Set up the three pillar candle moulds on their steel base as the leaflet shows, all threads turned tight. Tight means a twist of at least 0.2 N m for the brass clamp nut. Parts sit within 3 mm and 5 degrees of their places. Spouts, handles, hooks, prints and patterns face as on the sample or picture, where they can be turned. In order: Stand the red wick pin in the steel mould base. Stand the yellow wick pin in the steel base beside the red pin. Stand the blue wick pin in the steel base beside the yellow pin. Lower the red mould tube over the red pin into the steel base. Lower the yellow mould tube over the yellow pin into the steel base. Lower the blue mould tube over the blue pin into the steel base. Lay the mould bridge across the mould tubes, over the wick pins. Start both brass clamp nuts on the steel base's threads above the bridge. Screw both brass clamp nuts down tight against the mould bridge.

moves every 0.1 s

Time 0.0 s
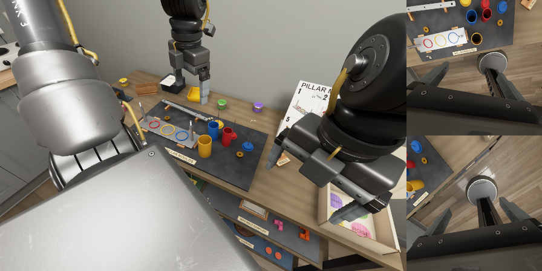C547 R541570284500600500561500421110e579481235 L490569357500600500561500421110e428489349 E552548

hold
hold
L499500501500500499500
L499500503500501498500
L498500505499501497500
L497501507499502495500e486508500
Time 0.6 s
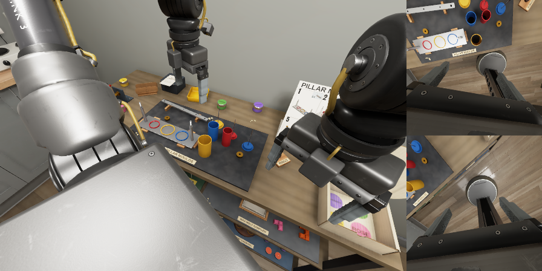C547 R541570284500600500561500421110e579481235 L490569358503600499560497420110e426491349 E552548

L496502509499503493500e481511499
L495503510499504492500e478515499
L495504511498504491500e477520501
L496505512498505490500e476524502
L497507514499506489500e475528504
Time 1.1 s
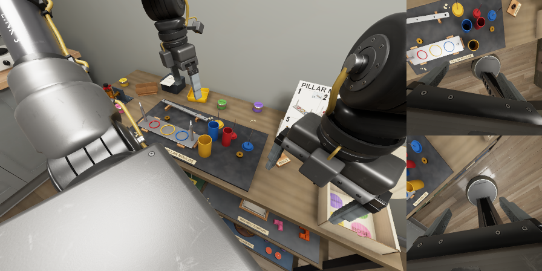C547 R541570284500600500561500421110e579481235 L488571364519598495553486416110e415499350 E552548

L498510515499508488500e475532505
L500512515499509486500e476536505
L503515514500511485500e478541507
L507517514501512485500e483543509
L512519513502514485500e488545512
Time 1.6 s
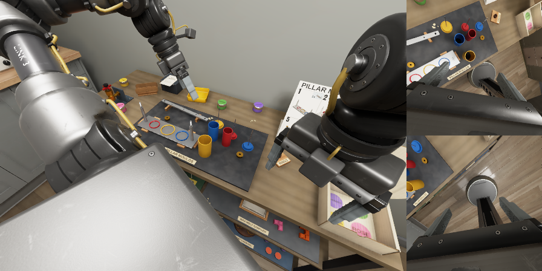C547 R541570284500600500561500421110e579481235 L489578371541590489531474408110e404518353 E552548

L517521511502514485500e494547514
L520524509500511486500e499548515
L522527507495504490500e507548518
L525529505491499493500e514544519
L529530501489498496500e522539521
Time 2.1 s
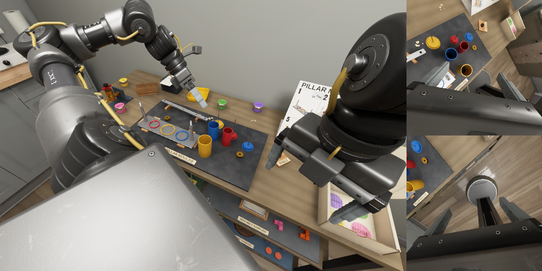C547 R541570284500600500561500421110e579481235 L500591375556580477515463408110e405542361 E552548

L534529498489499498500e526536522
Re499500501 L537527496490501499500e533530523
L540525494492503501500e538523522
L541521493495504503500e543515522
L540519491497505505500e546507521
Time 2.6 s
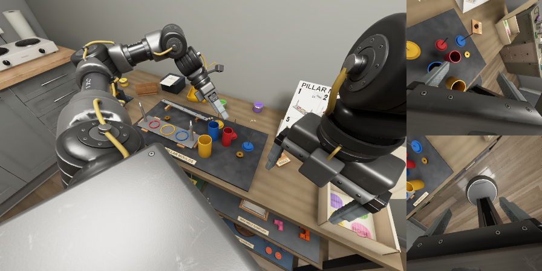C547 R541570284500600500561500421110e579481235 L520604372554576464512450414110e422556373 E552548

L539516492499505506500e548501520
L536512495501505507500e548493517
L533509497503505508500e547487514
Re500500500 L529506501506504508500e545480510
L523503505507501510500e541475507
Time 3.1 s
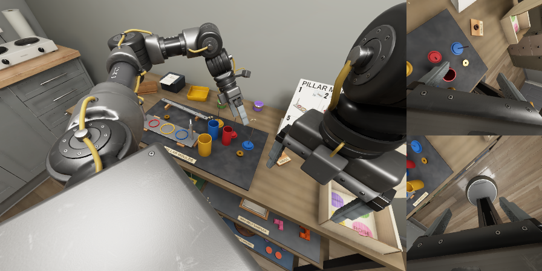C547 R541569284500600500561500421110e578481234 L536608371540584463511456411110e446552380 E552548

L516500509507497513500e539469504
L510500513506493515500e537471501
L506496516507490514500e531468498
L502494517507489514500e528468496
L497492516508489514500e527468494
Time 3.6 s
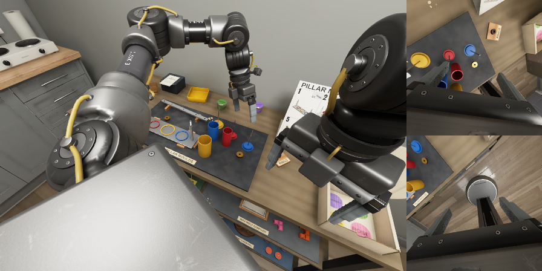C547 R541570284500600500561500421110e579481235 L540608378522595478533471410110e464537380 E552548

L495490515508488514500e525467492
L493488515508488513500e522470491
L493487515507488511500e519473491
L492487515507490509500e515476491
L492487514507491508500e512478491
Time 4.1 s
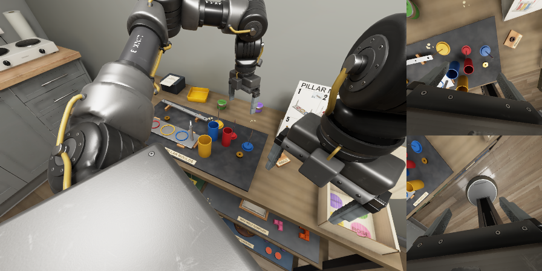C547 R541570284500600500561500421110e579481235 L537602386506600494554492416110e474522376 E552548

L493488511506492506500e510484493
L495490508504494504500e507489495
L497493506503496503500e504492496
L498496503e503494497
hold
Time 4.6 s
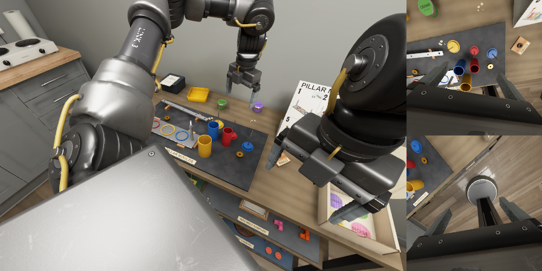C547 R541570284500600500561500421110e579481235 L535598389500600500561500421110e477516373 E552548

L500500500
hold
hold
L500507500500500500460
L500516499501500500460
L499528499501500500460
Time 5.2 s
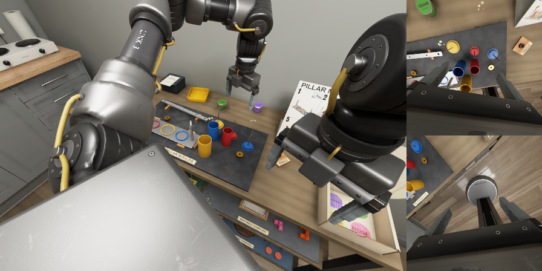C547 R541570284500600500561500421110e579481235 L535602389500600500561500421100e477518374 E552548

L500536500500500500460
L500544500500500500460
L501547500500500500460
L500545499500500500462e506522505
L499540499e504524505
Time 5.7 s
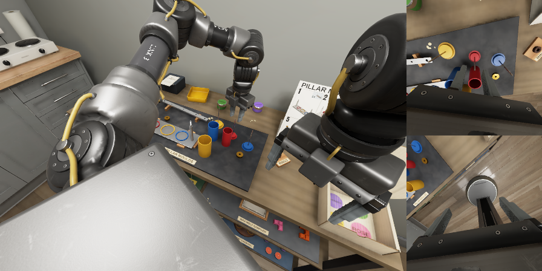C547 R541570284500600500561500421110e579481235 L535624389499600500561500421028e480529377 E552548

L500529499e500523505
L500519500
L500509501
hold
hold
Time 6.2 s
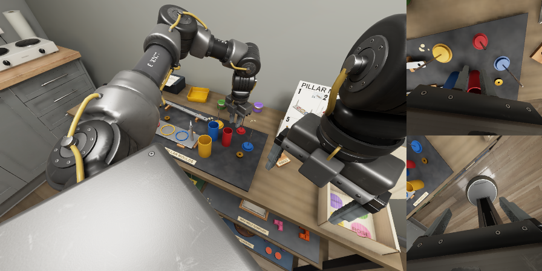C547 R541570284500600500561500421110e579481235 L535632389500600500561500421026e481537379 E552548

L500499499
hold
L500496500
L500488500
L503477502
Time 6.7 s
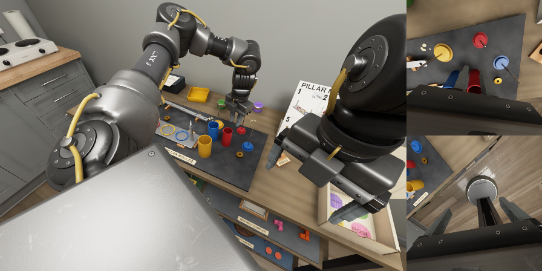C547 R541570284500600500561500421110e579481235 L535628389500600500561500421026e480535378 E552548

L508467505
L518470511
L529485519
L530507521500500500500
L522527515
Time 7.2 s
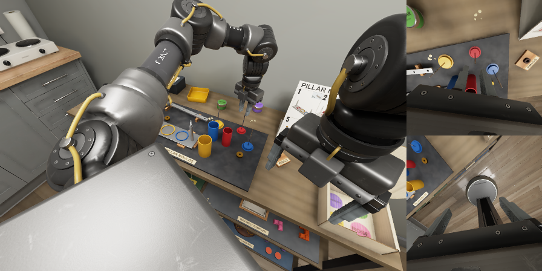C547 R541570284500600500561500421110e579481235 L546622397500600500561500421026e490532376 E552548

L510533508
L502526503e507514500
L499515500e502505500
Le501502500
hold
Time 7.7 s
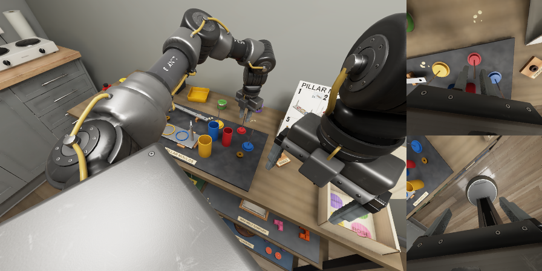C547 R541570284500600500561500421110e579481235 L547631398500600500561500421026e495538375 E552548

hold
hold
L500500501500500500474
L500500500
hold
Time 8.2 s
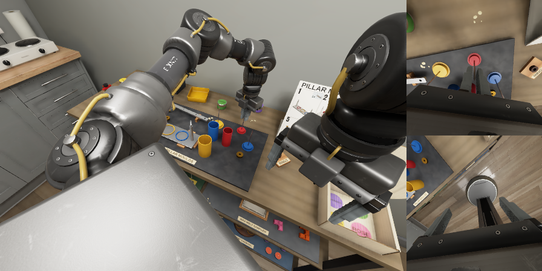C547 R541570284500600500561500421110e579481235 L547631398500600500561500421004e495538375 E552548

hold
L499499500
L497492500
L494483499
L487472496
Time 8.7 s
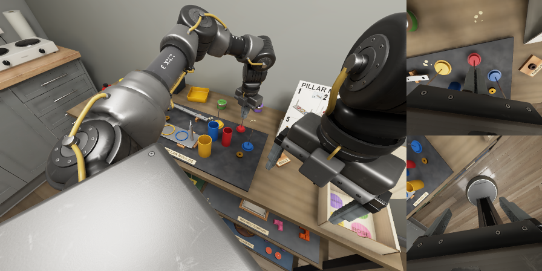C547 R541570284500600500561500421110e579481235 L546627398500600500561500421002e493536375 E552548

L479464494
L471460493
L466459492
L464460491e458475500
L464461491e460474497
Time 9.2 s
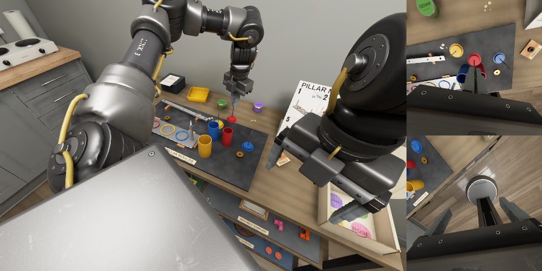C547 R541570284500600500561500421110e579481235 L530607394501600501561500421002e475525377 E552548

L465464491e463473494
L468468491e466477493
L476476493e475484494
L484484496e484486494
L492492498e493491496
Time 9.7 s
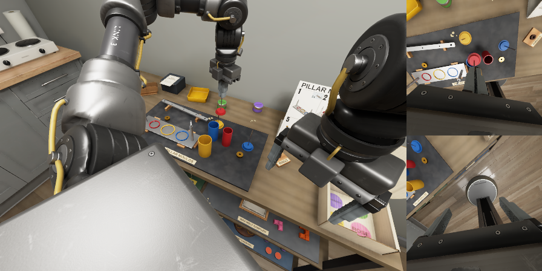C547 R541570284500600500561500421110e579481235 L518595391500600500561500421002e461515374 E552548

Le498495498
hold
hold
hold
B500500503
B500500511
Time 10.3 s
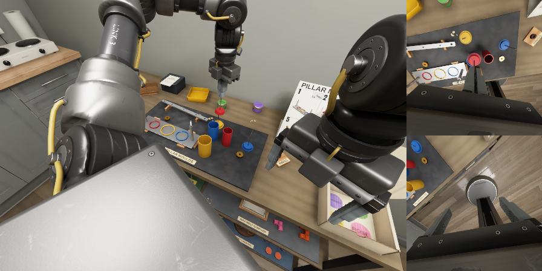C547 R541570284500600500561500421110e579481235 L517595391500600500561500421003e460514374 E552548

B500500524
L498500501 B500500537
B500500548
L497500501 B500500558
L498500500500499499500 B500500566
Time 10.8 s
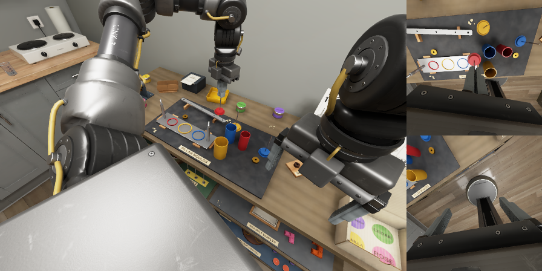C547 R541570284500600500561500421110e579481235 L517595391500600500561500421003e460514374 E552548

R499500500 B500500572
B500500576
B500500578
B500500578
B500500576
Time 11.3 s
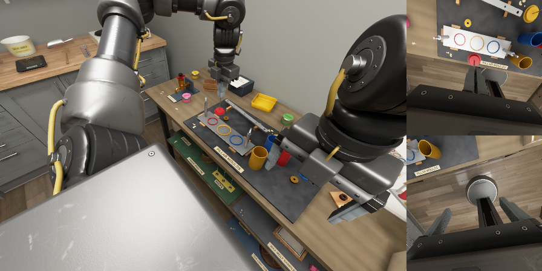C547 R541571284500600500561500421110e579481235 L517595391501600500562500421003e459514374 E552548

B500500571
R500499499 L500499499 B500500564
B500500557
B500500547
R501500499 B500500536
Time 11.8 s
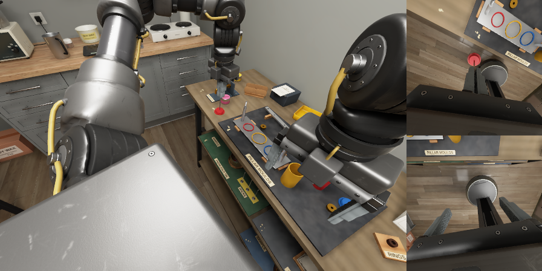C547 R541570284500600500561500421110e579481235 L517595391501600500562500421003e459514374 E552548

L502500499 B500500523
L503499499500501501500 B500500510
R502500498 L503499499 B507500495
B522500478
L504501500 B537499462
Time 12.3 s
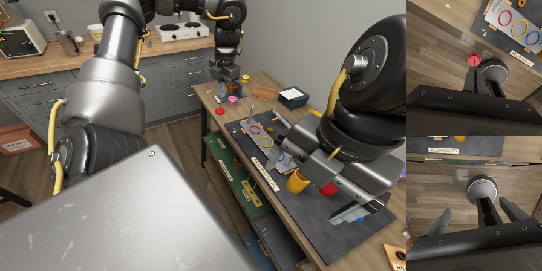C547 R541570284501600500561500421110e581481236 L518594391501600501561500421003e462514375 E552548

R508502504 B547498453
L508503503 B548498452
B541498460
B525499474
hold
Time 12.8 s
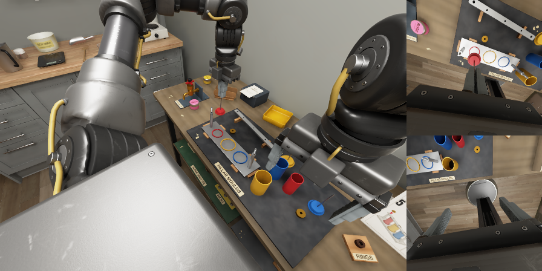C547 R540571284499600499561500421110e576481233 L517596390499600499561500421003e457514372 E552548

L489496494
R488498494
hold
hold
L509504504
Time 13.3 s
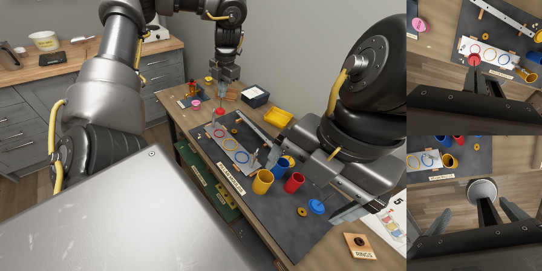C547 R541570284501600500561500421110e581481236 L518594391501600500561500421003e462514375 E552548

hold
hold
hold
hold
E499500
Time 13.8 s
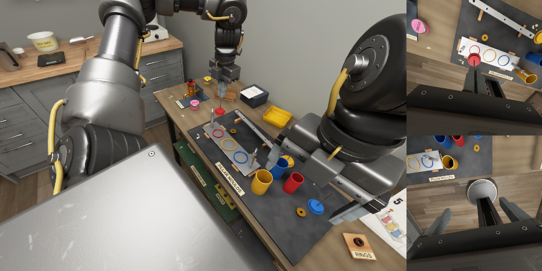C547 R541570284500600500561500421110e580481235 L518594391500600500561500421003e461514374 E552548

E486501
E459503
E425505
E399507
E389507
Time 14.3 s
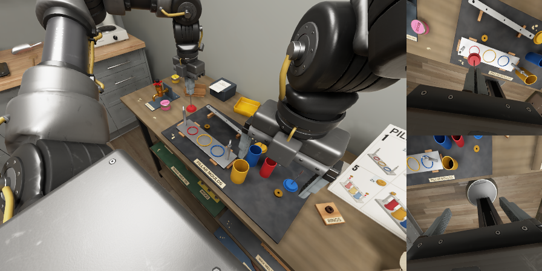C548 R527570293500600500579500438110e576481255 L478594391500600500579500438003e427514360 E538549

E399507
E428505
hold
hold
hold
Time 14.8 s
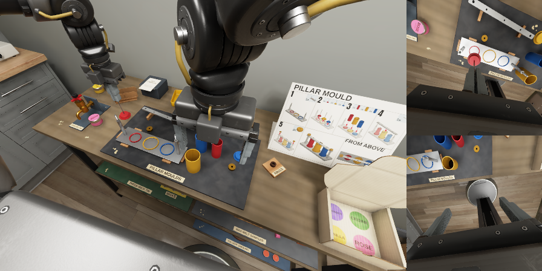C549 R503570300500600500596500471110e563480282 L422594373500600500596500471003e385513326 E516550

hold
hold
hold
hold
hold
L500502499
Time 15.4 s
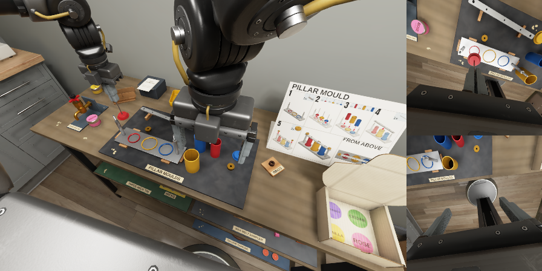C549 R503570300500600500596500472110e562480282 L421594373500600500596500471003e385513325 E516550

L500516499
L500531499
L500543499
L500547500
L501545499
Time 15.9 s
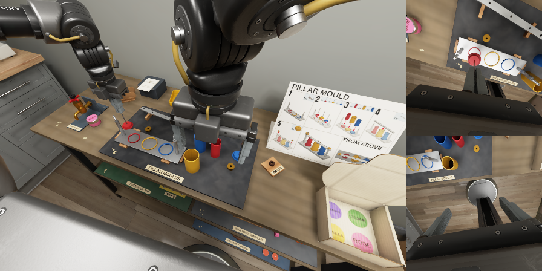C549 R503570300500600500596500472110e562480282 L421610372500600500596500471003e383522328 E516550

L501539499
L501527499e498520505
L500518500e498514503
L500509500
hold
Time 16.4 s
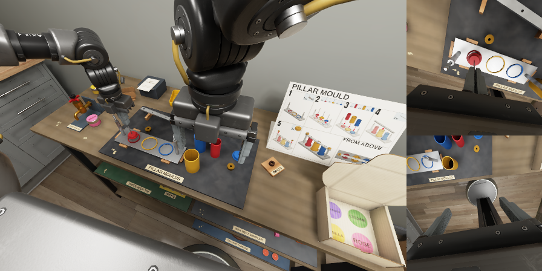C549 R503570300500600500596500472110e562480282 L421623372500600500596500472003e383530331 E516550

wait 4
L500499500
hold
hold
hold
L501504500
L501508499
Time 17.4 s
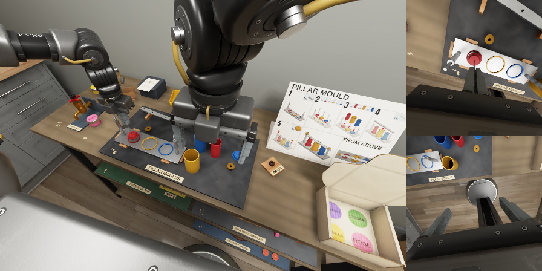C549 R503570300500600500596500472110e562480282 L421623372500600500596500471003e383530331 E516550

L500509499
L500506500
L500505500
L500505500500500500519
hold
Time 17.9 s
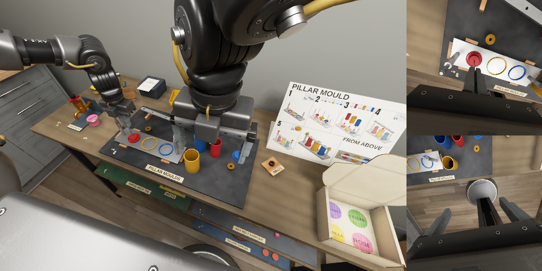C549 R503570300500600500596500472110e562480282 L421627372500600500596500471003e383532332 E516550

hold
hold
hold
hold
R509500500500502500500 L501490500500500500504
R520500501500504500500 L501479500
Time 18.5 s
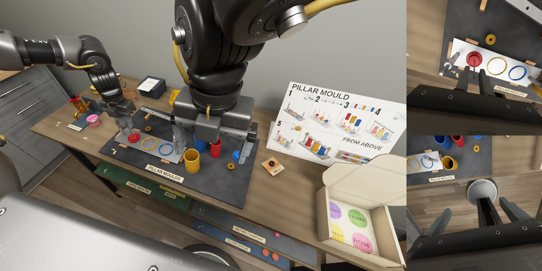C549 R504570300500600500596500471110e563480282 L421626372500600500596500471022e383532332 E516550

R536500502500508500500 L503463500
R547500503500510500500 L508454500e503475494
R555500503500512500500 L523454502500501500500
R558500504500513500500 L538462505500503500500
R559500505500513500500 L551477507500503500500
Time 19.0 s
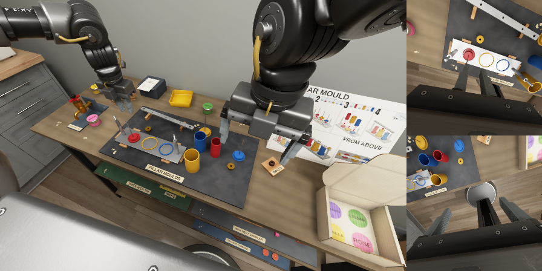C549 R527570301500600500589500454110e585481279 L429606373501600500595500470026e388521332 E516550

R558500505500513500500e547503482 L557490509500503501500
R558500505500513500500e545504479 L560499509499504500500
R558499504500513499500 L560502509500504500500
R557500503499513499500 L559504508500504500500e551498517
R557500503500513499500 L559504508500504500500
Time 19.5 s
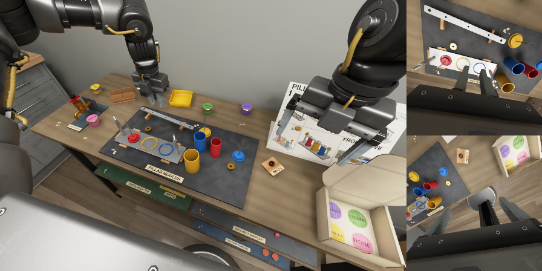C549 R556570303500600500576500435110e608484269 L459604377500600500593500464026e412518341 E516550

R558500504500513500500 L559503508500504500500
R557499504500513500500 L560504508500503499500
R554499504500512499500e526508478 L559507509500503499500
R548500504500511499500e517502478 L556511508500504500500
R537500503500508499500e509497481 L551521508501504500500
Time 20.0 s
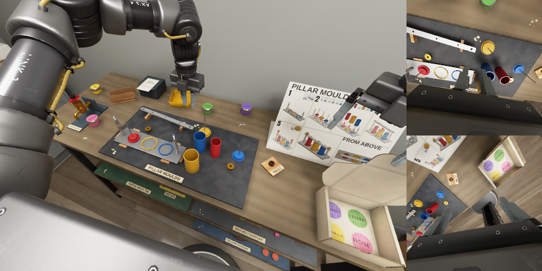C549 R583570305499600500561500420110e623489257 L488608382500600499591500458026e441521346 E516550

R525499502500506499500e504497487 L544533506
R512499501e502498494 L527544504501501499500
L512548503
L501540502
L499528500500500500500
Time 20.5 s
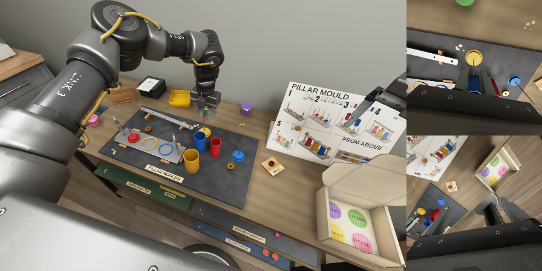C549 R590570305500600500556500417110e624488253 L501627383500600500590500456026e455536348 E516550

L499513500
L500504499
hold
hold
hold
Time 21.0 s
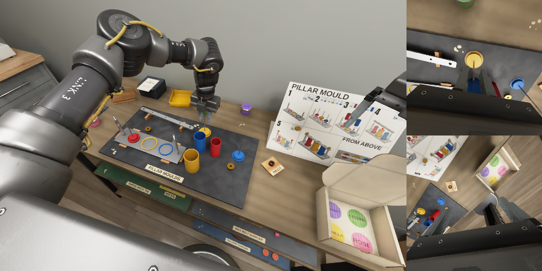C549 R590570306500600500556500417110e624488254 L501631383500600500590500456026e456538348 E516550

hold
hold
hold
hold
L499500500
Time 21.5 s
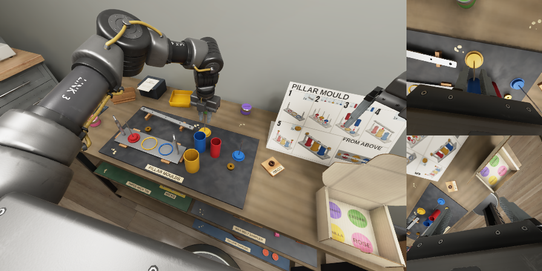C549 R590570305500600500556500417110e624488254 L501631383500600500590500456026e456538348 E516550

hold
hold
hold
L500500499500500500474
hold
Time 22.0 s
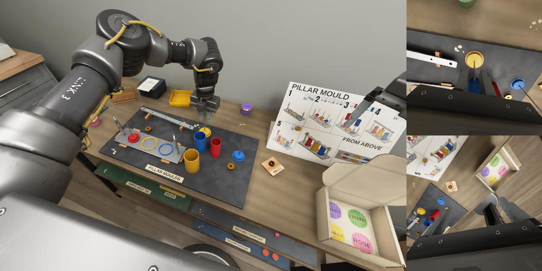C549 R590570305500600500556500417110e624488254 L501631383500600500590500456017e455538348 E516550

L500500500
hold
hold
hold
L500495500
L500486500
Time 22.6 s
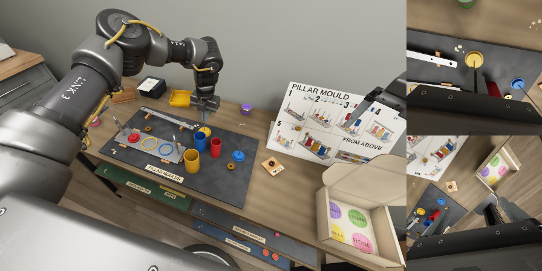C549 R590570305500600500556500417110e624488254 L501630383500600500590500456002e456538348 E516550

L495474498e492480498
L487465495e482471497
L474466492e467472498
L459477487e452479499
L448491484e444488499
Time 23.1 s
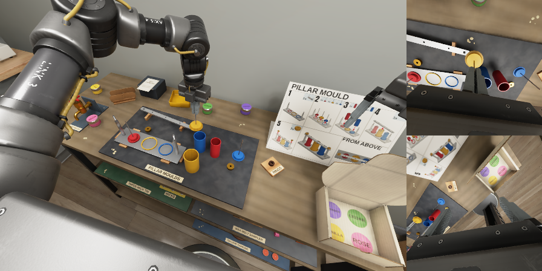C549 R590570306500600500556500417110e624488254 L489616380500600500590500456002e443527348 E516550

L444499483e441492496
L444503483
L445503483
L446504483
L445505482
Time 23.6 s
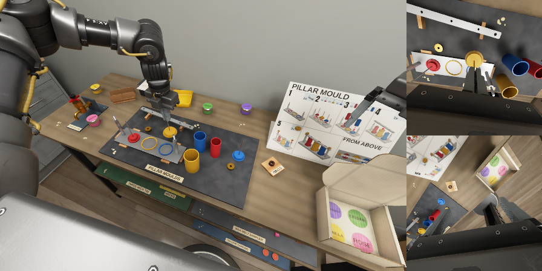C549 R590570305500600500556500417110e624488254 L461618371500600500590500456002e414525344 E516550

L447507483e450502483
L450509484e455503482
L459509487
L473510492
L486508496
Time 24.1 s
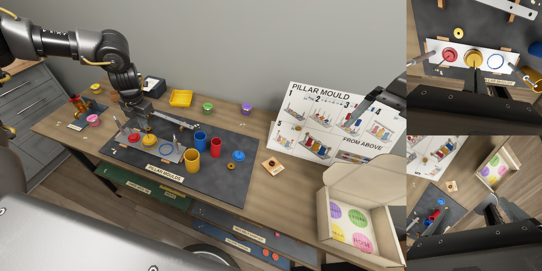C549 R590569306500600500556500417110e625488254 L441622365500600500590500456002e394527337 E516550

hold
hold
hold
hold
L500504499
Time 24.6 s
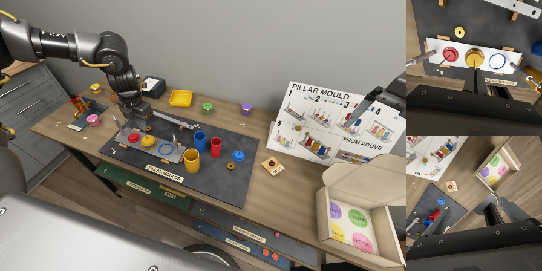C549 R590569305500600500556500417110e624488254 L440623365500600500590500456003e392528337 E516550

L501508499
L501509499
L501507500
L500506500
L500505499500500500519
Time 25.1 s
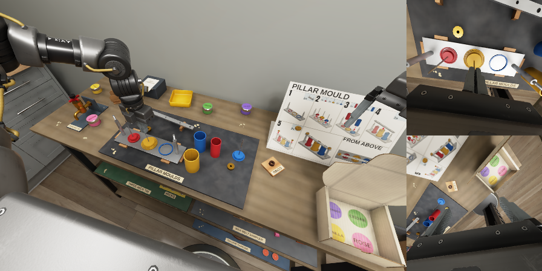C549 R590569305500600500556500417110e624488254 L440627365500600500590500456003e393531337 E516550

hold
L500501500
hold
hold
hold
L500491500500500500504
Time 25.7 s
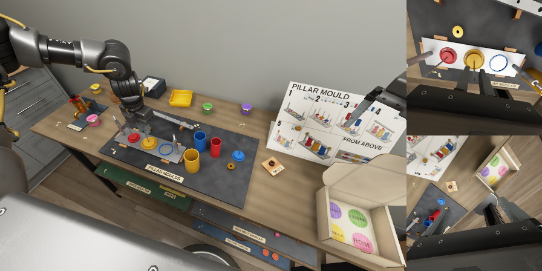C549 R590569305500600500556500417110e624488254 L440627365500600500590500456022e393531338 E516550

L500480500
L501465499
L505456498500501500500e500473492
L518455497500503500500e511470496
L532461495500504500500e523473502
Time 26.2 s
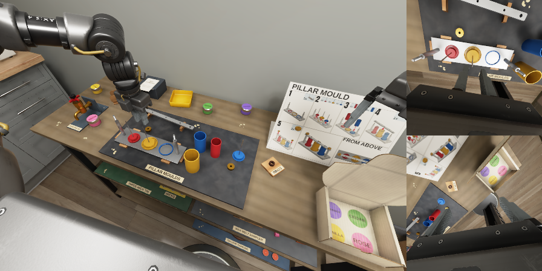C549 R590570306500600500556500417110e625488254 L443611364500600500589500454026e394521335 E516550

L546475494500506500500e534481509
R501500501 L554486493500507500500e542485513
L556496492500507500500
L556500492500507500500
L556502492500507500500
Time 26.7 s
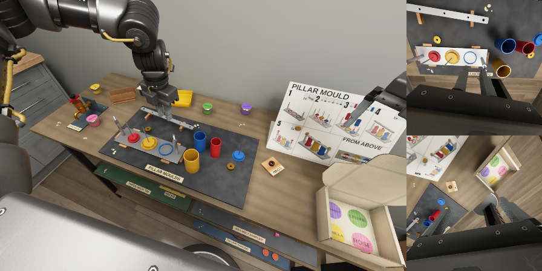C549 R590570306500600500556500417110e624488254 L469604360500600500583500444026e414515340 E516550

L556503492500508500500
L556503492500508500500e551499507
L556503492500507499500e552499504
L557502492500507499500
L557502491500507500500
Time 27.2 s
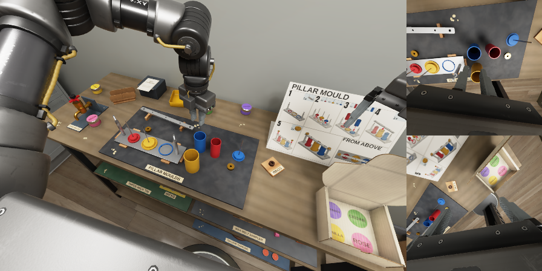C549 R590570306500600500556500417110e624488254 L497605356500600500575500434026e440515344 E516550

L556503491500508500500
L556504492500508499500
L555507492500507499500e553507490
L553512492500507500500e553509487
L547523493501506500500e548518489
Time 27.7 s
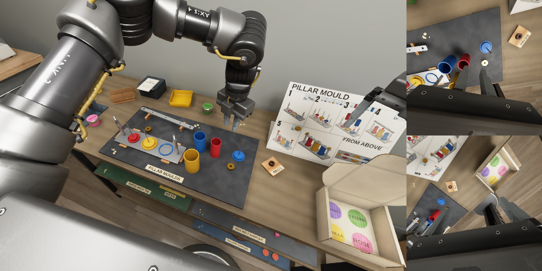C549 R590570306500600500556500417110e624488254 L526608352500600500566500425026e468518340 E516550

L539535494500505499500e540528493
L523543497500503499500e526531498
L510545500
L501536501
L499525500
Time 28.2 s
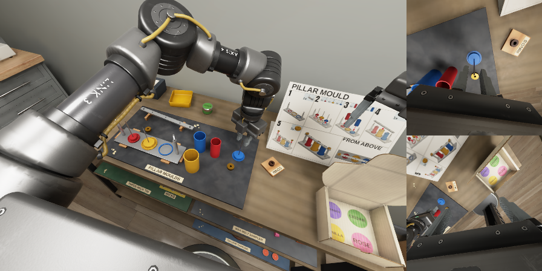C549 R590570306500600500556500417110e624488254 L537628350500600499562499422026e481533338 E516550

L499512500
hold
hold
hold
hold
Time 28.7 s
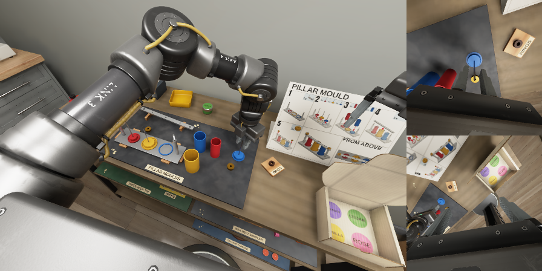C549 R590570306500600500556500417110e624488254 L537631350500600500562500422026e481535339 E516550

L499500500500500500474
hold
hold
hold
hold
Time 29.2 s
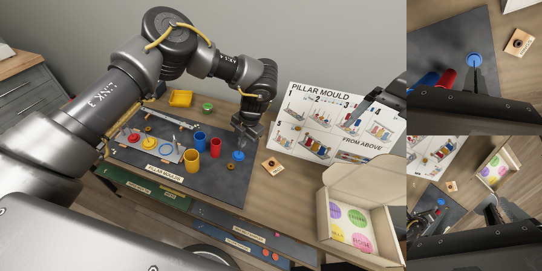C549 R590570306500600500556500417110e624488254 L536631350500600500562500422002e481535339 E516550

hold
L500495500
L500486500
L498473501
L494460503
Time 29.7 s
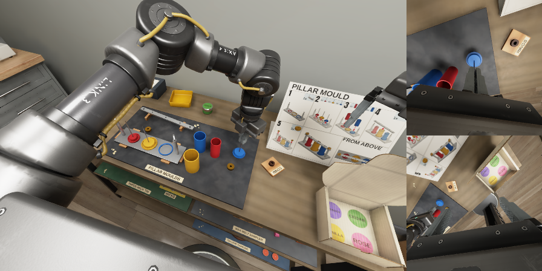C549 R590570306500600500556500417110e624488254 L536624350500600500562500422002e480532338 E516550

L487452507e485465497
L479451511e479463498
L470457517
L462467522
L456478526
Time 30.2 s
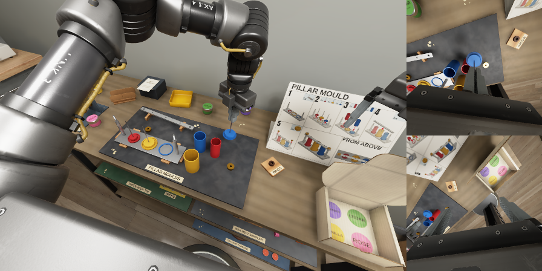C549 R590570306500600500556500417110e624488254 L522603358501600500562500422003e467516339 E516550

L452488527
L450496528e461493506
L449501527
L449504524
L447505521
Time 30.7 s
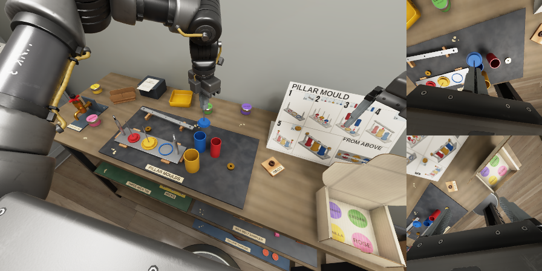C549 R590570306500600500556500417110e624488254 L497602372501600500562499422003e447513343 E516550

L445505515
L444504506e453498499
L446504493e451496495
L451504478
L458509467
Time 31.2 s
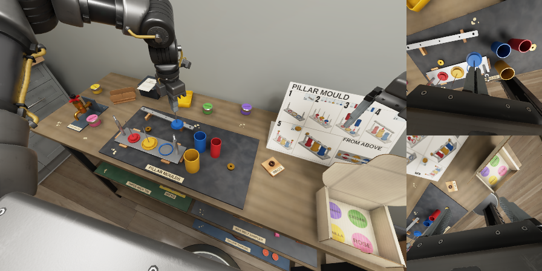C549 R590570306500600500556500417110e624488254 L471605369501600500562500422003e422513342 E516550

L464516463500500501500
L471528467
L481538476e481520502
L489539487e492521505
L496530494e497520506
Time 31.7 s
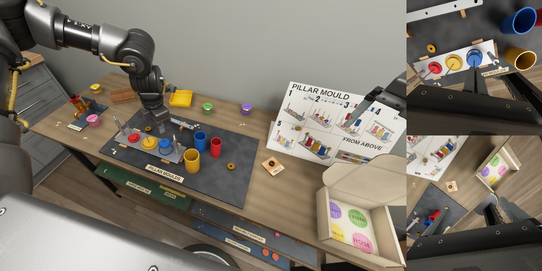C549 R590569306500600500556500417110e624488254 L460620357500600500562500422003e408520341 E516550

L499517498e497517505
L500507499e498510503
Le499503501
hold
hold
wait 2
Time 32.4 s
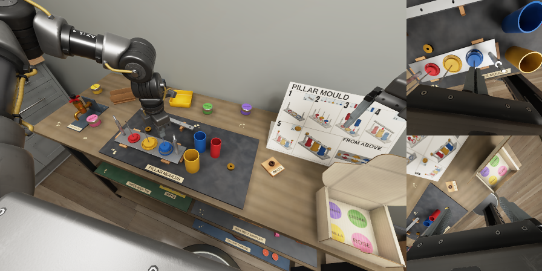C549 R590570306500600500556500417110e624488254 L459623357500600500562500422003e407525342 E516550

L500505500
L500510500
L500512499
L500509500500500499519
hold
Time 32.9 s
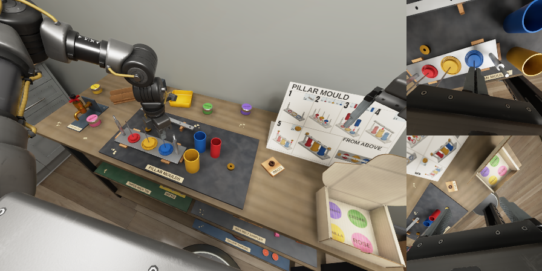C549 R590570306500600500556500417110e624488254 L459627357500600500562500422003e408528343 E516550

L500501500
hold
hold
hold
hold
hold
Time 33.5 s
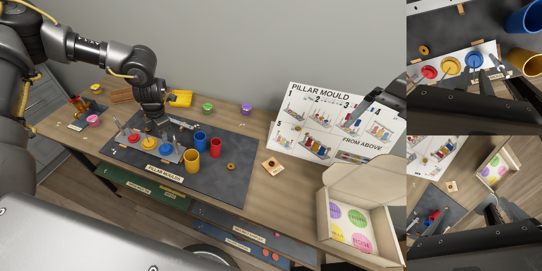C549 R590570306500600500556500417110e624488254 L460628357501600500562500422022e407529343 E516550

L500492499500500500537
L500483499
L503470500e501478493
L508462499500501501500
L523466498500504501500
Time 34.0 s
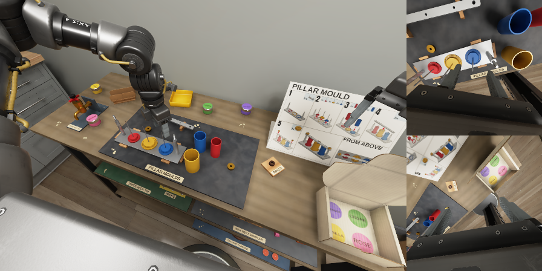C549 R590569306500600500556500417110e624488254 L462615356500600500561500421059e408521341 E516550

L538478497500506500500
L549495497500507500500
L552506497500507500500e549501511
L553512497500507500500e552504510
L551513496500507500500e552506507
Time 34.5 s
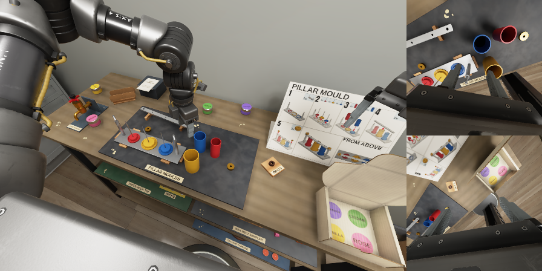C549 R590570306500600500556500417110e624488254 L486615355500600500551500414059e429518345 E516550

L551514495500508500500
L549515496500508499500
L546517497500507499500
L539518498500505500500
L528516498500504500500
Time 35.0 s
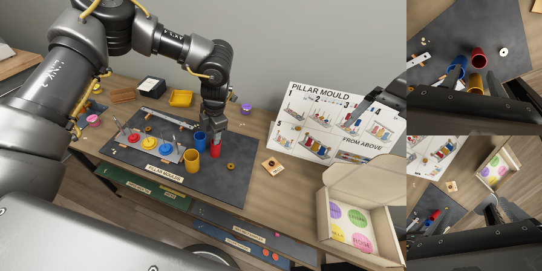C549 R590570306500600500556500417110e624488254 L509623353499600499541500409059e453525346 E516550

L516512499
L506507499501501499500
hold
hold
L500500500
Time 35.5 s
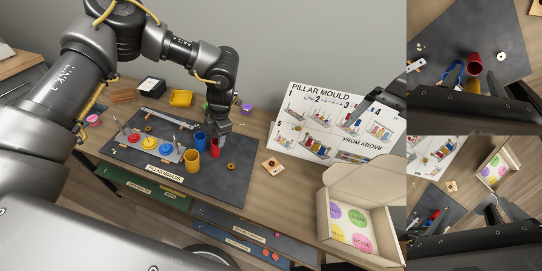C549 R590570306500600500556500417110e624488254 L512626352500600500540500408059e457528346 E516550

hold
hold
L500505500
L500511500
L500517500
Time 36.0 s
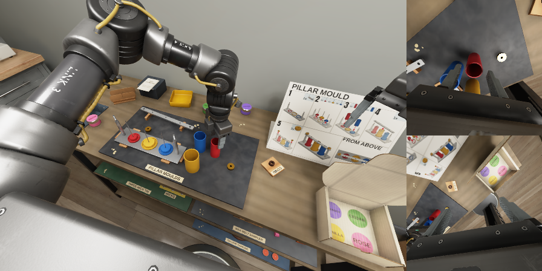C549 R590570306500600500556500417110e624488254 L512629353500600500540500408059e458530346 E516550

L500519500e505510501
L500517500
L500512500
L500506500
hold
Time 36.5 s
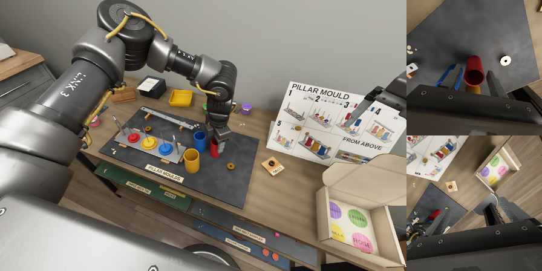C549 R590569306500600500556500417110e624488254 L512635353500600500540500408059e459534347 E516550

hold
L500500499500500500471
hold
hold
hold
hold
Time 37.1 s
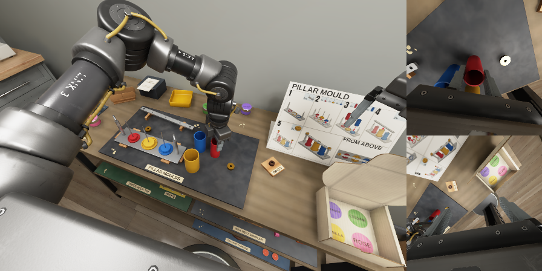C549 R590569306500600500556500417110e624488254 L512635352500600500540500408040e459534347 E516550

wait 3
L499491500
L499480500
L500464500
L500453500
L498445501e491461490
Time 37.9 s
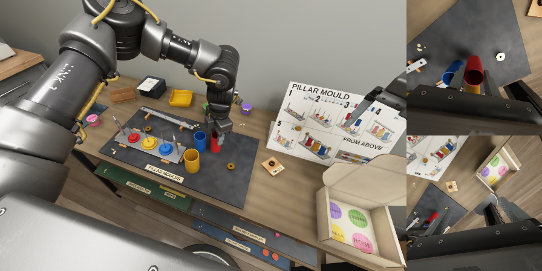C549 R590569306500600500556500417110e624488254 L512622352500600500540500408040e457525345 E516550

L493444501e487460489
L482447504e478463489
L471454506e468469491
L458468509e459479494
L449482511e453487496
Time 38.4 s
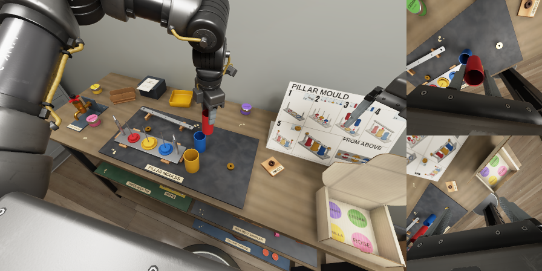C549 R590570306500600500556500417110e624488254 L501598355500600500540500408040e443509341 E516550

L443494512
L443499512
L443501512
L443501512e453502492
L442501512e454501489
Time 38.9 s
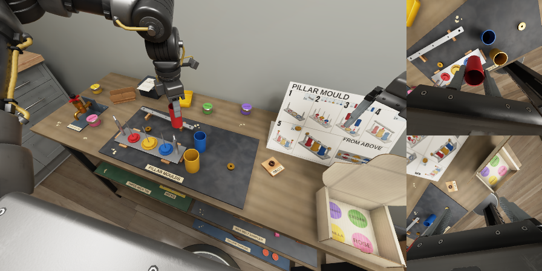C549 R590570306500600500556500417110e624488254 L472597361500600500540500408040e418508339 E516550

L443501511e457503488
L443501512e458505487
L444501512e461506486
L443501512e463507485
L443501511e465508484
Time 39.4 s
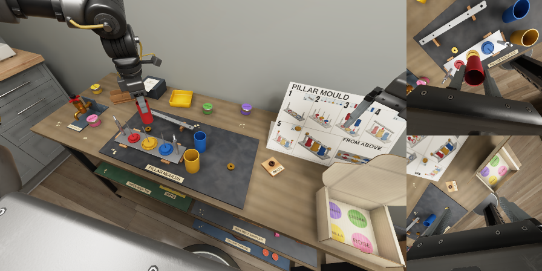C549 R590570306500600500556500417110e624489254 L444598367501600500540500408040e396511332 E516550

L446502511e470508485
L451502510e475507487
L463502508
L476502505
L489501502
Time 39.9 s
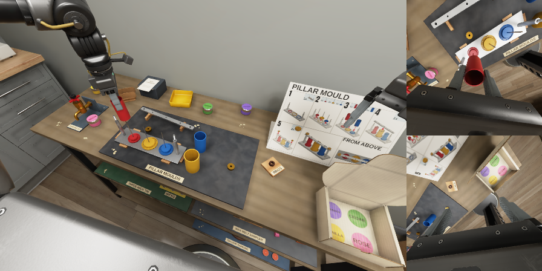C549 R590570306500600500556500417110e625488254 L422599372501600500540500408040e385515326 E516550

L497500501
hold
hold
hold
hold
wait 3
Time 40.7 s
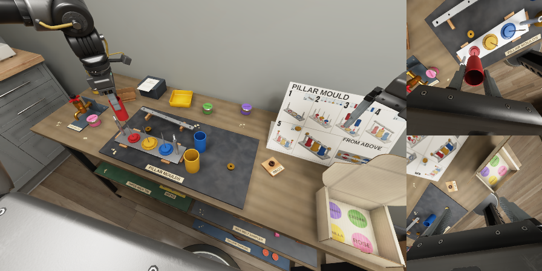C549 R590570306500600500556500417110e624488254 L421599372500600500540500408040e384515326 E516550

L501509500
L501520500
L500534499
L501543500
L500549500e498533511
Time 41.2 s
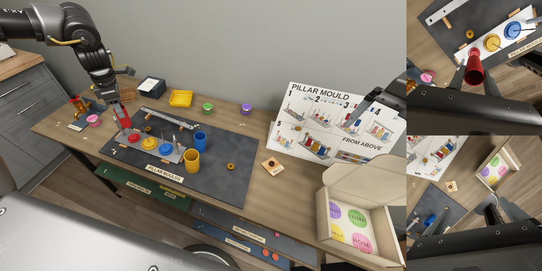C549 R590570306500600500556500417110e624488254 L421612372500600500540500408040e384522329 E516550

L500548500e496539510
L499540499
L500529499
L500518500
L501511500500500500513
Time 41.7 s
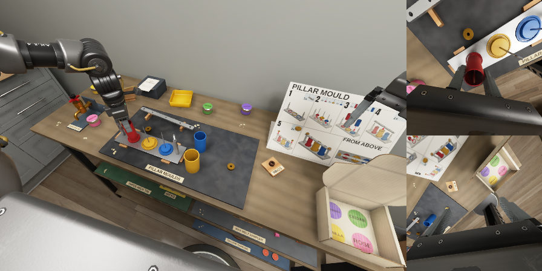C549 R590570306500600500556500417110e625488254 L422630372500600500540500408040e383535332 E516550

L500505500
hold
hold
hold
hold
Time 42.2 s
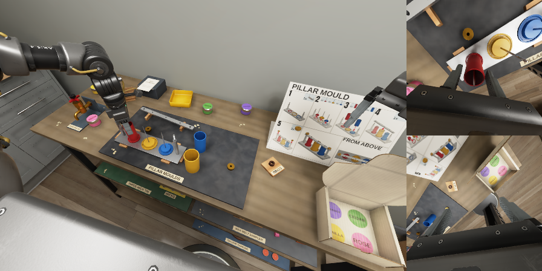C549 R590570306500600500556500417110e624488254 L421631372500600500540500408053e383535333 E516550

L501490500500500500522
L501479500
L502463499
L505454496
L520456489500501500500e505475496
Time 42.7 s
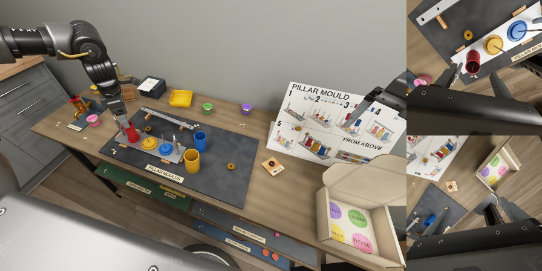C549 R590570306500600500556500417110e624488254 L423616371500600500540500408075e382529330 E516550

L536467481e515477503
L548478476499502500500e521481508
L552486474499502500500
L553491473500502500500
L553493473500502500500
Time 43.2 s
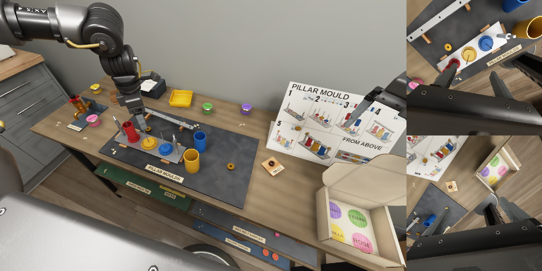C549 R590570306500600500556500417110e624488254 L447606359500600501537501407075e392520334 E516550

L553495472500502500500e538488515
L554497472499502500500e542489515
L554501472499502499500e545492514
L553507473499502499500
L551515474500502499500
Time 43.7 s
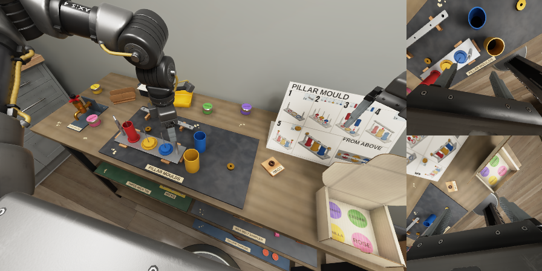C549 R590570306500600500556500417110e624488254 L474607345500600500534500406075e414516341 E516550

L547524476500502500500
L538534481
L527539486
L514535493500501499500
L505526497e510517505
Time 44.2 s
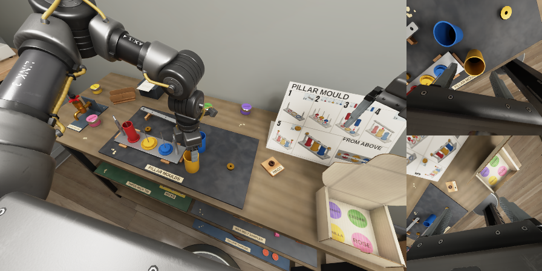C549 R590570306500600500556500417110e624488254 L488624337500600500532500405075e434527348 E516550

L500513499
hold
hold
hold
hold
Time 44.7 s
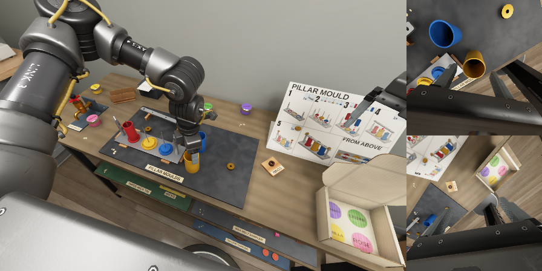C549 R590570306500600500556500417110e624488254 L488626337500600500531500405075e435529348 E516550

L500505500
L499511500
L500517500
L500519500
L500517500
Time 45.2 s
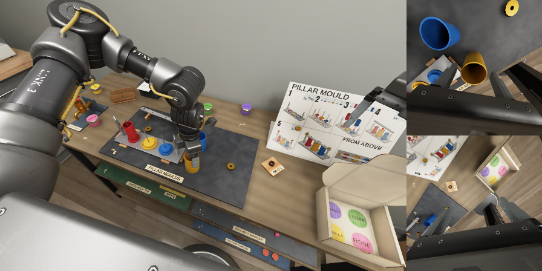C549 R590570306500600500556500417110e624488254 L488633337500600500531500405075e436534349 E516550

L500512500
L500506500
hold
hold
L499500500500500500471
hold
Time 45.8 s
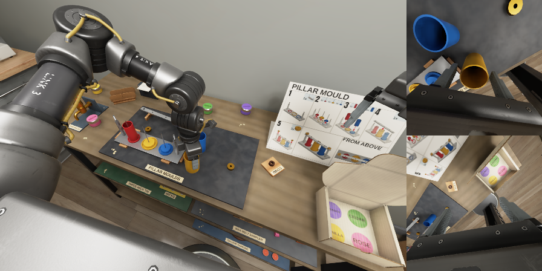C549 R590570306500600500556500417110e624488254 L488635337500600500531500405075e437536350 E516550

hold
hold
hold
hold
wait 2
L500490500
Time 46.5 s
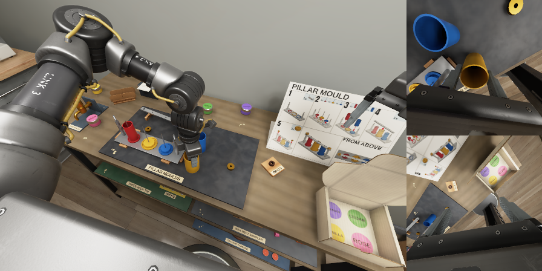C549 R590570306500600500556500417110e624488254 L488635337500600500531500405055e437536350 E516550

L500479500
L499463501
L497453501e490461490
L493445503
L489443505
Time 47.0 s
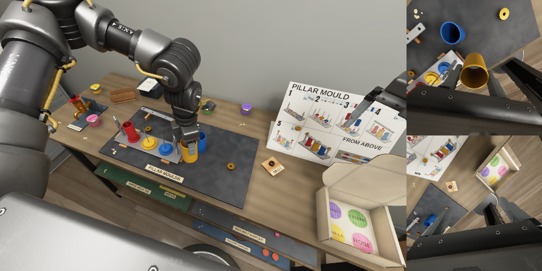C549 R590570306500600500556500417110e624488254 L486614338500600500531500405055e432522346 E516550

L483444509
L478448513e471461479
L469455517e466464476
L462464521e463474477
L455478525e459491482
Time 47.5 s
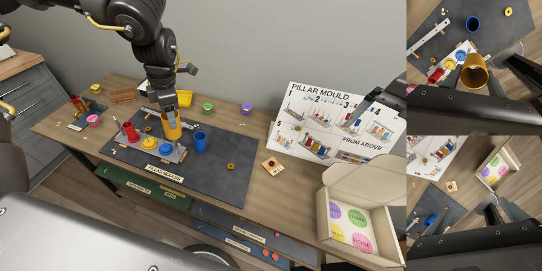C549 R590570306500600500556500417110e624488254 L472591347501600500531500405055e415504336 E516550

L451491528e460502487
L448504529e463510491
L449512528e466514493
L453517526e471517495
L459519523e477517496
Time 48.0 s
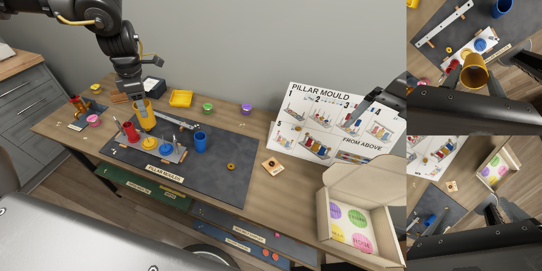C549 R590570306500600500556500417110e625488254 L447595360501600500531499405055e397509331 E516550

L470517517
L481513511
L491507505
hold
hold
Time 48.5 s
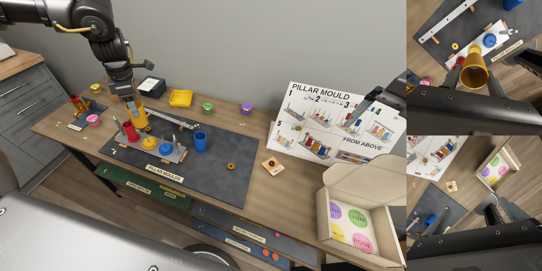C549 R590569306500600500556500417110e624488254 L440599364500600500531500405055e392514330 E516550

hold
hold
L500509500
L500520500
L500534500
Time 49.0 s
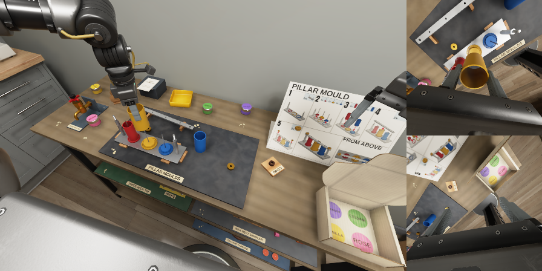C549 R590569306500600500556500417110e624488254 L440604365500600500531500405055e392516332 E516550

L500543501
L500549500e504525512
L500548500e504529512
L500539499e500530509
L500529499
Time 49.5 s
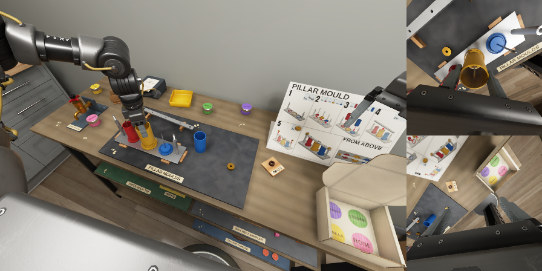C549 R590570306500600500556500417110e624488254 L440627364500600500531500405055e393529337 E516550

L500518500
L500511500500500500513
L500505500
hold
L500500499
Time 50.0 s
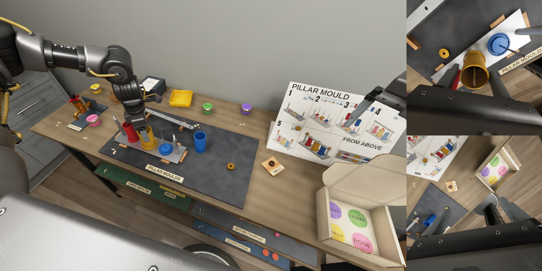C549 R590570306500600500556500417110e624488254 L440631365500600500531500405068e393533338 E516550

hold
hold
hold
L500490500
L502479500
L506464500
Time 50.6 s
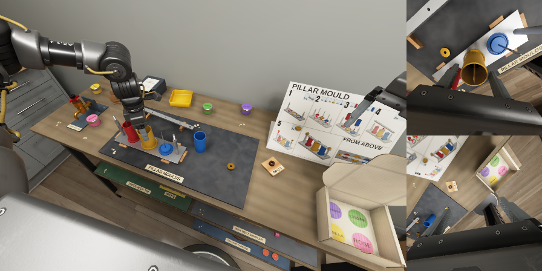C549 R590570306500600500556500417110e624488253 L441627364500600500532500405068e393531337 E516550

L512454499
L524453498
L537459497e528472505
L549476496e539479511
L557491497e547488515
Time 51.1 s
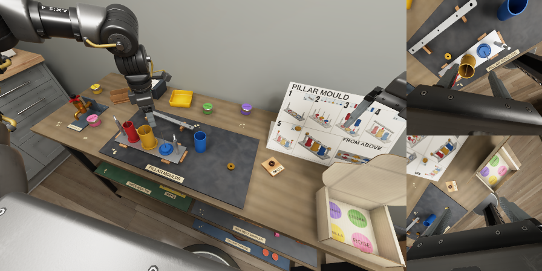C549 R590570306500600500556500417110e625488254 L455607363500600500531500405068e403519339 E516550

L558507496e550500517
L558514496
L556519496
L555522496
L550527496
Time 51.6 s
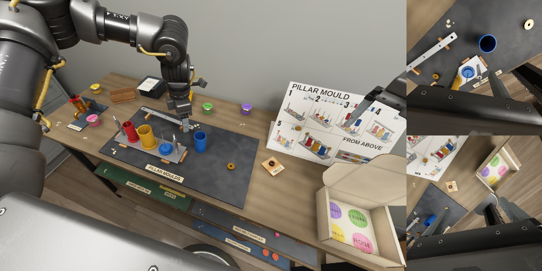C549 R590569306500600500556500417110e624488254 L483614361499600500532500405068e429522346 E516550

L542529497
L527526498e528516505
L513520499
L504512499
hold
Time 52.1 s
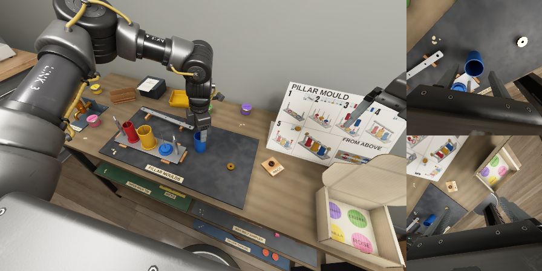C549 R590570306500600500556500417110e624489254 L496626360500600500532500405068e442531349 E516550

hold
hold
hold
L500505500
L500511500
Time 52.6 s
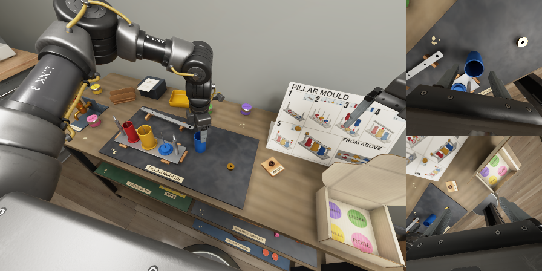C549 R590570306500600500556500417110e624489254 L496626360500600500532500405068e442531349 E516550

L500517500
L500519500
L500517500
L500513500
L500506500
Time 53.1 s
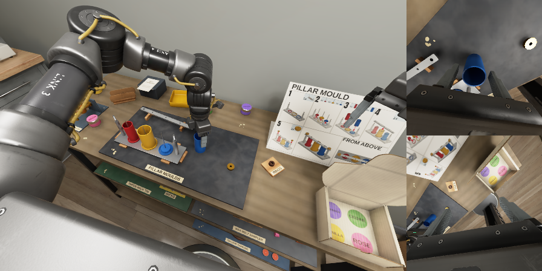C549 R590570306500600500556500417110e624488254 L496634360500600500532500405068e443537350 E516550

hold
hold
L500500500500500500469
hold
hold
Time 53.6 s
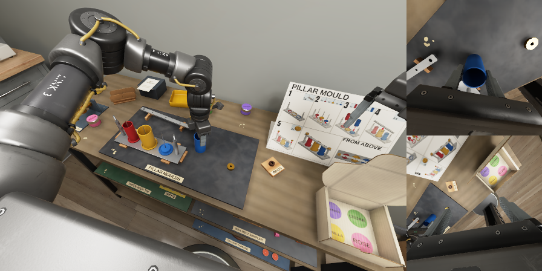C549 R590570306500600500556500417110e624488254 L496635360500600500532500405048e443538350 E516550

hold
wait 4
L500491499
L499482499
L498469500
L496460499e493471494
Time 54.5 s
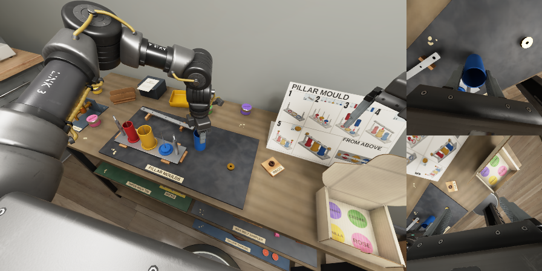C549 R590570306500600500556500417110e624488254 L496629360500600500531500405047e442533349 E516550

L495452499e490466492
L492450499e487465490
L486449499e482466489
L479453498e478462485
L470459497e471463483
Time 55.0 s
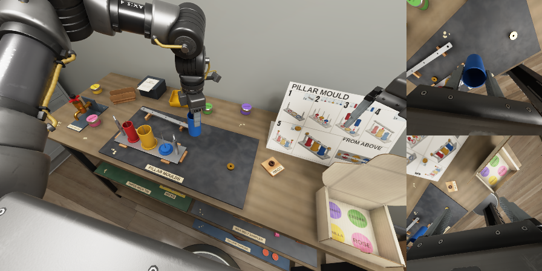C549 R590570306500600500556500417110e624488254 L490604359500600500531500405047e434515344 E516550

L461468496e464473484
L454481495e456486486
L450493495e453496488
L451501495e455502489
L458505496e461505491
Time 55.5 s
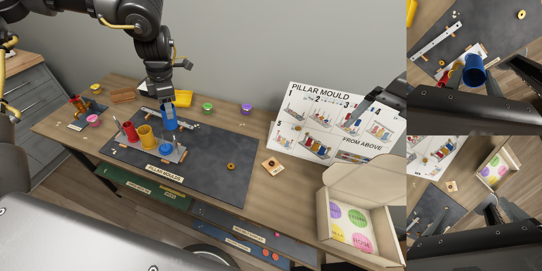C549 R590570306500600500556500417110e624488254 L468595357500600500531500405047e412508337 E516550

L471509497e474507494
L484510498
L494507499
hold
hold
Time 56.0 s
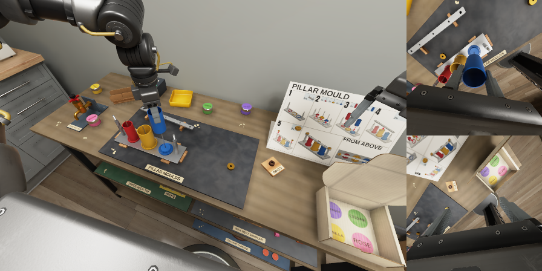C549 R590569306500600500556500417110e624488254 L459599356500600500531500405047e405511336 E516550

hold
L500509500
L500520500
L500534500
L500543501
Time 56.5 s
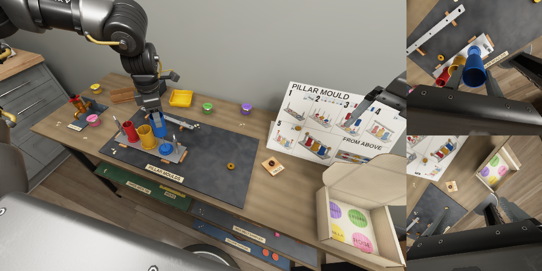C549 R590569306500600500556500417110e624488254 L459606357500600500532500405047e405515338 E516550

L500549500e504529513
L500548500e505528512
L500540500e505525510
L501529500e503519507
L500519499e502512504
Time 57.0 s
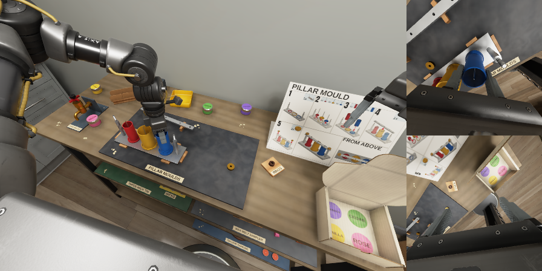C549 R590570306500600500556500417110e624488254 L460628357500600500532500405047e408529344 E516550

L500512499500500500513
hold
L500501500
hold
L500500500
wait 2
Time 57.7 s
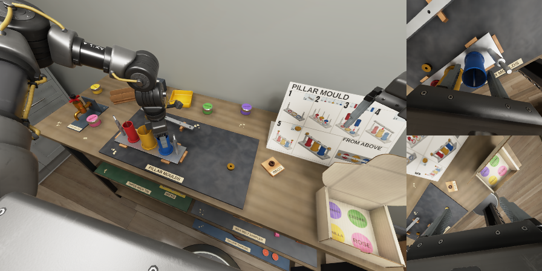C549 R590570306500600500556500417110e624488254 L460631357500600500532500405060e408531344 E516550

L500490500
L500478501
L499464505501503500500
L498457511500506500500
L497462523500512500500e500475492
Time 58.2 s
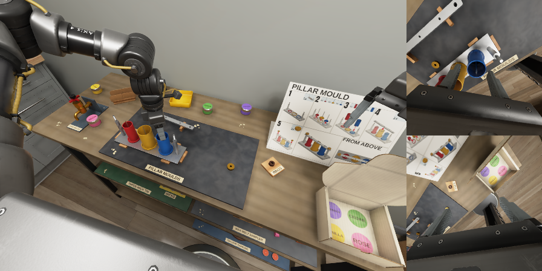C549 R590570306500600500556500417110e624488254 L459619359500600500528500404060e406524342 E516550

L496474534500517500500e506482496
L494487541500520500500e511491500
L494495542500521500475
L494501542500521500500
L494505541500521500500e517512510
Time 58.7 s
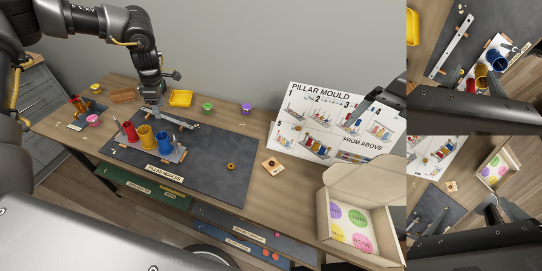C549 R590569306500600500556500417110e624488253 L457611378501600499495499400051e412519342 E516550

L494511541501521500500e518517511
L494519540501521500500e522523513
L494531539501520501500e525531514
L495541535501518501500e525539514
L496548526501513500500e522543512
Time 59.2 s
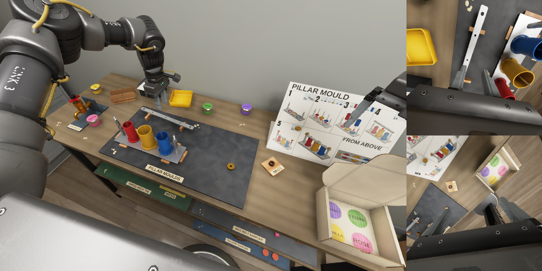C549 R590570306500600500556500417110e624488254 L454621396500600499463499407035e424532348 E516550

L497549517501508500500e515543508
L498541508501504500500e508536505
L499529502501502500500
L500514500
hold
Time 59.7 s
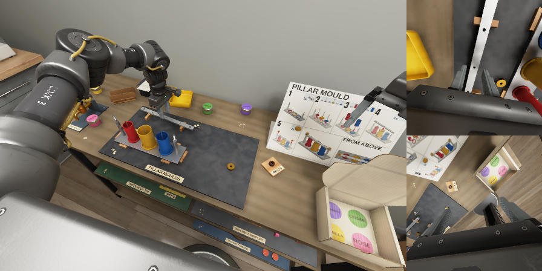C549 R590570306500600500556500417110e624488254 L453640402500600500453500412035e428547350 E516550

L501500500500500500500
hold
hold
hold
L500505500
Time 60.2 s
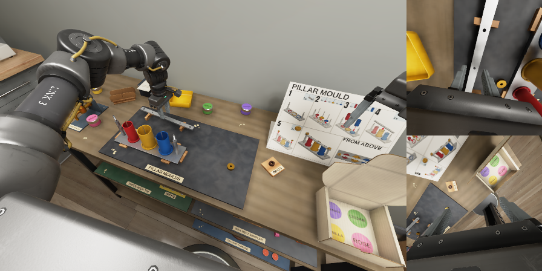C549 R590570306500600500556500417110e624488254 L453641403500600500453500412035e429547351 E516550

L500509499
L500512499
L500510500
L500507500
hold
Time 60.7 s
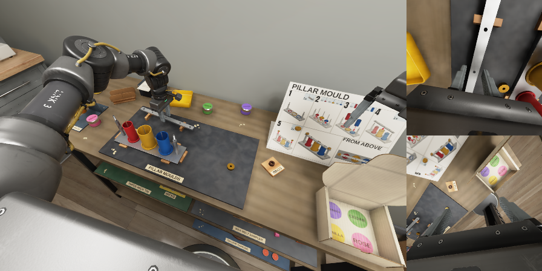C549 R590570306500600500556500417110e624488254 L453645402500600500453500412035e429550351 E516550

hold
L501500500500500500464
hold
L500500500
hold
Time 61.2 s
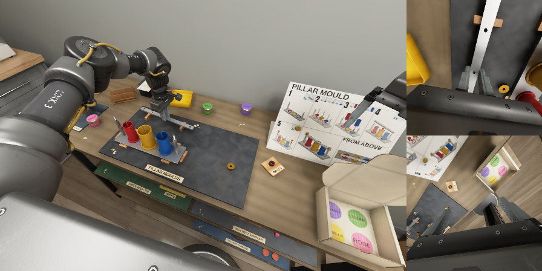C549 R590570306500600500556500417110e624488254 L454645402500600500453500412019e430551351 E516550

hold
hold
L500491499
L499482497
L498470492500499500500
L495462485
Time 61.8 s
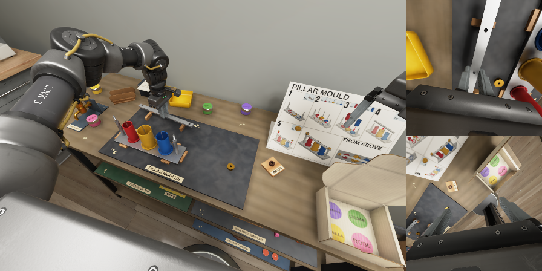C549 R590570306500600500556500417110e624488254 L453637400500600500454500411019e426546350 E516550

L492457477500498500500
L489459469500498500500
L487464463499497500500e458472484
L486468459499497500500e461475483
L485471457499497500500e462474480
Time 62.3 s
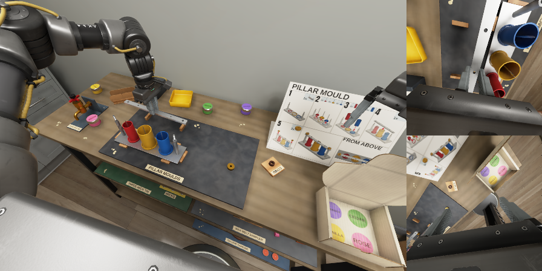C549 R590570306500600500556500417110e624488254 L447618384500600501458501409019e407531344 E516550

L485475455499497500500e465476479
L485481455499497500500e468483480
L486488459499497500500e470492482
L490498471
L494506484499499500500
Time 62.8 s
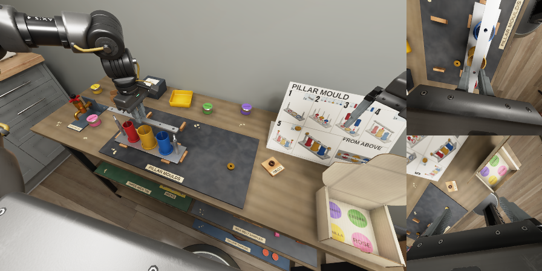C549 R590570306500600500556500417110e625488254 L441612366500600501462501408019e392525335 E516550

L498507494
L500504498
hold
hold
hold
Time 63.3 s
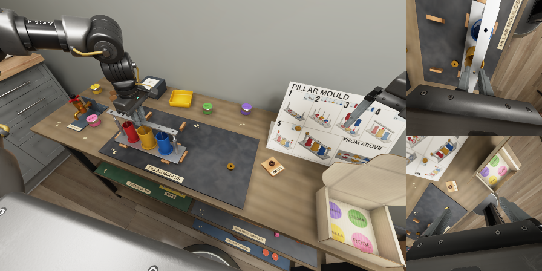C549 R590570306500600500556500417110e624488254 L440614364500600500462500408019e390526335 E516550

hold
L500504500
L500508500
L500510500
L500508500
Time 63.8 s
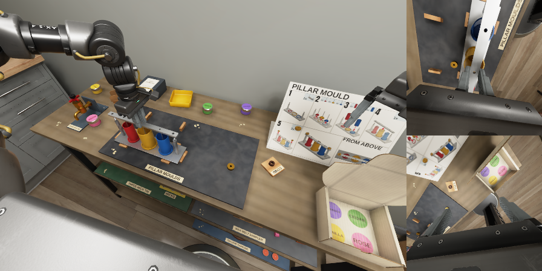C549 R590570306500600500556500417110e624488254 L440617364500600500462500408019e391527335 E516550

L500505500
hold
hold
hold
L500503499
L500507500
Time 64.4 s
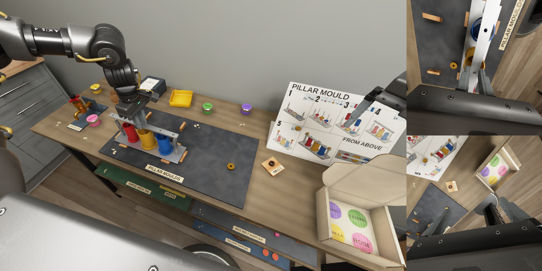C549 R590570306500600500556500417110e624488254 L440619364500600500462500408019e391528336 E516550

L500510500
L500511500
L500511499
L500511500500500500510
L500506500500500500507
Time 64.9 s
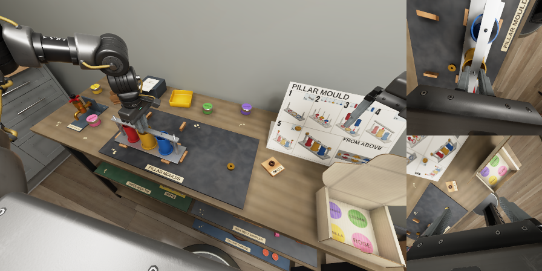C549 R590570306500600500556500417110e624488254 L440624364500600500462500408027e391532337 E516550

hold
hold
L500500500
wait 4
L500493499
L500486499
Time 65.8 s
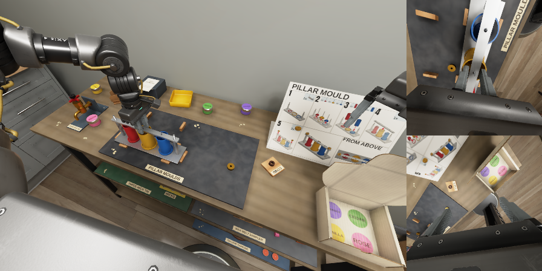C549 R590570306500600500556500417110e624488254 L440624364500600500462500408026e391532337 E516550

L500475500
L500468500e500480494
L500464500e501474492
L501466500e504471492
L501474500e502478493
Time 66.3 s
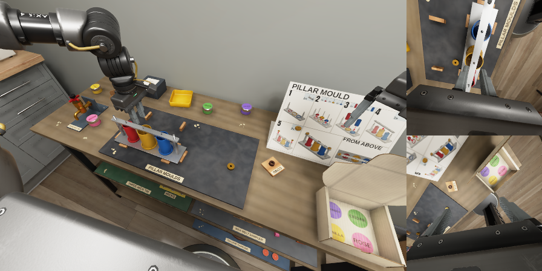C549 R590570306500600500556500417110e624488254 L440608364500600500462500408026e391521333 E516550

L500483500e502486496
L499492500
hold
hold
hold
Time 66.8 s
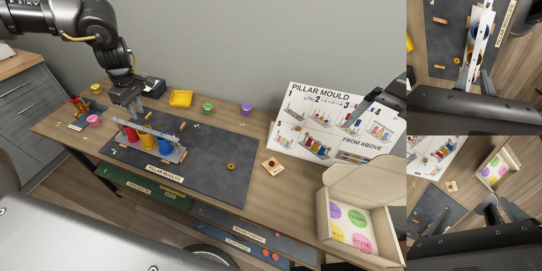C549 R590570306500600500556500417110e624488254 L440604364500600500462500408026e391518332 E516550

hold
B500500504
B500500517
B500500535
R498499501 L498500499 B500500552
R496499501 L496501499 B500500562
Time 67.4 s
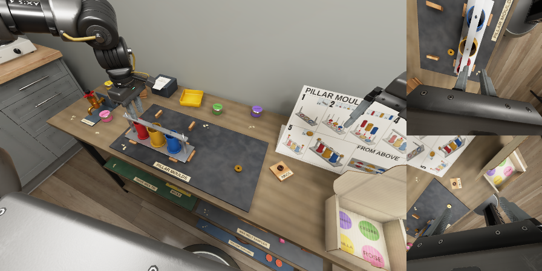C549 R590570306500600500556500417110e624489254 L440604364500600500462500408026e390518332 E516550

B501500566
R499500500 B501500564
R501500500 B501500555
B500500541
L502499500 B500500522
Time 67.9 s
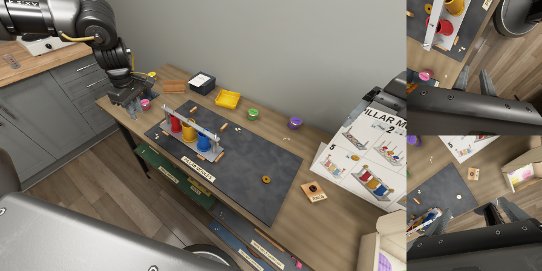C549 R590570306500600500556499417110e624488254 L440604364500600500462500408026e391518332 E516550

R502500498
L503499500
hold
hold
hold
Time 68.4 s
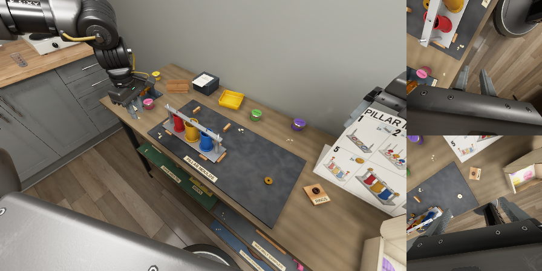C549 R590570306500600500556500417110e624488254 L440604364500600500462500408026e391518332 E516550

hold
hold
hold
hold
R497507501500500500460 L506500504500506500518
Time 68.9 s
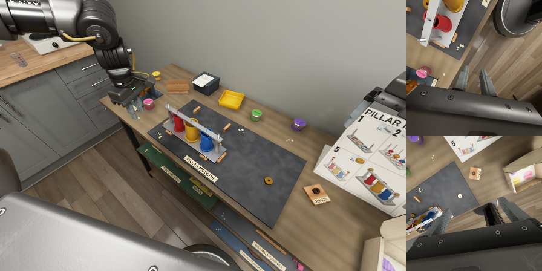C549 R590570306500600500556500417110e624488254 L440604364500600500462500408026e391518332 E516550

R493516503500499500460 L512501508500513500500
R488528506500498500460 L521502515500522500500
R485537509500498500460 L528502520500528500500
R482544510500498500462 L534502524500534500500
R481548510500497500500e493521535 L536503525500537500500e542495515
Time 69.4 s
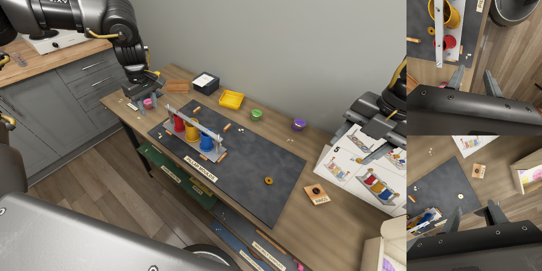C549 R585582308501600500558499419060e623495265 L449605371500600500434500425044e404517338 E516550

R480549510501497501500e491524536 L536503525501538500500e545495513
R479548510501497501500e489526536 L535503524501538500500
R479549509500497500500e487529537 L536504525500538500500
R480549510500497500500e485531536 L537507526500538499500e545510511
R480549511e485533534 L537514526500538499500e545516511
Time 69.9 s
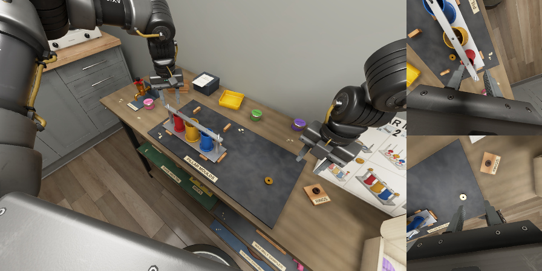C549 R574610314501600499563499422044e617509284 L470607385500600499401500488044e427517344 E516550

R480549511501498501500e484535532 L536521525501538500500e545522510
R481549509501497500500 L532530522501535500500e543530510
R481549508500497500500 L528538519501530500500e539539509
R483545508500497500500 L521545515500523500500e531544507
R485540508 L515549511500517500500e526544505
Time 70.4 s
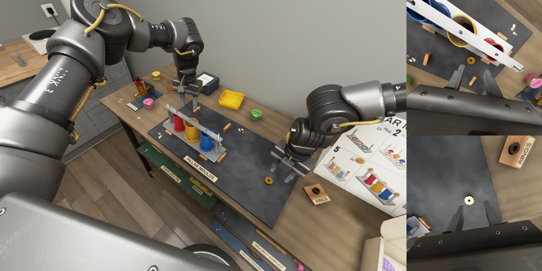C549 R565632318500600499566499425044e608527299 L484621395500600500408500540044e449533349 E516550

R490531505 L509549507501511500500
R493521503501499500500 L506545504501506500500
R497510500 L502534501501503500500e507529500
L501522500e503523500
L500511500e500512500
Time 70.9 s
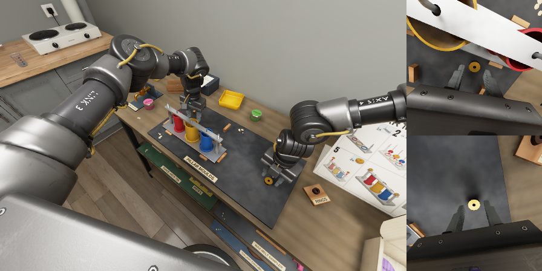C549 R561644320500600500567500426044e604535303 L488643397500600500415500553044e455551349 E516550

R500500500
hold
hold
hold
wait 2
L499499499
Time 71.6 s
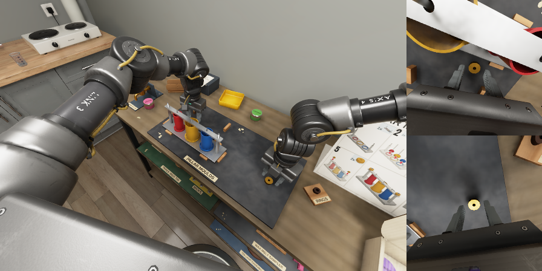C549 R561644321500600500567500426044e605535302 L488643397500600500415500553044e456551349 E516550

hold
hold
hold
R499506499 L500503501500495499500
R499513499500501501500 L500506501500490499500
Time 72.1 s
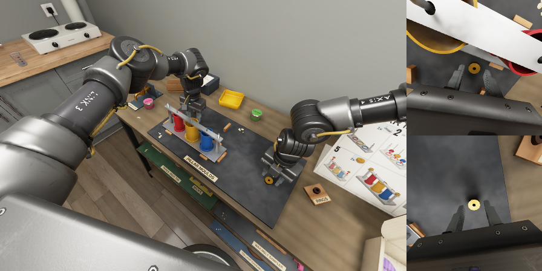C549 R561644321500600500567500426044e604535303 L488643397500600500415500553044e455551350 E516550

R499516499 L499510500500488500500
R500514501500500500474 L500512500500490500500
R500508500 L500513499500493500500
L500511500
hold
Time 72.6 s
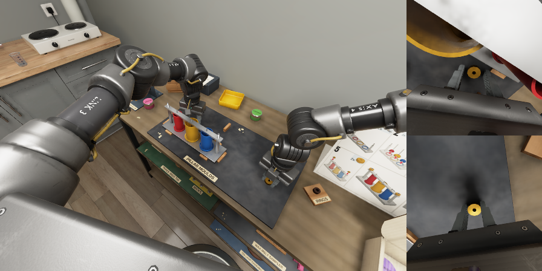C549 R561650320500600500567500426028e604540303 L488649397500600500408500538044e456556349 E516550

L500502500
R500500500
L500500500500500500473
hold
hold
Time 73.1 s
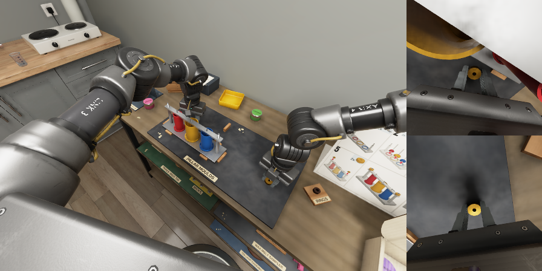C549 R561650320500600500567500426027e604540304 L488650397500600500408500538028e456556349 E516550

hold
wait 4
R498491501 L500491499
R495482503 L500480499
R487472508500498500500 L500463500
R479466513500496500500 L499453500499497500500
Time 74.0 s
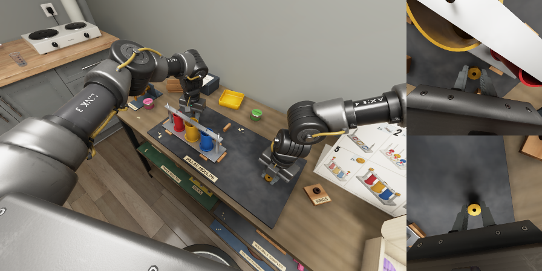C549 R558644322500600500568500426027e602535303 L488642397500600500408500538027e454551349 E516550

R470463520500495500500 L495449500499485500500
R466464523500495500500 L492453499500473500500
R462467525500494500500 L491462499500465500500e487473499
R461468525500494500500 L490472499500461500500e490477499
R461470525500494500500 L490481499499459500500e492484499
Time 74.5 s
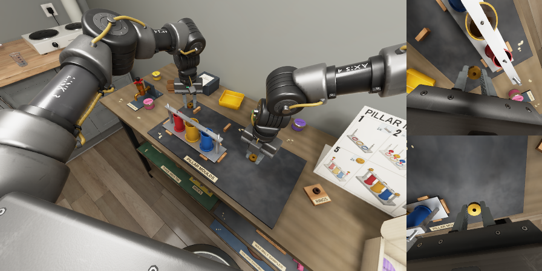C549 R541627333500600500574500433027e587524307 L485622397500600500400500493027e448537349 E516550

R461472526500493500500 L490485499500459500500e490488499
R460472527500493500500 L490488500500459500500e489488498
R460472526500493500500 L490489500500459500500e491491499
R462474524501494500500 L489491499499459500500e491492499
R466477522501495500500 L490493499500460500500e490494499
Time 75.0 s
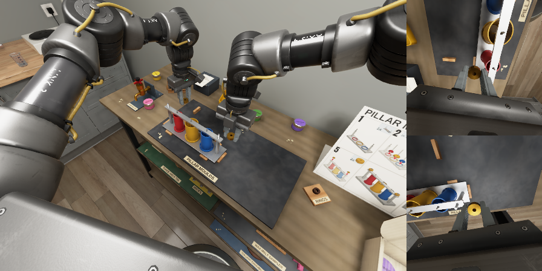C549 R522613346500600499582500442027e565518308 L479616397500600500430500429027e443532349 E516550

R475483517501496500500 L490494499500460500500e490494499
R483489512500497500500 L490494499500459500500e489495499
R493495506 L490494499500459500500e491493499
R498499502 L491495499500459500500e491495499
L490495499500459500500e491495499
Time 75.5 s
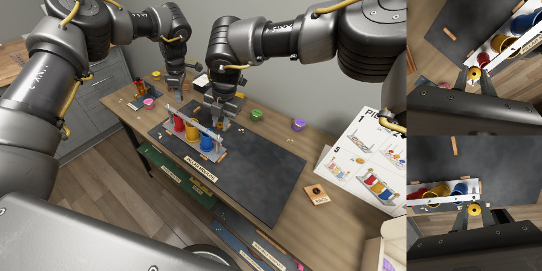C549 R514607352500600499584500446027e554517307 L474613397500600500493500400027e438529348 E516550

L490495499500459500500e492498500
L490495499500459500500e492496499
L490496499500459500500e492497499
L490495500500459500500e492495498
L490495500500459500500e494496499
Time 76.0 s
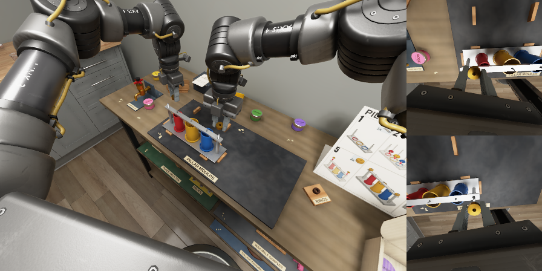C549 R514608352500600500584500446027e554517307 L469611397500600501561501421027e434527348 E516550

L490495499499459500500e493495498
L490496499500459500500e492498499
L490495499500459500500e491497498
L490495499500459500500e491497498
L490496499500461500500e492499499
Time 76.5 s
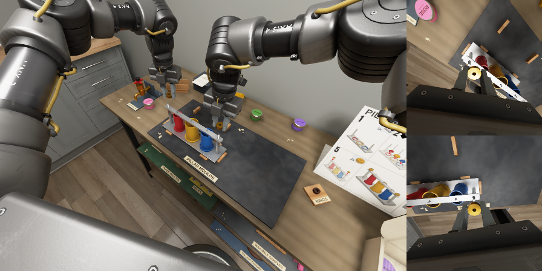C549 R514607352500600500584500446027e554517307 L464608396500600500598500481027e430525347 E516550

L491497499500465500500
L493498499500473500500
L496499500500482500500
L498499500500490500500
hold
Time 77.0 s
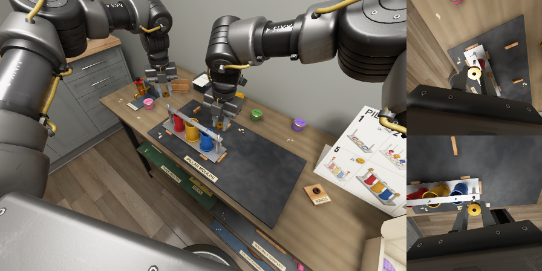C549 R514607352500600500584500446027e554517307 L461607396500600500597500523027e427526347 E516550

hold
hold
hold
R500507500 L500507500
R500515500 L500515500
R499520500 L500521500
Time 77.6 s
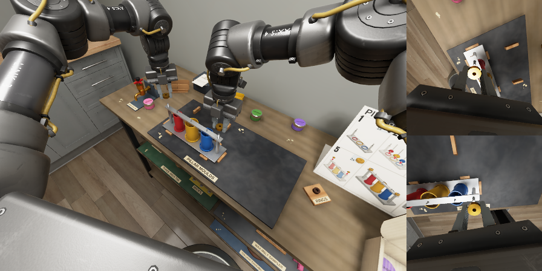C549 R514610352500600499584500446027e554519308 L461610396500600500597500523027e426528348 E516550

R499520501 L501521500
R500516500 L500516500
R501510500501500500500 L500510499
R501505499 L500504499
R500502499
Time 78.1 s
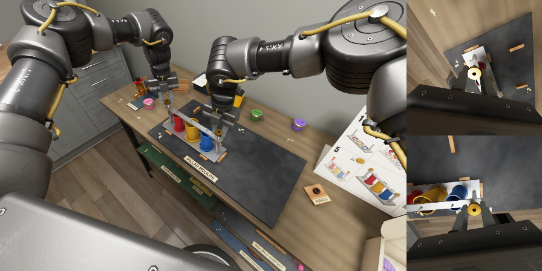C549 R514617352500600500584500446027e554523310 L461617396500600500597500523027e426533349 E516550

hold
hold
R500503500 L500504500
R500507500 L500508500
R500510500 L500510499
R500510500500504500500 L500509500500503500500
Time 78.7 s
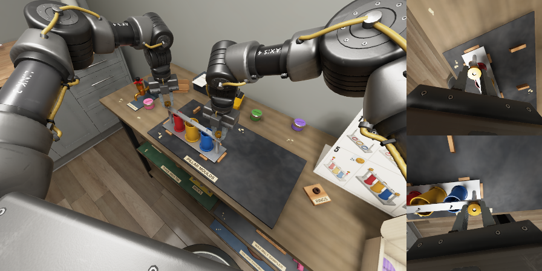C549 R513620352500600500584500446027e554525310 L461620396500600500597500523027e426534349 E516550

R500506499500523500500 L500506500500523500500
R500502500500543500500 L500502499500544500500e503491499
R500502500500555500500 L500502499500556500500
R500502500500559500500 L500502499500559500500
R500502500500560500500 L500502499500559500500
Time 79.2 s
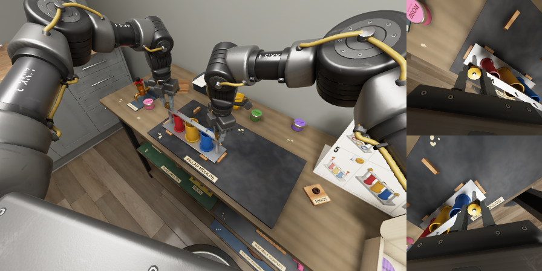C549 R514621352500600500529500404027e556531312 L461621397500600500589500455027e427531349 E516550

R500502500500559500500 L500502499500559500500e500499500
R500502500500559500500e503506501 L500502499500560500500
R500502500500559500500e500500500 L500502499500560500500e498502500
R500502501500560500500e499498500 L500502499500560500500e500504501
R500502501500559500500 L501502499500559500500
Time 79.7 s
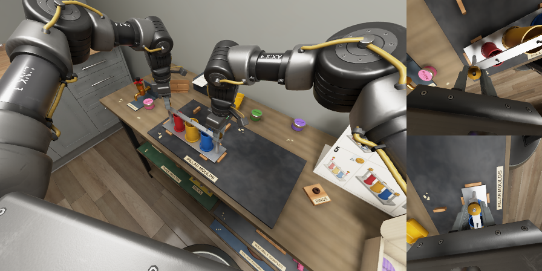C549 R514621352500600500441500419027e557533313 L461621397500600500518500402027e427531349 E516550

R500502501500560500500e500502500 L501502499500559500500e498500500
R500502501500559500500e499499500 L501502499500559500500e499502500
R500501501500559500500e498499500 L501502499500560500500e498502500
R500501501500559500500e499501500 L500502499500560500500e498501500
R500501501500560500500e499501500 L500502499500559500500e498501500
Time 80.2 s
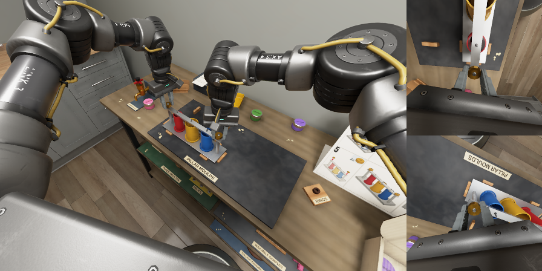C549 R513621352500600500402500518027e557534313 L461621397500600500419500442027e427531348 E516550

R501501501500560500500e500500500 L500502498500559500500
R501501501500560500500e499501500 L500502498500560500500e498499500
R501501501500559500500e499501500 L500502498500560500500e498504501
R501501501500560500500e501501500 L500502498500560500500
R501501501500560500500e500501500 L500502498500560500500e498501500
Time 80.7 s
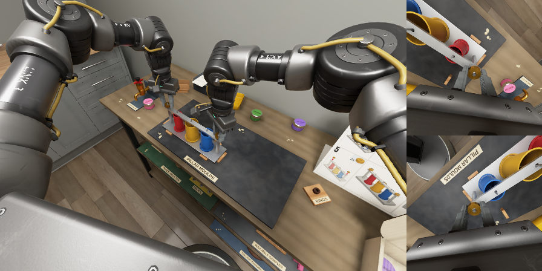C549 R513621352500600500465500594027e557533312 L461621397500600500408500539027e428530348 E516550

R501501501500560500500e499500500 L500502498500560500500e499503501
R501501500500559500500e501500500 L500502498500559500500
R501501500500559500500e500502500 L500502499500559500500e500501501
R501501500500559500500e500501500 L500501499500559501500e500502501
R501501500500559500500e502501500 L500501499500560500500
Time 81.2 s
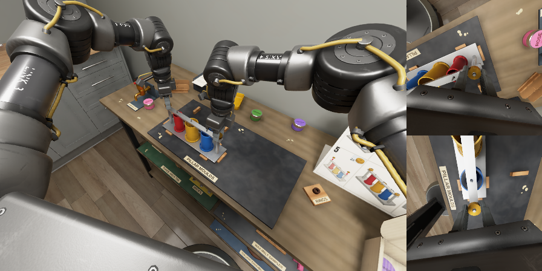C549 R513621352500600500562500578027e557534312 L461621397500600500486500599027e427531348 E516550

R501501500500560500500e501502500 L500501499500560500500e503496500
R501501500500559500500 L500501499500559501500
R501501500500555500500 L500501499500555501500
R501501499500536500500 L500501499500537500500
R500501499500515500500
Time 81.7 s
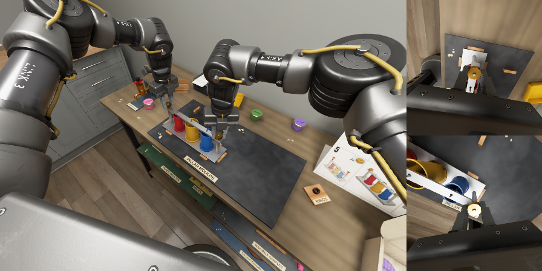C549 R514621352500600500600500498027e558537313 L461621396500600500570500571027e429527348 E516550

R500501499500503500500
hold
L500501499500500500500
R500501499500499500510 L500501499500500500510
R500501499500499500509 L500501499500500500509
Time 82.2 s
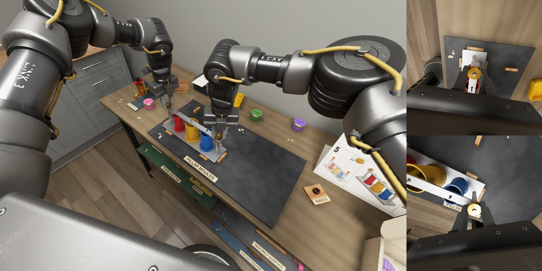C549 R514621352500600500600500495028e558537313 L461621396500600500573500569029e429527348 E516550

hold
hold
R500499500500488500500e499494499 L500500500500487500500
R500499500500467500500 L500500500500466500500
R500500500500449500500 L500500500500448500500
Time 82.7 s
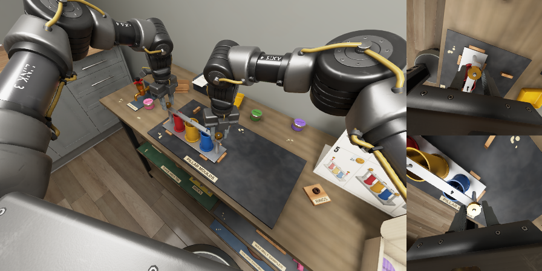C549 R514622352500600500597500524036e557536313 L461622396500600500549500587036e428529348 E516550

R500500500500443500500e496485497 L500500500500442500500
R500500500500442500500 L500500500500441500500
R501500500500442500500 L500500499500441500500
R500500499500443500500 L500499500500441500500
R500499500500443500500 L500500500500442500500e499505501
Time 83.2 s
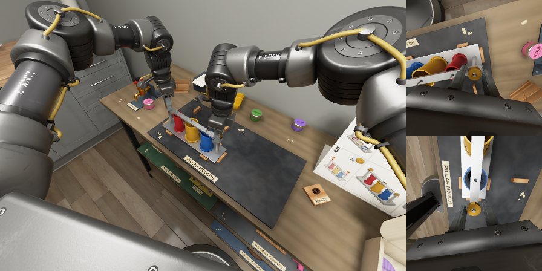C549 R513622352500600500532500595036e555529311 L461622396501600500451500587036e426535349 E516550

R500500499500443500500 L500500500500441500500
R501500500500442500500e498495498 L500500499500441500500e501499501
R500500499500442500500e500500500 L500500499500441500500
R500499500500442500500e500501500 L501499500500441500500e501499500
R501499500500443500500e500500500 L500500500500441500500e501498500
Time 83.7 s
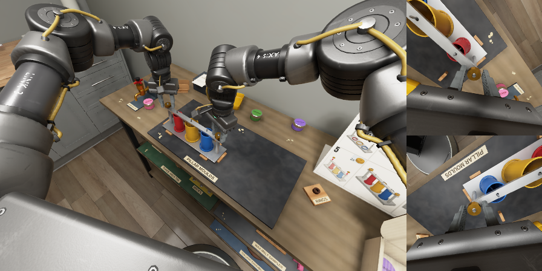C549 R513621352500600500436500577036e554526310 L461621396500600500400500502036e425535349 E516550

R500500500500442500500e500500500 L500500500500441500500
R500500500500443500500e500500500 L500500499500442500500e501500500
R500500500500443500500e500500500 L500500500500441500500e501499500
R500500500500443500500e501499500 L500499500500441500500e500498499
R501500500500442500500e501500500 L500500499500441500500e501499500
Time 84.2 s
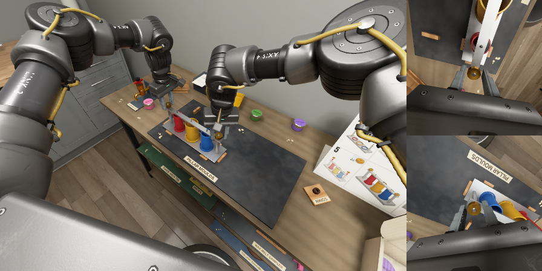C549 R514622352500600500401500488036e554526310 L461622396500600500446500416036e425535349 E516550

R500500500500442500500e501500500 L500500499500442500500
R500499500500443500500e500499500 L501500500500442500500e501500500
R500500500500442500500e500499500 L500500500500441500500e501499500
R500500500500443500500e501501500 L500500500500441500500e501500500
R500500500500442500500e501500500 L500499500500441500500e501500500
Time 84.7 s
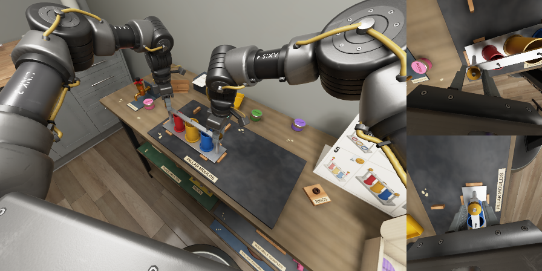C549 R514622352500600500457500410036e554526310 L461622396500600500544501410036e426535349 E516550

R500500500500443500500e500499500 L500500500500441500500e500501499
R500500499500442500500e500499500 L500500500500441500500e501499500
R500500499500442500500e501501500 L500500499500441500500
R500500500500455500500 L500499500500442500500e501500500
R501500500500476500500 L500500500500442500500
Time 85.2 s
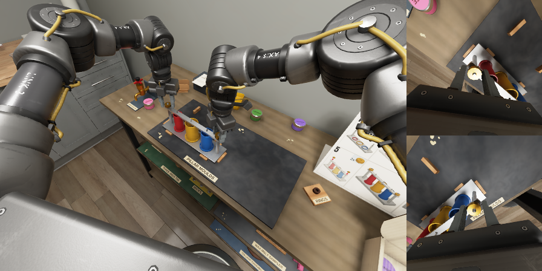C549 R513622352500600501544500410036e554526310 L461622396499600500600501491036e426536349 E516550

R500499500 L501499500500453500500
L500501499500475500500
hold
hold
R500500500500500500481 L500500500500500500481
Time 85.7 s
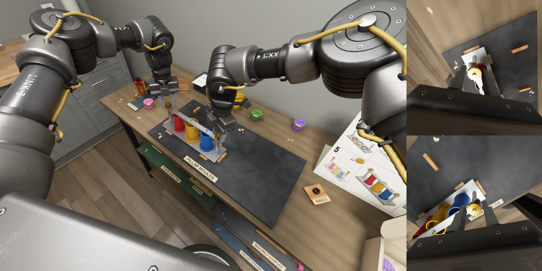C549 R514622352500600500546500411036e554525310 L461622396499600500597501524036e426537349 E516550

hold
hold
R500500500
hold
hold
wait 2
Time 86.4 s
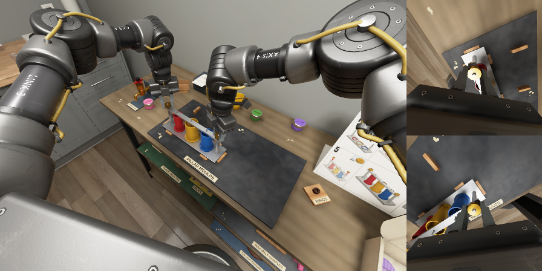C549 R514622352500600500546500411027e553525310 L461622396499600500597501524027e426537349 E516550

R500500500500523500500 L500500500500523500500e501493499
R500500500500545500500 L500500500500545500500
R500500500500557501500 L500500500500557500500
R500500500500557500500 L500500500500557500500
R500500500500558500500 L500499500500558500500e504487498
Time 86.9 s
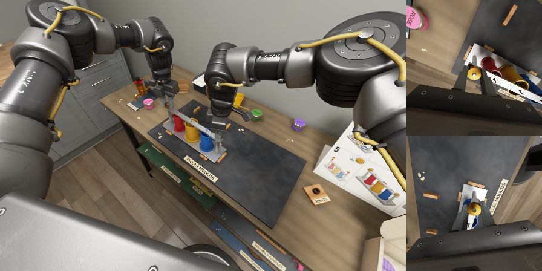C549 R514622352500600500469500405027e556530312 L461622396500600500585501447027e426534349 E516550

R500500500500557500500 L500499500500557500500
R500500500500558500500e503508502 L500499499500558500500e501495499
R500500500500558500500e501502500 L501499499500558500500e498501500
R500500501500558500500e500497499 L501499499500558500500
R500500501500557500500 L501499499500557500500e501499500
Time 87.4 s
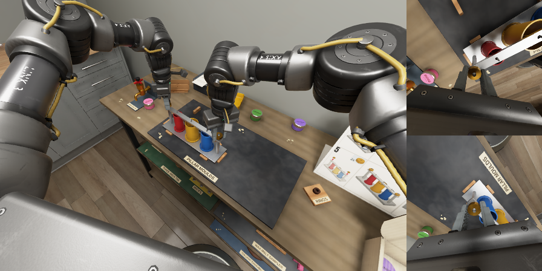C549 R514622352500600500403500476027e557533312 L461622397500600501501501400027e427530348 E516550

R500500501500557500500e500500500 L501499499499558500500e500502500
R500500501500557500500e500498500 L501499499499557500500e499503500
R500500501500558500500e500500500 L501499499500558500500
R500500501500558500500e500500500 L501499499500558500500e500500500
R501499501500557500500e499499500 L501499498500557500500
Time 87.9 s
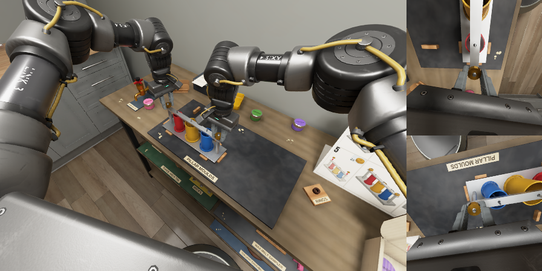C549 R513622352500600500428500569027e557534312 L461622397500600500416501446027e427531348 E516550

R501499501500557500500e500500500 L501499498500557500500e500502501
R501499500500558500500e500499500 L500499498500558501500
R501499500500558500500e498498500 L500499498500558500500e500503501
R501499500500558500500e499500500 L500499498500558500500e500502501
R501499500500557499500e499501500 L500499498500557500500e501502501
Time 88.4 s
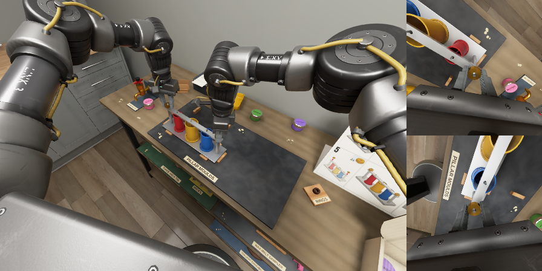C549 R513622352500600500520500598027e557534312 L461622396501600500409501542027e427531348 E516550

R501499500500557500500e499499500 L500499498500557501500
R501499500500558500500e499500500 L500499498500558501500e500500500
R501499500500558500500e498499500 L500499498500558500500e499503501
R501499500500558500500e500500500 L500499499500557500500
R501499500500557500500e499501500 L499499499500557500500e500500500
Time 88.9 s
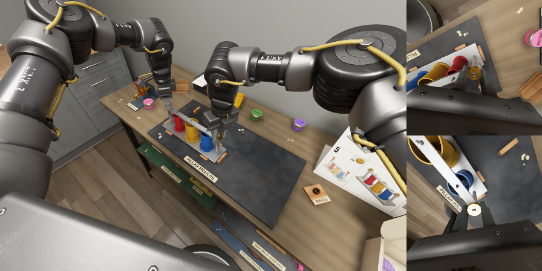C549 R514622352500600500593500536027e557534312 L461622396500600500487500599027e428531348 E516550

R501499500500553500500 L499499499500554500500
R500499500500535500500 L499499499500535500500
R500499500500515500500 L499499499500514500500
hold
hold
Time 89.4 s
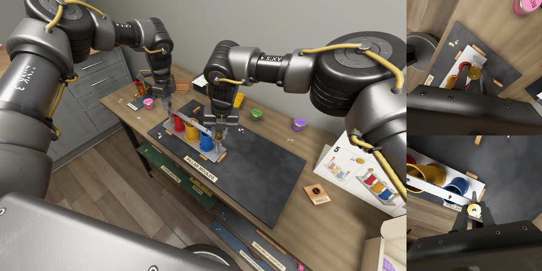C549 R513622352500600500600500495027e558536313 L461622396500600499529500596027e428530348 E516550

R500499500500499500510 L500499499500500500510
R500499500500499500509 L500499499500500500509
hold
L500499500
R500500499500496500500 L500499500500496500500
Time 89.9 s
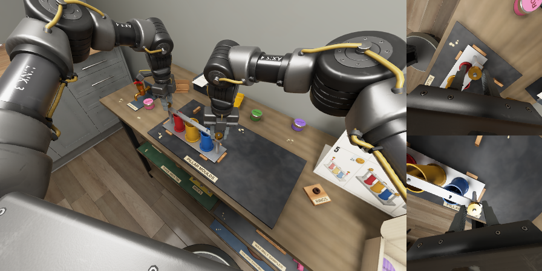C549 R513622352500600500600500495036e558536313 L461622396500600499529501596036e428530348 E516550

R500500499500477500500 L500499500500477500500
R501500500500456500500e496488498 L500500500500456500500
R500500500500444500500 L500500500500445500500
R500499500500441500500 L499500500500442500500
R500499500500441500500e493484496 L500500500500442500500
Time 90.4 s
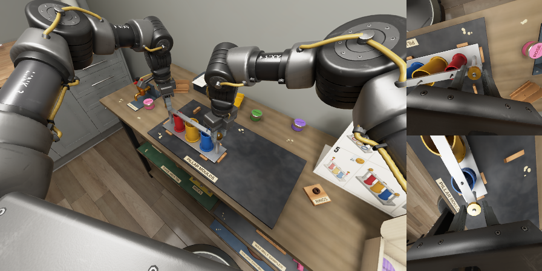C549 R514622352500600500572500569036e556531312 L461622396501600500451501587036e426534349 E516550

R500500500500441500500 L500500499500443501500e500505501
R500500499500441500500 L501500499500443501500e501500500
R500499499500441500500e498496499 L501499500500442500500e500498499
R501499499500442500500e501502500 L500500500500442500500e499499500
R500500500500441500500e501502501 L500500500500442500500e499499499
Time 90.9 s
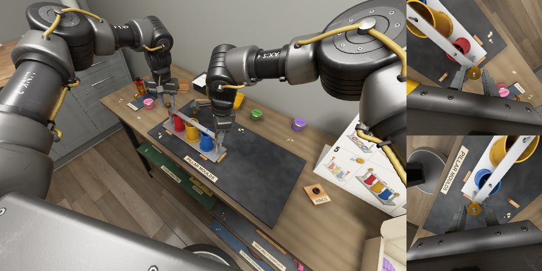C549 R514621352500600500478500598036e554526311 L461622396500600500400500505036e426535349 E516550

R500500500500441500500e500500500 L500500500500443500500
R500500500500441500500e500500500 L500499500500442500500e499500500
R500500500500441500500e500500500 L500500499500442500500
R500500500500442500500e500499500 L501499500500443500500e501498499
R500500500500441500500e500500500 L500501499500442500500e501499500
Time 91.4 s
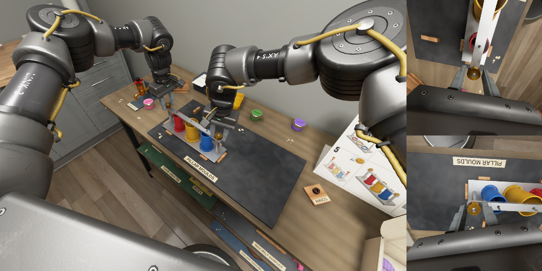C549 R514622352500600500405500532036e554526311 L461622396500600500442500419036e425536349 E516550

R500500500500441500500e501500500 L500499500500443500500e501498500
R500499500500441500500e501499500 L500500499500442500500e501499500
R500500499500442500500e501498499 L500500500500443500500
R501500500500441500500e501499500 L500500500500442500500e501500499
R501500500500440500500e501500500 L500500500500442500500e501499500
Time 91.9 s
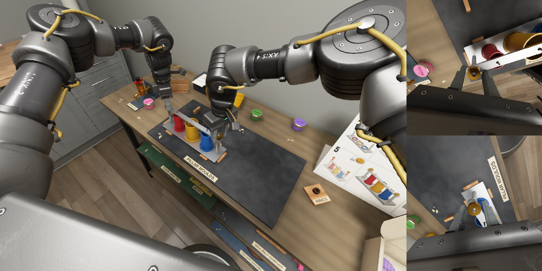C549 R514622352500600500424500435036e554526310 L461622396500600500538500407036e426536349 E516550

R500499500500441500500e500499500 L500499500500442500500e501497500
R500500499500441500500e500499500 L500500499500442500500e501499500
R500500500500442500500e500500500 L500500499500443500500
R500500500500442500500e501502500 L500499499500443500500e501501501
R500499500500441500500e501502500 L500500500500442500500e500501501
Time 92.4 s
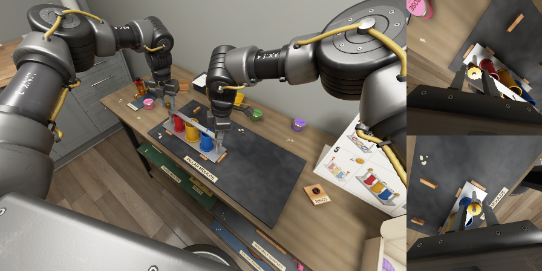C549 R514622352500600500516500401036e554526310 L461622396499600500598501483036e426536349 E516550

R500500500500441500500 L500499501500446500500
R500500500500441500500 L500500500500465500500
R500500500500444500500 L500500500500485500500
R500499499499464500500 L500500499
R500499499499485500500
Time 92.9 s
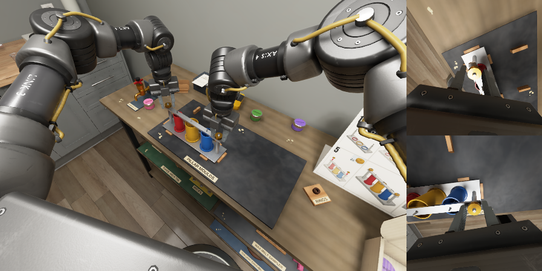C549 R514622352500600500584500446036e552522309 L461622396500600500597500524036e426537349 E516550

hold
R501500500500500500481 L500500500500500500481
R500500500
L500499500
hold
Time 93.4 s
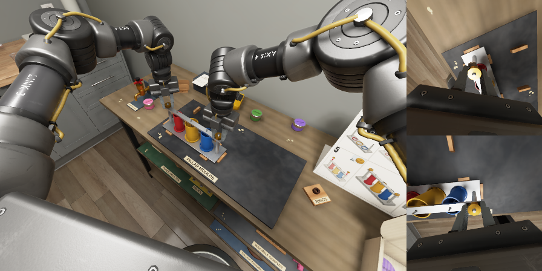C549 R514622352500600500584500446028e551522309 L461622396500600500597501524027e426537349 E516550

hold
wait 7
R500500500500523500500e507508503 L500499499500523500500
R500500500500545500500 L500499499500545500500
R500500500500557500500 L500498499500557500500e502487498
R500500500501558500500 L500498499500558500500
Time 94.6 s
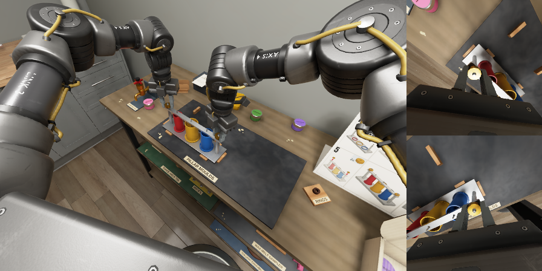C549 R514622352500600500549500413027e554526310 L461622396500600500597500475027e426535349 E516550

R500500500501558500500 L500498499500557500500
R500500500500558500500 L501498499500558500500
R500500500500558500500 L501498499500558500500
R500500500500558500500 L501498499500558500500e501499500
R500500501500558500500e501506501 L501498499500557500500
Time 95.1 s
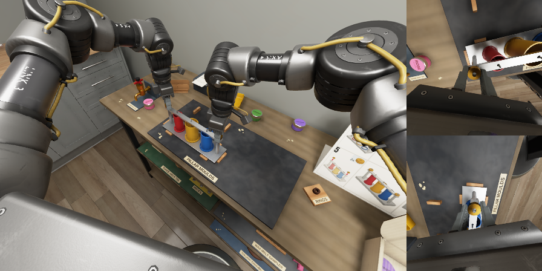C549 R514622352500600500453500412027e557534312 L461622396500600500530500405027e427531348 E516550

R500500501500558500500e498500500 L501498499500558500500e500500500
R500499501500558500500 L501498499500558500500e500500500
R500499501500558500500e499501500 L501498499500557500500e497501500
R500499501500558500500e498496499 L501498498500557500500
R500499501500558500500 L501498498500558500500e499500500
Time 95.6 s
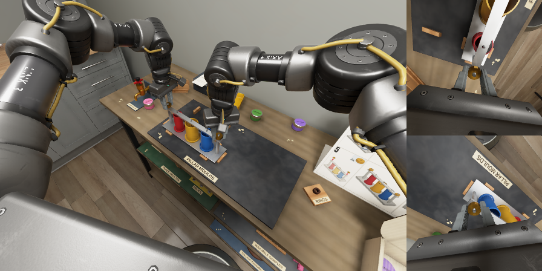C549 R514622352500600500400500494027e557533312 L461622396500600501436501423027e427530348 E516550

R500499501500557500500e499500500 L501498498500558500500
R501499501500558500500e498498500 L501498498500558500500e500502501
R501499501500557499500 L501498498500557500500
R501499501500558499500e499501500 L501498498500558500500e500501500
R501499501500558499500e498497499 L500498498500557500500e499500500
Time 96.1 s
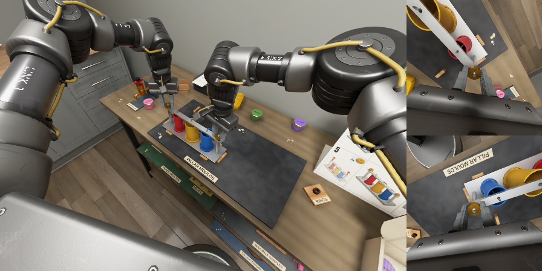C549 R513622352500600500441500581027e557534312 L461622396500600500401500514027e427530348 E516550

R501499501500558499500e498498500 L500498498500557500500e499502500
R501499501500558499500e498501500 L500498498500557500500
R501499500500558499500e498498500 L500498498500558500500e500500500
R501499500500558499500e497500500 L500498498500558501500
R501499500500558499500e499500500 L500498498500558500500e500500500
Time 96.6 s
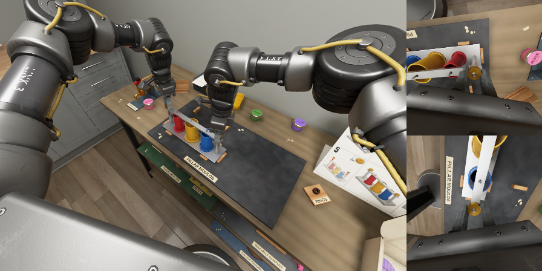C549 R513622352500600500537500593027e557534312 L461622396500600500459500591027e428531348 E516550

R501499500500557500500e499498499 L500498498500557500500e498501500
R501499500500554500500 L500498499500554500500
R501499500500535500500 L500498499500535500500
hold
R501499499500503500500
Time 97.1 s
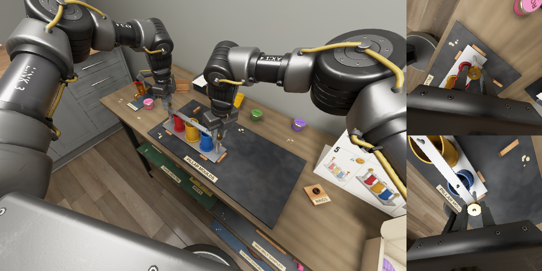C549 R513622352500600500589500546027e557535312 L461622396500600500528500596027e428530348 E516550

hold
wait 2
R501499499500499500510 L499497499500500500510
R501499499500499500509 L499497499500500500509
hold
L500498499
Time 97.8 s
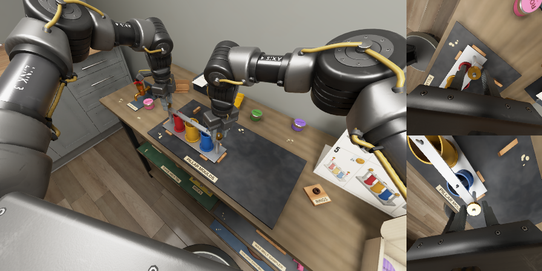C549 R514622352500600500589500546036e558535313 L461622396500600500528500596036e428530348 E516550

hold
hold
R499500501500488500500 L500500500500488500500
R499500500500467500500e495490498 L500500500500467500500
R500499499500450500500 L500500499500450500500
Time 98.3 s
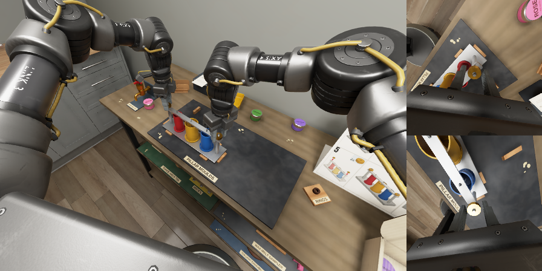C549 R513622352500600500578500562036e557534312 L461621396500600500509500600036e427531348 E516550

R500499499500444500500 L500500499500444500500
R500499500500443500500 L500499500500443500500
R500500500500442500500e492484495 L500500500500442500500e498506502
R501500500500442500500e494489497 L500500500500442500500
R501500500500442500500 L500500499500442501500e501500500
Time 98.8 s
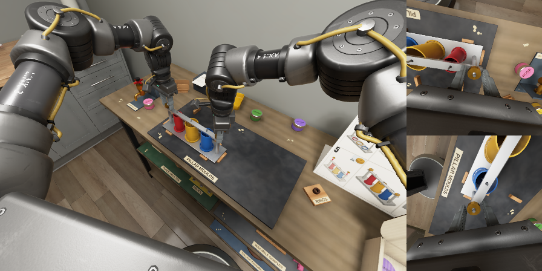C549 R514622352500600500490500599036e554527310 L461621396501600500421500561036e425535349 E516550

R500500499500443500500e500498500 L500500499500443500500e501498499
R500499500500443500500e501501500 L501499500500443500500
R500500500500442500500e502503501 L501500500500442500500e500500500
R500500500500442500500e501500500 L500500500500442500500
R500500500500442500500e500499500 L500500500500442500500e500499500
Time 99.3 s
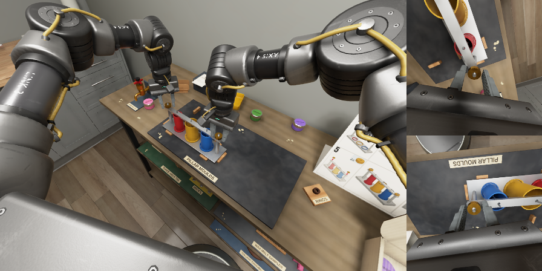C549 R513622352500600500410500544036e554527310 L461622396500600500406500466036e425535349 E516550

R500499500500443500500e500499500 L499500499500443500500e500499499
R500499500500443500500e501500500 L500499500500443500500e501498500
R501500499500443500500e501500500 L500500499500443500500e501499500
R501500500500443500500e501500500 L501500500500443500500
R500500500500442500500e500499500 L501500500500442500500e501500499
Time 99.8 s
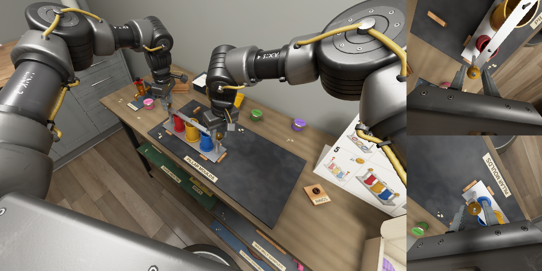C549 R514622352500600500415500448036e554526310 L461622396500600500478500402036e425535349 E516550

R500499500500443500500e500500500 L500499500500442500500e501498500
R500500499500443500500e500500500 L500499500500443500500e501498500
R500500500500443500500e500499500 L500500499500443500500e500499499
R500500500500442500500e500500500 L500500499500442500500
R500499500500442500500e501500500 L500499500500443500500e500499500
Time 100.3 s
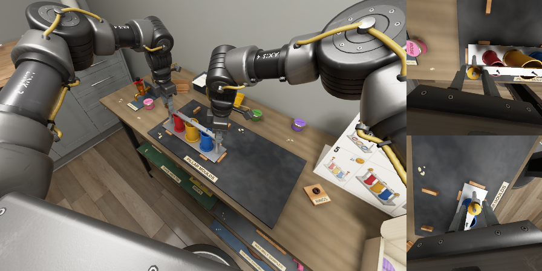C549 R514622352500600500498500400036e554526310 L461622396500600500571501429036e426535349 E516550

R500500500500442500500 L500500500500442500500
R500500500500443500500 L500500500500443500500e501499500
R500500500500442500500 L500500499500442500500
R500500499499455500500 L500499500500455500500
R500500499499476500500 L500500499500476500500
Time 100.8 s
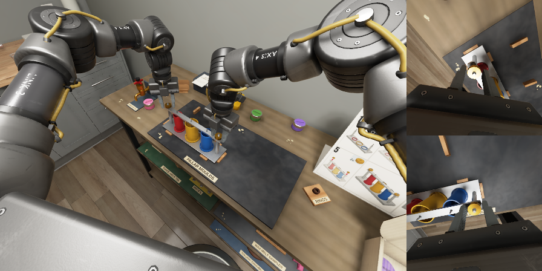C549 R514622352500600500581500441036e551522309 L461622396499600500599501517036e426537349 E516550

hold
L500500500500499500500
R501499500500500500481 L500500500500500500481
hold
hold
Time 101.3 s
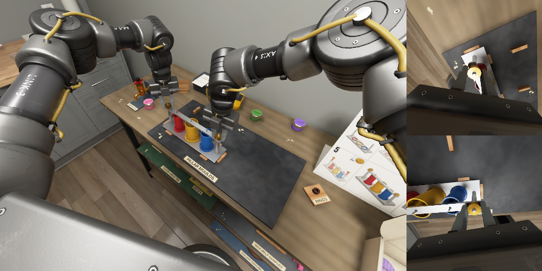C549 R514622352500600500584500446028e551522309 L461622396500600500597500524028e426537349 E516550

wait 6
L500501499
hold
hold
R500500500501523500500 L500501500500522500500e501494499
R500500500501545500500 L500501500500545500500
R500500500500556500500 L500501500500557500500
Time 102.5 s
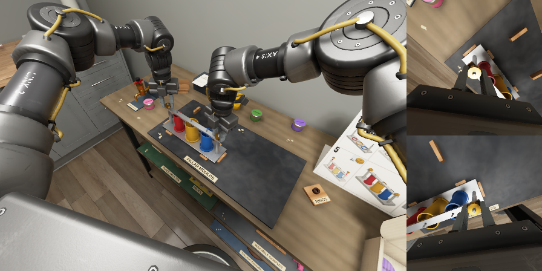C549 R514622352500600500557500418027e552524310 L461622396500600500599500484027e426535349 E516550

R500500500500557500500 L500501500500557500500
R500500500500557500500 L500501500500557500500e503489498
R499500500500558500500 L501501499500558500500
R499500500500557500500 L501501499500558500500e501495499
R499500500500558500500 L501500499500558500500e499500500
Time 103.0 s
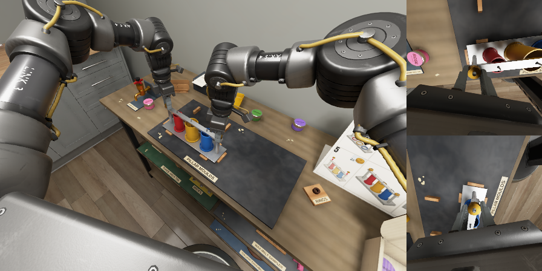C549 R514622352500600500462500408027e556531312 L461622396500600500540500408027e427530348 E516550

R500500500500558500500 L501500499500558500500e498502500
R500500501500558500500e501506501 L501500499500558500500
R500500501500557500500e499500500 L501500499500557500500e500501500
R500500501500557500500e498499500 L501500499500557500500e499503501
R500499501500557500500e499499500 L501500498500558500500
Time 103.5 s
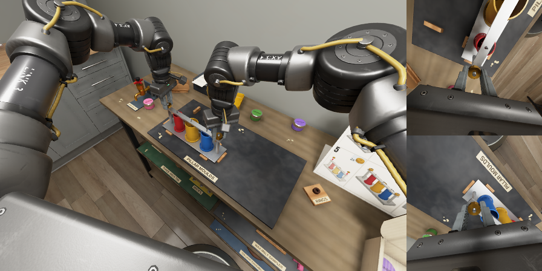C549 R514622352500600500401500483027e557534312 L461622397500600500444501417027e427531348 E516550

R500499501500558500500e499500500 L501500498500558500500e500500500
R500499501500558500500e499500500 L501500498500558500500
R501499501500558500500e499500500 L501500498500558500500e500502501
R501499501500558500500e499499500 L501500498500558500500e499504501
R501499501500558500500e499500500 L501500498500557500500
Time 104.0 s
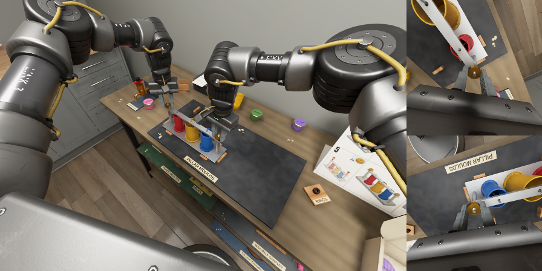C549 R514622352500600500434500575027e557534312 L461622397501600500400501503027e427531348 E516550

R501499501500558499500e499500500 L500500498500558500500e500500500
R501499501500557499500e498499500 L500500498500557500500e499502500
R501499501500557500500e499499500 L500500498500558500500
R501499500500558500500e499499500 L500500498500558500500e500500500
R501499500500558499500e498499500 L500500498500558500500e498503500
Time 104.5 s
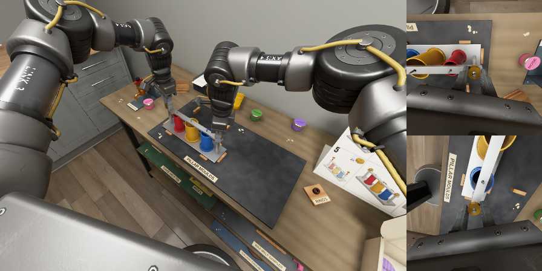C549 R513622352500600500528500596027e557534312 L461622396500600500450500586027e428530348 E516550

R501499500500557500500e499499500 L500500498500557500500
R501499500500557500500e499499500 L499500498500557500500e499501500
R501499500500554500500e498499500 L499500498500554500500
R501499500500535500500 L499500499500535500500
R501499500500515500500
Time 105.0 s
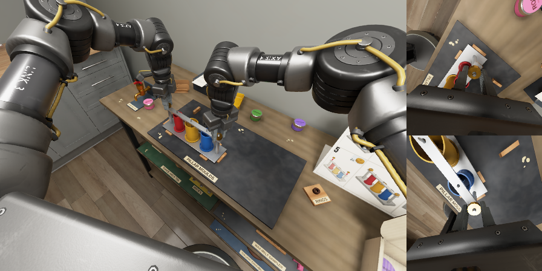C549 R513622352500600500589500546027e557534312 L461622396500600500528500596027e428530348 E516550

hold
L499500499500500500500
hold
hold
R501499499500499500510 L499500499500499500510
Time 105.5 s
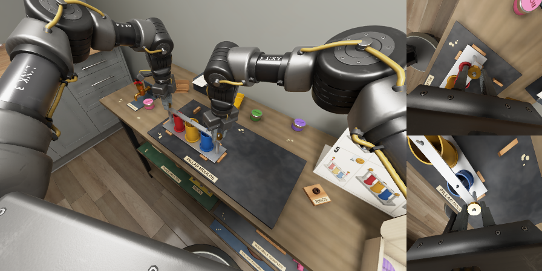C549 R513622352500600500589500545027e557534312 L461622396500600500529500596027e428530348 E516550

R501499499500499500509 L499500499500499500509
hold
hold
R499500500499487500500 L501499500500488500500
R499500500500466500500 L501499500500466500500
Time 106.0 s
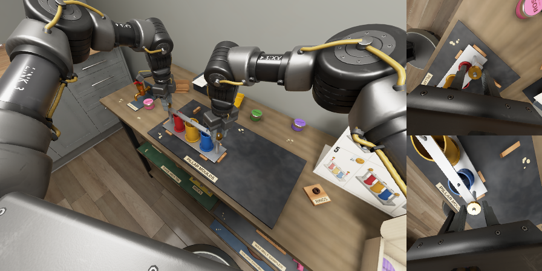C549 R513622352500600500583500555036e557534312 L461622396500600500518500598036e428530348 E516550

R500500500500450500500e493486497 L500500500500449500500
R500500500500443500500 L499500500500443500500
R500499500500443500500 L500499500500443500500
R500499499500442500500 L500500500500443500500e498506501
R501500500500442500500e497492497 L501500499500443500500e499502501
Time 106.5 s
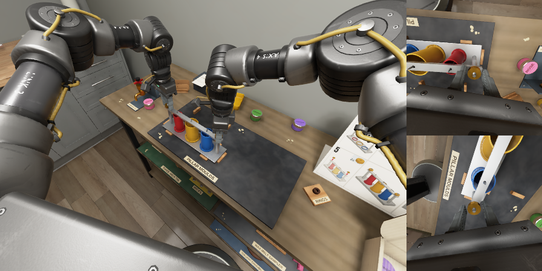C549 R514622352500600500499500600036e554527311 L461622396501600500428501569036e426535349 E516550

R501500500500442500500e499498499 L500500499500442501500e500500500
R500500500500443500500e501501500 L500500499500442500500
R500499500500443500500e501500500 L500500500500443500500e500501500
R500500500500443500500e501499500 L500500500500443500500e501497499
R500500500500443500500e501500500 L501499500500443500500
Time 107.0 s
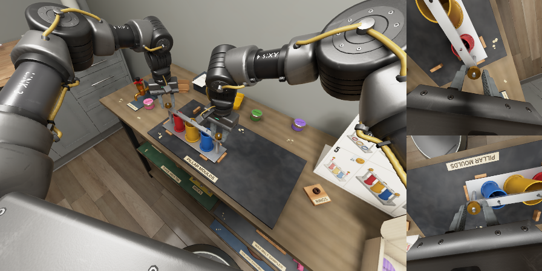C549 R514622352500600500415500553036e554526310 L461622396500600500403500476036e426535349 E516550

R501500499500443500500e501500500 L501499499500443500500e501500500
R500500499500443500500e501500500 L500500500500443500500e501499500
R500500500500443500500e500499500 L500500500500443500500e501499500
R500499500500442500500e500499500 L500500500500442500500e501499500
R500500500500443500500e501500500 L499500500500442500500
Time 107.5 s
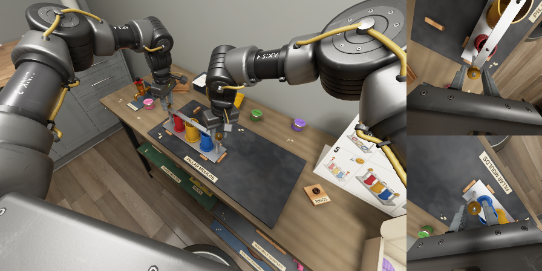C549 R514622352500600500410500457036e554526310 L461622396500600500469500405036e426535349 E516550

R500500500500443500500e501500500 L500499500500443500500e501499500
R500500500500443500500e500499500 L500500499500443500500e501498499
R500500500500442500500e500499500 L501499500500442500500e502498499
R500499500500442500500e501500500 L500500499500442500500e500502500
R500499500500442500500e501500500 L500500500500443500500e500502500
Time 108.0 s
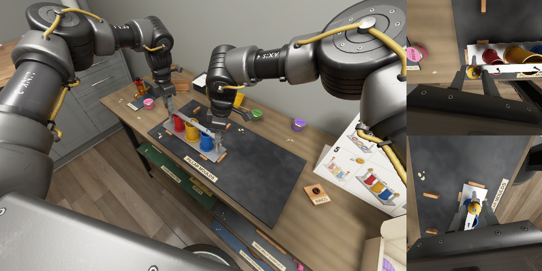C549 R513622352500600500488500401036e554526310 L461622396500600500564500423036e426535349 E516550

R500500500500443500500e500500500 L500500500500443500500e500500500
R500500500499443500500e500500500 L500500500500443500500e499500499
R500500500499443500500 L500499500500442500500e501499500
R500500499500442500500 L500500499500442500500
R500500499500454500500 L500500500500454500500
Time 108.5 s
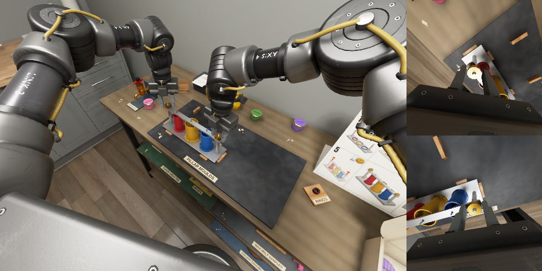C549 R513622352500600500577500436036e552524310 L461622396499600500599501511036e426536349 E516550

R500500499500476500500 L500500499500476500500
R500500500
L500500500
R501499500500500500481 L500500500500500500481
hold
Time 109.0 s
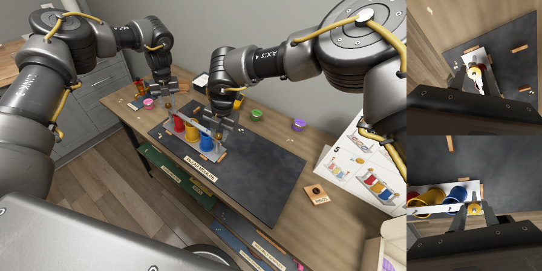C549 R514622352500600500584500446036e551523309 L461622396500600500597500524032e426537349 E516550

hold
hold
hold
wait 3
R500500500500523500500 L500500500500523500500e501493499
R500500500500546500500 L500500500500546500500
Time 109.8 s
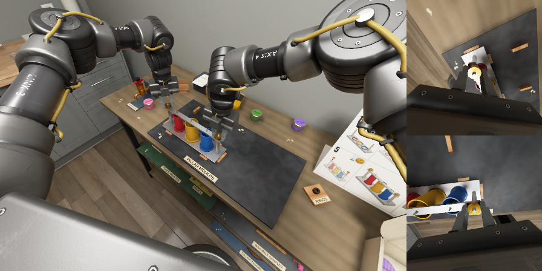C549 R514622352500600500578500438027e552523309 L461622396500600500599500514027e426536349 E516550

R500500500500558500500 L500500500500558500500
R500500500500559500500 L500500500500558500500e503488498
R500500500500559500500 L501500500500559500500
R500500500500559500500 L501500500500559500500
R500500500500558500500 L501500500500559500500e500500500
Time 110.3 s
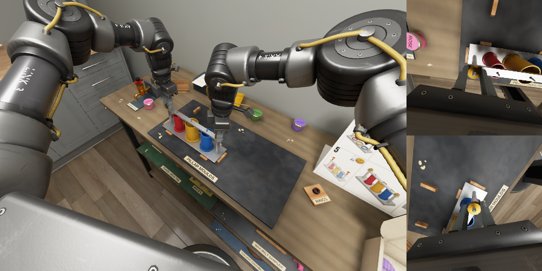C549 R514622352500600500488500401027e556531312 L461622396500600500564500423027e427531348 E516550

R500500500500559500500 L501500499500559500500
R500500500500559500500e502508502 L501499499500559500500e499501500
R500500500500559500500e499501500 L501499499500559500500e500502501
R500500501500559500500e498497499 L501499499500559500500
R500500501500558500500 L501499498500558500500e500499500
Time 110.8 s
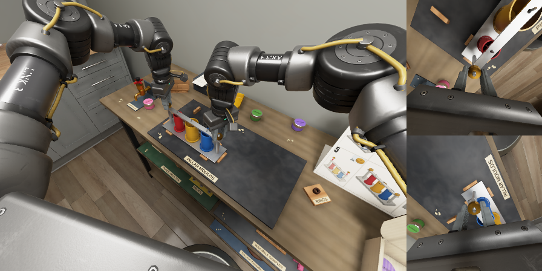C549 R514622352500600500409500460027e557533312 L461622397500600501466501406027e427531348 E516550

R500500501500559500500e499501500 L502499498500559500500
R500500501500559500500e499498500 L502499498500559500500e500501500
R500500501501559500500e499498500 L501499498500559500500e499504501
R501500501500559500500e499499500 L501499498500559500500
R501500501500559500500e499500500 L501499498500559500500e500499500
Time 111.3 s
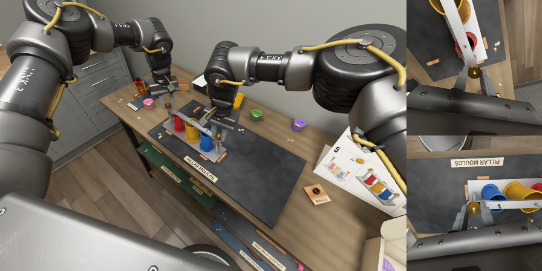C549 R513622352500600499418500558027e557534312 L461622397500600500402500480027e427531348 E516550

R501500501500559499500e499500500 L501499497500559500500e500501500
R501500501500559499500e499500500 L500499497500559500500e500502501
R501500500500559499500e499500500 L500499497500559500500e499500500
R501500500500559499500e498501500 L500499498500559501500e500500500
R501500500500558499500e498500500 L500499498500558501500
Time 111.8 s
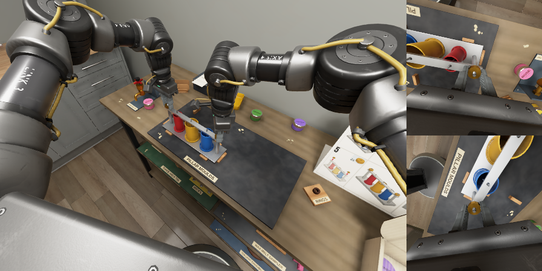C549 R513622352499600500507500600027e558534312 L461622396501600500433500574027e427531348 E516550

R501500500500559499500e497498499 L500499498500559501500e500500500
R501499500500559499500e498500500 L499499498500558501500e499502500
R501499500499559499500e498502500 L499499498500559501500
R501499500500555500500e498498500 L499499499500556500500
R500499500500537500500 L499499499500538500500e502495499
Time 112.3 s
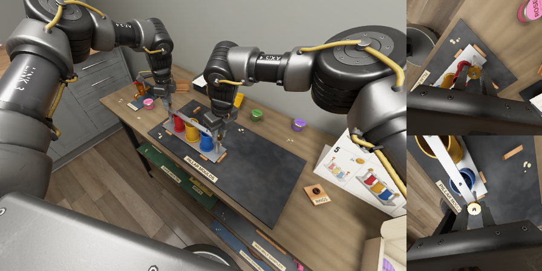C549 R514622352500600500587500548028e557534312 L461622396500600500526500597027e428530348 E516550

R500499500500517500500
hold
hold
R500499500500502500527 L500499498500502500527
hold
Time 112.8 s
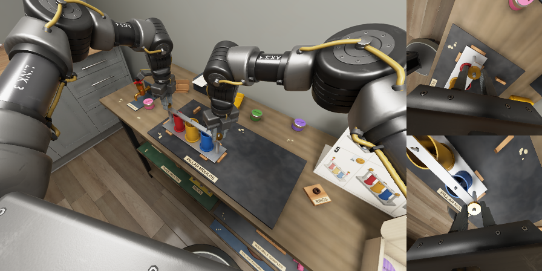C549 R513622352500600499593500536028e557534312 L461622396500600500538500592028e428529348 E516550

hold
R500500499
hold
hold
R500499500 L501499501
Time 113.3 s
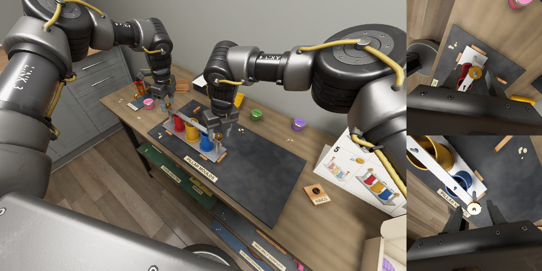C549 R514622352500600500594500535055e557534312 L461622396500600500540500592055e428529348 E516550

R500493499 L501493500
R500485499 L500485500
R500475499e501479495 L500474499
R500467500e500471492 L500467499
R500463500e497469491 L501463499
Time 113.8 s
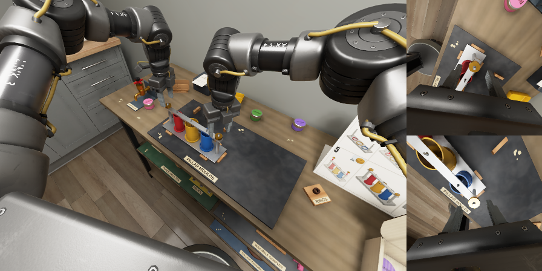C549 R514613352500600500594500535055e557527311 L461613396500600500540500592055e428524346 E516550

R500464500e497473491 L500464499
R500472499500500500500e498480493 L500472500
R500482500e499487495 L500482500
R500492500 L500492501
hold
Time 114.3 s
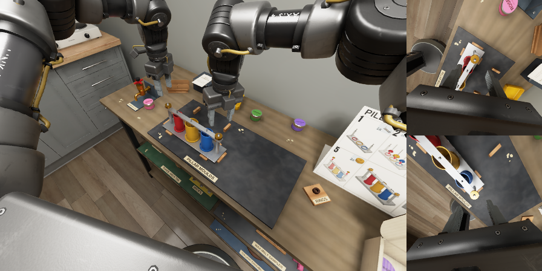C549 R513601352500600500594500535055e555517308 L461601396500600500540500592055e429517344 E516550

R500500500 L500500500
hold
hold
hold
hold
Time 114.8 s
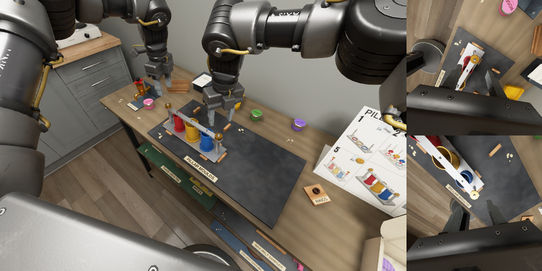C549 R513601352500600500594500535055e555517308 L461601396500600500540500592055e429517344 E516550

hold
hold
hold
hold
hold
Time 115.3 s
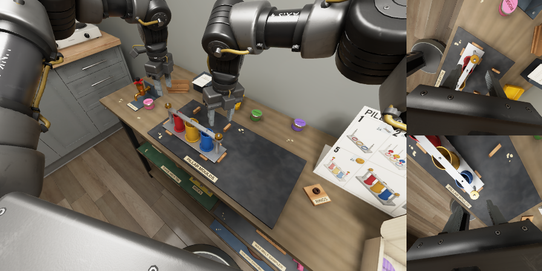C549 R513601352500600500594500535055e555517308 L461601396500600500540500592055e429516344 E516550

done
